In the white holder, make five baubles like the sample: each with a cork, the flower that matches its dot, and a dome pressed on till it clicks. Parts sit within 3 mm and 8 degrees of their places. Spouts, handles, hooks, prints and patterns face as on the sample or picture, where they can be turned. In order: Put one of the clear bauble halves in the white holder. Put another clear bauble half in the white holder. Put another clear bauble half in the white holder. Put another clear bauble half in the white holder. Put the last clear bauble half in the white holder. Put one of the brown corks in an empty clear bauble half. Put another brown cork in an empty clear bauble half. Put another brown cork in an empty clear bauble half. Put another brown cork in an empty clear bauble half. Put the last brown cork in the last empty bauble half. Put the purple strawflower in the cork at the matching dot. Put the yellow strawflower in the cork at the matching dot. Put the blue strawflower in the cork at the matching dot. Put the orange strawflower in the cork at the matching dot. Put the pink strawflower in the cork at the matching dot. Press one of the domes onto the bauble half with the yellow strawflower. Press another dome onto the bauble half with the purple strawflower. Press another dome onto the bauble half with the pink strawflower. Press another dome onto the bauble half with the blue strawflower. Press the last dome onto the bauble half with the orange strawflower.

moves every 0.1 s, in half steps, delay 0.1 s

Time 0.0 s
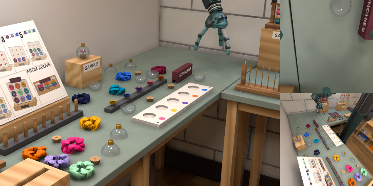C520 R585621722500600500447500585148t500416653i573542653m427542653e604538683

hold
R501498504500492500500t500506500i495497500m505497500
R502494512502480500500t500512500i490494500m510494500
R503488521504466503500t500511500i490494500m510494500
R506484527504454503500t500509500i491495500m509495500
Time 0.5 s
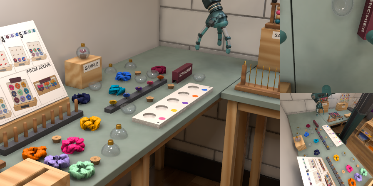C520 R586620724499600501439499579134t500425653i565538653m435538653e604537684

R509482530502444500500t500506500i491495500m509495500
R509478532502440498500t500505500i491495500m509495500
R509478534501438496500t500505500i491495500m509495500
R507478533500436498500t500507500i491495500m509495500
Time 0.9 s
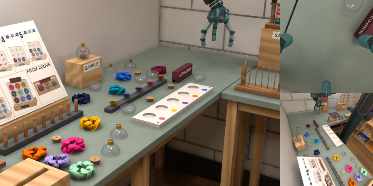C520 R587616731498600502412498548112t500433653i555532653m445532653e603538683

R503474535500436500500t500508500i491495500m509495500
R501474533500436500500t500508500i490494500m510494500
R501474533500440498500t500508500i490494500m510494500
R501476531500446498500t500508500i491495500m509495500
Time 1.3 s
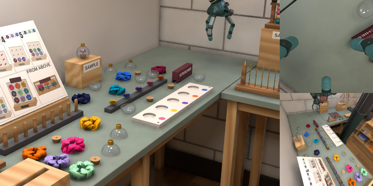C520 R588611738498600501400498501089t500442653i544525653m456525653e603539682

R500480526500456498500t500508500i496497500m504497500
R501484520500466498500t500508500i497498500m503498500
R502490512500480498500t500500499i498499499m502499499
R501496504t500512498i483490495m517490495
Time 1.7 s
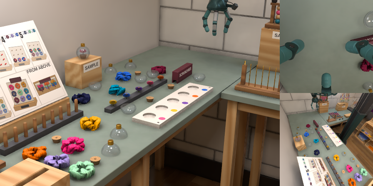C520 R588606743500600500404500471073t500452653i538522653m462522653e603540681

Rt500503500i499500500m501500500
R498500500500500500500t500505501
Rt500500501
R500500500t500501500
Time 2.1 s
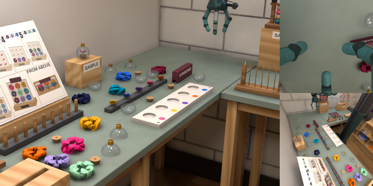C520 R588606744500600500405500470065t500457653i534520652m466520652e603540681

B497500503
B488500511
B476500523
B465499534
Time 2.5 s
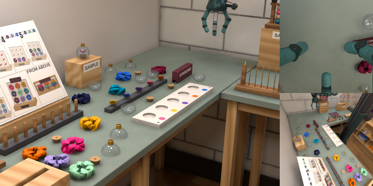C520 R587607741500600500405500468067t500458653i536521653m464521653e603541679

R502492490 B455498544
B446497551
B440497556
R502500498 B436497559
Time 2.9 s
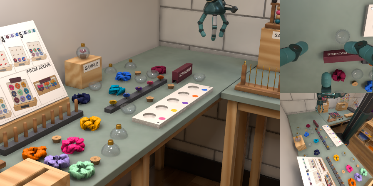C520 R580606713500600500411500455067t500458653i536521653m464521653e605540658

R502500500 B434496562
B434496563
B437496559
B443497553
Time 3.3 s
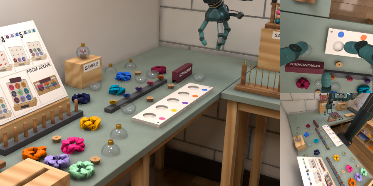C520 R578606676500600500420500439067t500458653i536521653m464521653e612540626

B449497547
B458498539
R499504506 B468499529
B480499518
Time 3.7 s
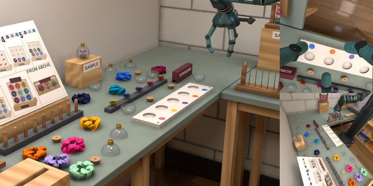C520 R582606649500600501429500429067t500458653i536521653m464521653e622540602

B491499508
R495504505
hold
hold
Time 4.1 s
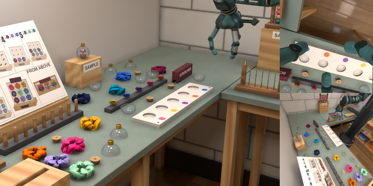C520 R583606645500600500431500428067t500458653i536521653m464521653e626541597

hold
hold
hold
hold
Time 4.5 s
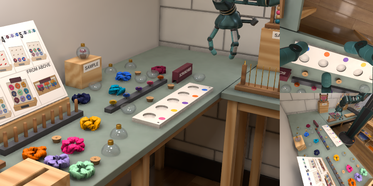C520 R583606645500600500431500428067t500458653i536521653m464521653e626540597

hold
B500500500
B505500505
B515500514
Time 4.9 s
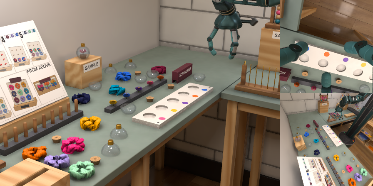C520 R582606645500600500431500428067t500458653i536521653m464521653e626540597

B526501528
R491504503 B537502542
R488506500 B546502551
B554503556
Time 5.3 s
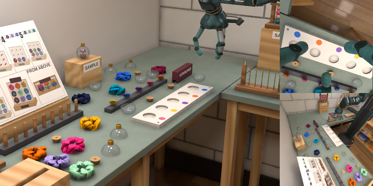C520 R564606641499600500437500422067t500458653i536521653m464521653e614540597

B560504564
R498500498 B565505568
B567505568
B567505567
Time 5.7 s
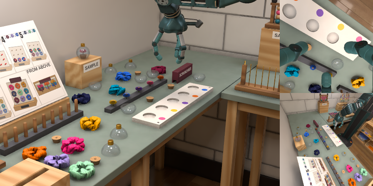C520 R525606624500600500453500412067t500458653i536521653m464521653e584540591

B565505565
B561505561
B555504553
B548503544
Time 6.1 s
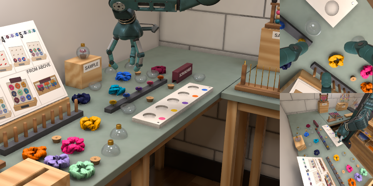C520 R488607599500600500471500404067t500458653i536521653m464521653e552540578

B539503536
R506498503 B528502527
B517502514
R507496505 B507501503
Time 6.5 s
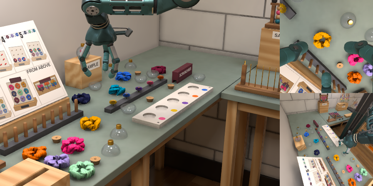C520 R471607583500600500481501402067t500458653i536521653m464521653e534540567

B502501495
B503501486
B506501477
B509501466
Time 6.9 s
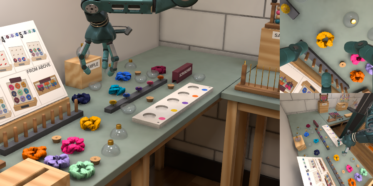C520 R471606588500600500478500402067t500458653i536521653m464521653e532540569

R494504501 B511501456
B514501447
R501500504 B516500438
B517500430
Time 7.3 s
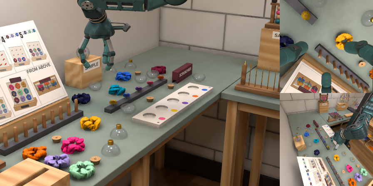C520 R468606607500600500466500406067t500458653i536521653m464521653e528540579

B518500423
R500500502 B520500419
B521499414
B522499410
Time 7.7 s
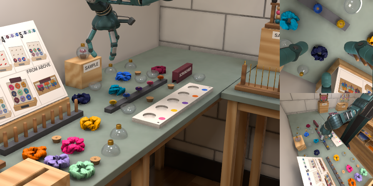C520 R472606639500600500447500415067t500458653i536521653m464521653e525540598

B522499409
B522499410
B521499411
B520499415
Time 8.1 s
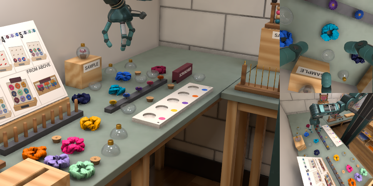C520 R485606674500600500428500430067t500458653i536521653m464521653e526540621

B519499419
B519499425
B517499432
B515499440
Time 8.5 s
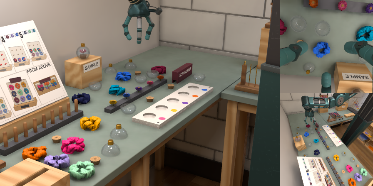C520 R503606701500600500415500447067t500458653i536521653m464521653e531540642

B513499448
R500498498 B510499459
R498498498 B508500469
B505500481
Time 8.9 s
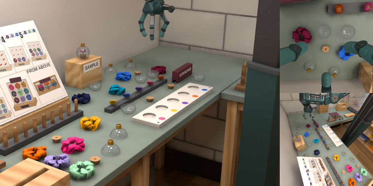C520 R517606717500600500408500460067t500458653i536521653m464521653e538540655

B503500491
R496500497
hold
hold
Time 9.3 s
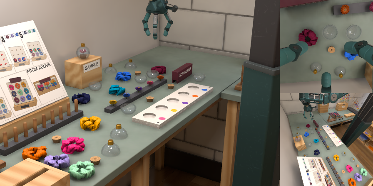C520 R520606719500600500407500462067t500458653i536521653m464521653e540540658

hold
R502500500
hold
hold
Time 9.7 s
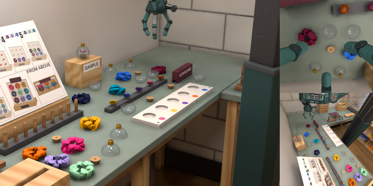C520 R519606719500600500407500462067t500458653i536521653m464521653e539540658

hold
R500506500
R500518500e500518500
R500530500e500536500
R500544500e500544500
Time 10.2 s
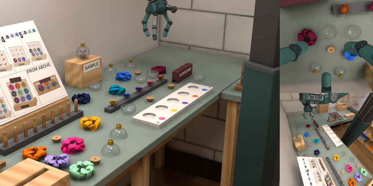C520 R519608719500600500407500462067t500458653i536521653m464521653e539541658

R498552502e498540502
R500554500e500542502
R500546500e500542500
R500540500e500544500
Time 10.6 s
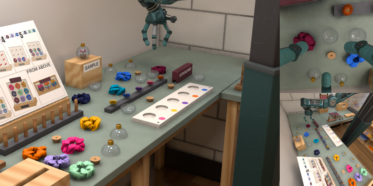C520 R519619719500600500408500462067t500458653i536521653m464521653e539551658

R500542500e500544500
R500544500e500544500
R500542500e500544500
R500542500e500544500
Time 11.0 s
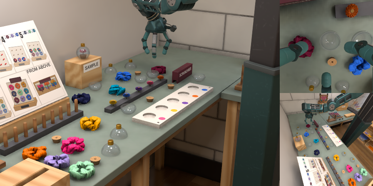C520 R519628719500600500407500462067t500458653i536521653m464521653e539560658

R500542500e500544500
R500538500e500546498
R500524500e502542498
R500510500e500524498
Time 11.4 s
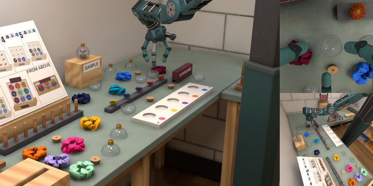C520 R519637719500600500407500462067t500458653i536521653m464521653e539570658

Re500506500
hold
R500502498
hold
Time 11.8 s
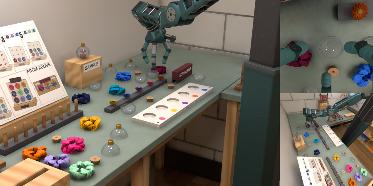C520 R519638719500600500407500462067t500458653i536521653m464521653e539573658

hold
R492510497500492500500
R485520492500484500500
R487532492500486500500
R490538496500492500500
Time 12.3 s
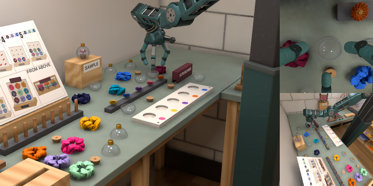C520 R518641718500600500410500457067t500458653i536521653m464521653e539574656

R496536499
R498530500
R500516500
R500504500
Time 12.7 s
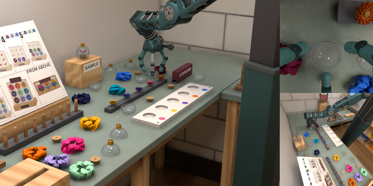C520 R517648717500600500411500454067t500458653i536521653m464521653e537571658

hold
hold
R500502500t500505500i495497500m505497500
R500504500
Rt500505500
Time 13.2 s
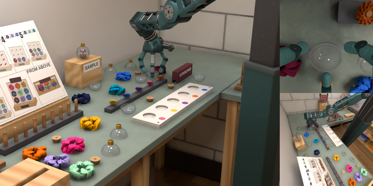C520 R517649717500600500411500454066t500458653i535520653m465520653e537570658

Rt500501500i499499500m501499500
Rt500505499i494497498m506497498
Rt500502500i498499500m502499500
Rt500503499i497498499m503498499
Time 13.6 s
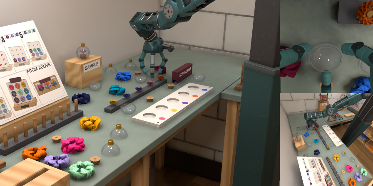C520 R517649717500600500411500454056t500463652i531518652m469518652e537570658

R500496500t500505499i493496498m507496498
R502478498500498500500t500509497i488493496m512493496
R507460495500494500500
R519452483500494500500t500508498
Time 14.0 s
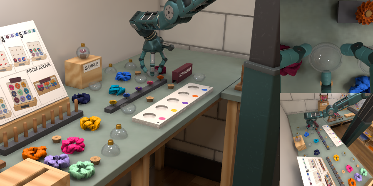C520 R517647717500600500412500453053t500465652i530517652m470517652e538572657

R529452470500494500500
R541458460500492500500
R556466444498488500500
R570474430498488500500
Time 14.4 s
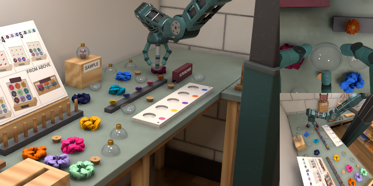C520 R522637712500600501414500449052t500465652i530517652m470517652e545585648

R579484422500488500500
R582494420500486500500
R582502420498486498500
R579508422498488498500
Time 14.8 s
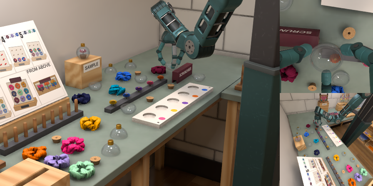C520 R538633696499600501420500440052t500465652i530517652m470517652e557599633

R572512428498488498500
R562514439498490500500
R545516457500492500500
R529518472500494500500
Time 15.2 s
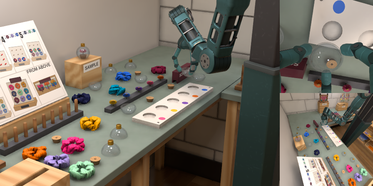C520 R554635680500600500425500434052t500465652i530517652m470517652e569607616

R514512486
hold
hold
R500504500
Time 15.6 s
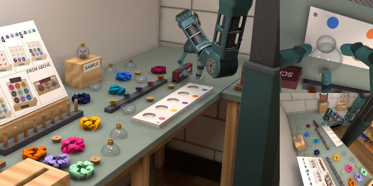C520 R558638676499600500427500432052t500465652i530517652m470517652e573608611

R500524500
R498544500
R498546500
R500538500
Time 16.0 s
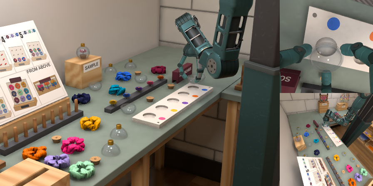C520 R558643676500600500427500432052t500465652i530517652m470517652e573608609

R500520500
R500506500
hold
hold
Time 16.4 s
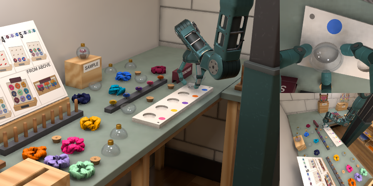C520 R558647676500600500427500432052t500465652i530517652m470517652e574608608

Rt500504499i495497499m505497499
Rt500499500i499500500m501500500
Ri501500500m499500500
Rt500498500i501501500m499501500
Rt500498500i502501500m498501500
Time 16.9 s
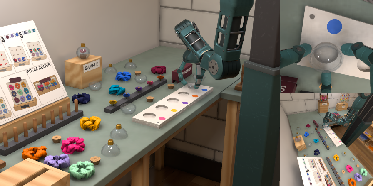C520 R558648676500600500427500432056t500463652i531518652m469518652e574608608

Rt500497500i502501500m498501500
Rt500497500i503502500m497502500
Ri503502500m497502500
Rt500498500
Ri502501500
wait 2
R500480502500498500500
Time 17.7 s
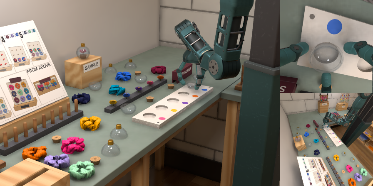C520 R558648676500600500427500432065t500459652i535520652m465520652e574608608

R503458509500492500500
R510452536500482500500
R520460564500472500500
R527474585500466500500
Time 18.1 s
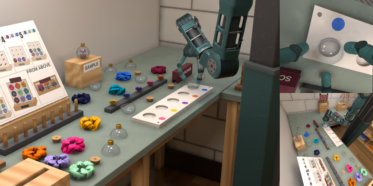C520 R559641680500600500432500427065t500459652i536521652m465520652e573608611

R531488596500464498500
R530498594500466498500
R526504581502470500500
R519508562502476500500
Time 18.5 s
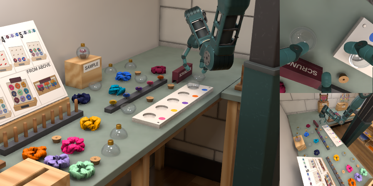C520 R565637699500600499453499412065t500459652i536521652m465520652e572605625

R512510540502482500500
R505508519
R501502506
hold
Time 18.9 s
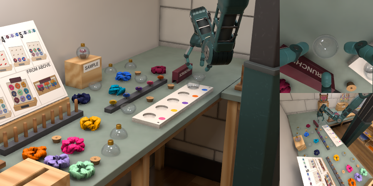C520 R568639709500600500465500406065t500459652i536521652m465520652e573603631

hold
R498526500t500499500i501501500m498501500
R498548500
R498548498
R500534500
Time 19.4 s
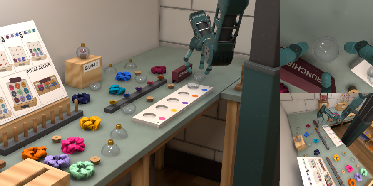C520 R568644709500600500465500406067t500458652i536521652m464521652e573603629

R500518498
R500506498
R500500500
R500500500500498500500
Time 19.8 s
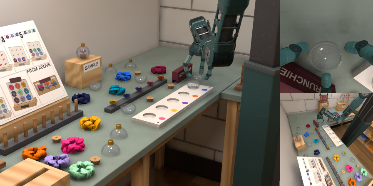C520 R568649708500600500465500406068t500458652i537521652m463521652e573604628

hold
hold
R500500500t500502500i498499500m502499500
R500502500t500504500i496498500m504498500
hold
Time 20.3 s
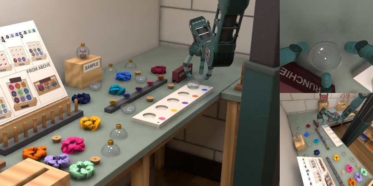C520 R568649709500600500465500406066t500459652i536521652m464521652e573604628

Rt500504500i496498500m504498500
Rt500504500i496498500m504498500
Rt500502500
Rt500505499i493496498m507496498
R500496500t500508498i489494497m510494497
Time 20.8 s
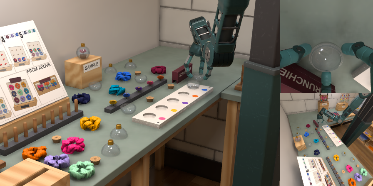C520 R568649709500600500465500406056t500464652i532518652m469518652e573604628

R499480496
R496464489500498500500i490494497
R485454467500496500500
R475454443500496500500
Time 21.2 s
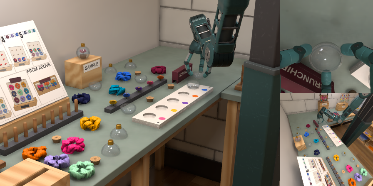C520 R567645707500600500466500406053t500465652i530517652m471517652e573604628

R468462422500494500500
R462474409498494500500
R461484403498494500500
R459490402498494500500
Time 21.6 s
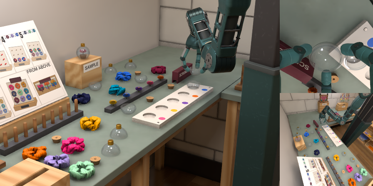C520 R561637692500600501470501405053t500465652i530517652m471517652e573607617

R459496402498494500500
R461500405498492500500
R463504413
R467506426498494502500
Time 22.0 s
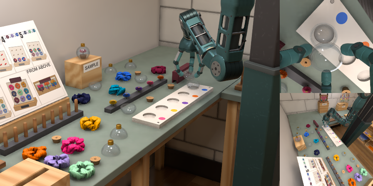C520 R552635671501600501474501403053t500465652i530517652m471517652e576609603

R476510446
R486512463
R493510481500498500500
hold
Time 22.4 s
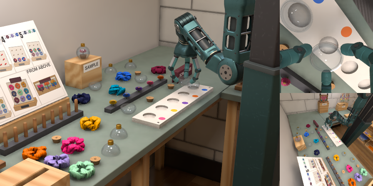C520 R546637658500600500477500403053t500465652i530517652m471517652e581609596

hold
R498500502498500502500
hold
R500500500
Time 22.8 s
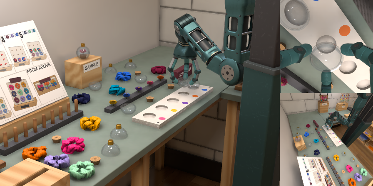C520 R546638658500600500478500402053t500465652i530517652m471517652e582609596

R502504500
R502522498
R500542498
R500544500t500508498i491493497m508495498
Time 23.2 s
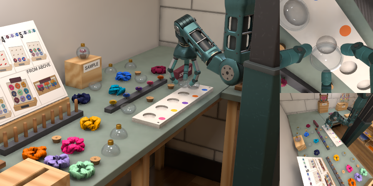C520 R546640658500600500478499402053t500465652i530517652m471517652e582609595

R500536500i491493497m508495498
R500520500i491493497m508494498
Ri491493497m508494498
Rt500507498i491493497m508494497
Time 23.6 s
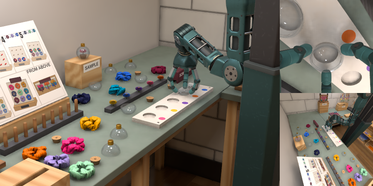C520 R546647658500600499478499402052t500465652i530517652m471517652e584608593

Ri491493497m508494497
Rt500505498i493495498m506496498
Rt500502500i498498500m502499500
Rt500499500i501500500m499500500
Rt500499500i501501500m499501500
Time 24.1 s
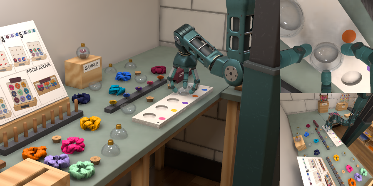C520 R546647658500600500478499402054t500465652i531518652m470517652e584608593

Rt500498500i502501500m498501500
Rt500498500i502501500m498501500
Rt500496500i503502500m497502500
Rm496502500
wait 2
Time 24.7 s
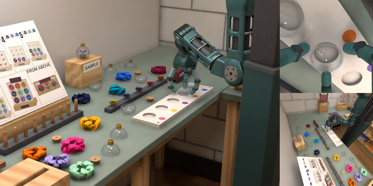C520 R546647658500600500478499402062t500460652i534520652m466519652e584608593

hold
Rt500499500
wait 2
R498480502
R491460509
R469456529
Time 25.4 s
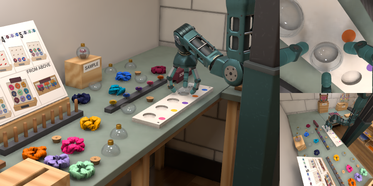C520 R546646658499600500478500402065t500459652i535520652m465520652e584608593

R447464552500500498500
R430474568i501500500
R423484575
R421490578
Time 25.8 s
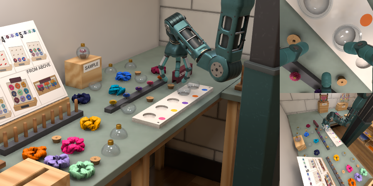C520 R536638668500600500478500402065t500459652i535520652m465520652e572608606

R421494578
R421496578502502502500
R423500579
R428504572
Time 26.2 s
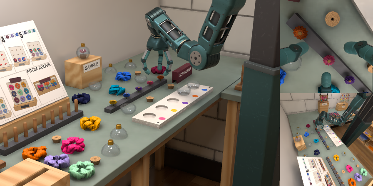C520 R519636685500600500477500403066t500459652i536521652m465520652e557603623

R438506561
R454510547
R469512531
R486510514
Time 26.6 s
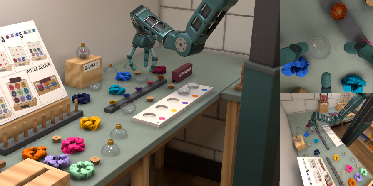C520 R505638698500600500477500403066t500459652i536521652m465520652e545594634

R495504503
hold
R500500500500500500500
hold
hold
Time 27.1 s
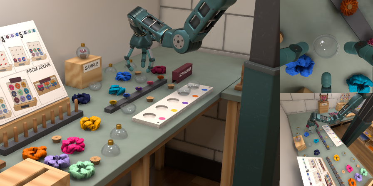C520 R503639700500600500477500403066t500459652i536521652m465520652e544593636

R500524500t500499500i501501500m499501500
R500546502
R502546502
R500532502
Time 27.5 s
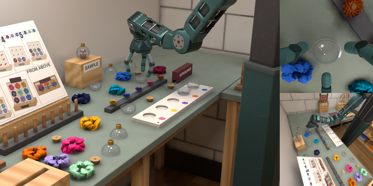C520 R503645701500600500477500403067t500458652i536521652m464521652e544593636

R500518500
hold
hold
hold
R500502500t500504500i496498500m504498500
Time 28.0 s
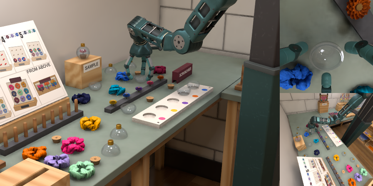C520 R503648701500600500477500403068t500458652i537521652m464521652e545593635

hold
Rt500504500i496498500m504498500
Rt500504500i496498500m504498500
Rt500504500i496498500
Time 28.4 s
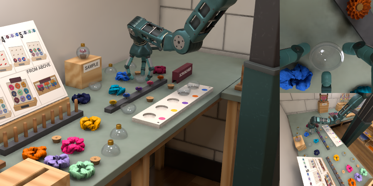C520 R503649701500600500477500403059t500462652i533519652m467519652e545593635

Ri496498499m504498499
Rt500505499i492496498m508496498
R500498498t500508498i489494497m511494497
R503480494
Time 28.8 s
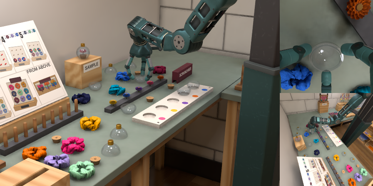C520 R503649701500600500477500403054t500464652i530518652m470517652e545593635

R508462487
R518452464500498500500
R530452440
R541460419500498500500
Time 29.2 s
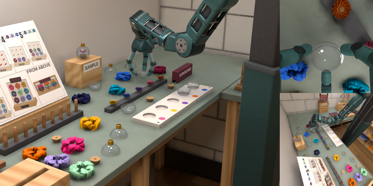C520 R506641695500600500478500402053t500465652i530517652m470517652e547595633

R547468408498498500500
R550476403498496498500
R550482403
R548490402498498500500
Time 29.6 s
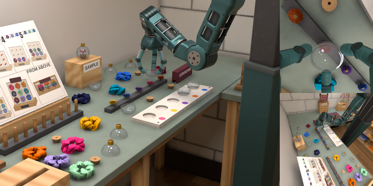C520 R516634676500600501480501402053t500465652i530517652m470517652e556603620

R550494403498498500500
R550496401
R550500403498498500500
R544508412
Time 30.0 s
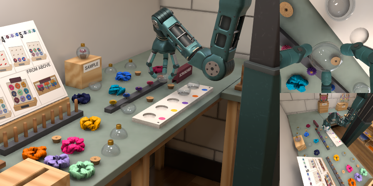C520 R526632654499600501481501402053t500465652i530517652m470517652e569608606

R539516423498498498500
R527524448498498498500
R517526470498498500500
R506518485
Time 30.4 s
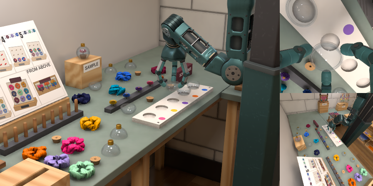C520 R534636640500600501483501402053t500465652i530517652m470517652e583609597

hold
R500502500
hold
R500504500
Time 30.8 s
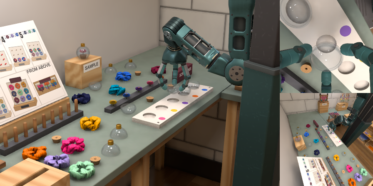C520 R534638639500600500483500401053t500465652i530517652m470517652e585608596

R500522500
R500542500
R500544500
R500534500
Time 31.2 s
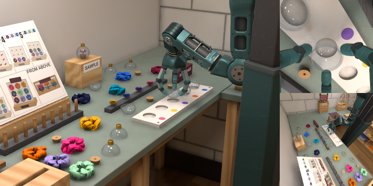C520 R534644639500600500483500401053t500465652i530517652m470517652e587608595

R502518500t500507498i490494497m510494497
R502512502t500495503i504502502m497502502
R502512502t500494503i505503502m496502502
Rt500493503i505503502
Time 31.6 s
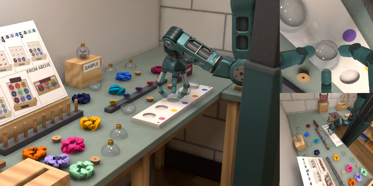C520 R534646639500600501483501401047t500469651i527516652m472516652e588608595

Ri502501500
Rt500500499m500500499
R500500498
R500500500i499500500
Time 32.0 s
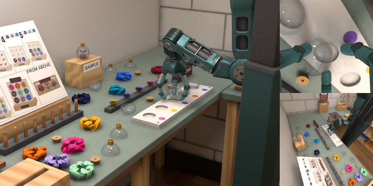C520 R534647639500600500483500401054t500465653i530518652m470517653e589608595

Rt500501500
hold
hold
Rt500499500i501500500m499500500
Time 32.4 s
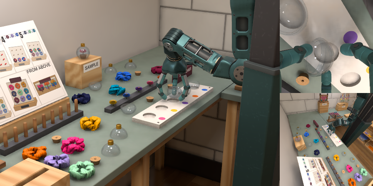C520 R534647639500600500483500401052t500466652i530517653m470517652e589608595

Rt500493500i506503500m494503500
R500498500t500492500i507504500m493504500
R500496500
hold
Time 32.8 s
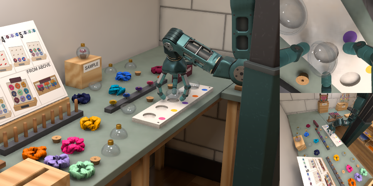C520 R534647639500600500483500401064t500459652i535520653m465520652e589608595

hold
hold
hold
hold
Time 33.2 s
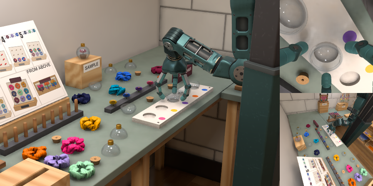C520 R534647639500600500483500401068t500458652i537521653m463521652e589608595

hold
hold
R498480500
R493460503
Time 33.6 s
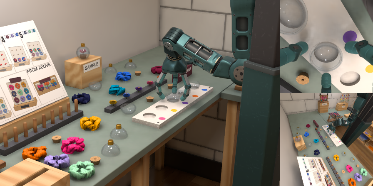C520 R534646639500600500483500401068t500458652i537521653m463521652e589608595

R474452512500498500500
R450456522
R426464533500496500500
R413472539
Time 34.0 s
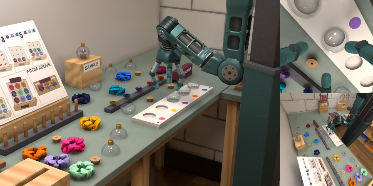C520 R527637642500600500484500401068t500458652i537521653m463521652e580609599

R408480542500496500500
R408484542500496500500
R408488542500496500500
R406492542
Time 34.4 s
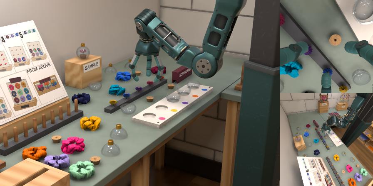C520 R507632652500600500487500401068t500458652i537521653m463521652e560606608

R406494542500496500500
R406496542
R406498542502496502500
R406498542
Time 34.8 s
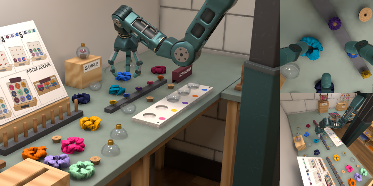C520 R487631661501600499489500401068t500458652i537521653m463521652e542599617

R409500540502496502500
R409502540
R417506535500496502500
R430508531
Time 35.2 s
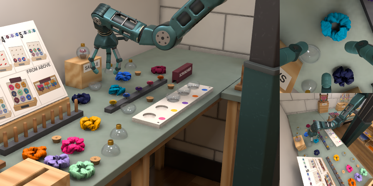C520 R467632670501600500492500400068t500458652i537521653m463521652e526586624

R448510524502498502500
R465510517
R483508507
hold
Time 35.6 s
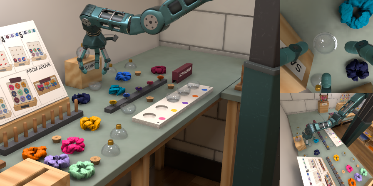C520 R457634674500600500494500400068t500458652i537521653m463521652e516574629

hold
hold
hold
R500502500
R500510500e500508500
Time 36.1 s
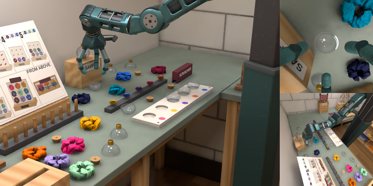C520 R456634674500600500494500400068t500458652i537521653m463521652e515573629

R500520500e500522500
R502526500e500530500
R500520500e500522500
hold
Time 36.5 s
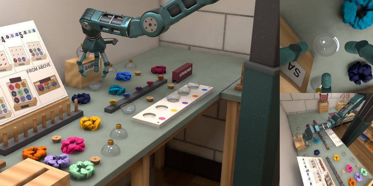C520 R456638674500600500494500400068t500458652i537521653m463521652e515577629

hold
hold
hold
R500526502
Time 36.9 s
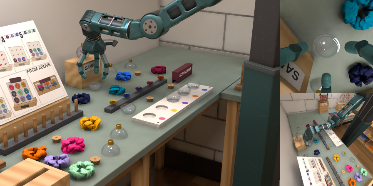C520 R456639674500600500494500400068t500458652i537521653m463521652e515578629

R500550502
R502550502
R500534500500500500500
R500516500
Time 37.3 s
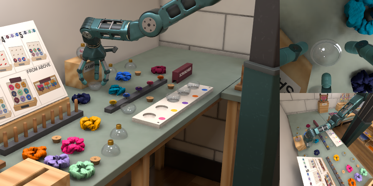C520 R457646675500600500494500400068t500458652i537521653m463521652e514576630

hold
R500500500
hold
Rt500503500i497499500m502499500
R500502500t500505500i496497500m504498500
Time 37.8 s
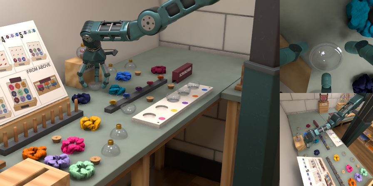C520 R456649675500600500494500400068t500458652i537521653m463521652e513575630

hold
R500502500t500505500i495497500m504498500
Rt500504500m504498500
Rt500501500i499500500m501500500
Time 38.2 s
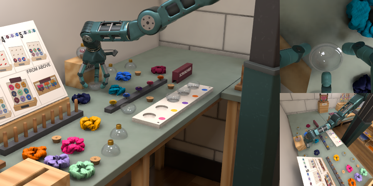C520 R456649675500600500494500400057t500464652i532518653m467519652e513575630

Rt500503499i495497498m504498499
Rt500507498i491495497m508495498
R500496500t500509497i488493496m511494497
R505480497500498500500t500508498i490494497
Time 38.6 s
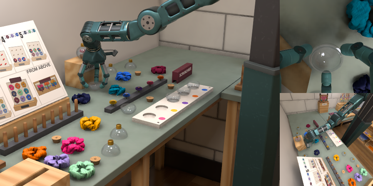C520 R456649675500600500494500400053t500466652i530517652m469518652e513575630

R514464490500496500500
R530460476500492500500m510494497
R544464465500490500500
R558470453500490500500
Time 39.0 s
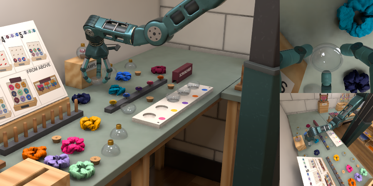C520 R461642671500600500498500400052t500466652i530517652m469518652e519583627

R572474441498488500500
R584480432498486498500
R588484429500486498500
R588490429500486498500
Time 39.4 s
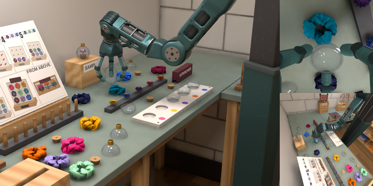C520 R477637658500600500507500400052t500466652i530517652m469518652e534599618

R588494431498486498500
R588496429498484498500
R588498429498484500500
R586500429498486500500
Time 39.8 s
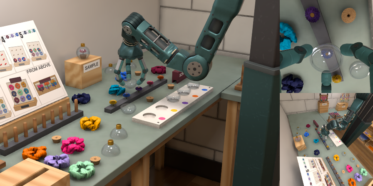C520 R496635643500600501518501402052t500467652i530517652m469518652e551609609

R586502429500486498500
R584504432500486498500
R577506439498488498500
R562510451498490498500
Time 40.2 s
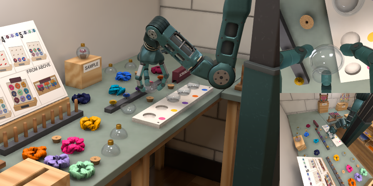C520 R514635628500600501528501404051t500467652i529517652m470518652e571613601

R544512465498492500500
R528512478
R512506490498498500500
hold
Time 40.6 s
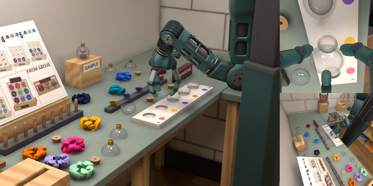C520 R523637621500600500533500406051t500467652i529517652m470518652e585613599

hold
hold
R502506502499500508500
R504512503499500516500
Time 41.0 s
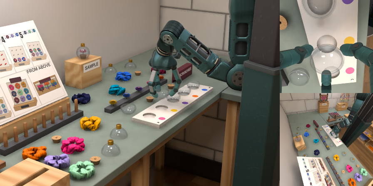C520 R522637621499600500533500406051t500467652i529517652m470518652e585613599

R504526503500500514500
R502540500
R500544500
R500536500
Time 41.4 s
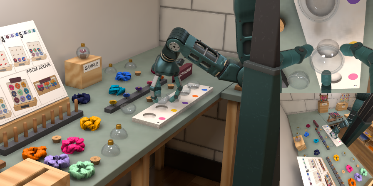C520 R523644621492600499533502406051t500467652i529517652m470518652e593612598

R500520500
R500506500
hold
hold
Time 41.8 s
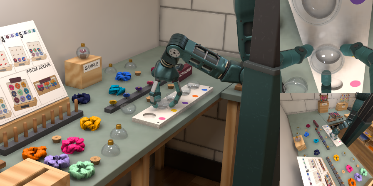C520 R523648621492600499533502406051t500467652i529517652m470518652e595612598

R500500500t500503499i495498499m505497499
Rt500499500i499500500m501500500
Ri501500500m499500500
Rt500498500i501501500m499501500
Rt500498500i502501500m498501500
Rt500497500i502501500m498501500
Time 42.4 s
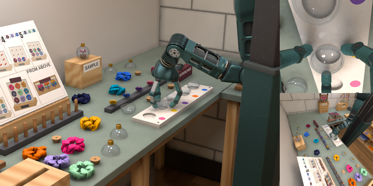C520 R523648621492600499533502406055t500466652i531518652m468518652e596612598

Rt500495500i504502500m496502500
Rt500495500m497501500
hold
hold
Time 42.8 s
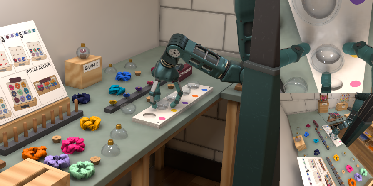C520 R523648621492600499533502406063t500461652i534520652m465520652e596612598

hold
hold
R500480500
R494460499500498498500i501500500
R468454495501496496500
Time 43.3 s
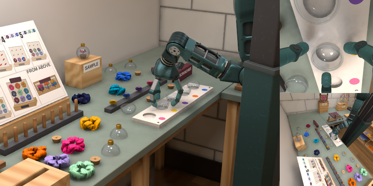C520 R523645621492600499533502406065t500459652i535520652m465520652e595612598

R443458491501494494500
R417470487501492492500
R405486485501492492500
R407496483501492494500
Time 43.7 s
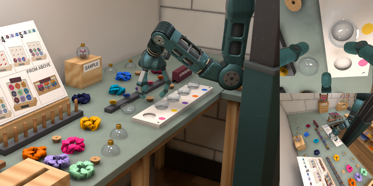C520 R509637619496600500538501407065t500459652i536521652m465520652e578614600

R421502485501494496500
R443506491500494498500
R461508494500496498500
R480506497
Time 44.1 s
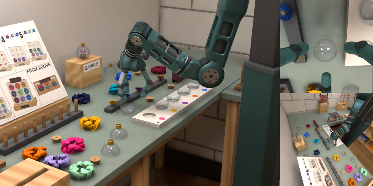C520 R494638616500600500542500409065t500459652i536521652m465520652e560612600

hold
hold
hold
hold
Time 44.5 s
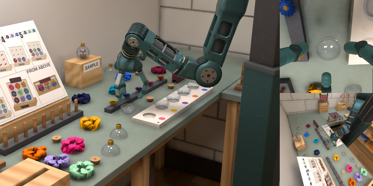C520 R492639616500600500542500409065t500459652i536521652m465520652e558611600

R499510496t500499500i501501500m499501500
R500522490
R502532490
R501536494
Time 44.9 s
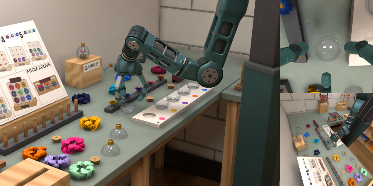C520 R492642615500600500542500409067t500458652i536521652m464521652e559611599

R500534498
R500528500
R500516500
hold
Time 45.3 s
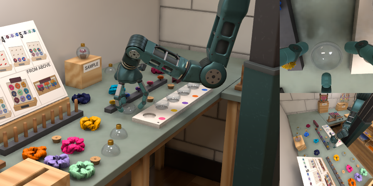C520 R492648614500600500542500409067t500458652i536521652m464521652e562612599

R500500500
hold
Rt500502500i498499500m502499500
Rt500504500i496498500m504498500
R500502500
Rt500504500i496498500m504498500
Rt500504500i496498500m504498500
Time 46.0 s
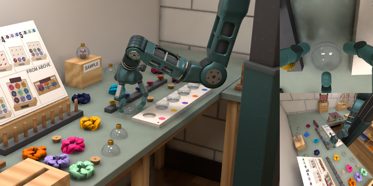C520 R492649614500600500542500409061t500461652i534519652m466519652e562612599

Rt500501500i498499500m502499500
Rt500504500i494497499m506497499
Rt500507498i490494497m510494497
R500496500t500508498i489494497m511494497
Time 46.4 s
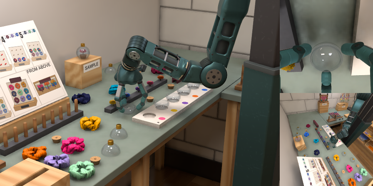C520 R492649614500600500542500409054t500464652i531518652m470518652e562612599

R502478498500496500500
R509458495500494500500
R529446482500490500500
R550446467500488500500
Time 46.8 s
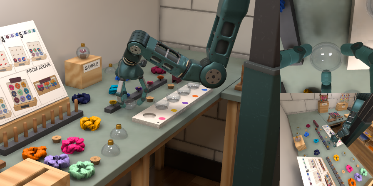C520 R494643613500600500545500411053t500465652i530517652m470517652e562612599

R565464458498486498500
R570484456498486498500
R557500462500490500500
R539508474500492500500
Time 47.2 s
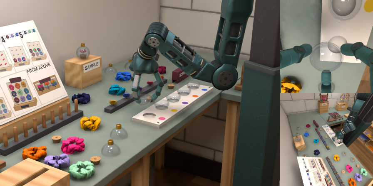C520 R507636605500600500554500416053t500465652i530517652m470517652e571613598

R520506487
hold
hold
hold
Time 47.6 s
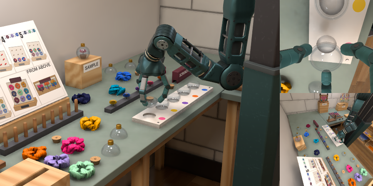C520 R511637602500600500556500417053t500465652i530517652m470517652e576613599

R498524500
R498548500
R498550500
R500536500
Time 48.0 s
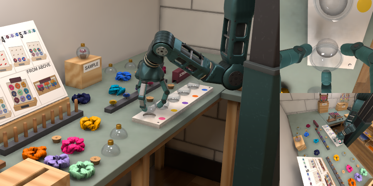C520 R511644602500600500556500417053t500465652i530517652m470517652e578614600

R500520500
hold
hold
Rt500505499i493495498m507496498
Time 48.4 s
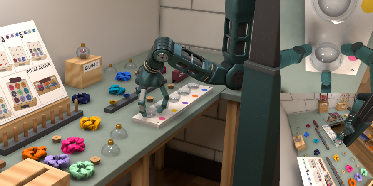C520 R511647602500600500556500417053t500465652i530518652m470517652e581613600

Rt500502499i498498499m502498499
Rt500499500i501500500m499500500
Rt500499500i501501500m499501500
Rt500498500i501501500m498501500
Rt500497500i502501500m498501500
Rt500496500i503502500m497502500
Rm497502500
hold
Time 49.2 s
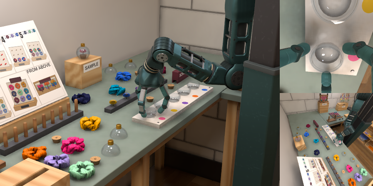C520 R511647602500600500556500417061t500461652i534520652m467519652e581613600

Ri501501500
Rt500499500
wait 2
R497482495500498500500t500505500i496497500m504498500
R492464485500494500500t500510500i491495500m509495500
R478466458500486500500t500511500i490494500m510494500
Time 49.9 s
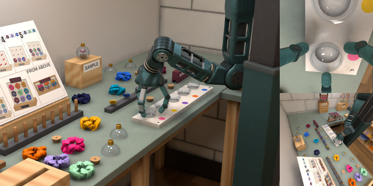C520 R510646602500600500556500417063t500460652i535520652m465520652e580614600

R463476429500478500500t500501500i498499500m502499500
R454486410500472498500t500504499i493496498m506496498
R451490403500470498500t500503500i498499500m502499500
R449492401498468500500t500502500i497498499m503498499
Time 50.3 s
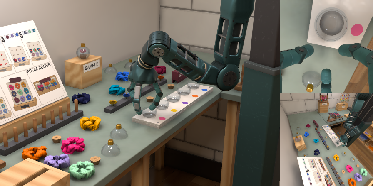C520 R503640588500600501568500427046t500468652i527516652m473516652e570613596

R449494401498468500500t500499501i501500501m499501501
R449496401498468500500t500499500i500500501m500500501
R449498401498468502500t500503499i496498499m504498499
R449500401498470502500t500499500i500500501m500500501
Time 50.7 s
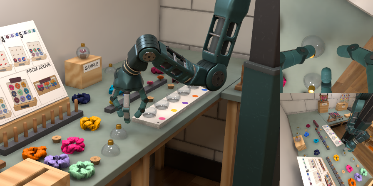C520 R492639567501600501584500445042t500470652i525514652m475515652e557610587

R449500401500470502500t500503500i496498499m504498499
R449500403500468502500t500500501i502501501m499501501
R451502403498468500500i498499499m502499499
R454506410498472500500i502501501m498501501
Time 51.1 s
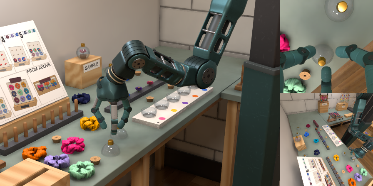C520 R481639545500600501594500466037t500472652i523513652m477513652e547604576

R458508422498476502500
R469510442498482502500
R480510462498486502500
R491508482
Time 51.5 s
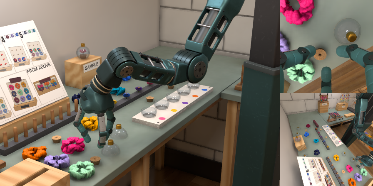C520 R472641528501600501599499484039t500471652i524514653m476514653e539596566

R497502495
hold
hold
R500502500
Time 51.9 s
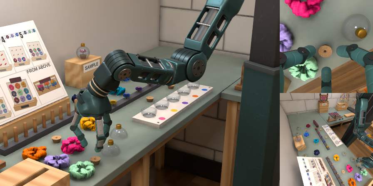C520 R471641526500600500599500487040t500471652i524514653m476514653e538595565

hold
R501504496
R502514488500498500500
R502526486500496500500
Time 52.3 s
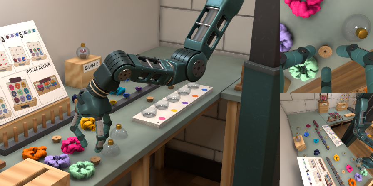C520 R471642525500600500599500487040t500471652i524514653m476514653e538595565

R502536490
R501538496
R500532498
R500522500
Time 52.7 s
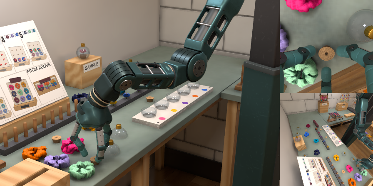C520 R471649523500600500599500489040t500471652i524514653m476514653e538595564

hold
hold
hold
R500502500t500504500i495497500m505497500
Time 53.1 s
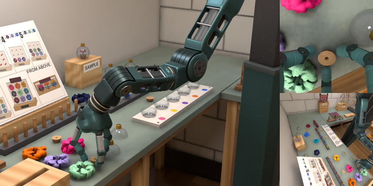C520 R471652523500600500599500489040t500471652i524514653m476514653e538595565

hold
R500502500t500505500i495497500m505497500
Rt500504500i496498499m504498499
Rt500504501m503499500
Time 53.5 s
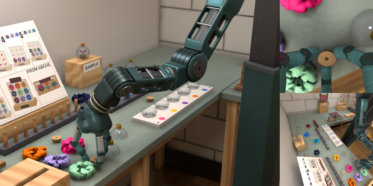C520 R471652523500600500599500489029t500476652i519511653m481511653e538595564

Rt500502499i495497498m504497498
Rt500505498i492495497m508495497
R500496502t500507496i488493495m511493495
R501480504i490494495
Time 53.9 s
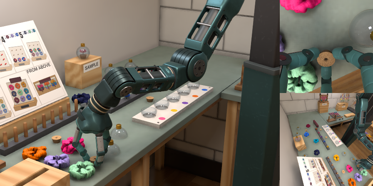C520 R471652523500600500599500489023t500479652i517510652m483510652e538595565

R505462509500502500500
R514450529500504500500i490494495
R526448551500506500500
R537454573500506500500
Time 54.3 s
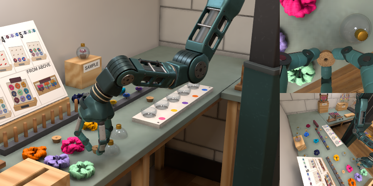C520 R473644527500600500599500487022t500479651i517510652m484509652e540597566

R543464586500508498500
R546474592500508498500
R546482592502508498500
R546488594502508498500
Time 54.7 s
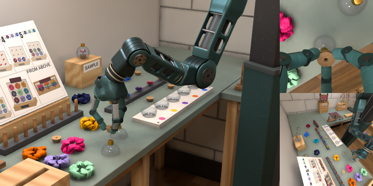C520 R483637546500600499598500481022t500479651i517510652m484509652e548605577

R548490595502508498500
R548492595500506500500
R548496595500506500500
R547498597502508498500
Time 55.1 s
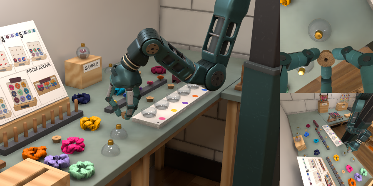C520 R493634566499600499597500476022t500479651i517510652m484509652e558610588

R546500594502508498500
R546502592500508498500
R546502592500508500500
R543504584502506500500
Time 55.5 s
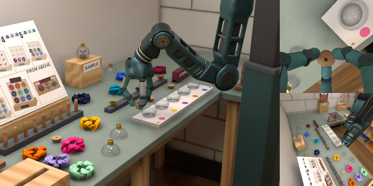C520 R503634586500600499595500470022t500479651i517510652m484509652e571613597

R535506572502506500500
R526510555
R516512537502504498500
R509508518
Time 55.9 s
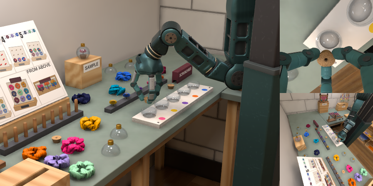C520 R510636601500600500594500467022t500479651i517510652m484509652e582613600

Rt500505498i490493494m509494495
Ri490493494m509494495
Ri490493495m509494495
R500502500
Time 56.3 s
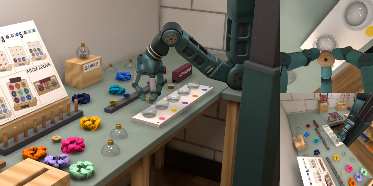C520 R511637602500600500594500466022t500479651i516509651m484509652e583613600

R498516500i490493495m509494495
R498532500i490493495m509494496
R498532500i490493495m509494496
R500524500i490493495m509494496
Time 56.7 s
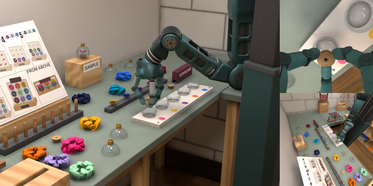C520 R511641602501600501594499466022t500479651i517510652m484509652e585613600

Ri490492495m509493495
Ri490492495m509493495
R500500500i490492494m509493495
Ri490492494m509493495
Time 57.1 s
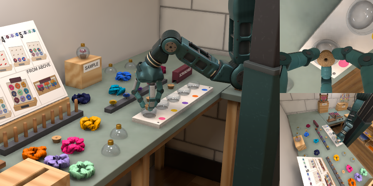C520 R511643602501600501594500466022t500479651i516510652m484509652e587613600

Rt500504499i493494496m507495497
Rt500501500i498498499m502498499
Rt500499500i501500500m499500500
Ri501501500m499501500
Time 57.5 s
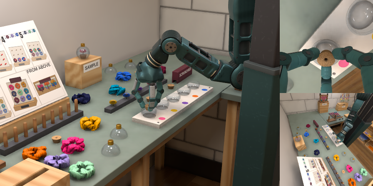C520 R511643602500600501594500466024t500479652i517510652m483510652e587613600

Rt500498500i501501500m499501500
Rt500498500i502501500m498501500
Rt500497500i502501500
Rt500499500i503502500m497502500
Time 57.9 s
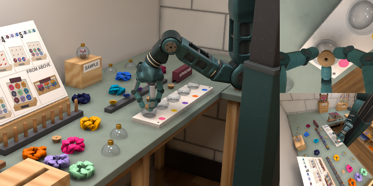C520 R511643602500600501594500466028t500476652i519511652m481511652e587613600

Rt500499500m497502500
Ri502501500
Rt500499500m498501500
hold
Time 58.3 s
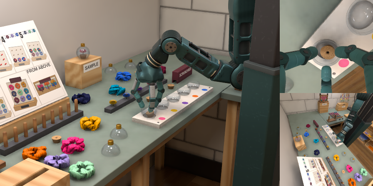C520 R511643602500600501594500466033t500475652i522513652m478513652e587613600

Ri501501500
hold
hold
R509496497
R519494493
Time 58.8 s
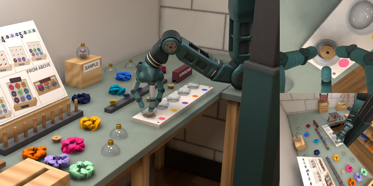C520 R511643602500600500594500466035t500474652i523513652m478513652e587613600

R536496488
R547502483
R534512487
R513522494
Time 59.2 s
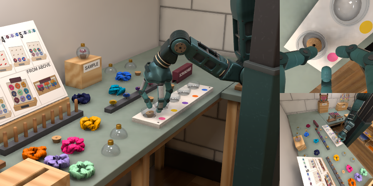C520 R519643599500600501594500466035t500474652i523513652m478513652e594612602

R500522500
R498514502
R498506502
R498502502
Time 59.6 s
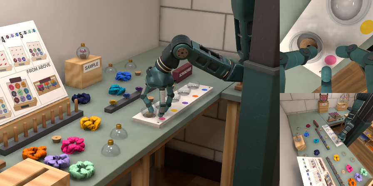C520 R519647599500600501594500466035t500474652i523513652m478513652e597611603

R498502502
R498502502t500499501
hold
R498500500
R500494500t500498501
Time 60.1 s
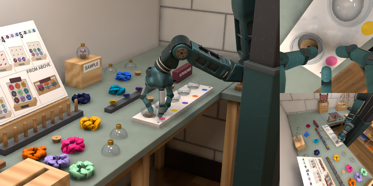C520 R519647599500600501594500466035t500475652i523513652m478513652e596612602

R500488500t500498501
R500480500
R494478501
R470482511
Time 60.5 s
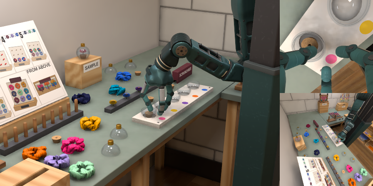C520 R519644599500600501594500466036t500473653i523513652m478513652e595612602

R448490520
R459498514
R483500505
hold
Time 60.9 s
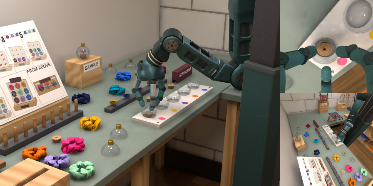C520 R511642602501600500594499466036t500473653i523513652m478513652e586613600

R502498500500500502500
hold
R498500498
R483496489500502500500
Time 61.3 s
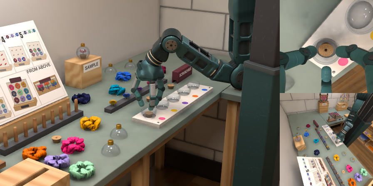C520 R511642602500600500594500466036t500473653i523513652m478513652e586613600

R467490479
R447488467500504500500
R430490458500508500500
R419494451500508500500
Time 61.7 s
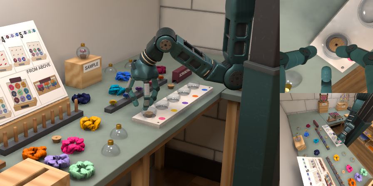C520 R504640598500600500593500464036t500473653i523513652m478513652e578614600

R411496447500508500500
R410496445500508500500
R410496445500508500500
R410498445500508502500
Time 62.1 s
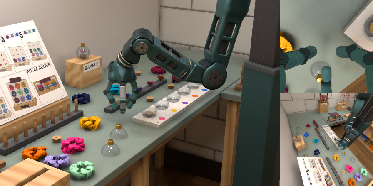C520 R485639587501600501591500458036t500473653i523513652m478513652e558611594

R410498445498510502500
R410498445498510502500
R409500447500508502500
R410502445500508502500
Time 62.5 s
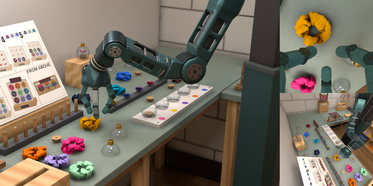C520 R465639575501600500588499452036t500473653i523513652m478513652e539603586

R412504445500508500500
R418506453500508500500
R430508458500506502500
R448510469500504502500
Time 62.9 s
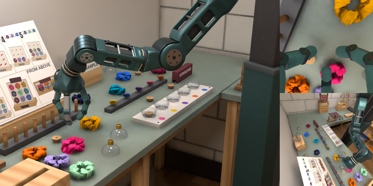C520 R446640564501600500585499447036t500473653i523513652m478513652e522589578

R465512480500504502500
R483508491
hold
hold
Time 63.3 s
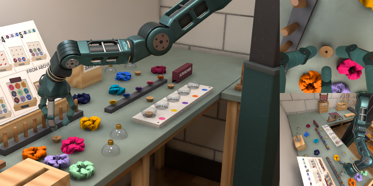C520 R438642559501600500583500444036t500473653i523513652m477513652e513577573

hold
hold
R499510492500498500500t500498499i502501500m498501500
R501522484
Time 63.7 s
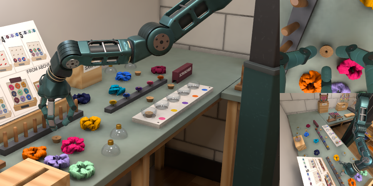C520 R438642559500600500583500444036t500473653i523513652m477513652e514578573

R500532486500498500500
R499536494
R498536498
R500528500
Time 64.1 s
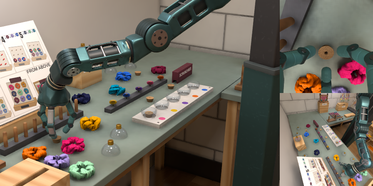C520 R438648556500600500584500446040t500471652i525514652m476514652e511573571

R500516500
Re498496500
Re504508503
R502500500e504508503
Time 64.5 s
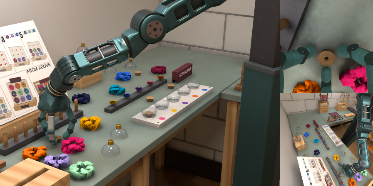C520 R438652556500600500584500446040t500471652i525514652m476514652e508568570

Re502502500
hold
Rt500502500i498499500m502499500
R500500500t500504500i497498500m504498500
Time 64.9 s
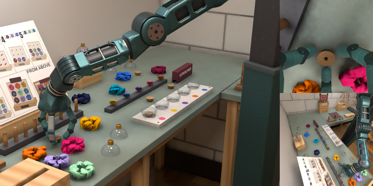C520 R438652556500600500584500445040t500471652i525514652m476514652e509569570

R500502500e494490499
Rt500504500i497498500m504498500e494488499
Rt500504500i496498500m504498500
Rt500504500
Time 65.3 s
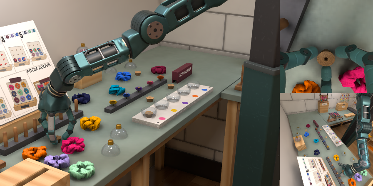C520 R438652556500600500584500446032t500475652i522513652m479512652e508568570

Rt500501500i499499500m500500501
Rt500503499i496498498m504497498
R500498502t500506498i492495497m509495496
R500484502t500508497i489494495m512493494
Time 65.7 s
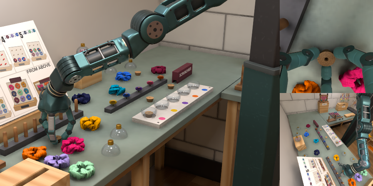C520 R438652556500600500584500446027t500478652i519511652m481511653e508568570

R505472505m510494496
R515466510t500507497m509495496
R527464521i492495496
R536464528
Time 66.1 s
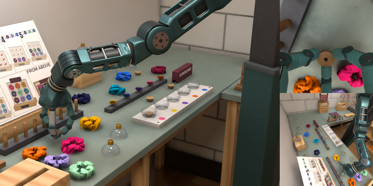C520 R439647557500600500584500446023t500480652i517510651m484509652e514578573

R547466536
R565466549
R581470562
R587478566
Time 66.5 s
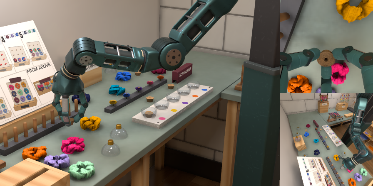C520 R450640565500600500584500446023t500480652i517510651m484509652e525592579

R586484568
R587488566500502498500
R587490566
R586492568
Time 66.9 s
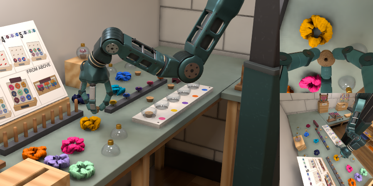C520 R469636579500600500584500445023t500480652i517510651m484509652e541604588

R586494568
R588496569500502500500
R588498569
R586498568
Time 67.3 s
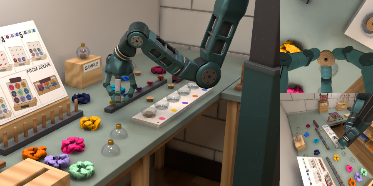C520 R488634594500600500583500444023t500480652i517510651m484509652e558611595

R586500568
R587502566i492494496m508495496
R583504564502502498500i492494496m508495496
R578506559i492494496m508494496
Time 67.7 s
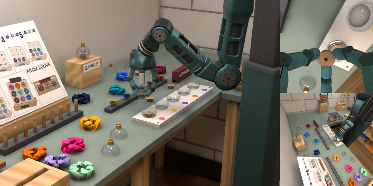C520 R507634609499600499583500444023t500480652i517510651m484509652e577614600

R565508549i492494496m508494496
R547510536i492494496m508494496
R529510523i492494496m508494496
R513506510i492494496m508494496
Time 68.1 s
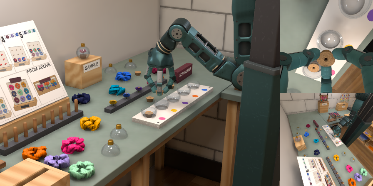C520 R521636619500600500582500443023t500480652i517510651m484509652e591613597

Ri493494496m508494496
Ri493494496m508494496
Ri493493496m508494496
R500506500i493493496m508494496
R498522500t500508497i493493496m507494496
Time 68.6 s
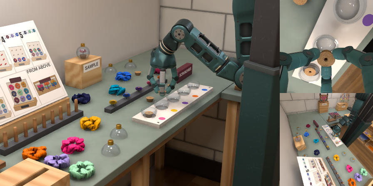C520 R523637620500600500583500444023t500480652i517510651m484509652e592613596

R498532500i493493496m507494496
R498530500i493493497m507494497
R500520500i493493496m508494496
Ri493493496m508494496
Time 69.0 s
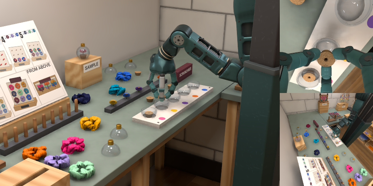C520 R522642620500600500582500443022t500480652i517510651m484509652e595612595

R500502500t500507497i493493496m508494496
Ri493493496m508494496
Ri493493496m508494496
Rt500504498i496496498m505496498
Rt500501500i499499500m501499500
Rt500499500i501500500m499500500
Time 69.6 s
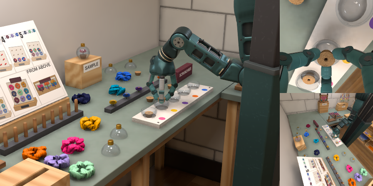C520 R522643620500600500583500443023t500480652i517510651m483510652e595612595

Rt500499500i501501500m499501500
Rt500498500i502501500m498501500
Rt500498500i502501500m498501500
Rt500498500i502501500m498501500
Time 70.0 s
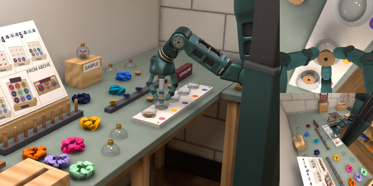C520 R522643620500600500583500443027t500477652i519511652m481511652e595612595

Rt500498500m497502500
Rt500498500i502501500m497502500
hold
Rt500499500
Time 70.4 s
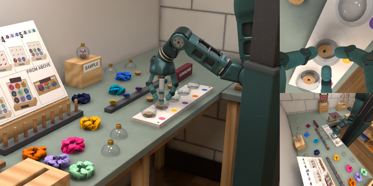C520 R522643620500600500583500443034t500475652i522512652m478513652e595612595

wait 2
R496496501500516500500t500499500
R490494500500532500500
R486496500500538500500
R484500501500538500500
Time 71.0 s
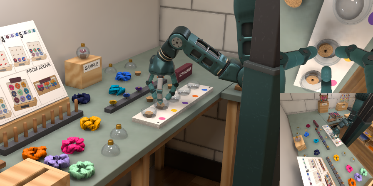C520 R521642621500600500575500434035t500474652i522513652m478513652e593612596

R481500503500536500500
R479500503500534500500
R475500502500522500500
R473502502
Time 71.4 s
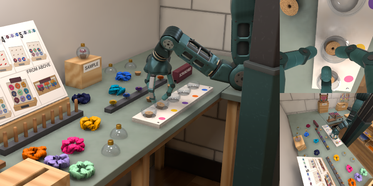C520 R518642621500600500555500416035t500474652i522513652m478513652e586613599

R482512499
R494522499
R500520500
R502512500
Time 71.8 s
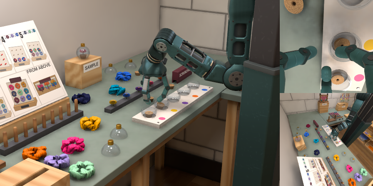C520 R514645621500600500552500415035t500473652i522513652m478513652e583614599

R502506500
R502504498
R502502498
Ri501501501
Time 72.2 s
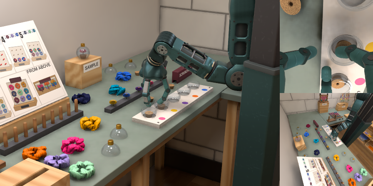C520 R514647621500600500552500415035t500473652i522513652m478513652e584614599

R502500500
hold
R500494500
R500488500i502501501
R500480500i501500500
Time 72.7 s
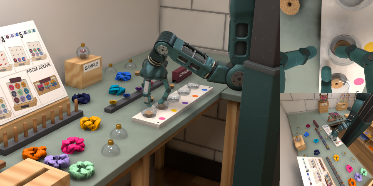C520 R515646621500600500552500415036t500473652i522513652m478513652e584614599

R506476499
R531482499
R555492497
R543498497
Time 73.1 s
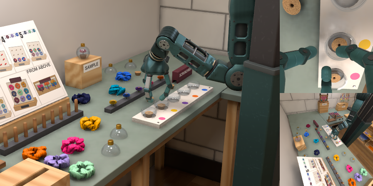C520 R517642621500600500552500415036t500473652i523513652m478513652e585613599

R516498499
R502500500
hold
R497500504
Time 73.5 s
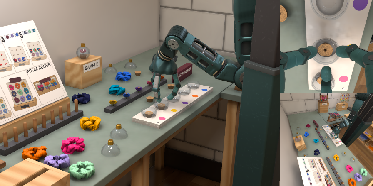C520 R523642620500600500552500415036t500473652i523513652m478513652e591613598

R493492517500506500500
R486486536500512500500
R476490559500516500500
R468496576500520500500
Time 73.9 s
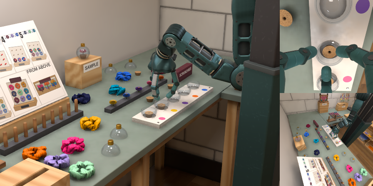C520 R521640624500600500548500413036t500473652i523513652m478513652e587613598

R467500582500522498500
R469504578500522500500
R478508561502518500500
R485510542502512500500
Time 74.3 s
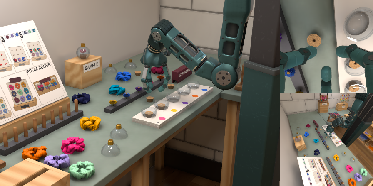C520 R515640641500600499534499406036t500473652i523513652m478513652e574614601

R493506521502506500500
hold
hold
hold
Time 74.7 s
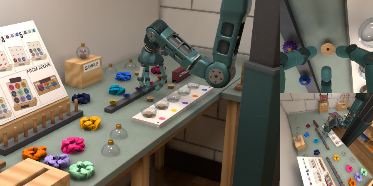C520 R512642647500600500529500404036t500473652i523513652m478513652e570613604

R499526494t500498500i501501500m498501500
R498550489
R499550492
R501534496
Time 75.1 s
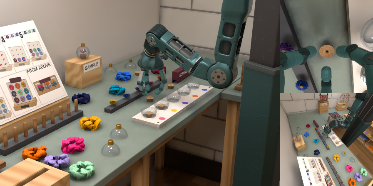C520 R512647646500600500529500404038t500472652i524514652m476514652e573614602

R500518498
R500506500
hold
hold
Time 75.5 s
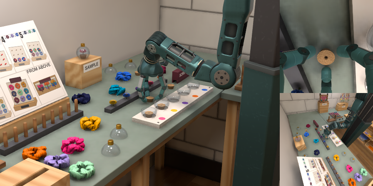C520 R512652645500600500529500404040t500472652i524514652m476514652e574614601

R500502500t500504500i496498500m504498500
hold
R500502500t500504500i496498500m504498500
Rt500504500i496497500m504497500
Rt500504500
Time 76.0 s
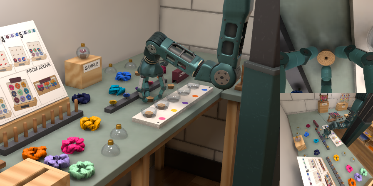C520 R512652645500600500529500404032t500475652i521512652m479512652e574614601

Rt500501500i498499499m502499499
Rt500504498i494496497m506496497
R500496500t500507497i490494495m510494495
R500482500t500508497i490494496
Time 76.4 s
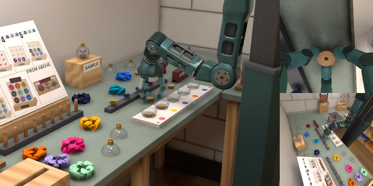C520 R512652645500600500529500404026t500478652i518510652m482510652e574614601

R502464500500502500500
R512446498
R525438494500502500500
R551444486500504500500
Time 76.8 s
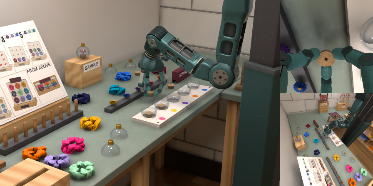C520 R513645645500600500528500404023t500479651i517510652m483510651e573614602

R572458481
R574476479498504498500
R566492482
R551504488
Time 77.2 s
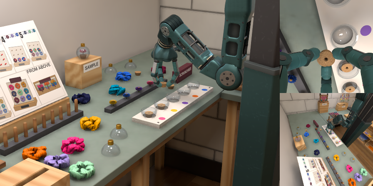C520 R526636641500600500525500403023t500479651i517510652m483510651e580614599

R536508492500502500500
R519506495
hold
hold
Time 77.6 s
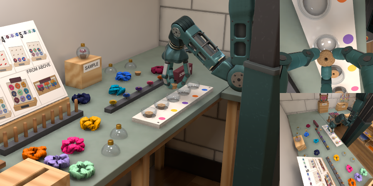C520 R535637639500600500524500403023t500479651i517510652m483510651e588613594

hold
hold
R498516500
R496532499
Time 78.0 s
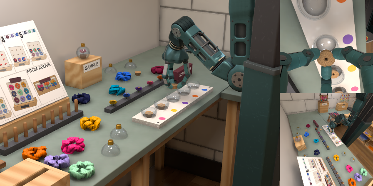C520 R535637639500600500524500403023t500479651i517510652m483510651e588613594

R498532500
R500524500i491494495
R500512500
R500504500
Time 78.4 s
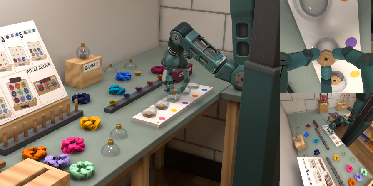C520 R534643639500600500524500403023t500479651i517510652m483510651e591613593

Rt500507497i492494496m508494497
Ri492494496m508494497
Rt500505498i494495497m506496498
Rt500502499i498498499m502499499
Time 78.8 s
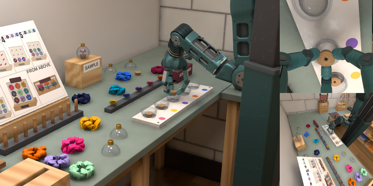C520 R534643639500600500524500403023t500479651i517510652m483510652e591613592

Rt500499500i501500500m500500499
Rt500499500m499501499
Rt500498500i501501500m498501500
Rt500498500i502501500m498501500
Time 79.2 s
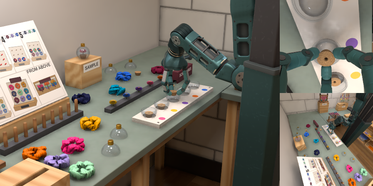C520 R534643639500600500524500403026t500478652i518510652m482510652e591613592

Rt500498500m498501500
Ri503502500m498501500
Rt500499500m497501500
Rt500499501
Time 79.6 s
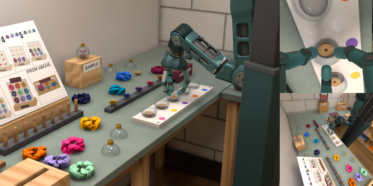C520 R534643639500600500524500403030t500476652i520512652m480511652e591613592

Rt500499501m498501501
Ri501501501
Rt500499500
R500500500500498500500
R503496505500488500500
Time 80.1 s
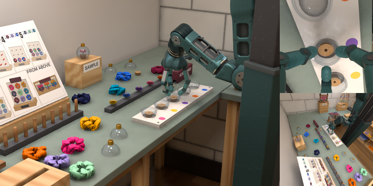C520 R534643639500600500524500403035t500474653i523513653m478513653e591613592

R506494511500478500500
R512496516500472500500
R515498521500474500500
R518500527500484500500
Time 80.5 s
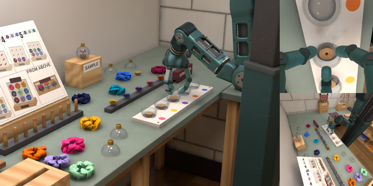C520 R536642642500600500540500408036t500474653i523513653m478513653e591612591

R518502529
R511514520
R503524507
R500522500
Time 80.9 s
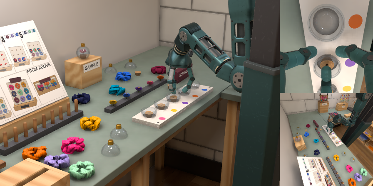C520 R539644647500600500544500410036t500474653i523513653m478513653e590612588

R500512498
hold
R498502498
hold
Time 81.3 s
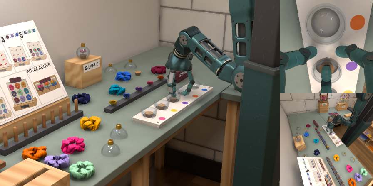C520 R539647646500600500544500410036t500474653i523513653m478513652e591612587

R498502498
Rm499501500
hold
R500494500m498501501
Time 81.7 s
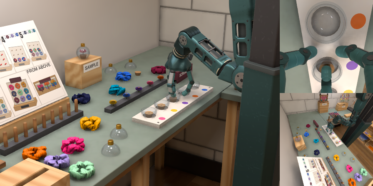C520 R539647646500600500544500410035t500474653i523513653m479512652e591612587

R500486500m498501501
R500480500
R497478495
R484482475
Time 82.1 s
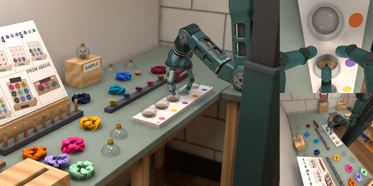C520 R539644646500600500544500410036t500474653i523513653m477513653e590612588

R473490455
R479496464
hold
hold
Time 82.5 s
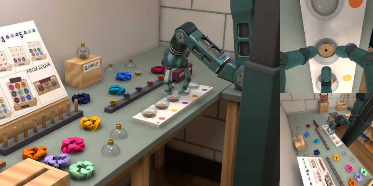C520 R534642639500600500544500410036t500474653i523513653m477513653e592612590

hold
R493496519500502500500
R486490538500506500500
R476490559500510500500
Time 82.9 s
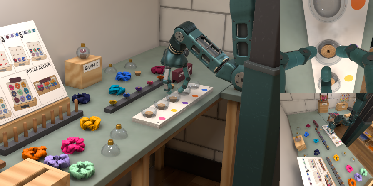C520 R534641642500600500543500410036t500474653i523513653m477513653e591612591

R470492574500512500500
R466494588500514500500
R464494596500516500500
R462494599502516500500
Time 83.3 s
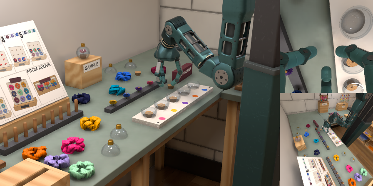C520 R527640659500600499534499406036t500474653i523513653m477513653e577614601

R462496599502516500500
R462498599502516500500
R462498597502516500500
R462498597502516500500
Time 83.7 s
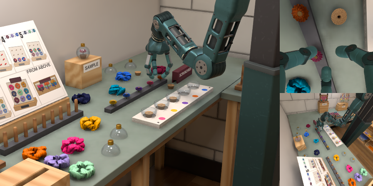C520 R519639680500600499522499403036t500474653i523513653m477513653e563611617

R462500597502516500500
R462500597502516500500
R462502597502516500500
R462502599502516500500
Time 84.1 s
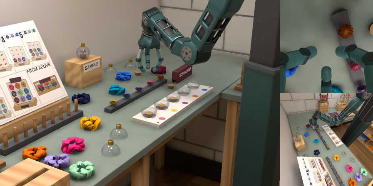C520 R511639701501600499510499401036t500474653i523513653m477513653e552603633

R462504597502516500500
R466506588502514502500
R470506574502512502500
R477508555502510500500
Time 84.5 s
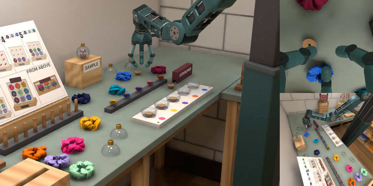C520 R504640721500600499499499400036t500474653i523513653m477513653e543588649

R484510538502506500500
R491508519
R497504506
hold
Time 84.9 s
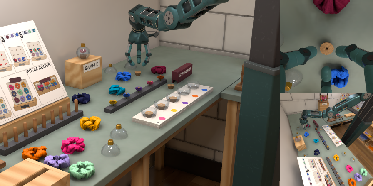C520 R501642729500600499495499400036t500474653i523513653m477513653e537576658

hold
R499526496t500498500i502501500m499501500
R497550493
R497550495
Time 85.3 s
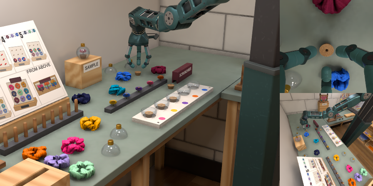C520 R501646728500600499495499400038t500473653i523514653m476514653e537576657

R498534500
R500518500
hold
hold
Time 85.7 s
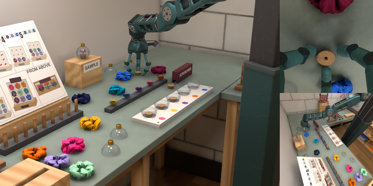C520 R500652727500600500496500400040t500472653i525514653m476514653e536573659

hold
R500502500t500503500i497498500m503498500
Rt500505500i495497500m505497500
Rt500505500i495497500
R500500500t500505500i495497500m505497500
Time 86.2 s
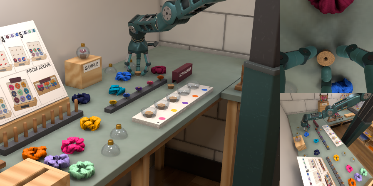C520 R500652727500600500496500400035t500474653i522513653m478513653e536572659

Rt500503499i495497498m504497498
Rt500506497i491495496m509495496
Rt500501499i498499499m502499499
Rt500504499i495497498m505497498
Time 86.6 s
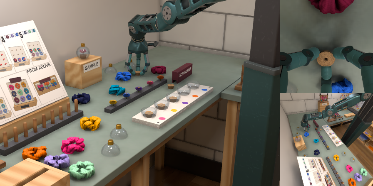C520 R500652727500600500496500400024t500479652i517510652m483510652e536572659

Rt500507498i491495496m509495496
Rt500509497i489494495m511494495
hold
hold
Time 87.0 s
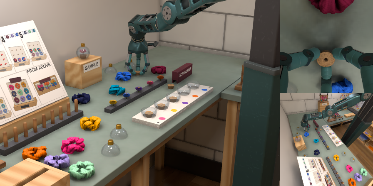C520 R500652727500600500496500400023t500480652i517510652m483510652e536572659

R500496500e498492502
R500482500e498478502
R500464500e500466500
R500456500e500460498
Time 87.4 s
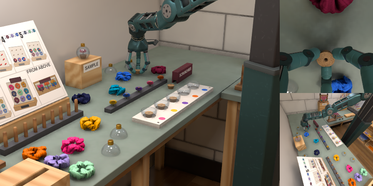C520 R500649728500600500496500400022t500480652i517510652m483510652e535570660

R502460498e500458500
R500472498e500466500
R500488500e498484500
Re500498500
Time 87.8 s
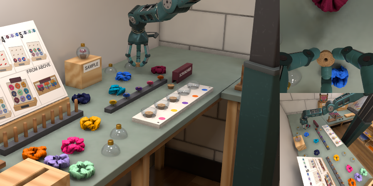C520 R500642727500600500496500400022t500480652i517510652m483510652e535562660

hold
hold
R500498500
R502496498
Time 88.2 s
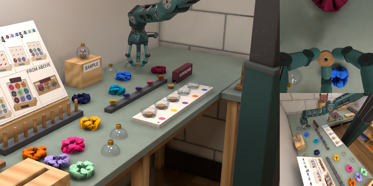C520 R500642728500600500496500400022t500480652i517510652m483510652e535562660

R509488493500502500500
R517478484
R529476472
R545478461i491493496m509494496
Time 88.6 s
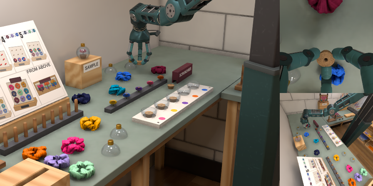C520 R503639725500600500495500400022t500480652i517510652m483510652e538569656

R559482451
R571484438
R578488429i491493495m509493495
R585490426i491493495m509493495
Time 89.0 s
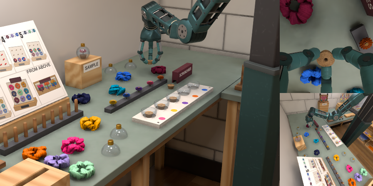C520 R516635714500600500495500400022t500480652i517510652m483510652e549586643

R585494424i491493495m509493495
R587496425i491493496m509493496
R585498426i491493496m509493496
R585500426i491493496m509493496
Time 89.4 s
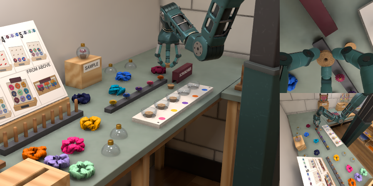C520 R534634697500600500495500400022t500480652i516510652m483510652e562597627

R585504426i491493495m509493495
R578506431i491493495m508493495
R568508440i492493496m508493496
R552510456i492493496m508493496
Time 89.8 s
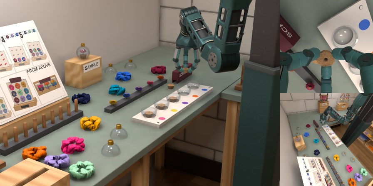C520 R552634682500600500495500400022t500480652i516509652m484510652e574603610

R533512471500502500500i491493495m508493496
R516508486i491493495m508493495
Ri492493495m508493495
Ri492493495m508493495
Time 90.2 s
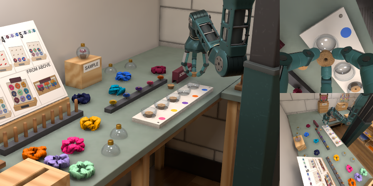C520 R558636676499600501494500400022t500480652i516509652m484510652e578603601

Rt500509496i491493495m508493496
R500504500i491493495m508493496
R502518500i492493495m508493496
R502532500i492493496m508493496
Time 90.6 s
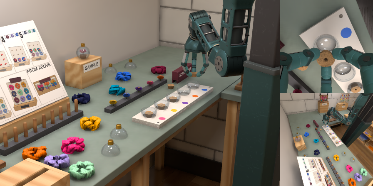C520 R558637676500600500494500400022t500480652i516509652m483510652e578603601

R500532500i492493496m508492496
R500524500i492493496m508492496
R500514500i491492496m508492496
Ri491492496m508492496
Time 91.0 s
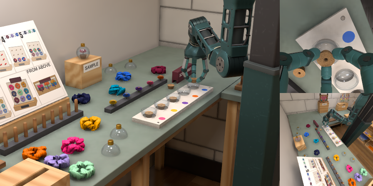C520 R558643676500600500494500400022t500480652i517510652m483510652e579603599

Ri491492496m508492496
Ri491492495m508492496
Rt500506498i493494497m506494497
Rt500502499i498498499m502498499
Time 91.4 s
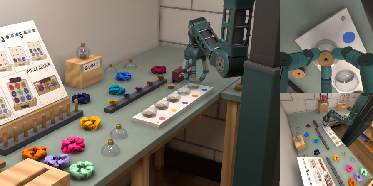C520 R558643676500600500494500400022t500480652i517510652m483510652e579603599

Rt500499500i501500500m499500500
Rt500499500i501501500m499501500
Rt500498500i501501500m498501500
Rt500498500i502501500m498501500
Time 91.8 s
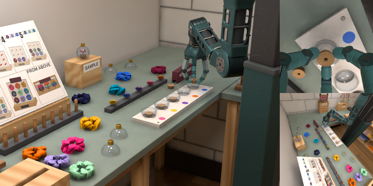C520 R558643676500600500494500400026t500478652i518510653m482510652e579603599

Rt500496500i503502500m497502500
Rt500497500
Rt500499500
Ri502501500m498501500
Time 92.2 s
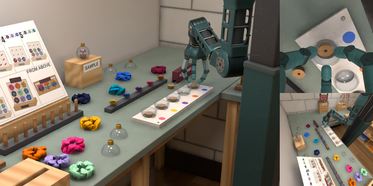C520 R558643676500600500494500400032t500474652i520512653m479512652e579603599

Ri503502500
hold
hold
hold
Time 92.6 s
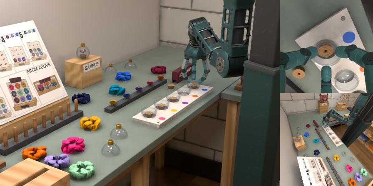C520 R558643676500600500494500400034t500475652i523513653m478513652e579603599

hold
R507496505i499500500
R515492510
R529494521
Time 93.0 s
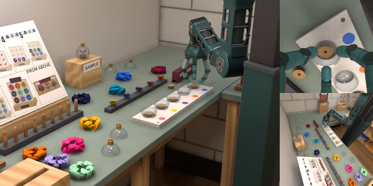C520 R559643677500600500494500400035t500475652i523513653m478513652e579603599

R536502526t500499500
R525514518
R509524508
R500520500
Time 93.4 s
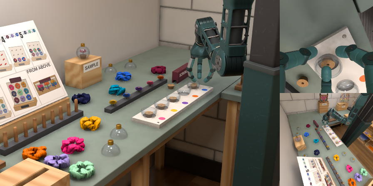C520 R565644681500600500494500400035t500474652i523513653m478513652e578603601

R500512498
hold
R500502498
R498502498
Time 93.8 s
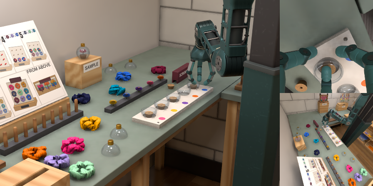C520 R565647681500600500494500400035t500474652i523513653m478513652e578603600

hold
hold
Rm498501501
R500494500
R500488500
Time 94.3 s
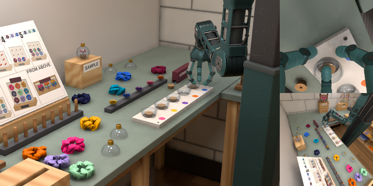C520 R565647681500600500494500400035t500474652i523513653m478513652e578603600

R500480500
R496476497
R474482484m501500500
R454490472
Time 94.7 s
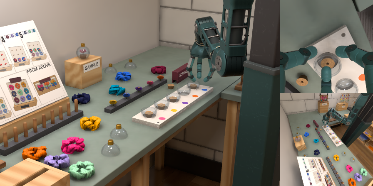C520 R564642680500600500494500400036t500474652i523513653m477513653e578603601

R465496478
R487498492
hold
hold
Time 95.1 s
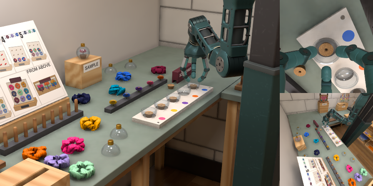C520 R558642676500600500494500400036t500474652i523513653m477513653e578603599

hold
hold
R483494503
R466488511500502500500
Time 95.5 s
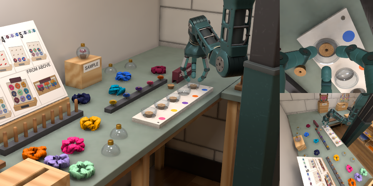C520 R558642676500600500494500400036t500474652i523513653m477513653e578603599

R447490518500504500500
R432496522500506500500
R427502523500506500500
R434504522500506500500
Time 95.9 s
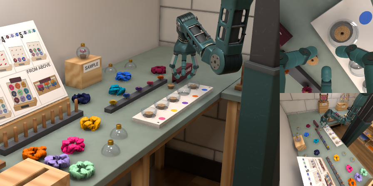C520 R545640680500600500490500400036t500474652i523513653m477513653e575603606

R449506516
R464508510500502500500
R481506505
hold
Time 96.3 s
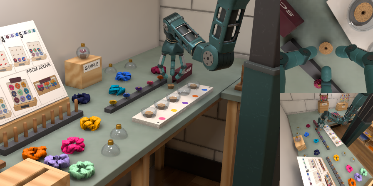C520 R535641684500600500488500401036t500474652i523513653m477513653e569602613

hold
hold
R500526498t500498501i502501500m498501500
R500550498
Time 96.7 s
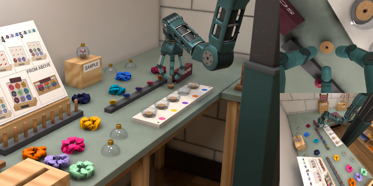C520 R535642684500600501488501401036t500474652i523513653m477513653e569602614

R502550498t500498500
R502534500
R500518500
hold
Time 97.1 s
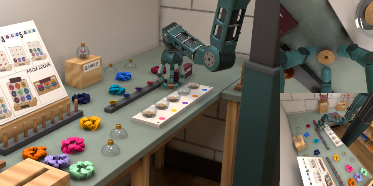C520 R535651683500600500488500401040t500472652i524514653m476514653e570602612

hold
R500500500
Rt500503500i497498500m503498500
Rt500505500i495497500m505497500
R500502500
Rt500505500i495497500m505497500
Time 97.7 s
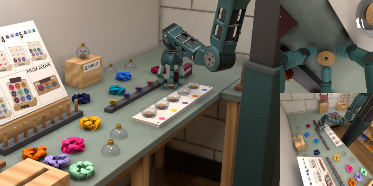C520 R535652683500600500488500401035t500474652i522513653m478513653e570602612

Rt500501500i498499499m503498499
Rt500505498i494496497m507496497
Rt500501500i498499499m502499499
Rt500504499i495497498m506497498
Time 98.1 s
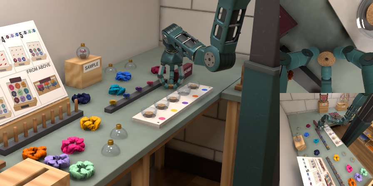C520 R535652683500600500488500401026t500478652i518511652m482510652e570602612

R500496500t500507498i491495497m509495496
R500480498t500509496i489494495m511493494
R503460496500502500500m511494495
R507442483t500507497
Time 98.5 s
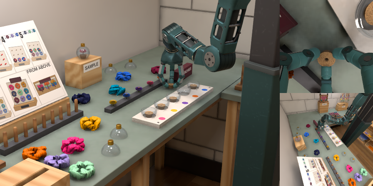C520 R535650683500600500488501401023t500479652i517510652m483510652e570602612

R516434464500502500500
R526444439498502500500
R535460421498504500500
R536480417
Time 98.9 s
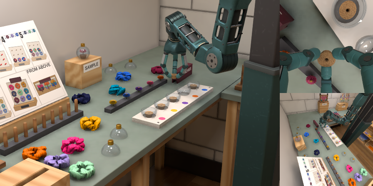C520 R538638676500600501486501401023t500480652i517510652m483510652e572603608

R532496424500502500500
R525506443
R516510462498502500500
R507508481
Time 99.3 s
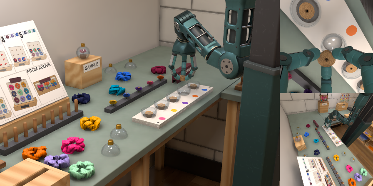C520 R545635660500600501484501401023t500480652i517510652m483510652e582603595

hold
hold
hold
R502518502
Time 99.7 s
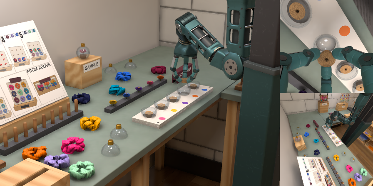C520 R546636657500600500484500401023t500480652i517510652m483510652e584603593

R502534502
R502532502
R500522500
R500514500
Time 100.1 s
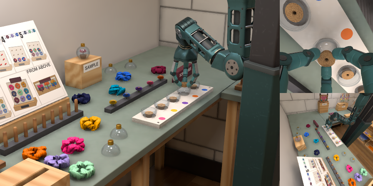C520 R547642658500600500484500401023t500480652i517510652m483510652e584603592

hold
R500500500
hold
Rt500505498i492496497m508496497
Rt500502499i497499499m503498499
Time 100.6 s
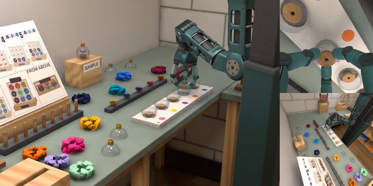C520 R546643658500600500484500401023t500480652i517510652m483510652e585603592

Rt500499500i501500500m499500500
Rt500499500i501501500
Rt500498500i501501500m499501500
Rt500498500i502501500m498501500
Rt500497500i502501500m497502500
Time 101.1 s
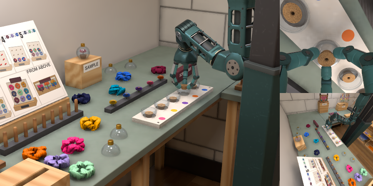C520 R546643658500600500484500401027t500478652i519511652m481511652e585603592

Rt500498500i502501500
Ri502501500m498501500
Rt500499500i502501500m498501500
hold
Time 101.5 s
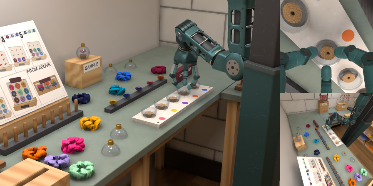C520 R546643658500600500484500401032t500475652i521512652m479512652e585603592

hold
hold
hold
R499496496500516500500
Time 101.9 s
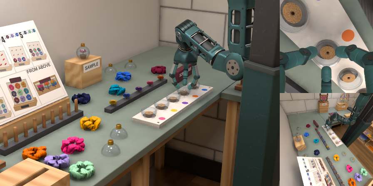C520 R546643658500600500484500401035t500474652i522513652m477513652e585603592

R495492491500530500500
R492494487500536500500
R490498484500538500500
R489500482500538500500
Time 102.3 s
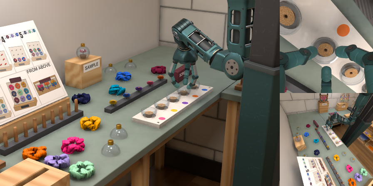C520 R546642656500600500466500406035t500474652i522513652m477513652e584603594

R489500480500534500500t500499500
R487500478498522500500
R485504477
R490516484
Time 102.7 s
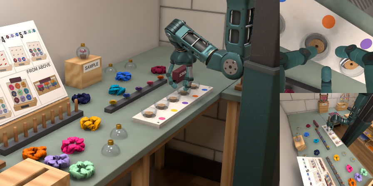C520 R543642652500600501445500416035t500474652i522513652m477513652e582603596

R497526493
R500522500
R500512500
R500504502
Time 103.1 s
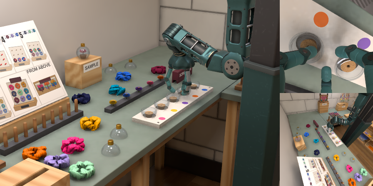C520 R542646650500600500445500417036t500473652i522513652m477513652e583603596

R499502504
R501502504t500500501
hold
hold
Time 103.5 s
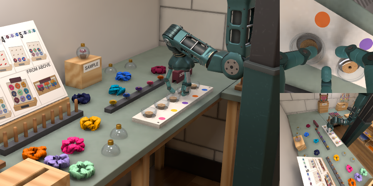C520 R542647650500600500445500417035t500474652i522513652m477513652e583603596

hold
R500496500
R500488500t500498501
R500480502t500499500
R503476505
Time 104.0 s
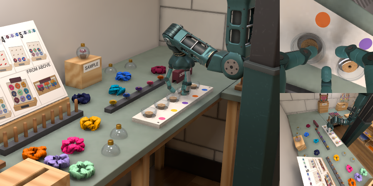C520 R542646650500600500445500417035t500474653i522513652m477513652e583603596

R518482527
R529490547
R523496536
R508498513
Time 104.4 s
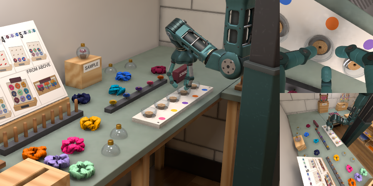C520 R545642656500600500445499417036t500473653i522513652m477513652e581603597

hold
hold
hold
R488488500500498500500
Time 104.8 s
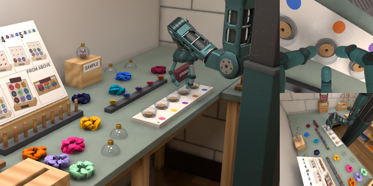C520 R546642657500600500445500417036t500473653i522513652m477513652e580603597

R471476502500496500500
R449474504500494500500
R428480507500490500500
R412486506500490500500
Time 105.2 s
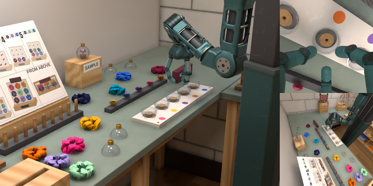C520 R540638658500600500447500415036t500473653i522513652m477513652e577603601

R404492507500490500500
R399496508500488500500
R404500507500488500500
R414502507500490502500
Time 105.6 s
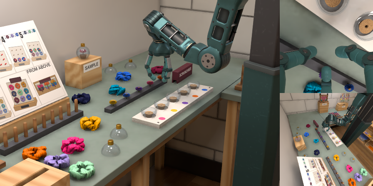C520 R520636660501600500455500411036t500473653i522513652m477513652e563602610

R424506504500492502500
R445510503500494502500
R463510502500496500500
R481506503
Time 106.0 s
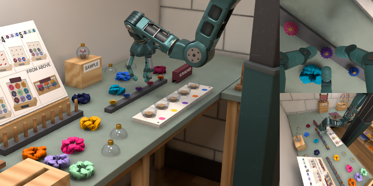C520 R504637661500600500460500408036t500473653i522513652m477513652e552598614

R494502501
hold
hold
R501524496t500499500i502501500m499501500
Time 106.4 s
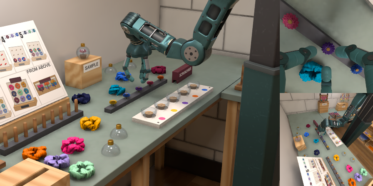C520 R501638661501600500461500408036t500473653i522513652m477513652e550597614

R501546494
R501544494
R500532498
R502518500
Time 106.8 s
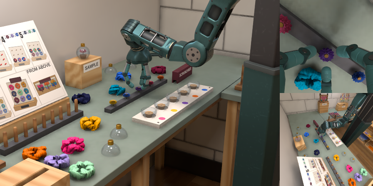C520 R502645660501600500461500408038t500472653i524514652m476514653e552598613

hold
hold
hold
R500500500t500506500i496498500m504497500
R500502500
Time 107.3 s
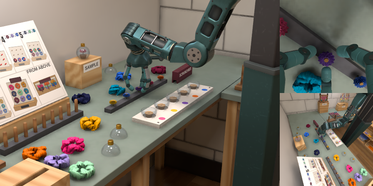C520 R502647660500600500461500408038t500472653i524514652m476514653e552598613

Rt500506500i496498500m504497500
Rt500503500i496498500m504498500
Rt500503499i497498499m504498499
Rt500505498i494497498m506497498
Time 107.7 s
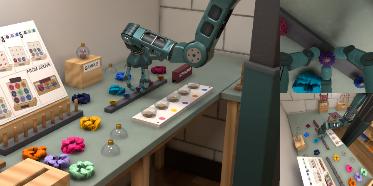C520 R502648660500600500461500408027t500479653i519511652m481511653e552598613

hold
R500498500i495497498m505497498
R500488500t500504499
R500478500
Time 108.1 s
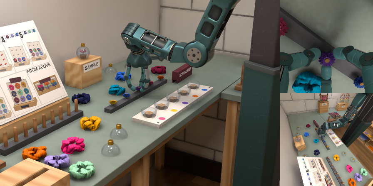C520 R502647660500600500461500408024t500480652i518511652m482510652e552598613

R502468500500498500500
R507462497500496500500
R520458487500492500500
R541456474500490500500
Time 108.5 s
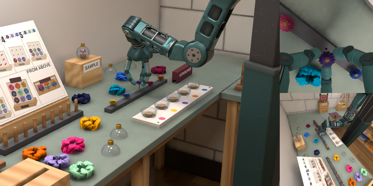C520 R503640660500600500463500407024t500481652i518511652m482510652e552598613

R561462461500488500500
R577474451500486500500
R583488446500486500500
R581496448498486500500
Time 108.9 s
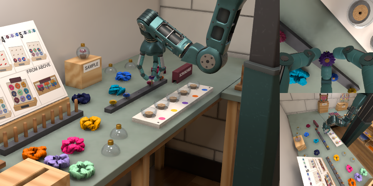C520 R517633651500600501472501404024t500481652i518511652m482510652e563602607

R572500453498488498500
R561504461500490498500
R547510471500492500500
R531512481498494500500
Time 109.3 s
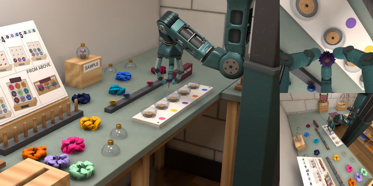C520 R532633641500600501480501402024t500481652i518511652m482510652e580603599

R516508490
hold
hold
hold
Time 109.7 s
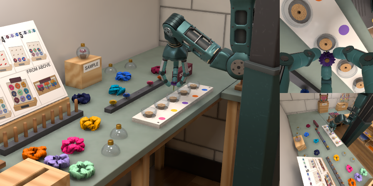C520 R535634639500600500482500402024t500481652i518511652m482510652e586603596

R500518500502500498500
R500536500504500499500
R502536500504500501500
R502526500
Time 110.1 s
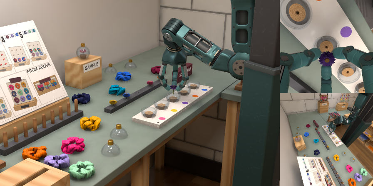C520 R534639639501600502482502402024t500481652i518511652m482510652e587603595

R500518500
R498512502
R500508500
R500502500
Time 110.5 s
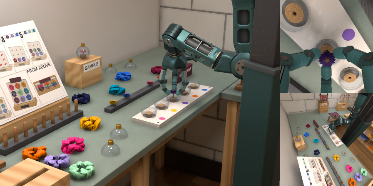C520 R534643639500600502482502402024t500481652i518511652m482510652e589603595

hold
hold
Rt500503499i496499499m504498498
Rt500501500i499499500m501499500
Rt500499500i501500500m499500500
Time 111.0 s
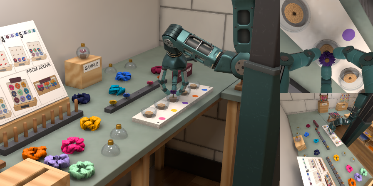C520 R534643639500600502482502402024t500481653i519511652m482510652e589603595

Rt500499500i501501500m499501500
Rt500498500i502501500m498501500
Rt500497500i502501500m498501500
Rt500497500i502501500m498501500
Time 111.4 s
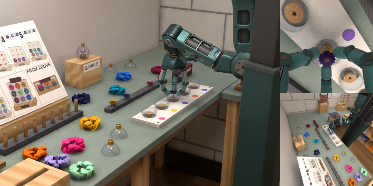C520 R534643639500600502482502402028t500479653i520512652m480511653e589603595

Rt500497500i501500500
hold
hold
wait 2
R496482499
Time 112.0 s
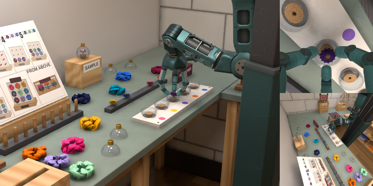C520 R534643639500600502482502402033t500475653i521512652m479512653e589603595

R485466496500498500500
R457466489500496500500
R428476480500494500500
R409486475498492500500
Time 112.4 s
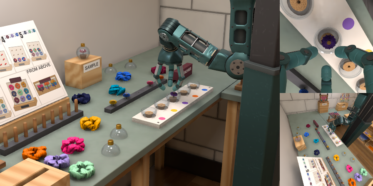C520 R528637638500600503484503401033t500475653i521512652m479512653e585603597

R399492474498492500500
R395494471498494500500
R395496471498494500500
R397498471498492502500
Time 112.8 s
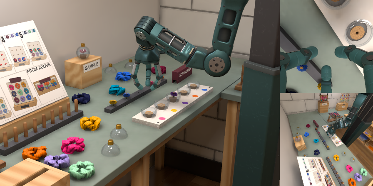C520 R506635632501600502489502401033t500475653i521512652m479512653e567603602

R399502472498492502500
R409504475498494502500
R420506479498494502500
R442510485
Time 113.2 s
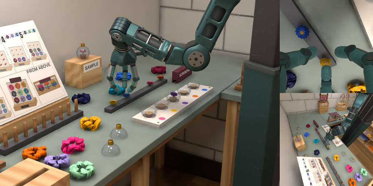C520 R486636626501600500494500400033t500475653i521512652m479512653e549598602

R461512490500496502500
R481508495
hold
hold
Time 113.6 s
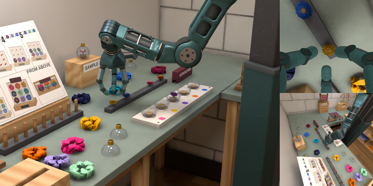C520 R478638624500600500497500400033t500475653i521512652m479512653e542595602

hold
hold
R499524496t500498500i502501500m498501500
R498546489t500497500i503502500m497502500
R499546492
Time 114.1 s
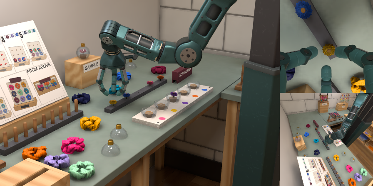C520 R478640624500600500497500400033t500475653i522512652m479512653e542595602

R500532498
R500516500
hold
R500500500
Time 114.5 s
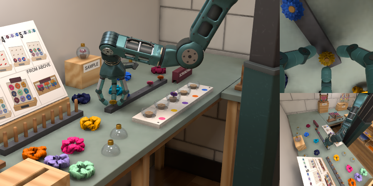C520 R478647623500600500497500400039t500472653i524514652m476514653e543596602

hold
Rt500504500i498499500m503498500
R500500500t500506500i496498500m505497500
R500502500t500506500
Rt500505500i496498500m505497500
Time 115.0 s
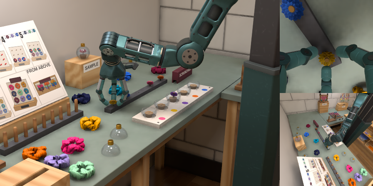C520 R478647623500600500497500400032t500476653i522513652m479512653e543596602

Rt500501500i498499500m501499500
Rt500505498i495497498m505497498
Rt500505497i494497497m506496497
Rt500505498
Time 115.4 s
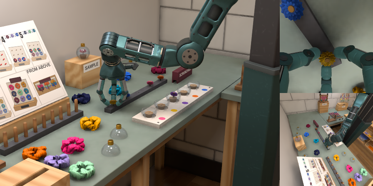C520 R478648623500600500497500400026t500480652i520511652m482510652e543596602

R500498500i495497498
R500488500
R500476500
R504464501
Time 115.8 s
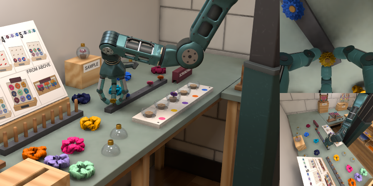C520 R478646623500600500497500400025t500481652i519511652m482510652e543596601

R512458500500498500500
R537456498500494500500
R563456496500492498500
R586466495500490498500
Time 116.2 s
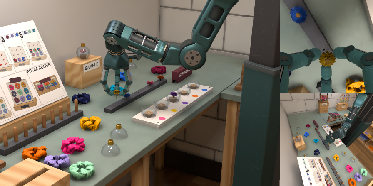C520 R483637623499600500499500400025t500481652i519511652m482510652e545597601

R600478496500490500500
R608488495500490500500
R606496495500490498500
R596502495500492498500
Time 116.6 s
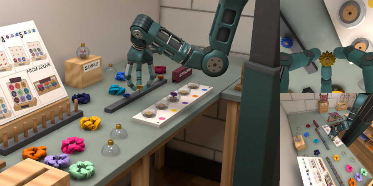C520 R505632621499600501507501400025t500481652i519511652m482510652e563602600

R582506495498492498500
R561510498498494500500
R543512499500496500500
R520508499
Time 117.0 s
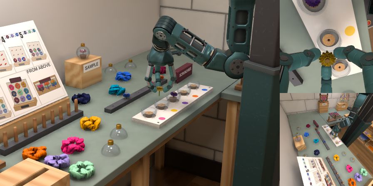C520 R521634621499600500512500401025t500481652i519511652m482510652e582603599

hold
R500500500500500498500
hold
R500504500
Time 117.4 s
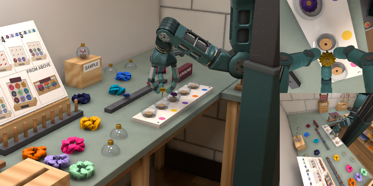C520 R523634620500600500513500401025t500481652i519511652m482510652e585603599

R500520502502500500500
R500534502506500501500
R498534502
R498528500
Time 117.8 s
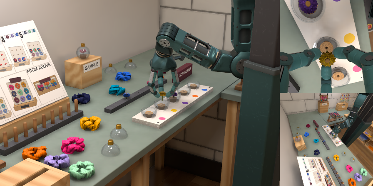C520 R523639621500600503513503401025t500481652i519511652m482510652e587603599

R500520500
R500514500
hold
hold
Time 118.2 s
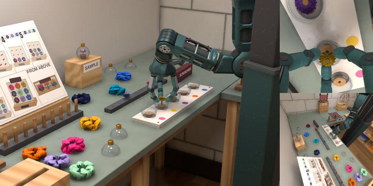C520 R522643621500600503513503401025t500481652i519511652m482510652e588603599

hold
Rt500502499i497499499m503499499
Rt500500501i499500500m501500500
Rt500499500i501500500m499501500
Rt500498500i502501500m498501500
Rt500498500i502501500m498501500
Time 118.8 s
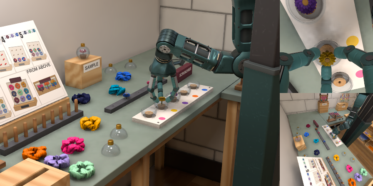C520 R522643621500600503513503401027t500479653i520512652m481511652e588603599

Rt500498500i502501500m498501500
Rt500497500
Ri499500500
Ri499500500m499501500
Rt500499500
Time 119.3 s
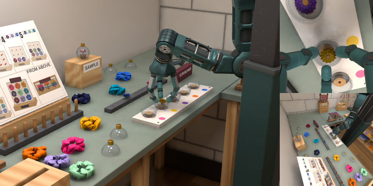C520 R522643621500600503513503401032t500476653i522512652m479512652e588603599

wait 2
R500484502
R493468505500502502500
R473466518
R450474533498504500500
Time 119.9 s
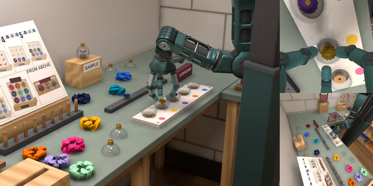C520 R522640621499600503512503401033t500475653i521512652m478512652e587603599

R432484546498506498500
R423492551498506498500
R421498552498506500500
R423500551500506502500
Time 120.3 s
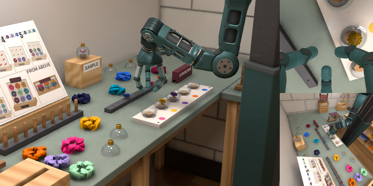C520 R509636630500600501508501400033t500475653i521512652m478512652e570603601

R432502546500506502500
R443504538500504500500
R457508530500502500500
R471510520500502502500
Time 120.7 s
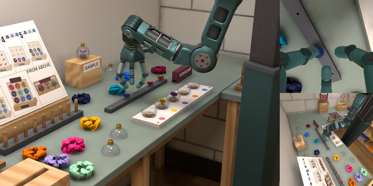C520 R494637640500600500504500400033t500475653i521512652m478512652e555600606

R486506510
hold
hold
hold
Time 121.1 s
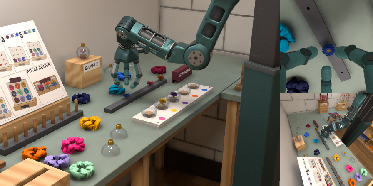C520 R490638643500600500504500400033t500475653i521512652m478512652e551599607

R497524493t500497500i503502500m497501500
R498546489
R499546492
R501532496
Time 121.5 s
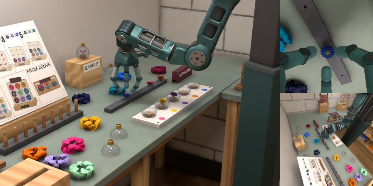C520 R490643642500600500504500400037t500473653i523513652m477513652e553599607

R500516498
R500506500
hold
hold
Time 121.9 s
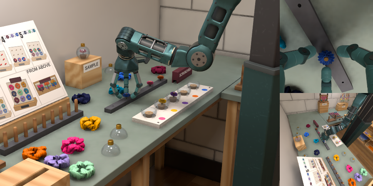C520 R490647641500600500504500400039t500472653i524514652m476514652e553600606

Rt500503500i498499500m502499500
R500502500t500505500i496498500m504497500
Rt500505500
Rt500505500i496498500m504497500
Ri496498500m504498500
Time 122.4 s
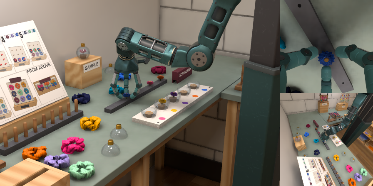C520 R490648641500600500504500400032t500476653i522512652m479512653e553600606

Rt500502499i498499499m502499499
Rt500505498i495497498m506497497
R500498500i495497498
R500488500m505497498
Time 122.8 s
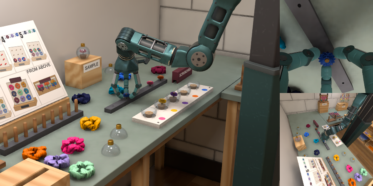C520 R490648641500600500504500400026t500479652i519511652m482511652e553600606

R500476500t500503499
R504466503
R511462506500502498500
R532460517
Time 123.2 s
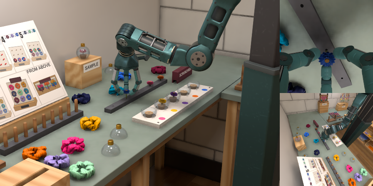C520 R490643641500600500504500400025t500480652i519511652m482510652e553599607

R554462529500502500500
R575470538500504500500
R586478544
R592484547500504500500
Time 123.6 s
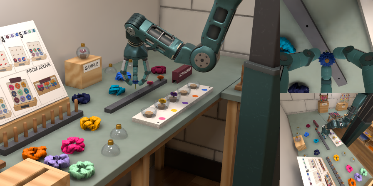C520 R500635647500600500501500400025t500480652i519511652m482510652e559601607

R592488547
R592492547500504498500
R592494547
R594498547500504498500
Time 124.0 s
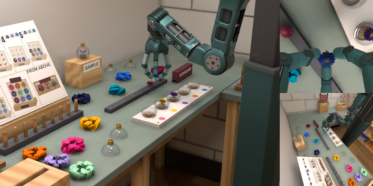C520 R520632657499600500499500400025t500480652i519511652m482510652e570603606

R592500547
R592500547502504500500
R590502547
R581504541500502498500
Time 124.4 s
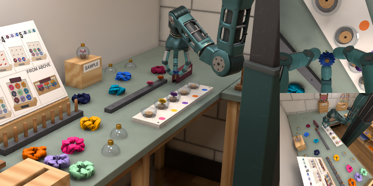C520 R541632667499600500496500400025t500480652i519511652m482510652e576603602

R569506535500502498500
R552510529
R536512518500502498500
R517508509
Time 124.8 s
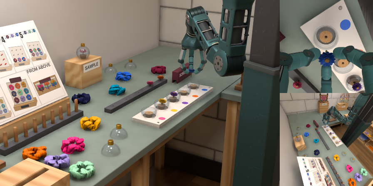C520 R556633675499600500495500400025t500480652i519511652m482510652e577603602

hold
R500500500502500500500
hold
hold
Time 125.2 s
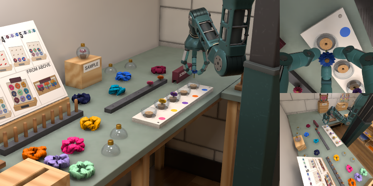C520 R558634676500600500494500400025t500480652i519511652m482510652e577603602

R500518500
R500536502502500502500
R500538502
R500528500
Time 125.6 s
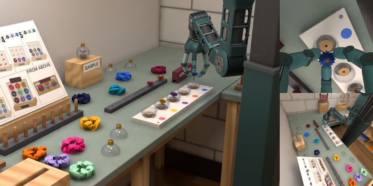C520 R558638676499600501494501400025t500480652i519511652m482510652e578603600

R500518500
R500512500
R500506500i495497498m504498499
hold
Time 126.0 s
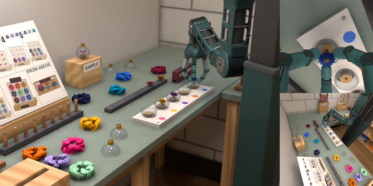C520 R558643676499600501494501400025t500480652i519511652m482510652e579603598

hold
Ri497498498m503499499
Rt500501500i499499500m501500500
Rt500499500i501500500m499500500
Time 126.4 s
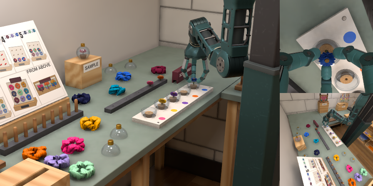C520 R558643676499600501494501400025t500480652i518511652m482510652e579603598

Rt500498500i501501500m499501500
Rt500498500i502501500m498501500
Rt500498500
Rt500498500
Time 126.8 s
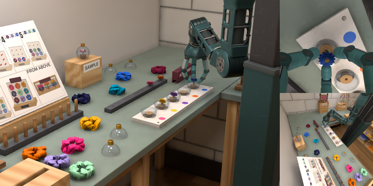C520 R558643676499600501494501400028t500478652i520512652m481511652e579603598

Rt500498500m499501500
hold
Rt500499500
hold
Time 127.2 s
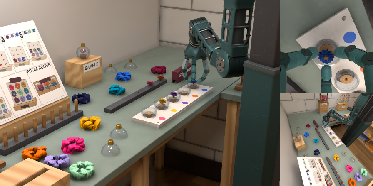C520 R558643676499600501494501400032t500476652i521512652m479512653e579603598

hold
R498484502
R493468505m499500500
R473466518500502500500i501500500
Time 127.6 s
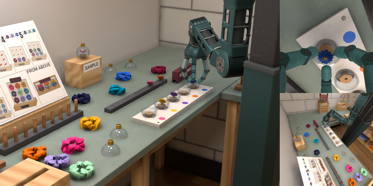C520 R558642676499600501494501400032t500475652i521512652m479512653e579603599

R448476532
R430484544498502500500
R421492550498502500500
R419496552500502500500
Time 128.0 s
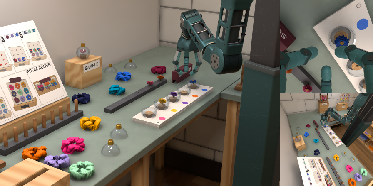C520 R548636683499600501493501400033t500475652i522512652m478512653e574603609

R421500550500504498500
R430502544
R441504537
R457508528
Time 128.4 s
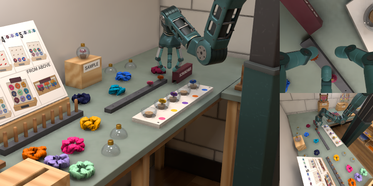C520 R532636693501600500491500400033t500475652i522512652m478512653e564599623

R471510518
R487506508
R495502503
R500500500
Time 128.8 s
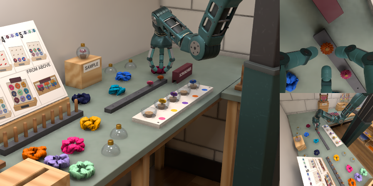C520 R525638698500600500491500400033t500475652i522512652m478512653e559597627

R500500500500502500500
hold
hold
R501524496t500497500i503501500m498501500
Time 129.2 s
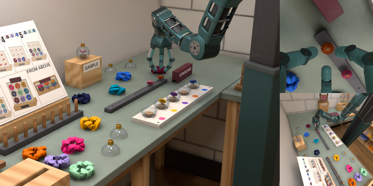C520 R525638698500600500490500401033t500475652i522512652m478512653e559597627

R501544496
R501544496m498501500
R500532498
R500518500
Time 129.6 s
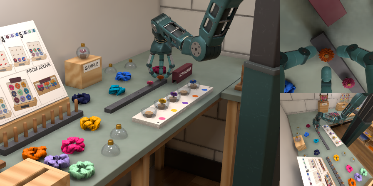C520 R525646697500600500490500401038t500472652i524514652m477514653e560597626

R500506500
hold
hold
R500500500t500505500i496498500m505497500
R500502500
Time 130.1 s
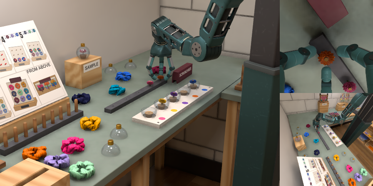C520 R525647697500600500490500400038t500472652i524514652m476514653e560597626

Rt500505500i496498500
Rt500504500i496498500m503498500
Rt500502499i498499499m503498498
Rt500504498i494497498m507496497
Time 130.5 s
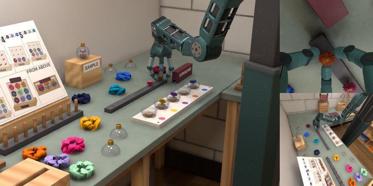C520 R525647697500600500490500401027t500479652i520511652m481511653e560597625

hold
R500498502m505497498
R500488500
R502476500
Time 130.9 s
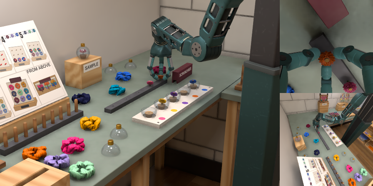C520 R525647697500600500490500401025t500479652i519511652m483510652e560597626

R503466496
R506458489
R518456466500502500500
R529456444
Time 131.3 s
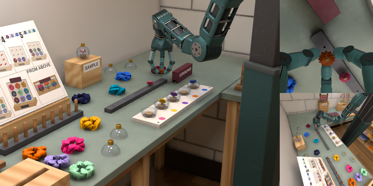C520 R526639695500600501490501401025t500479652i519511652m483510652e560597625

R540466425500504500500
R548478413498504500500
R554488405498504500500
R551496407498504500500
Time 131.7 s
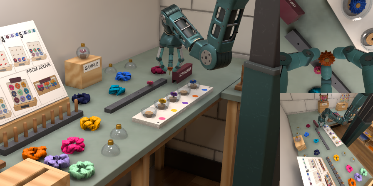C520 R535633679500600501487501401025t500479652i519511652m483510652e567601614

R546502414498504500500
R540506427
R531510444498502498500
R520512463
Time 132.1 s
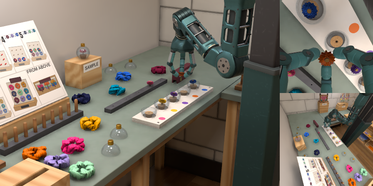C520 R544633661500600501485500401025t500479652i519511652m483510652e579603599

R509508481500502500500
hold
R500502500498500500500i496496498m504497499
Ri496496498m504497499
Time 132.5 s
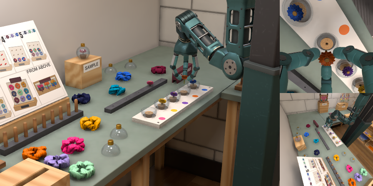C520 R546634657500600501484501401025t500479652i519511652m483510652e583603594

Ri496496498m504497499
R500502502i496496498m504497498
R499516504493500495500i496496498
R497532506486500488500i496496498
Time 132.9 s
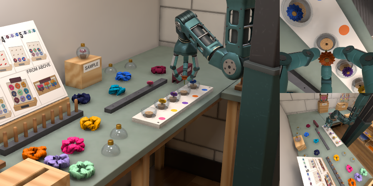C520 R546635658501600499484499401025t500479652i519511652m483510652e583603594

R495534503487500490500i496496498
R498528502i496496498
R500518500i496496498
R502512498i496496498
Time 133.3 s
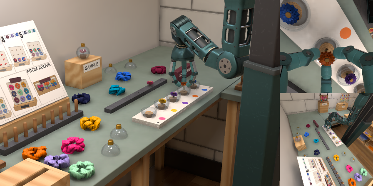C520 R546642658506599492484493402025t500479652i519511652m483510652e580603598

Ri496496498
Ri496496498
Ri496496498m503497498
Ri496496497m503497498
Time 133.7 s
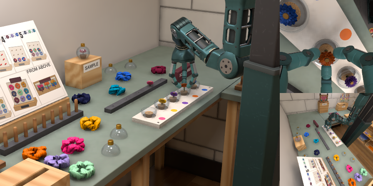C520 R546643658506600492484493402025t500479652i519511652m483510652e580603597

Rt500502500i497497499m503498499
Rt500501500i499499500m501499500
Rt500499500i501500500m499500500
Ri501501500
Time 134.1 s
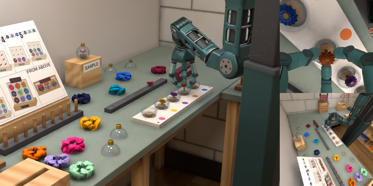C520 R546643658506600492484493402026t500479652i519511652m482510652e580603597

Rt500498500i502501500m498501500
hold
Rt500499500
Rt500499500m498501500
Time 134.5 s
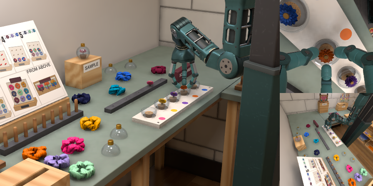C520 R546643658506600492484493402030t500477652i521512652m481511652e580603597

Rt500499500m498501500
hold
Rt500499500
R498498500
R498484502
R493470505502498500500
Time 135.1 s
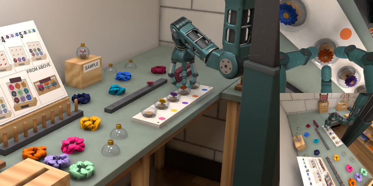C520 R546642658506600492484493402032t500476652i521512652m479512652e580603597

R473470518504494503500
R451476531504492503500
R432486544504490503500
R423494549503488505500
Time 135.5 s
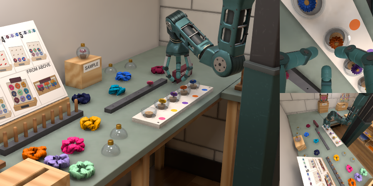C520 R538636663505600495488496401032t500475652i521512652m479512652e576603602

R421498550503488505500
R423500549505488505500
R432502544505490505500
R443504538503492505500
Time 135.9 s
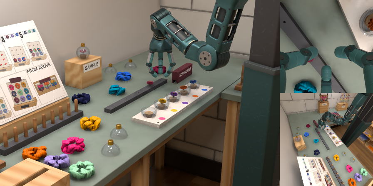C520 R522636674502600498497498400032t500475652i521512652m479512652e565601613

R457508528503494505500
R471510518504496503500
R487506508
hold
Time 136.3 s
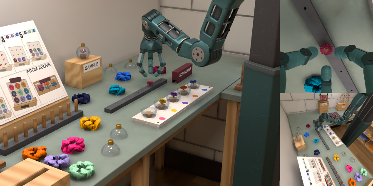C520 R513638679501600500501500400032t500475652i521512652m479512652e559599618

R500500500
hold
R500504500t500497500i503502500m497502500
R500524498
R501544496
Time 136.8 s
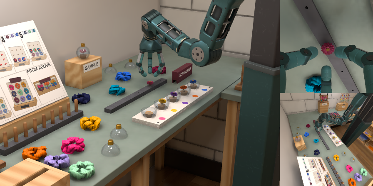C520 R513638679500600500501500400034t500475652i522512652m478513652e559599618

R501544496500498500500
R500532498
R500518500
hold
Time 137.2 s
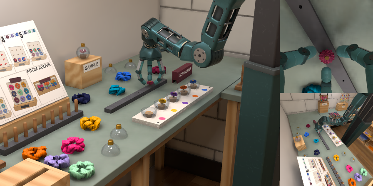C520 R513647679500600500502500400039t500472652i524514652m476514653e561600616

R500500500
hold
Rt500502500i498499500m503499500
R500502500t500504500i496498500m504497500
hold
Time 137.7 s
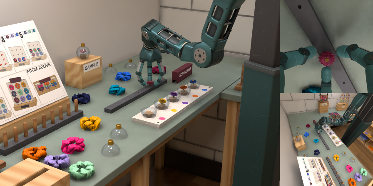C520 R513647679500600500502500400037t500473652i523514652m477514653e561600616

R500502500t500504500i496498500m505497500
Rt500504500i496498500
Rt500502500i496498499m504498499
Ri499499500m501499500
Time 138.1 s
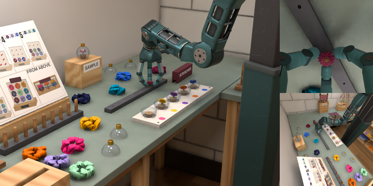C520 R513648679500600500502500400027t500478652i519511652m481511653e561600616

Rt500502500i497499499m503498499
R500498500t500504499i495497498m506496498
R500488500t500504498
R500476500t500504498i494497497
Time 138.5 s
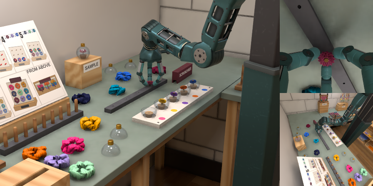C520 R513647679500600500502500400025t500479652i518511652m483510653e561600616

R501468496500498500500i494497498
R500462486500496500500
R500460464500492500500i495497498m506497497
R498462439500488500500
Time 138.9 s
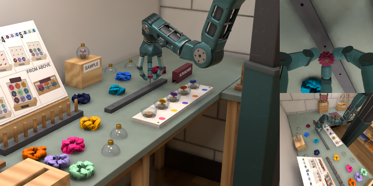C520 R513640677500600501504501400024t500479652i518510652m483510653e560600616

R497470417498486500500
R499476403498486500500
R498484398500486500500
R496488398500484500500
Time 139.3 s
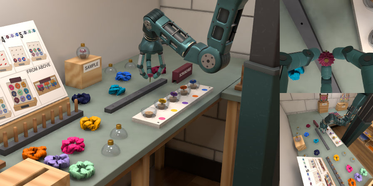C520 R513634658500600501514501401024t500479652i518510652m483510652e565602609

R498492396498484500500
R498496396498484500500
R496498396498484500500
R496498396498484500500
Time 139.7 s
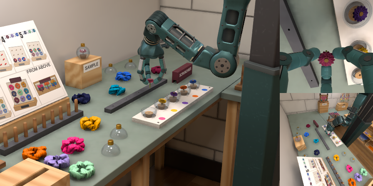C520 R512632636500600501526501404024t500479652i518510652m483510652e573603601

R496500396498484500500
R498504398498484500500
R496506408498486500500
R496508420498488500500
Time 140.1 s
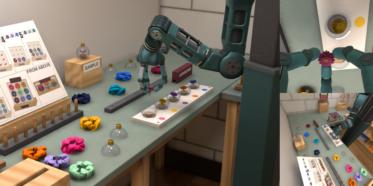C520 R511632614500600501538501407024t500479652i518510652m483510652e577603600

R497512441498490500500
R498512459498494500500
R499508480
hold
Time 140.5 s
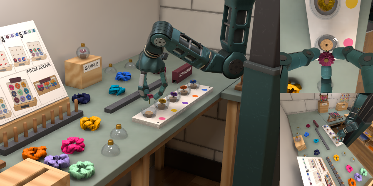C520 R511634602500600501543501410024t500479652i518510652m483510652e577603599

hold
Ri496496498m504497498
R500502500i496496498m504497498
R500518500501498506500i496496498m504496498
R502534498504498511500i496496498m504496498
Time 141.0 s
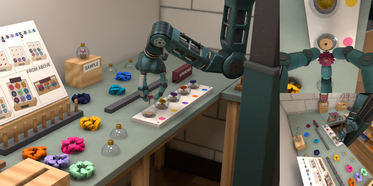C520 R511635602500600501543501410024t500479652i518510652m483510652e577603599

R502534498i496496498m504496498
R502528500i496496498m504496498
R500518502t500504499i496496498m504496498
R500512500i496496498m504496498
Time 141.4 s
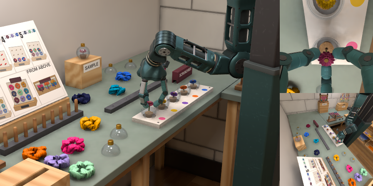C520 R511641602495600502544504410024t500479652i518510652m483510652e583603601

R500506500i496496498m504496498
R500502500i496496498m504496498
Ri496496498m504496498
Ri496496498m504496498
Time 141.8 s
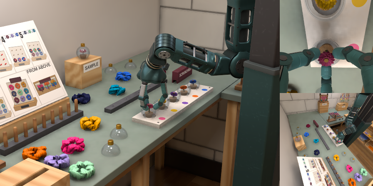C520 R511643602495600502544504410024t500479652i518510652m483510652e583603601

Rt500503499i497497499m503497499
Rt500501500i499499500m501499500
Rt500499500i501500500m499500500
Rt500499500i501501500
Rt500498500i502501500m498501500
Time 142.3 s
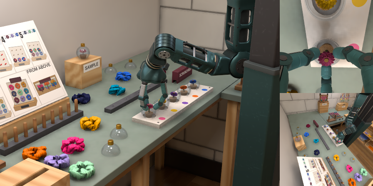C520 R511643602495600502544504410025t500479652i519511653m482510653e583603601

Rt500497500i502501500m498501500
hold
Rm498501500
Rm498501500
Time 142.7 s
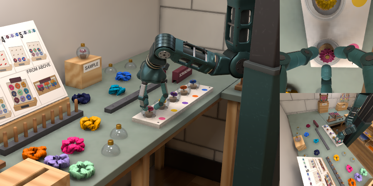C520 R511643602495600502544504410030t500476652i520512653m480511653e583603601

Ri501501500
hold
hold
R496482497500502500500
R489466490
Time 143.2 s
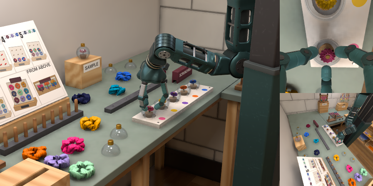C520 R511643602495600502544504410033t500475652i522513653m479512653e583603601

R473464469
R454474446500502498500
R443482428498502498500
R438488419498502498500
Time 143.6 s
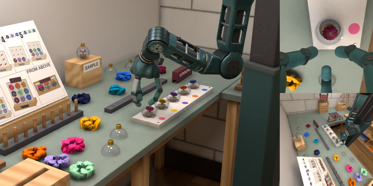C520 R504636594496600503542504409033t500475652i522513653m479512653e574603598

R441492412498502498500
R448494409498504498500
R452496407498504498500
R454498406
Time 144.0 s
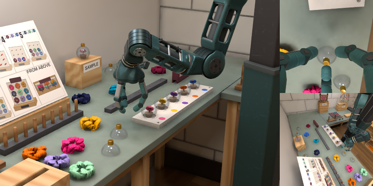C520 R491634574498600502540503408033t500475652i522513653m479512653e557600588

R461500405496502497500
R466502406
R473504413498502500500
R480506424498502500500
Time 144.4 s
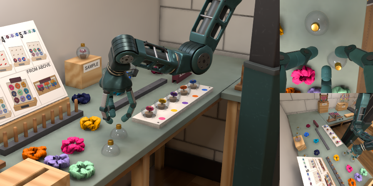C520 R483635554499600501539501408033t500475652i522513653m479512653e544593576

R487508441
R492512460498502500500
R497508481
hold
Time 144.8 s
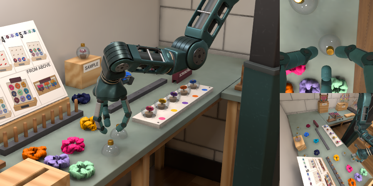C520 R481637542500600501537501407033t500475652i522513653m479512653e539587567

hold
hold
R503510494500498500500t500503500i497498500m503499500
R504520488500496500500t500503499i496498498m504497498
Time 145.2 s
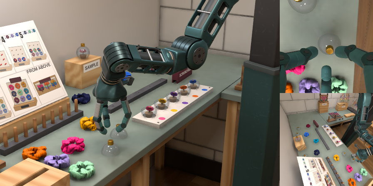C520 R481637542500600500538500407033t500475652i522513653m479512653e538586567

R504530488t500502500i498499500m502499500
R501534492t500502499i497498499m503498499
R500532498t500504499i495497498m505497498
R500526500t500500501i500500501m499500500
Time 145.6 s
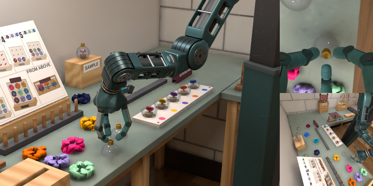C520 R481644540500600500539500408026t500479652i518511652m482510652e539586566

R500514500t500499501i502501501m498501501
hold
R500500500
hold
Rt500503500i498499500m502499500
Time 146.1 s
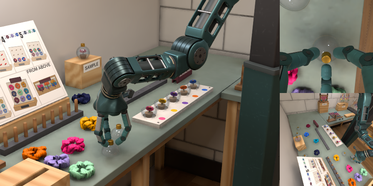C520 R481646540500600500539500408027t500478653i519511652m481511652e539586566

Rt500509500i493496500m507496500
R500502500t500502499i498499499m502499499
Rt500507497i491495496m509495496
Rt500504500i497498500m503498500
Rt500503501
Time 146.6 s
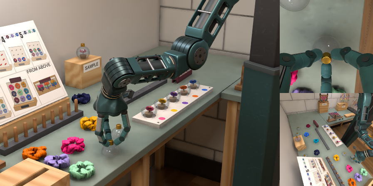C520 R481647540500600500539500408016t500484651i514508651m486508651e539586566

Rt500501499i497498498m503498498
Rt500507495i489494493m511494493
R500500502t500513491i482490487m518490487
R497480506i484491489m516491489
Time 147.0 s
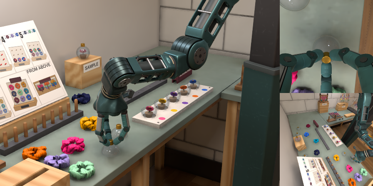C520 R481646540500600500539500408012t500485652i512507651m488507651e539586566

R494462515t500512494
R486452538
R477454565i485491491
R474460587500502498500
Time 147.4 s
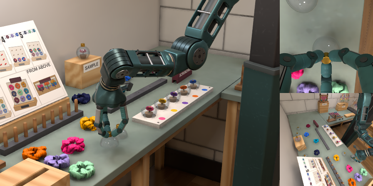C520 R479640544499600500539500408010t500486651i512507650m488507650e539587568

R476468599
R483476607500502500500
R493480608
R507484608502502500500
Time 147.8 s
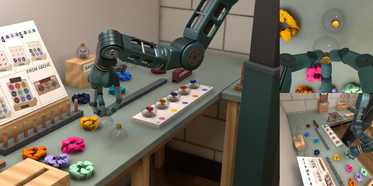C520 R475632565500600500538500407010t500486651i512507650m489507650e538590578

R517488606502504500500
R530490604
R543492600
R556496594502502500500
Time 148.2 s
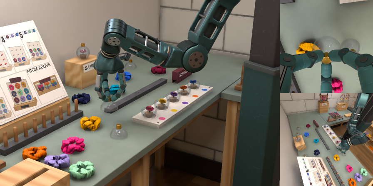C520 R478629588500600500536500407010t500486651i512507650m489507650e544595589

R567498586
R577498577500502500500
R584500568
R592502559502502498500
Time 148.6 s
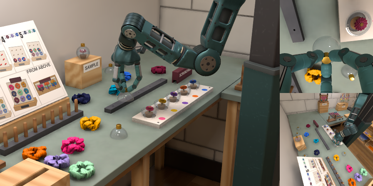C520 R492629607499600500535500406010t500486651i512507650m489507650e557601597

R595504550502502498500
R591506537
R583508527500502500500
R564510518
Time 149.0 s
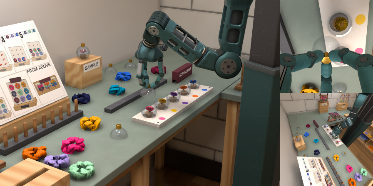C520 R512629618500600500534500406010t500486651i512507650m489507650e576603600

R543510511
R522506503
hold
hold
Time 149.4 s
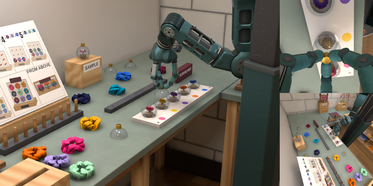C520 R523631620499600500533500406010t500486651i512507650m489507650e588603599

R498500500500502498500
hold
hold
R500514502
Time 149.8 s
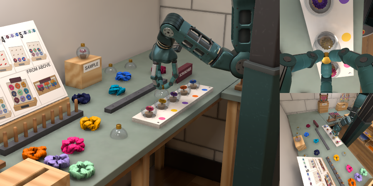C520 R523631620500600500532500405010t500486651i512507650m489507650e587603599

R499526504
R500526502
R500520500
R500514500
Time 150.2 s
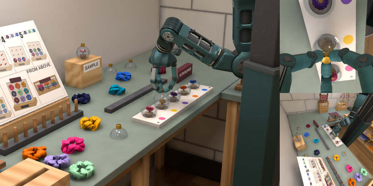C520 R522635621500600500532500405010t500486651i512507650m489507650e589603599

R500510500
R500506500
R500506500
R500510500
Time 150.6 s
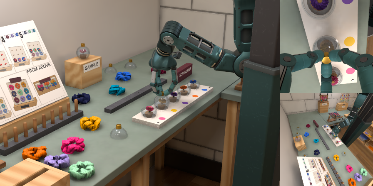C520 R522638621500600500532500405010t500486651i512507650m489507650e590603599

R500518500
R500524500
R500530500
R500530502
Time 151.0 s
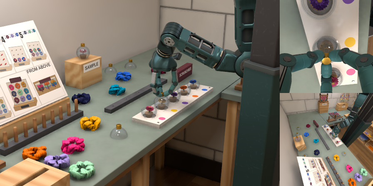C520 R522639621499600500533501405010t500487650i512507650m488507650e590603599

R500530502
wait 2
R500528502t500506497i492495496m508495496
R500524502t500500501i499500500m501500500
R500518502t500499500i501500500m499500500
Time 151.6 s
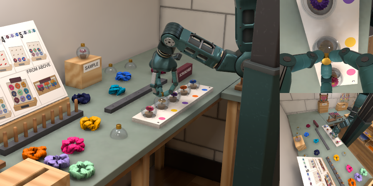C520 R522639621499600500533501405010t500487650i512507649m488507649e590603598

R500508500t500498500i501501501m499501501
R500502500t500498500i502501501m498501501
R500494500t500497500i503501501m497502501
R502492500t500492501i507504502m493504502
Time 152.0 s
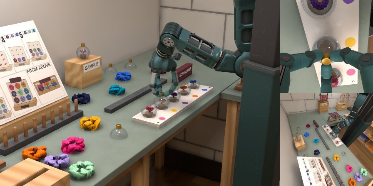C520 R522639621500600500533500405014t500484651i513508649m487508649e590603599

R502492500t500492501i508505502m492505502
Rt500494501i506503502m494503502
Rt500497501i503502502m497502502
hold
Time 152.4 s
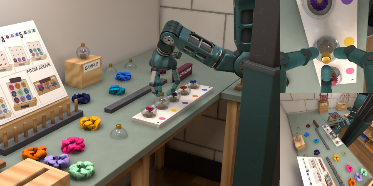C520 R523637621500600500532500405031t500476652i520512651m480512651e590603599

hold
R498502500t500502500i499499500m502499500
R496502499t500508500i494496500m506496500
Rt500512500i490494500m510494500
Rt500511500i490494500m510494500
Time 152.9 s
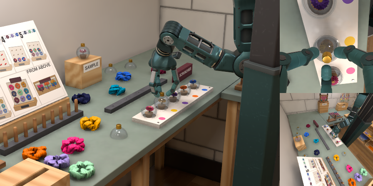C520 R522638621500600500532500405026t500480652i519511652m482511652e589603599

Rt500502499i497498499m504498499
Rt500507497i491495495m509495495
Rt500512494i485491491m515492491
Rt500513493i483490490m516491490
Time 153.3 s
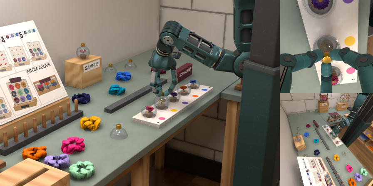C520 R522638621500600500532500405012t500486652i513508652m488507652e589603599

Rt500509495i487492493m512493493
hold
R502500498
hold
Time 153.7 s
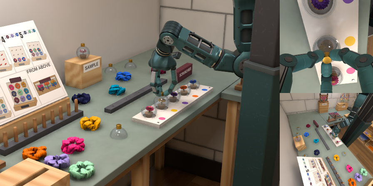C520 R522638621500600500532500405011t500487651i513507652m488507652e589603599

R500500498
hold
R500506500
R500512500
R500514500
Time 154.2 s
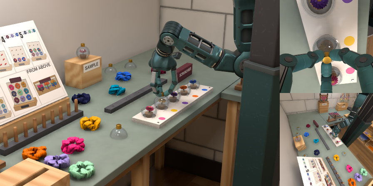C520 R522638620500600500533500405011t500487651i513507652m488507651e590603599

R500520500t500511495i486491491m514492492
R500520500t500512494i484490490m516491491
Rt500514493i481489489m518490489
hold
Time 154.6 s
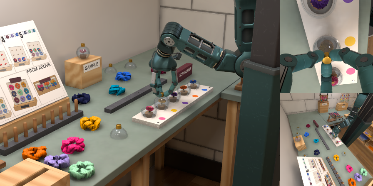C520 R522638620499600500533500405011t500487651i513507651m488507651e590603599

hold
R500516500t500507497i490494495m509495495
R500514500t500499500i499500500m501500500
R500510500i501500500m499500500
R502506500t500498500i502501500m498501500
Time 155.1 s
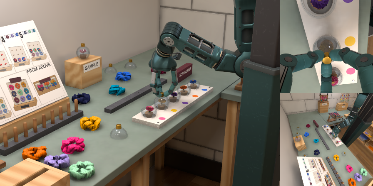C520 R522638620500600500533500405011t500487651i513507651m488507651e590603599

R502502500t500498500i502501500m498501500
R502498500t500497500i503501500m497501500
R500494500t500492500i507504501m493504501
R500492500i506503501
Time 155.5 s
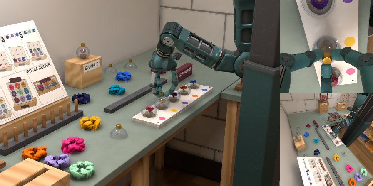C520 R522638620500600500532500405016t500484651i515509651m486508651e590603599

Rt500494501m495503501
R500498500
Ri501500501
hold
R498498498
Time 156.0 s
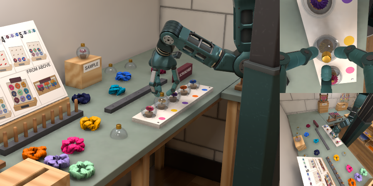C520 R522637620500600500532500405031t500476652i521512652m480512652e590603599

R493488491
R485478479
R468480456500498500500
R452488434
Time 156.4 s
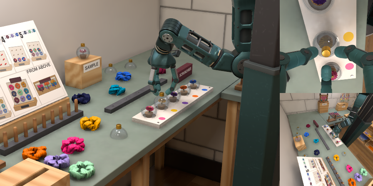C520 R521635618500600500532500405031t500476652i521512653m480512652e587603599

R440496418500498500500
R435498413500498500500
R435500411
R435502411498498500500
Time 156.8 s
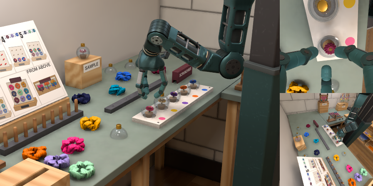C520 R509633602500600501534501406031t500476652i521512653m480512652e573603598

R435504413
R437506413498498500500
R442506420
R448508431500498502500
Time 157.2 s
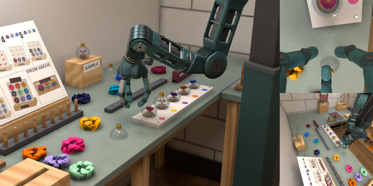C520 R495634583501600501535500406031t500476652i521512653m480512652e557600590

R462512449
R475514466
R488508484
R497502495
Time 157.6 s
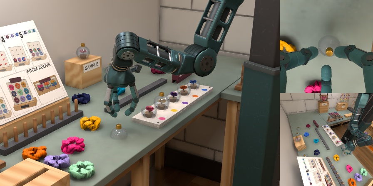C520 R486636571500600501536501407031t500476652i521512653m480512652e548597584

hold
hold
R503510496t500501500i498499499m501500500
R502520490t500507497i491495496m507496497
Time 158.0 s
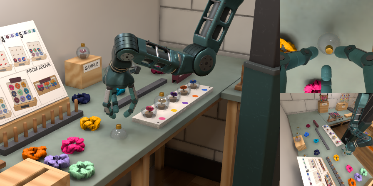C520 R485637570500600501536501407031t500476652i521512653m480512652e548596583

R502530490t500502500i497498499m501499500
R501534494t500506498i492495497m508496497
R502534498t500498502i503502502m498501502
R500526500
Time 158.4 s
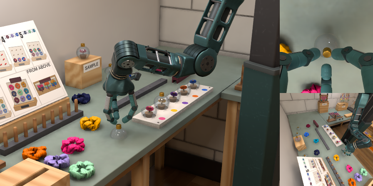C520 R486643568500600501536501407022t500480651i516509651m483510651e549597583

R500514500
Rt500499500m498501501
hold
R500500500
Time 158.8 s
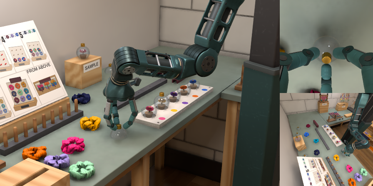C520 R486646568500600501536501407026t500478652i519511652m482511652e550597584

Rt500503500i498499500m502499500
R500502500t500509500i493496500m504497500
Rt500510500i491495500
R500502500t500505500i496497500m505497500
Rt500503500i496498500m505497500
Rt500503499i496497498m504498498
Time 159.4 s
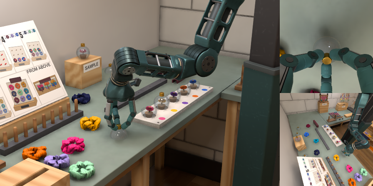C520 R486647568500600501536501407014t500487653i513507653m485509653e550597584

Rt500509495i488493493m510494493
Rt500514492i482489488m517490489
R500498502t500512494i485491491m514492492
R497482506i484491490m514492491
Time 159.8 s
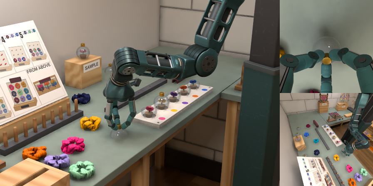C520 R486647568500600501536501407011t500488652i512507652m487508652e550597584

R496464514500502500500i486492492m514492492
R488452537500506500500
R482452562500510500500
R482460584500512500500
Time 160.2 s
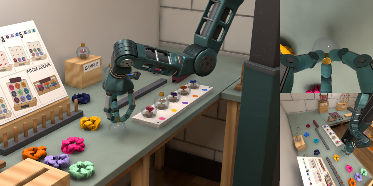C520 R485640572500600501534501406011t500488652i512507652m487508652e548597584

R487468597500512500500
R495474605500512500500
R504478604500512500500t500512494i484490490m515491491
R516484604500510500500t500514493i482489489m517490490
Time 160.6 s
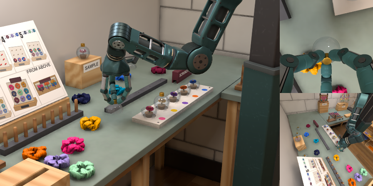C520 R482632592500600500526500403010t500488652i512507652m487508652e547597591

R528488602502510500500t500515492i480488487m519489488
R541490598502512500500t500514493i482489489m517490490
R552492591502512498500t500512494i484491491m515491491
R566496583502512498500t500511494i485491491m514492492
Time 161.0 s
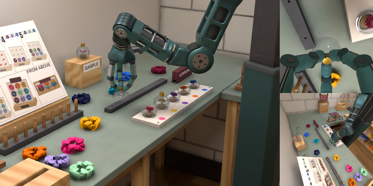C520 R488630614499600500517500402010t500488652i511507652m487508652e551599599

R575498573502512500500t500513493i483490489m516490490
R585498562500512500500t500514492i482489488m518489489
R591500553500512500500t500515492i481488487m519489488
R596502544502512498500
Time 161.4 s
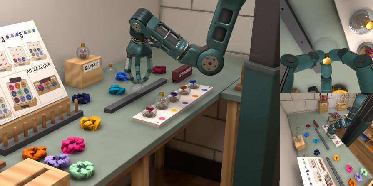C520 R504629630500600500509500400010t500488652i511507652m487508652e563602602

R598504534502512498500
R592506523500510498500
R581506513500508500500t500513493i483490489m516490490
R564508506502506500500t500510495i486492492m513492493
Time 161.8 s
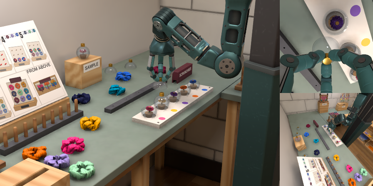C520 R524630638500600500500500400010t500488652i511507652m487508652e578603600

R544510503502506498500
R522506501500504498500
hold
hold
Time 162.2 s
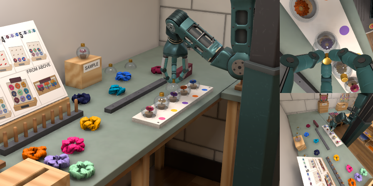C520 R535631639500600500496500400010t500488652i511507652m487508652e587603595

hold
R500514502
R501528504
R504528503
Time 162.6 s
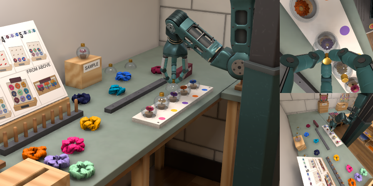C520 R534632639500600500496500400010t500488652i511507652m487508652e587603595

R502520500
R500512500
R498510500
R498508500
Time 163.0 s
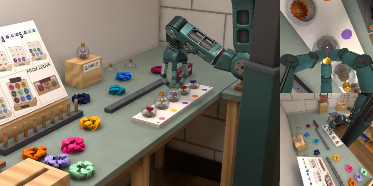C520 R535637640500600500496500400010t500488652i511507652m487508652e589603594

R500506500
R500512500t500511494i486491491m515491491
R500520500t500513493i484490490m516490490
R500528500t500515492i482489489m518489489
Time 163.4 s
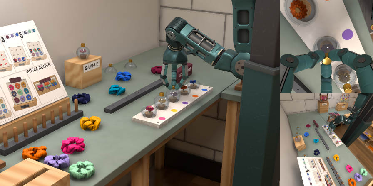C520 R535638640500600500496500400010t500488652i511507652m487508652e589603594

R502534500i480489488m519489488
R500534500
hold
hold
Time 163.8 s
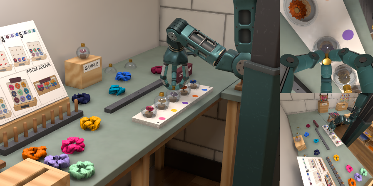C520 R535638639499600501496501400011t500488652i512507651m486508651e590602594

R500530500t500508496i490494495m510494495
R500528500t500500501i499500500m501500500
R500520500t500499500i501500500m499500500
R500512500t500498500i501501501m498501501
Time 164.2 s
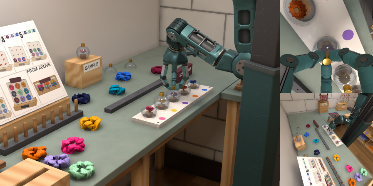C520 R535639640499600501496501400011t500488652i512507650m486508651e590603594

R500504500t500498500i502501501m498501501
R500498500t500497500i503502501m497502501
R500494500t500489500i509505502m492505501
R500492500i509505501
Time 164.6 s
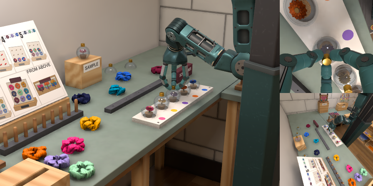C520 R535638640500600500496500400016t500485652i514508651m484509651e589603594

Rt500493500i506503501m495503501
Rm500500501
R500500500
hold
Rt500502500i498499500m502499500
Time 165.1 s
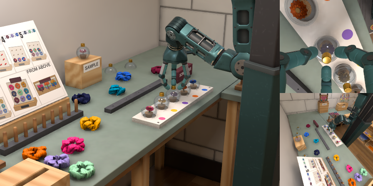C520 R535637640500600500496500400032t500475652i521512652m479512653e589603594

R498502498t500508500i494496500m507496500
Rt500511500i490494500m511494500
Rt500511500i490494500
Rt500504499i494497498m506496497
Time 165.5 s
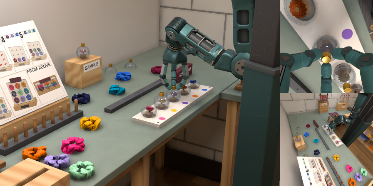C520 R534638639500600500496500400016t500484652i515508652m486508653e589603594

Rt500508496i489494494m512493493
R500502500t500513492i484491489m518490488
hold
hold
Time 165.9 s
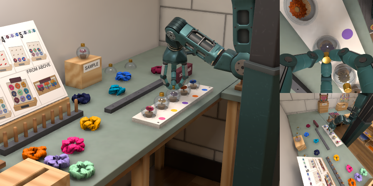C520 R534638639500600500496500400010t500486651i512507651m488507652e589603594

R500498500i484491490
R500496500t500513493m517490489
R498496502493500495500
R495498505485500490500
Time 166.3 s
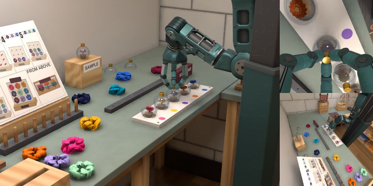C520 R534637639501600500496500400010t500487651i512507651m488507652e589603594

R492500509482500487500
R494502509482500487500
hold
hold
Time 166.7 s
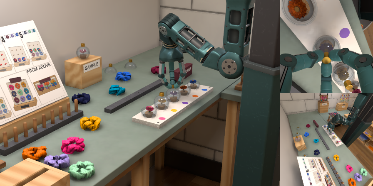C520 R533637641509599487495487401010t500487651i512507651m488507652e580603598

R503500496506500503500
R503500494509500508500
R503500494511500508500
R503498496513500508500
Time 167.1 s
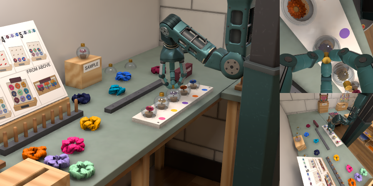C520 R534637640506599491496491400010t500487651i512507651m488507652e582603597

R505500495513500508500
R505500495511500508500
R503506496507500505500
R500514498
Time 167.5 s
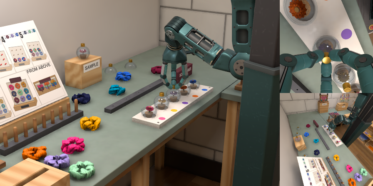C520 R535637639501600500496500400010t500487651i512507651m488507652e588603595

R500518500
R500520500i483490490m517489489
Rt500514493i482490489m519489488
hold
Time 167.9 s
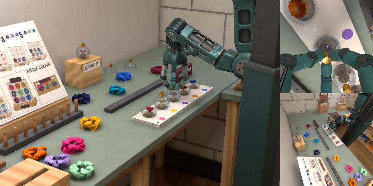C520 R534638639499600501496501400010t500487651i512507651m488507651e590602594

hold
Rt500507497i491495495m510494495
R500514500t500500499i499500500m501500500
R502510500t500499500i501500500m499500500
R502506500t500498500i501501500m498501500
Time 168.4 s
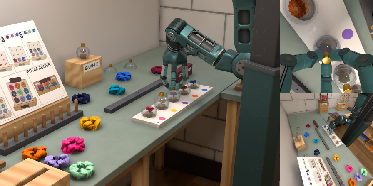C520 R534638639500600501496501400011t500486651i512507651m488507651e590603594

R502502500t500498500i502501500m498501500
R500498500t500497500i502501500m498501500
R500494500t500493500i507504501m492504501
R500492500t500493501m493504501
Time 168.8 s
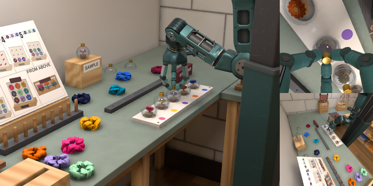C520 R534638639500600500496500400016t500483651i514508651m486508651e590603594

hold
Ri502501501
hold
Rt500499500i501500501
R500496500
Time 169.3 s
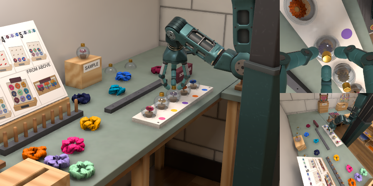C520 R534637639500600500496500400031t500476652i521512652m479512652e589603594

R498480502500498500500
R493460503
R476444508500496500500
R457436515500492500500
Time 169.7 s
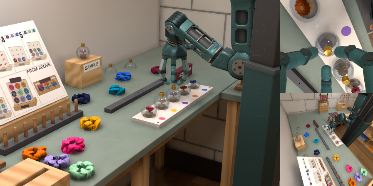C520 R533631639500600500497500400032t500476652i521512653m479512652e587603595

R436438520500490500500
R419444524498490500500
R409450524498490500500
R405456525500490500500
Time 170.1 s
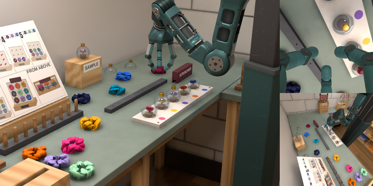C520 R519618644500600500504500400032t500476652i521512653m479512652e569603604

R403462523500490500500
R403466521500490500500
R402468519500490502500
R400470518502490502500
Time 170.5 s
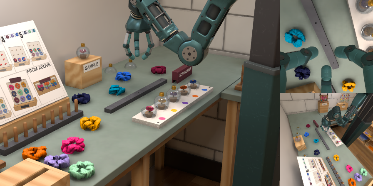C520 R498610649501600500512500401032t500476652i521512653m479512652e548597612

R398472516502490502500
R398474514500492502500
R397476512500492502500
R397478512500490502500
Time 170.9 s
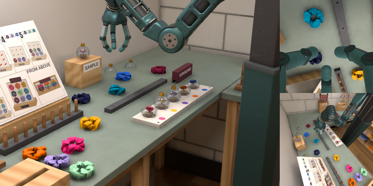C520 R476604653501600500519500402032t500476652i521512653m479512652e531587617

R397480510502490502500
R395480508502490502500
R396482504500490502500
R396484502500490502500
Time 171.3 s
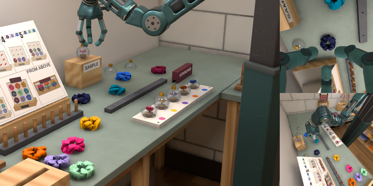C520 R453600655501600500526500403032t500476652i521512653m479512652e516573619

R405488501502492502500
R417490499502492502500
R438498498
R458502497500496502500
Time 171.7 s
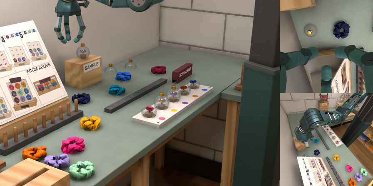C520 R434597655501600500532500405032t500476652i521512653m479512652e503553621

R478504499
hold
hold
hold
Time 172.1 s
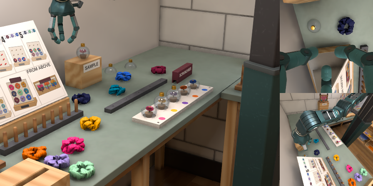C520 R430598654501600500533500406032t500476652i521512653m479512652e499543621

B501500500
B510500500
B523500500
B533500500
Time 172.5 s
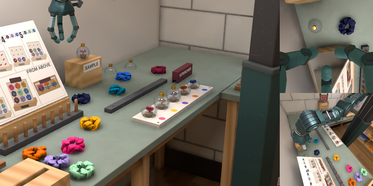C520 R429597655500600500533500406032t500476652i521512653m479512652e498543622

B531500500
B519500500
hold
hold
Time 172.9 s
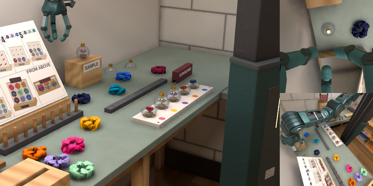C520 R420600667501600499533499406032t500476652i521512653m479512652e491543631

hold
hold
hold
hold
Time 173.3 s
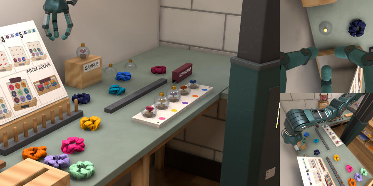C520 R422597664500600500533500406032t500476652i521512653m479512652e491543631

hold
hold
hold
hold
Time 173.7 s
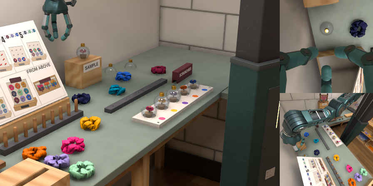C520 R422598664500600500533500406032t500476652i521512653m479512652e491543631

R497506504
R497518504e500514500
R500528500e500530500
R502538498e500542500
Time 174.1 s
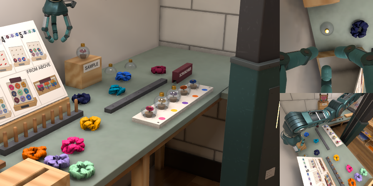C520 R422601665500600500533500406032t500476652i521512653m479512652e491544631

R500546498e500544500
R500554500e500546500
R500552502e500544500
R500544502e500542500
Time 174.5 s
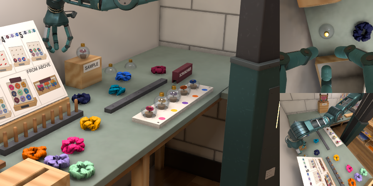C520 R422611664500600500533500406032t500476652i521512653m479512652e491554631

R500540500e500542500
R500540498e500544500
R500544500e500544500
R500544500e500544500
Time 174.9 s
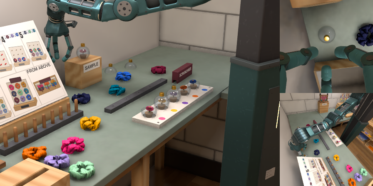C520 R422620664500600500533500406032t500476652i521512653m479512652e491563631

R500542500e500544500
R500544500e500544500
R502542500e500544500
R502538500e500540500
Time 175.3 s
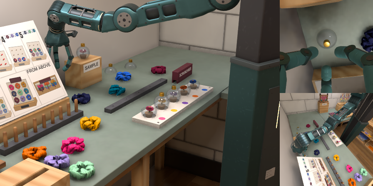C520 R422630664500600500533500406032t500476652i521512653m479512652e491573631

R500534500e500536500
R500528500e500536500
Re500524500
R500502500
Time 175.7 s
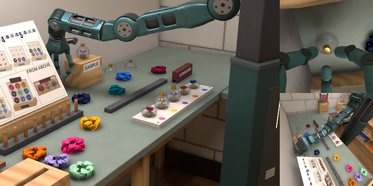C520 R422637665500600500533500406032t500476652i521512653m479512652e491581631

hold
hold
hold
R499526496i499500500
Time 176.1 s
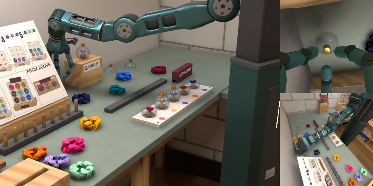C520 R422636664500600500533500406032t500476652i521512653m479512652e491582631

R497548493500498500500t500504499i494496498m505497498
R497548495t500502500i498499500m501499500
R498534498t500504499i494497498m505497498
R498518500t500509496i488493494m512493495
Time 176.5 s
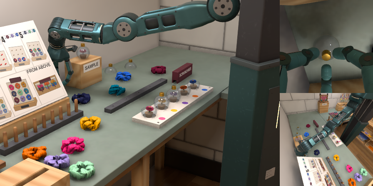C520 R421645664501600500534500406026t500478652i518510652m482511652e491581631

Rt500502500i497498499m502499500
Rt500497502i505503502m496502502
Rt500494503i508505504m493504504
Rt500500501i502501502m499501502
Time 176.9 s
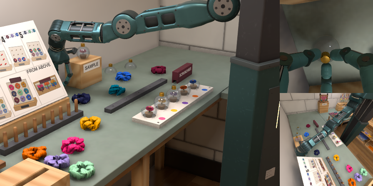C520 R421646664500600500534500406021t500480652i516509651m484509651e490578631

R502502500t500508500i497498501m503498501
Rt500505500m505497500
R500502500t500505500i495497500m505497500
Rt500504500i495497500m505497500
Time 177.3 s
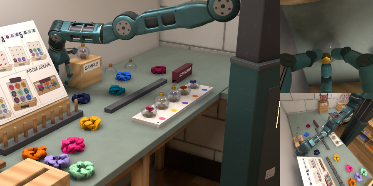C520 R421647664500600500534500406017t500484653i515509653m485508653e491579631

Rt500503499i496498498m504497498
Rt500506497i492496495m508495495
hold
Rt500506497m508495495
Rt500505497m507496496
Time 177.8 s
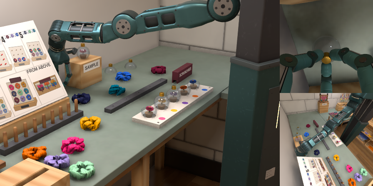C520 R421647664500600500534500406012t500486652i513507652m487507653e490578631

hold
hold
hold
R500498500
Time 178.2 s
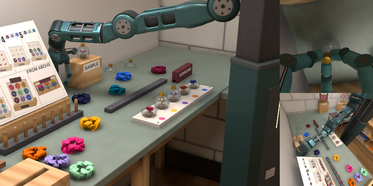C520 R421647664500600500534500406012t500486652i513507652m487507652e490578631

R500486500e502496500
R500472500e502478500
R500456500t500506498i492495496m509495496e502468500
R502448500t500507497i491495495m510494495e504470499
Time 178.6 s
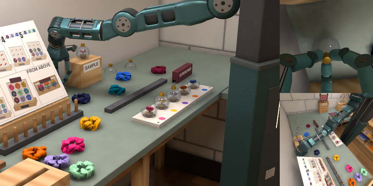C520 R421642664500600500534500406012t500486652i513507652m487507652e490576631

R502450498i490494494m511494494e502468498
R500456500t500508496i488493494m512493493e500458500
R500462500t500509495i487493493m513493492e500458500
R500460500e500458500
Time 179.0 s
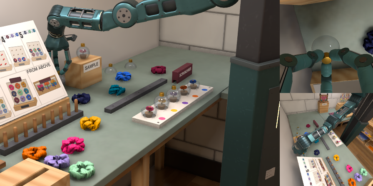C520 R421632664500600500534500406011t500486652i512507652m488507652e491569630

R500458500t500511495i486492492m515492491e500458500
R500458500i485491491m516491491e500460500
R500462500e500460500
R500466500e500462500
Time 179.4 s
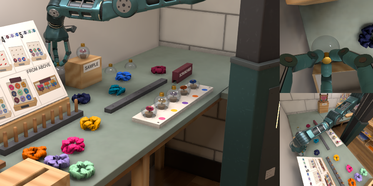C520 R421623664500600500534500406011t500487652i512507652m488507652e491560631

R500472500t500512494i484491490m516491490e500460500
Re498464502
Rt500513493m517491489
Ri483490489
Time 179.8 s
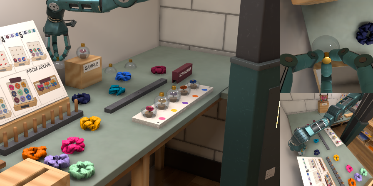C520 R421618663500600500534500406011t500487652i512507652m488507652e490551631

Rm517490489
Ri482490489m518490489
Rt500514493
R507496495i482489488m518490488
R518494487500498500500t500514492m519490488
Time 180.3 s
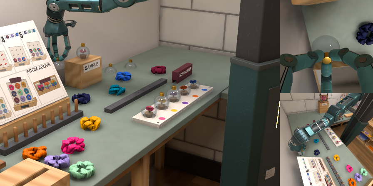C520 R421619664500600500534500406010t500487652i512507652m488507652e490551631

R529498480500496500500
R541498472500494500500
R554500464500490500500
R566504454500488500500
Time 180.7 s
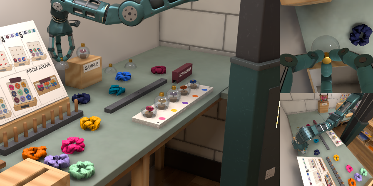C520 R427618660500600500537500407010t500487651i512507652m488507652e497569628

R577506448500488500500
R586506441498488500500
R589508439498486498500
R589510439500486498500
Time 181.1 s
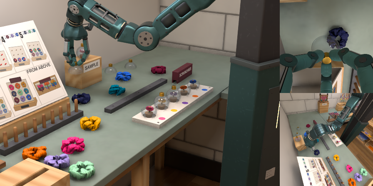C520 R443619648499600500545500411010t500487651i512507652m488507652e511589621

R587510439500486500500
R587510439498486500500
R586510441498488498500
R588512441500488498500
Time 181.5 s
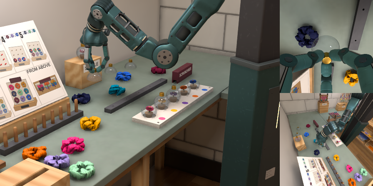C520 R462621635499600500554501416010t500487651i512507652m488507652e526602615

R589514439500486498500
R587514439500486500500
R585512439498486500500
R586514441498486498500
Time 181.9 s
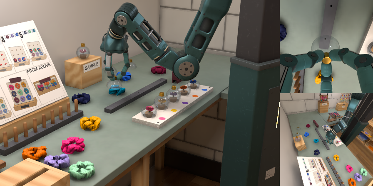C520 R482624622499600501562501422010t500487651i512507652m488507652e543610609

R586516441500486498500
R582516442500488500500
R573516449498490500500
R561518459498490498500
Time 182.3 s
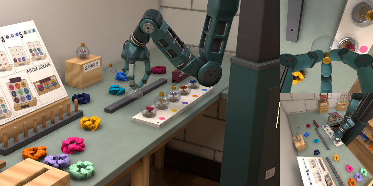C520 R500627609499600501570501428010t500487651i512507652m488507652e561614608

R543518470498492498500
R525514482
R511506492
hold
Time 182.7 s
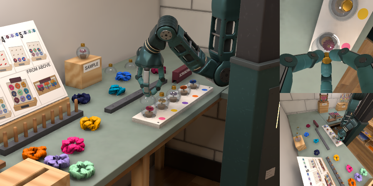C520 R511631602500600500574500432010t500487651i512507652m488507652e571614610

hold
hold
R495502503493498495500
R495506505485498492500
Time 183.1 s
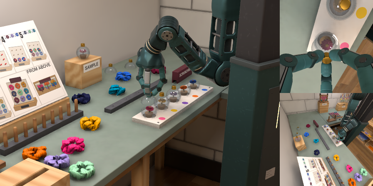C520 R511631602501600499574499432010t500487651i512507652m488507652e572614610

R495514503489500494500
R500522500
R502522500
R500518500
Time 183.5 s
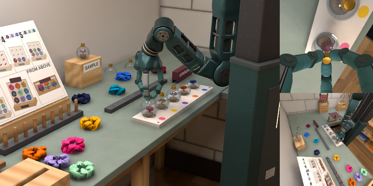C520 R510635602504600493574492433010t500487651i512507652m488507652e572614610

R500514500
R500510500
R500506500
R500506500
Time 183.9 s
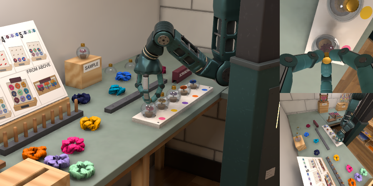C520 R510638602504600493574492433010t500487651i512507652m488507652e574614611

R500510500
R500516500
R500524500
R500532500
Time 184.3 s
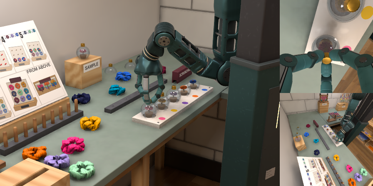C520 R510638602503600493574493433010t500487651i512507651m488507652e575614611

R500532502
hold
R498532502
hold
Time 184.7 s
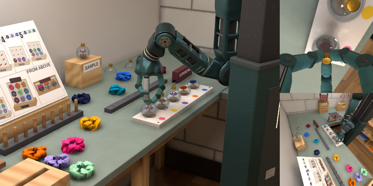C520 R510638602503600493574493433011t500487651i512507651m488507651e575614611

hold
R498530502t500507497i490494495m510494495
R498526502t500501500i499500500m501500500
R500520502t500499500i501500500m499500500
R500512502t500498500i502501500m498501500
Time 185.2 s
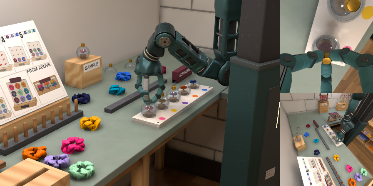C520 R510638602503600493574493433011t500487651i513507650m488507651e575614611

R500504500t500497500m498501500
R500496500t500496501i503502501m498501500
R500492500t500492501i507504501m494504500
R500492500i506504502m494503501
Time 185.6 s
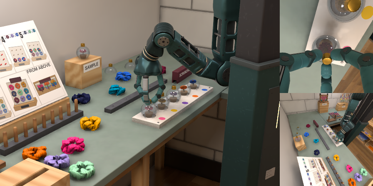C520 R510638602504600493574492433018t500483651i515509651m485509651e574614611

Rt500495501m495503501
R500498502t500497501
hold
R500500500
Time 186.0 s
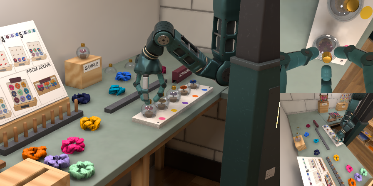C520 R510637602504600493574492433030t500477652i520512652m480512652e574614611

Rt500502500i498499500m502499500
R500502498t500508500i493496500m507496500
R501504496t500511500i490494500m510494500
Rt500502500i498499499m502499499
Rt500506498i491495496m509495496
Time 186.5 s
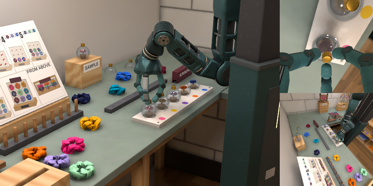C520 R510638602504600493574492433019t500483652i515509653m485509653e574614611

Rt500501500i499500500m503498500
Rt500505498i495497498m505497498
Rt500510496i488493494m511494494
Rt500515492i480489487m518490488
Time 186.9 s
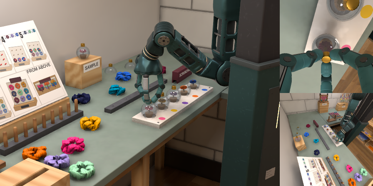C520 R510638602504600493574492433013t500485652i513508652m488507652e574614611

R502500500t500510495i487492492m512493493
R504498499502500498500
R501498494507500495500m512493493
R495498491514500490500t500510495i487492492
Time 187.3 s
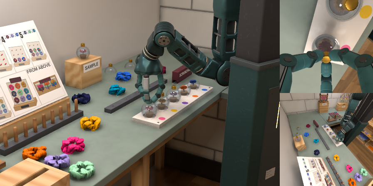C520 R511637602505600494574492433010t500486652i512507651m489506651e574614611

R493500491518500487500i486492492
R493500491516500488500m513493492
R497500495509500493500t500511494i485492491m514492492
hold
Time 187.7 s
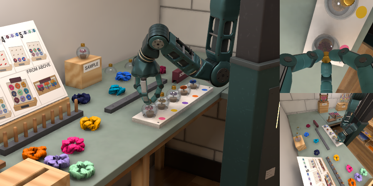C520 R510637600513599505573494432010t500486652i512507651m489506651e567614608

R501500504495500503500i485491491m514492491
R503500505491500507500t500512494i484491490m515492491
R503500505489500508500
R505500507489500508500
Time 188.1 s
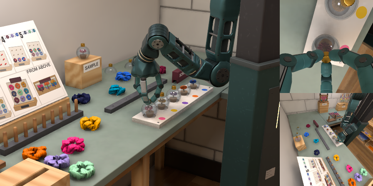C520 R510637601511599503573494432010t500486651i512507651m489506651e568614609

R503498507489500508500i483490489m516491490
R503500505489500508500t500513493
R504508503
R502514500498500502500i482490488m517491489
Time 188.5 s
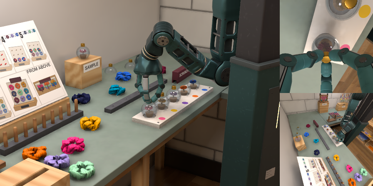C520 R511637601505600494574492433010t500486651i512507651m489506651e573614611

R500516500t500513493
R500520500
R500520502
hold
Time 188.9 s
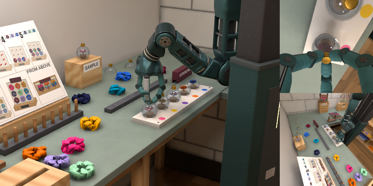C520 R511638601503600493574493433010t500487651i512507650m489506650e575614611

hold
R500518500t500511495i485492492m514492492
R500514500t500504498i494497497m505497497
R500510502t500499500i500500501m500500501
R500506502i501500500m499500500
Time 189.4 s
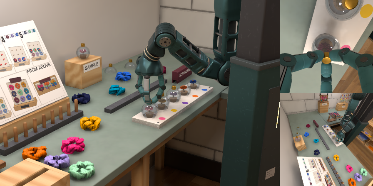C520 R511638601503600493574493433010t500487651i512507650m489506650e575614611

R500502500t500498500i501501500m499501500
R500498500t500498500i502501500m498501500
R500494500t500494500i504503500m495503500
R500494500t500493501i507504501m493504501
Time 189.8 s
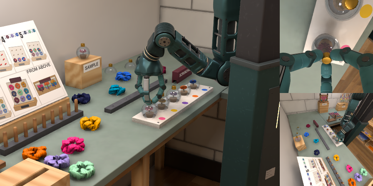C520 R511638601504600493574492433015t500484651i514508651m487508651e575614611

R500496500t500494501i505503501
Rt500496501m496502501
Rt500498501i502501501m498501501
hold
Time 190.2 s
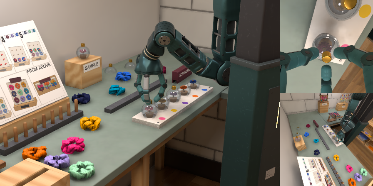C520 R511637602504600493574492433029t500477652i520511652m480511652e574614611

R500496502
R497480506500502500500
R492464515
R480456539500506500500
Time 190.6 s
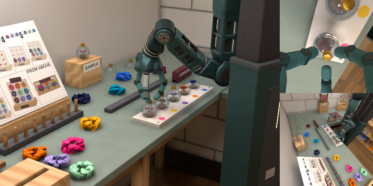C520 R510634602504600493573492432031t500476652i521512652m479512652e573614611

R470456564502508500500
R462462585502510500500
R459468595502510500500
R458472601502510500500
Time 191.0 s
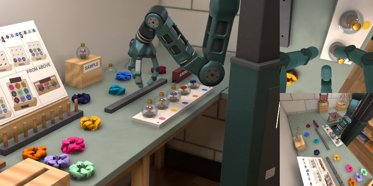C520 R504626617503600493569493428031t500476652i521512652m479512652e562614609

R460476601504510501500
R460478601504510501500
R462478601504510501500
R463480603504510503500
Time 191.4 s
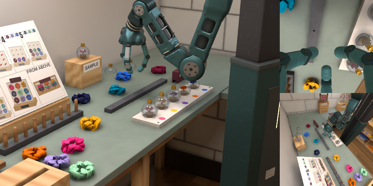C520 R495620639503600494563494423031t500476652i521512652m479512652e548611616

R463482603504510503500
R463482603502510500500
R466482602502510500500
R467482604504510503500
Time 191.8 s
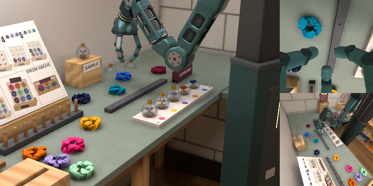C520 R487616662502600495557494418031t500476652i521512652m479512652e537606627

R469484604504510503500
R469486604504510501500
R469486604504510501500
R469486604504512503500
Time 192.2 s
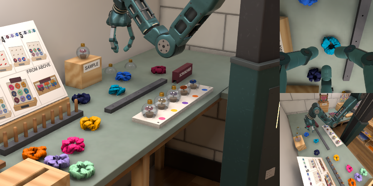C520 R480613685502600496551496414031t500476652i521512652m479512652e530598640

R471486607504512503500
R473486607504510503500
R473488607504510503500
R475490605504510501500
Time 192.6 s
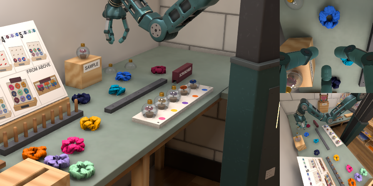C520 R475610708501600498544498410031t500476652i521512652m479512652e524586653

R477490604504510501500
R478492598504510503500
R480496586504508503500
R485500567504506503500
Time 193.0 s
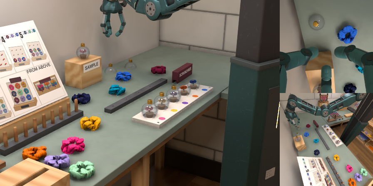C520 R470608730501600499537498407031t500476652i521512652m479512652e520569666

R491504545
R495504521502502500500
hold
R496500499
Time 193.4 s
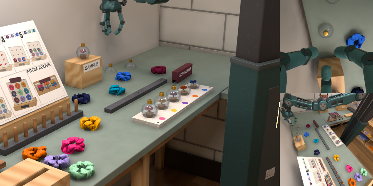C520 R469608739500600499535499406031t500476652i521512652m479512652e518555672

hold
hold
hold
R500508500
R500522500e500520500
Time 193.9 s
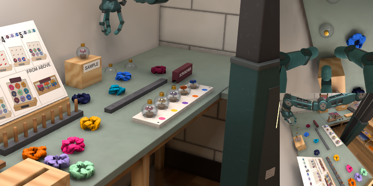C520 R469609739500600500535500406031t500476652i521512652m479512652e518555672

R500536500e500540500
R500548500e500550500
R500554502e500548500
R500554500e500546500
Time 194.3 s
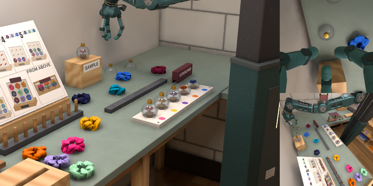C520 R469616739500600500535500406031t500476652i521512652m479512652e518562672

R500546500e500546500
R500542500e500544500
R500544500e500546500
R500546500e500546500
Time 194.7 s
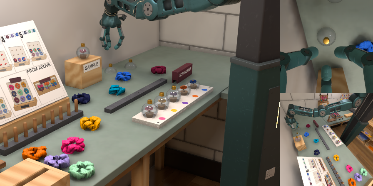C520 R469627739500600500535500406031t500476652i521512652m479512652e518572672

R500544500e500546500
R500534500e500544500
R500518500e500530500
hold
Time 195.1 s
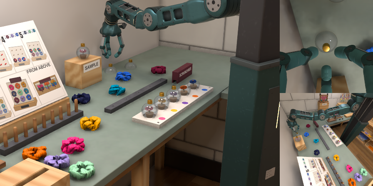C520 R469636739500600500535500406031t500476652i521512652m479512652e518582672

hold
hold
hold
hold
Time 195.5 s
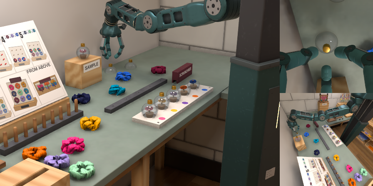C520 R469636739500600500535500406031t500476652i521512652m479512652e518583672

R498526498t500501500i499500500m501499500
R497548495t500505498i494496497m506496497
R497548495t500502500i499499500m502499500
R498534500t500504499i495497498m505497498
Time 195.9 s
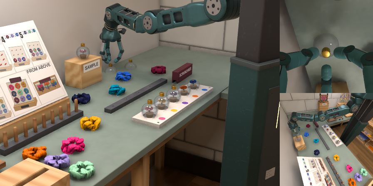C520 R468643738500600500535500406025t500479652i518510651m482510651e517584672

R500518500t500508496i490494495m510494495
Rt500499501i501501501m498501501
hold
Rt500494503i507504504m493504504
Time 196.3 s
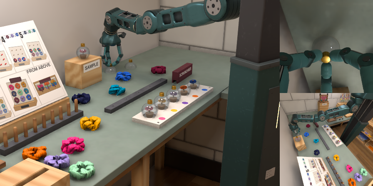C520 R468646738500600500535500406018t500482651i515508650m486508650e517583672

Rt500501501i501500502m500500502
R500502502t500505500i494496501m507496501
Rt500506500i491495500m505497500
R500502500t500506499i494497499m506497499
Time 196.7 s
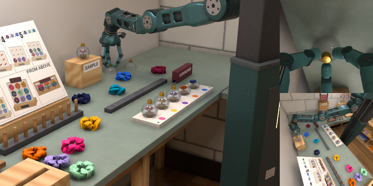C520 R468646738500600500535500406019t500482653i516509653m485509653e517583672

Rt500505500i496497499m504498499
Rt500503498i495497497m506497497
Rt500508496i487493493m513493493
Rt500514492i480489487m520489487
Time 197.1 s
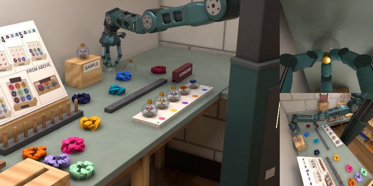C520 R468647738500600500535500406013t500485653i512507653m487507653e517583672

Rt500515492i479488486m521488486
hold
Ri480489487
hold
Rt500515492
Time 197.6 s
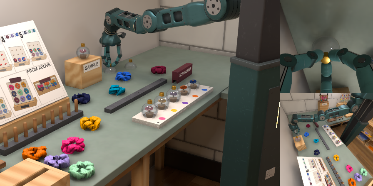C520 R468647738500600500535500406010t500486652i511506652m488507652e517583672

R500500500
R500492500e500494500
R500480500e500480500
R500464502e500468500
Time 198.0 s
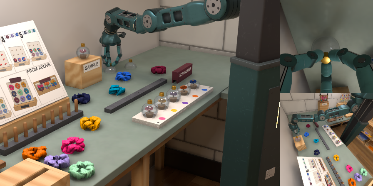C520 R468645738500600500535500406010t500486652i511506652m488507652e517582672

R500450500e502470498
R500452500e502468498
R500464500e500466500
R500468500e500466500
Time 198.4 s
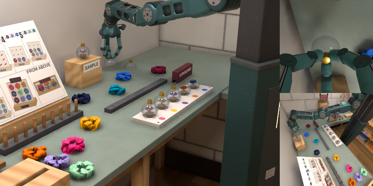C520 R468636738500600500535500406010t500486652i511506652m488507652e517576672

R500468500e500466500
R500468500e500466500
R502468500e500468500
R502466500e500466500
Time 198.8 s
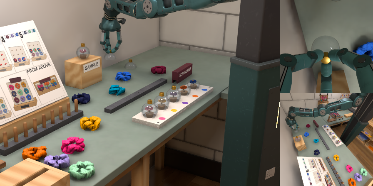C520 R468629738500600500535500406010t500486652i511506652m488507652e517568672

R500466500e500464500
R500466500e500466500
R500466500e500466498
R500472498e500462500
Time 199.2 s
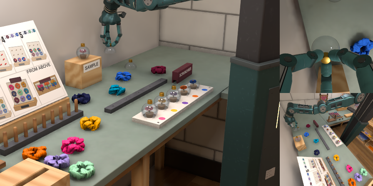C520 R468622738500600500535500406010t500486652i511506652m488507652e517561672

R500484498e500468500
R500496500
hold
hold
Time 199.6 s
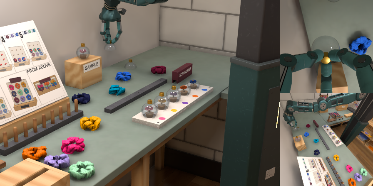C520 R468619738500600500535500406010t500486652i511506652m488507652e517554672

hold
R513496492500502500500
R527494480500504500500
R546498467500506500500
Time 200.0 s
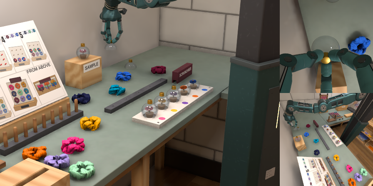C520 R470618737500600500534500406010t500486652i511506652m488507652e518558671

R559500459500508500500
R573504449500510500500
R584506443498510500500
R589510439498512500500
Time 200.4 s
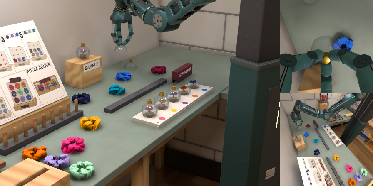C520 R483619728499600501528501404010t500486652i511506652m488507652e527580663

R589510439498512498500
R589510439498512498500
R591512440498512498500
R591512440498512498500
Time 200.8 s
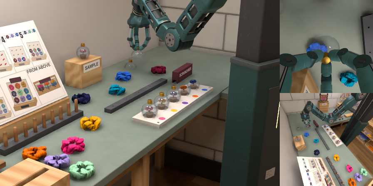C520 R503621714499600501519501402010t500486652i511506652m488507652e539596652

R591512440498512500500
R589514439498512500500
R589514439498512498500
R588514441498512498500
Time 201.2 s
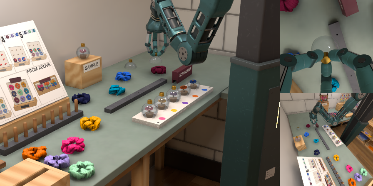C520 R522623701499600500511501401010t500486652i511506652m488507652e550606641

R588514441498512498500
R589516439500510500500
R589516439500510500500
R584516443498512498500
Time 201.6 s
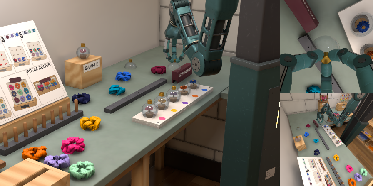C520 R541626688499600501502501400010t500486652i511506652m488507652e562612627

R575516451498510498500
R559518461498508500500
R541518470500506500500i481488488m519489488
R525512484500504498500
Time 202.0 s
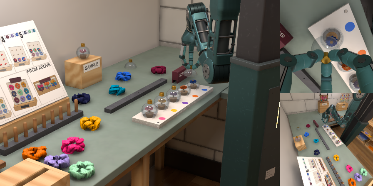C520 R556630678499600500495500400010t500486652i511506652m488507652e570614612

R511506494
hold
hold
hold
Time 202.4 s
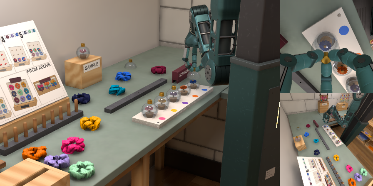C520 R558631676500600500494500400010t500486652i511506652m488507652e571614608

R500512500
R500526498
R500526498
R500520500
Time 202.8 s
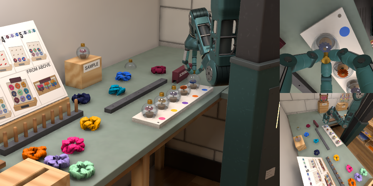C520 R558635676500600500494500400010t500486652i511506652m488507652e572614606

R500514500
R500508500
R500506502
R500506502
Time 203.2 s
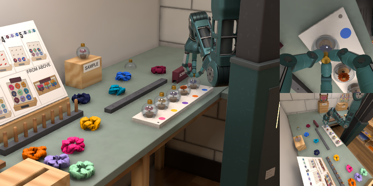C520 R558637676500600500494500400010t500486652i511506652m488507652e572614604

R500510500
R500518500
R500526500
R500532500i480489487m520488487
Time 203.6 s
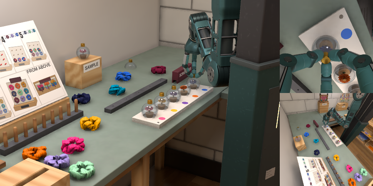C520 R558638676500600501494501400010t500486652i511506652m488507652e572614603

R500534500
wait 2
R500530500t500511495i485491492m515491492
R500528500t500504499i495497498m505497498
R500520500t500499500i501500500m499500500
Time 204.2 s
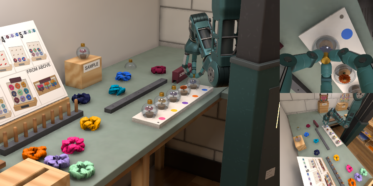C520 R558638676499600501494501400011t500486652i511506651m488507651e572614603

R500512500t500499500
R500504500t500498500i502501501m498501501
R500498498t500498500i503501501m498501501
R500494498t500494500i506504501m495503501
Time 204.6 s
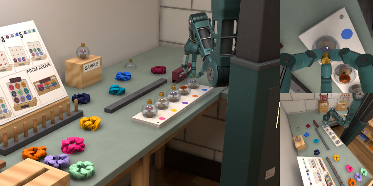C520 R558638676500600500494500400015t500483652i513507651m486508651e572614603

R500492498t500493500i508504501m493504501
hold
hold
hold
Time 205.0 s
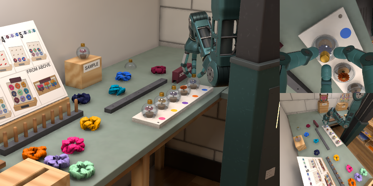C520 R558637676500600500494500400030t500476652i520512652m480511652e572614604

hold
R497502504t500503500i498499500m503499500
R497504506t500508500i493496500m508496500
Rt500512500i490494500m511494500
Rt500502500i497498499m503498499
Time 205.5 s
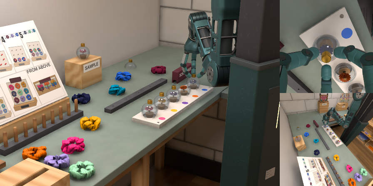C520 R558638676500600500494500400026t500479652i519511653m482511653e572614604

Rt500507497i491495495m509495495
Rt500503499i495497498m505497498
Rt500510497i488493495m512493495
Rt500515493i482490490m518489489
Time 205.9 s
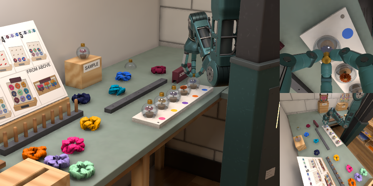C520 R558638677500600500494500400012t500485652i513507651m488507651e572614604

R498498500t500516491i480488487m520488487
R500496500500500502500
R504496499505500509500t500515492
R507500497508500515500
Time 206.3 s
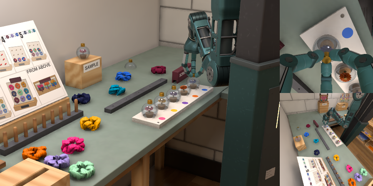C520 R557637677499600500494500400010t500487652i512507652m489506652e572614604

R509500493509500520500
R509500493509500520500
hold
hold
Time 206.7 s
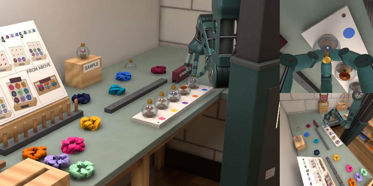C520 R559637676486599506494505400010t500487652i512507652m489506652e572613597

R497502504499500496500
R495500503496500489500
R493500503494500487500
R493500503492500487500
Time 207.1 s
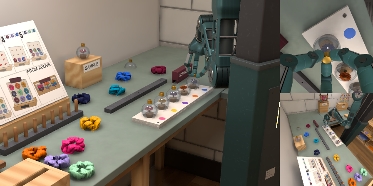C520 R559637676489599506494505400010t500487652i512507652m489506652e572613598

R495500503492500487500
R495500503494500487500
R496506501
R498514500
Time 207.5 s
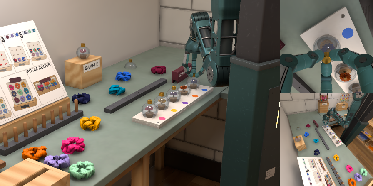C520 R558637677499600500494500400010t500487652i512507652m489506652e572614604

R500516498
R500520500
R500520500
R500520500
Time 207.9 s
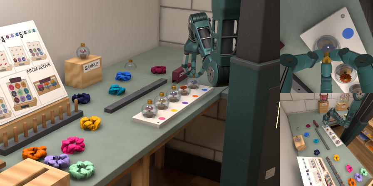C520 R557638676499600501494501400010t500487652i512507651m489506651e572614604

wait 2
R500518500t500508497i490494495m510494495
R500516500t500499500i499500500m501500500
R500512500i501500500m499500500
R500508500t500498499i502501500m498501500
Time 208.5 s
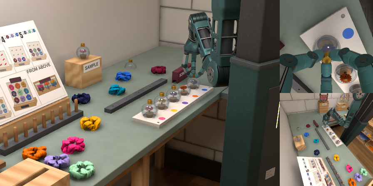C520 R557638677499600501494501400011t500486652i512507651m489507651e572614604

R500504500i502501500m498501500
R500498500t500498500i502501500m498501500
R500494500t500491501i508504501m492505501
R500492500
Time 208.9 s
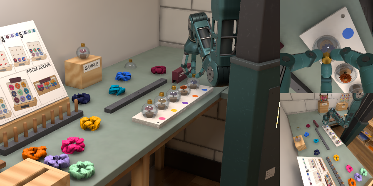C520 R557638677500600500494500400016t500484651i515508651m486508651e572614604

Ri505503501
Rt500498500
hold
hold
R500502500t500505500i496497500m505497500
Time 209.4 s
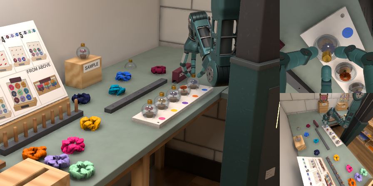C520 R557637677499600500494500400032t500476652i521512652m479512652e572614605

R500504498t500511500i491495500m510494500
R500504498t500512500i490494500m510494500
R500502500t500502499i496498499m503498499
Rt500507497i490494495m510494495
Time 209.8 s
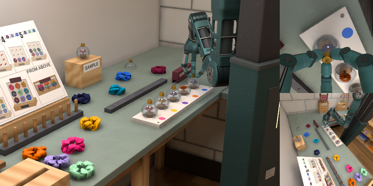C520 R557638676499600500494500400014t500486653i514508653m487508653e572614604

Rt500512493i484491490m516491490
Rt500516492i480489487m520489487
Ri481489488m519489488
R502498500t500514493
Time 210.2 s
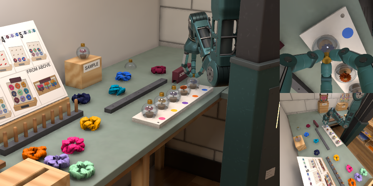C520 R557638676499600500494500400010t500487651i512507651m489507651e572614604

R502496500498500500500
R502496502492500501500
R503498509483500503500
R502502511479500505500
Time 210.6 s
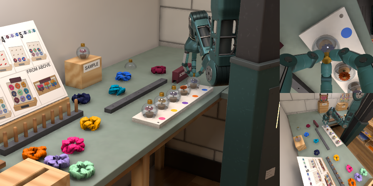C520 R558637677499600496494496400010t500487651i512507651m489507651e571614606

R502502511479500505500
R501500504487500504500
hold
R499498496506500499500
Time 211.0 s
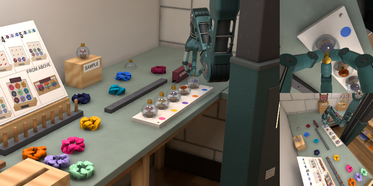C520 R558638678496599484494484401010t500487651i512507651m489507651e569614615

R499500494511500496500
R499500494515500496500
R499500494515500496500
R499500494515500496500
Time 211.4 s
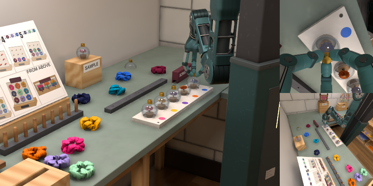C520 R558637677498600493494492400010t500487651i512507651m489507651e570614611

R497500493513500496500
R499506496508500499500
R500514498
R500518500500500500500
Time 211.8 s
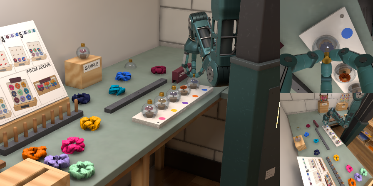C520 R558638676499600500494500400010t500487651i512507651m489507651e572614604

R500520500
hold
hold
R500518500t500511495i486492492m514492492
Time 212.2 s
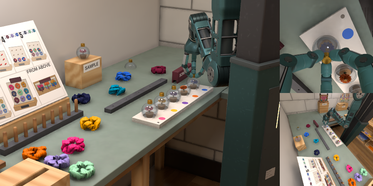C520 R558638676499600501494501400010t500487651i512507651m489507651e572614604

R500516498t500504499i495497498m505497498
R500512498t500499500i501500500m499500500
R500508498t500499500m499501500
R500504500t500498499i502501500m498501500
R500498500t500498499i502501500m498501500
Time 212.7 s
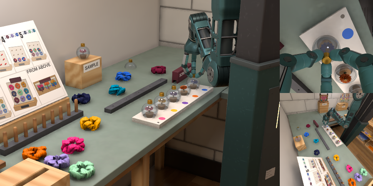C520 R558638676500600501494501400013t500485652i513508651m487507651e572614604

R500494498t500494500i505503501m494503501
R500492498t500492501i507504501m493504501
hold
hold
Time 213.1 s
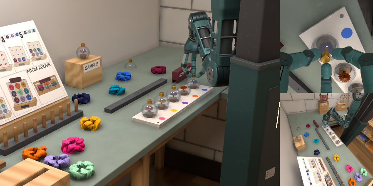C520 R558637676500600500494500400024t500479652i518510652m483510652e572614604

hold
hold
R499502504t500502500i498499500m502499500
R499504506t500508500i493496500m507496500
Rt500511500i490494500m510494500
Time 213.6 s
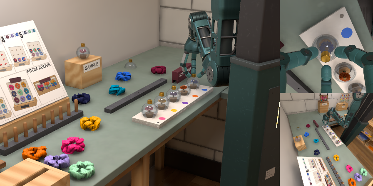C520 R558637677500600500494500400031t500476652i521512652m480512652e572614604

Rt500508500i493496500m507496500
Rt500504498i494497497m506497497
Rt500508496i488493493m512493493
Rt500514492i481489488m518489488
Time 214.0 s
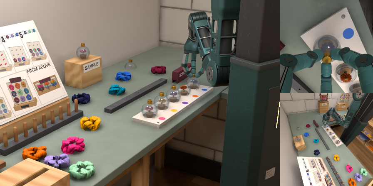C520 R558638677500600500494500400013t500486652i514508653m487507653e572614605

hold
R500500498
hold
hold
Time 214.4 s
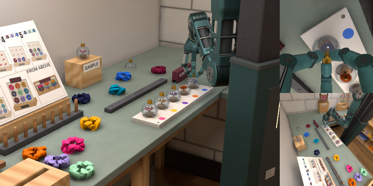C520 R558638677500600500494500400010t500487651i512507651m489507651e572614605

hold
R500506500
R500512500
R500516498
R500520498
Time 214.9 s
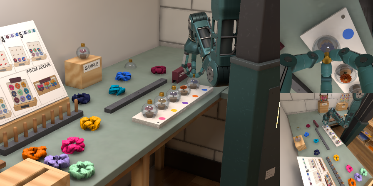C520 R558638677500600500494500400010t500487651i512507651m489507651e572614604

hold
R498520500
hold
hold
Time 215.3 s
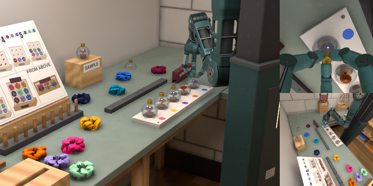C520 R558638677500600501494501400010t500487651i512507651m489507651e572614604

R500518500t500510495i486492492m514492492
R500514500t500503499i495497498m505497498
R498512500t500499500i501500500m499500500
R500508498t500499500i501501500m499501500
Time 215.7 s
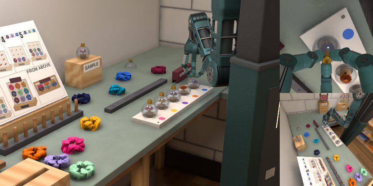C520 R558638677500600501494501400011t500486651i513507651m488507651e572614604

R500502498t500498499i502501500m498501500
R500498498t500498499i502501500m498501500
R500494500t500493500i505503500m494503500
R500494500t500492501i506504501m493504501
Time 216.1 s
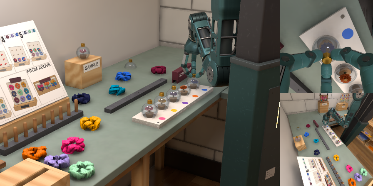C520 R558638677500600500494500400016t500484650i515509651m486508651e572614604

R500496500
Rt500497501
Rm498501501
Rt500499501
Rt500496501i504502501m496502501
R498500502t500490500i508505500m492505500
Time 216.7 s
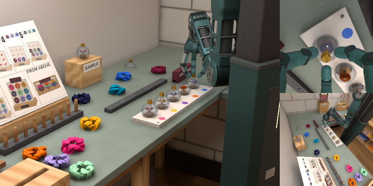C520 R558637677500600500494500400031t500476652i521512652m479512652e572614605

Rt500486500i513507500m487507500
R498502500t500486500i513508500m487508500
R500506500
R500508500t500495500
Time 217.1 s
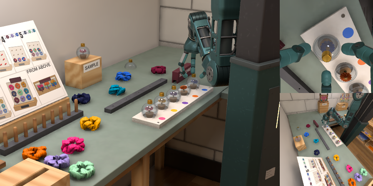C520 R557638677500600500494500400061t500461653i533519652m467519653e572614605

R500508500
R500508500
R500510500
R500512500
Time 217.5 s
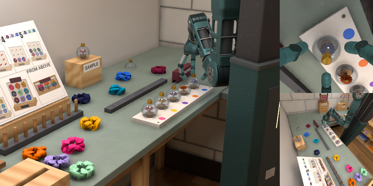C520 R557639677500600500494500400068t500458653i536521652m464521652e572614604

R500516500
R500518500
R500520500
R500520500
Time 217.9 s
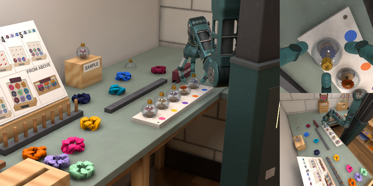C520 R557643677500600500494500400068t500458653i536521652m464521652e573614602

R500518500
R500514500
R500510500
hold
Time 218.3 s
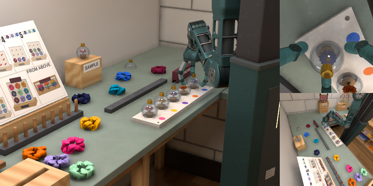C520 R557647677500600500494500400068t500458653i536521652m464521652e573613601

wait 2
R500500498t500505500i496498500m504497500
hold
R500500498t500505500i496498500
Rt500505500i496498500m504498500
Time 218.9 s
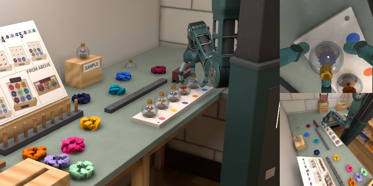C520 R557647677500600500494500400062t500461653i534520652m466520653e573613600

Rt500503499m503498499
Rt500506498i493496498m507496498
Rt500508498i489494497m510494497
Rt500508498i489494497m510494497
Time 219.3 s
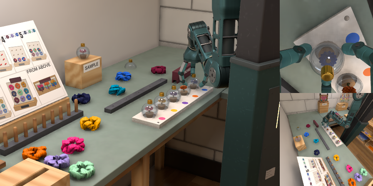C520 R557647677500600500494500400055t500465652i532518652m470518652e573613600

R500498500t500508498
R500496498
hold
R500500498i490494497
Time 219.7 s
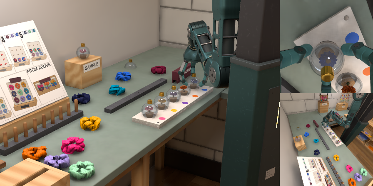C520 R557646676500600500494500400053t500466652i531518652m470517652e573613600

R500504498
hold
R500502500
hold
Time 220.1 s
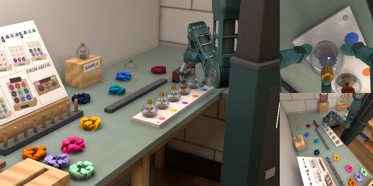C520 R557647676500600500494500400053t500466652i531518652m470517652e574613599

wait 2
Rt500504499i495497499m505497499
Rt500499500i499500500m501500500
Ri501500500m499500500
Rt500498500i501501500m499501500
Rt500498500i502501500m498501500
Rt500497500i502501500m498501500
Rt500495500i504503500m495503500
Rt500495500
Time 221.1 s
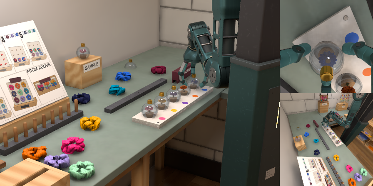C520 R557647676500600500494500400059t500462652i533519652m468519652e574613599

hold
Rm498501500
hold
hold
R500478500t500505500i495497500m505497500
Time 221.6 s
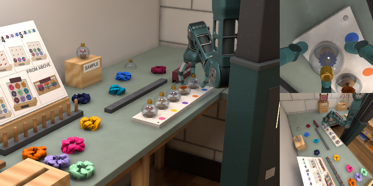C520 R557647676500600500494500400068t500458652i537521652m463521652e574613599

R500452500t500511500i490494500m510494500
R498426502t500511500i490494500m510494500
R492412509500498500500t500511500i490494500m510494500
R477410529500494500500t500511500i490494500m510494500
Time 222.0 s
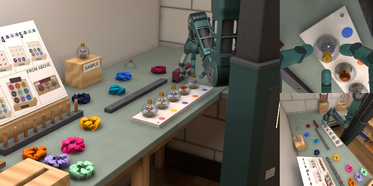C520 R557635676500600500494500400047t500468652i528516652m472516652e572614604

R462416549498492500500t500502499i497498499m503498499
R447428564498492500500t500506498i492495497m507496497
R439440575498492500500t500503500i497498500m503498500
R434450581500492500500t500502500i497499500m502499500
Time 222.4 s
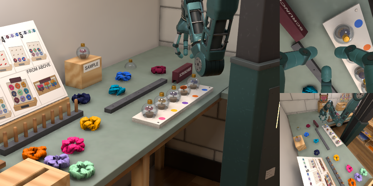C520 R548618687500600500500500400030t500476651i520511651m480512651e564612627

R434456581500490500500t500503500i496497499m505497499
R432462580500490500500t500501501i500500501m500500501
R432464582502492500500t500501500i498499500m502499500
R432468584502492500500t500499501i502501502m498501502
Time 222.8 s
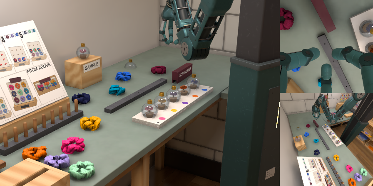C520 R534609705500600499507499400024t500478652i517510652m483510651e554603648

R432470584502492502500
R432472586502492502500t500500501
R432474586502492502500
R430476586502492500500
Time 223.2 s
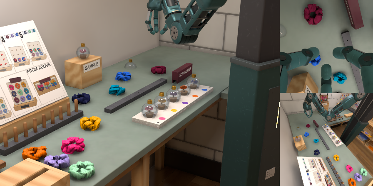C520 R519602724500600499513499401027t500478653i518511653m481511653e544591662

R430476586502492500500
R430478586502492502500
R432482586504492503500
R439486577504492503500
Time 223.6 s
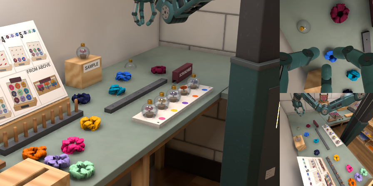C520 R504597742500600499519499402026t500478653i518511653m481511653e536574674

R447490566502494502500
R457496554502494502500
R467502541504496501500
R480504525
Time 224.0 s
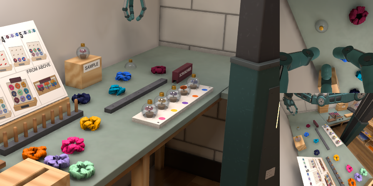C520 R493595755500600499524498403026t500478653i518511653m481511653e530551682

hold
R499504504502500502500
hold
hold
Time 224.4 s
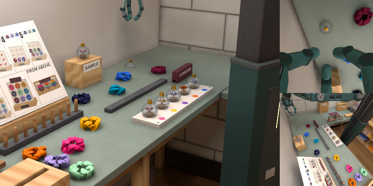C520 R492596758500600500524500403026t500478653i518511653m481511653e529543683

R500506500
R500514500e500516500
R500526500e500528500
R500538500e500538500
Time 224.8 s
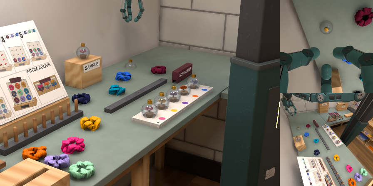C520 R492598758500600500524500403026t500478653i518511653m481511653e529545683

R500548500e500542500
R500550500e500542500
R500544500e500540500
R500538500e500538500
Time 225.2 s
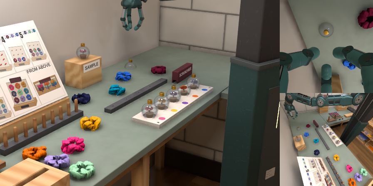C520 R492608758500600500524500403026t500478653i518511653m481511653e529553683

R500534500e500536500
R500538500e500538500
R500538500e500538500
R500536500e500538500
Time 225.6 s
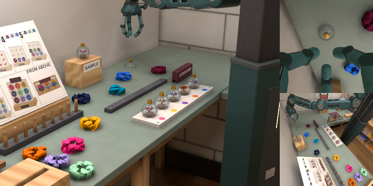C520 R492616758500600500524500403026t500478653i518511653m481511653e529562683

R500536500e500538500
R500538500e500538500
R500540500e500540500
R500540500e500542500
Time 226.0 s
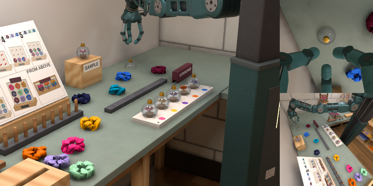C520 R492625758500600500524500403026t500478653i518511653m481511653e529570683

R500540500e500542500
R500540500e500540500
R500538500e500540500
R500530500e500538500
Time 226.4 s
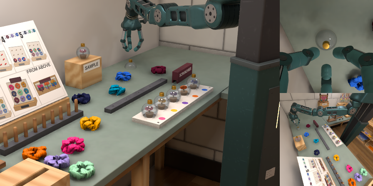C520 R492634758500600500524500403026t500478653i518511653m481511653e529579683

R500518500e500526500
hold
hold
R500500498
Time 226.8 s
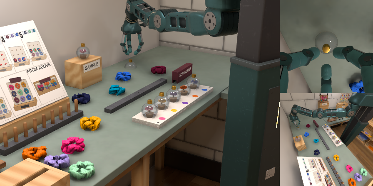C520 R492637758500600500524500403026t500478653i518511653m481511653e529584683

hold
hold
R496526499
R494548499500498498500
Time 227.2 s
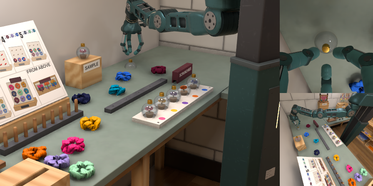C520 R492637758500600500524500403026t500478653i518511653m481511653e529585683

R496548499
R498532500500500500500
R500516500
hold
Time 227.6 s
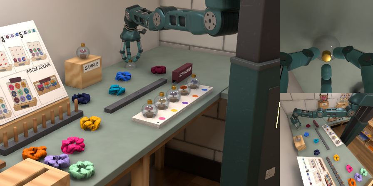C520 R491646757500600500525500403026t500478653i518511653m481511653e528582683

hold
hold
R500504500t500506500i495497500m505497500
hold
Rt500506500i495497500m505497500
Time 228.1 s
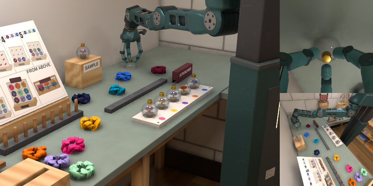C520 R491646757500600500525500403025t500479653i518510653m482510653e528582683

Rt500506499i494497499m505497499
Rt500504499i495497498m504497498
Rt500508496i489494494m510494495
Rt500511494i484491490m515492491
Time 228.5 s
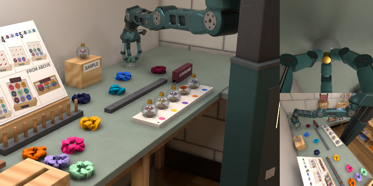C520 R491646757500600500525500403013t500485653i513508653m487508653e528582683

Rt500511494
hold
Ri486492492
hold
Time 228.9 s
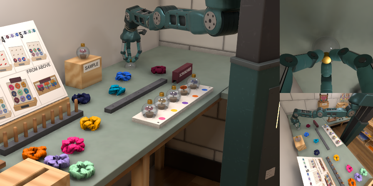C520 R491646757500600500525500403011t500486652i512507652m488507652e528582683

hold
R500500500
R500492500e500492500
R500480500e500480500
R500466502e502466498
R500458500e500464500
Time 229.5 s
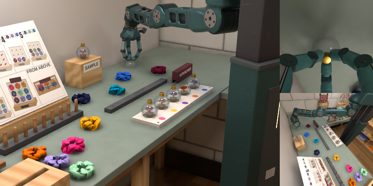C520 R491643757500600500525500403011t500487652i512507652m488507652e528580683

R500450500e500464500
R500454500e500464500
R500458500e500462500
R500460498e500458500
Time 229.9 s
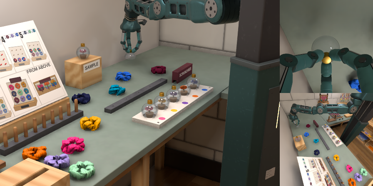C520 R491633758500600500525500403011t500487652i512507652m488507652e528571683

R500458498e500456500
R500454500e500456500
R500458500e500458500
R500458500e500456500
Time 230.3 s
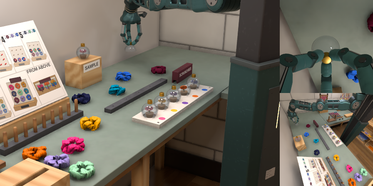C520 R491624757500600500525500403011t500487652i512507652m488507652e528562683

R500458500e500454500
R500456500e500458500
R500456500e500458500
R500458500e500460500
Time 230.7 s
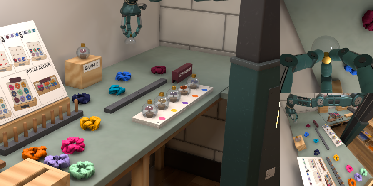C520 R491615758500600500525500403011t500487652i512507652m488507652e528553683

R500462500e500460500
R500464500e500462500
R500464500e500464500
R500464500e500464500
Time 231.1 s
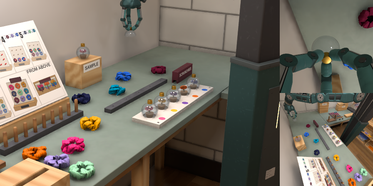C520 R491606758500600500525500403011t500487652i512507652m488507652e528544683

R500464498e500464500
R500462500e500460500
R500464500e500462500
R500474500e502462498
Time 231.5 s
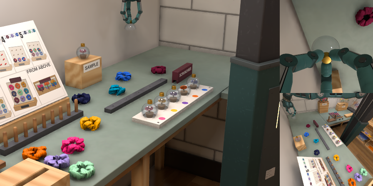C520 R491598757500600500525500403011t500487652i512507652m488507652e528536683

R500484500e502474498
Re502490498
hold
hold
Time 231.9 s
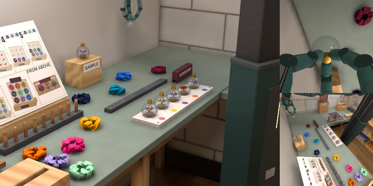C520 R491596757500600500525500403011t500487652i512507652m488507652e528531683

Rm513493493
hold
R502500498e503518496
R506500491500502500500
R511502482500504500500
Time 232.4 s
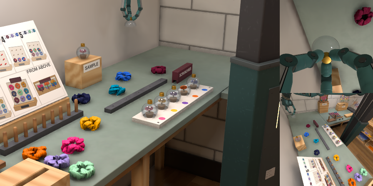C520 R491596757500600500525500403011t500487652i512507652m488507652e528532683

R514502474i485491491m514493492
R520504465500504500500t500512493i483490489m516491490
R529510448500508500500t500511495i485491491m514493492
R537518433500512500500t500511494i484490490m515492491
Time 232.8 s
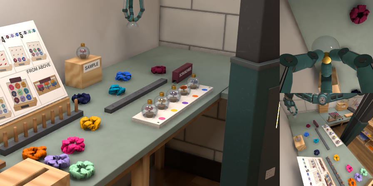C520 R494596752500600500522500402011t500487652i512507652m488507652e531551678

R543522420500514500500t500513493i482489488m517491489
R548526415500514500500t500515492i480488487m519490488
R549528411498514500500m519490488
R549528411498514498500m519490489
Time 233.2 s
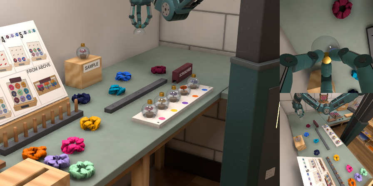C520 R503601735500600501512501401010t500487652i512507652m488507652e536573667

R549528411498516498500m518490489
R548530413498516500500
R550532413498514500500
R548530413500514500500
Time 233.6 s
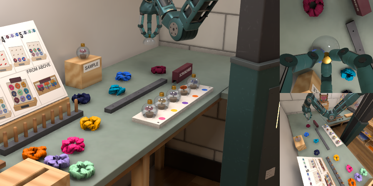C520 R514608716500600500501500400010t500487652i512507652m488507652e543588652

R548530413500516500500
R548532413498516500500
R548532413498514498500
R548532413498514498500
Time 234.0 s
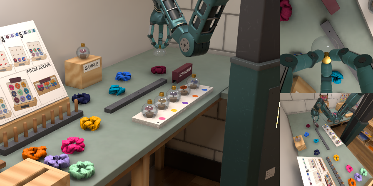C520 R525615697499600500490500401010t500487652i512507652m488507652e553598636

R548534413500514500500
R548534413500514500500
R548534413498514500500t500511495i485491491m514493492
R547534418498514500500t500509496i486491492m513494493
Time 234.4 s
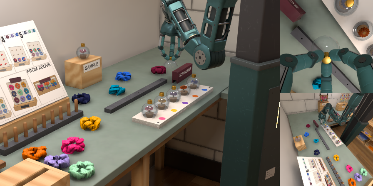C520 R535622677500600501480501402010t500487652i512507652m488507652e564603618

R542534428498514498500
R534530439500512498500t500510495m513494493
R523526455500508500500i486491491m513494493
R515520472498504500500
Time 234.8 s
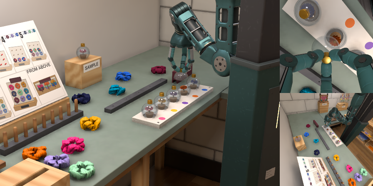C520 R544629661500600501470501405011t500486652i512507652m488507652e578603602

R506510489498502500500
hold
hold
hold
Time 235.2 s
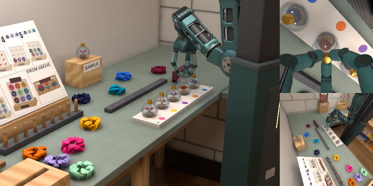C520 R546631658500600500468500405011t500486652i512507652m488507652e582602598

R500512498
R502524498
R502524498
R500518500
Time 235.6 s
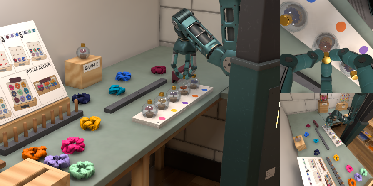C520 R546634657500600500468500405011t500486652i512507652m488507652e583602597

R500514500
R500510500
R500506500
R500506500
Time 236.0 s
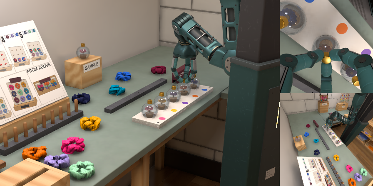C520 R546637657500600500468500405011t500486652i512507652m488507652e584602596

R500510500
R500518500t500511494i485490491m514493492
R500524498t500513493i483489490m516492491
R500530498t500514492i481489488m518490489
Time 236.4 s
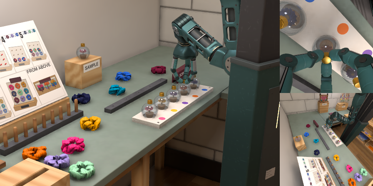C520 R546638657500600500468500405011t500486652i512507652m488507651e584601596

R500530500t500515492i480489488m519489488
R500532500
hold
hold
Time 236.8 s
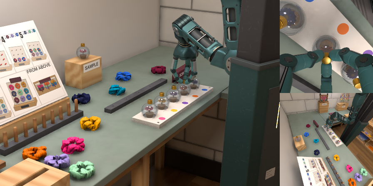C520 R546638657499600501468501405011t500487652i512507651m488507651e584601596

R500528500t500508496i490494495m510494495
R500524500t500499500i499500500m501500500
R500518500i501500500m499500500
R500510498t500498500i501501501m498501501
R500502498t500498500i502501501m498501501
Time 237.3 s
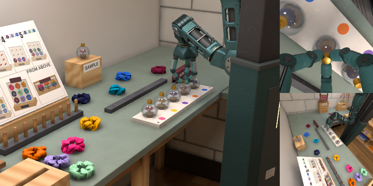C520 R546639657500600500468500405012t500485652i513507650m488507650e584602596

R502496498t500497500i503502501m497502501
R502492500t500492500i508505501m492504501
R500492500i507504501m493504501
Ri505503501
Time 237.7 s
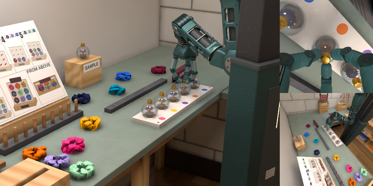C520 R546638657500600500468500405020t500481652i516509651m485509651e584602596

Rt500498501
hold
hold
R500482500t500494500i506503501m494503501
R500462500t500491500i508505501m492505501
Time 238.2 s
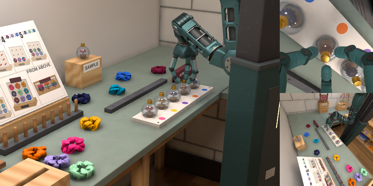C520 R546637657500600500468500405031t500476653i521512652m479512652e584602596

R500448500i507504500
R500444500
R500452500
R500464500
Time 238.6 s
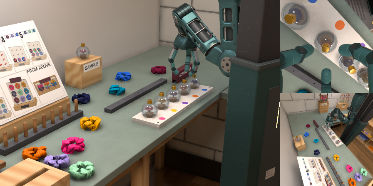C520 R546627657500600500468500405048t500467653i528516652m472516653e581603600

R500480500
hold
hold
hold
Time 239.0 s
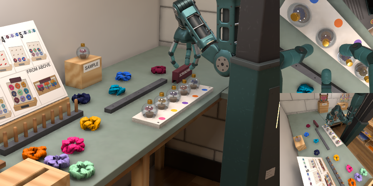C520 R546622657500600500468500405049t500467653i529516652m471517653e578603602

hold
hold
hold
hold
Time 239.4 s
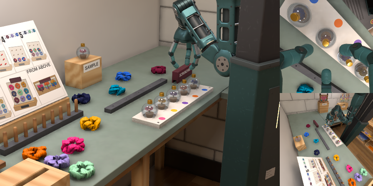C520 R546622657500600500468500405049t500467653i529516652m471517653e578603602

hold
hold
hold
hold
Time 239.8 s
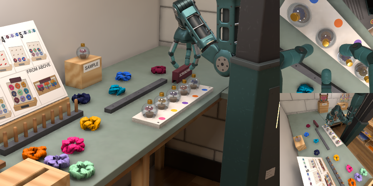C520 R546622657500600500468500405049t500467653i529516652m471517653e578603602

done
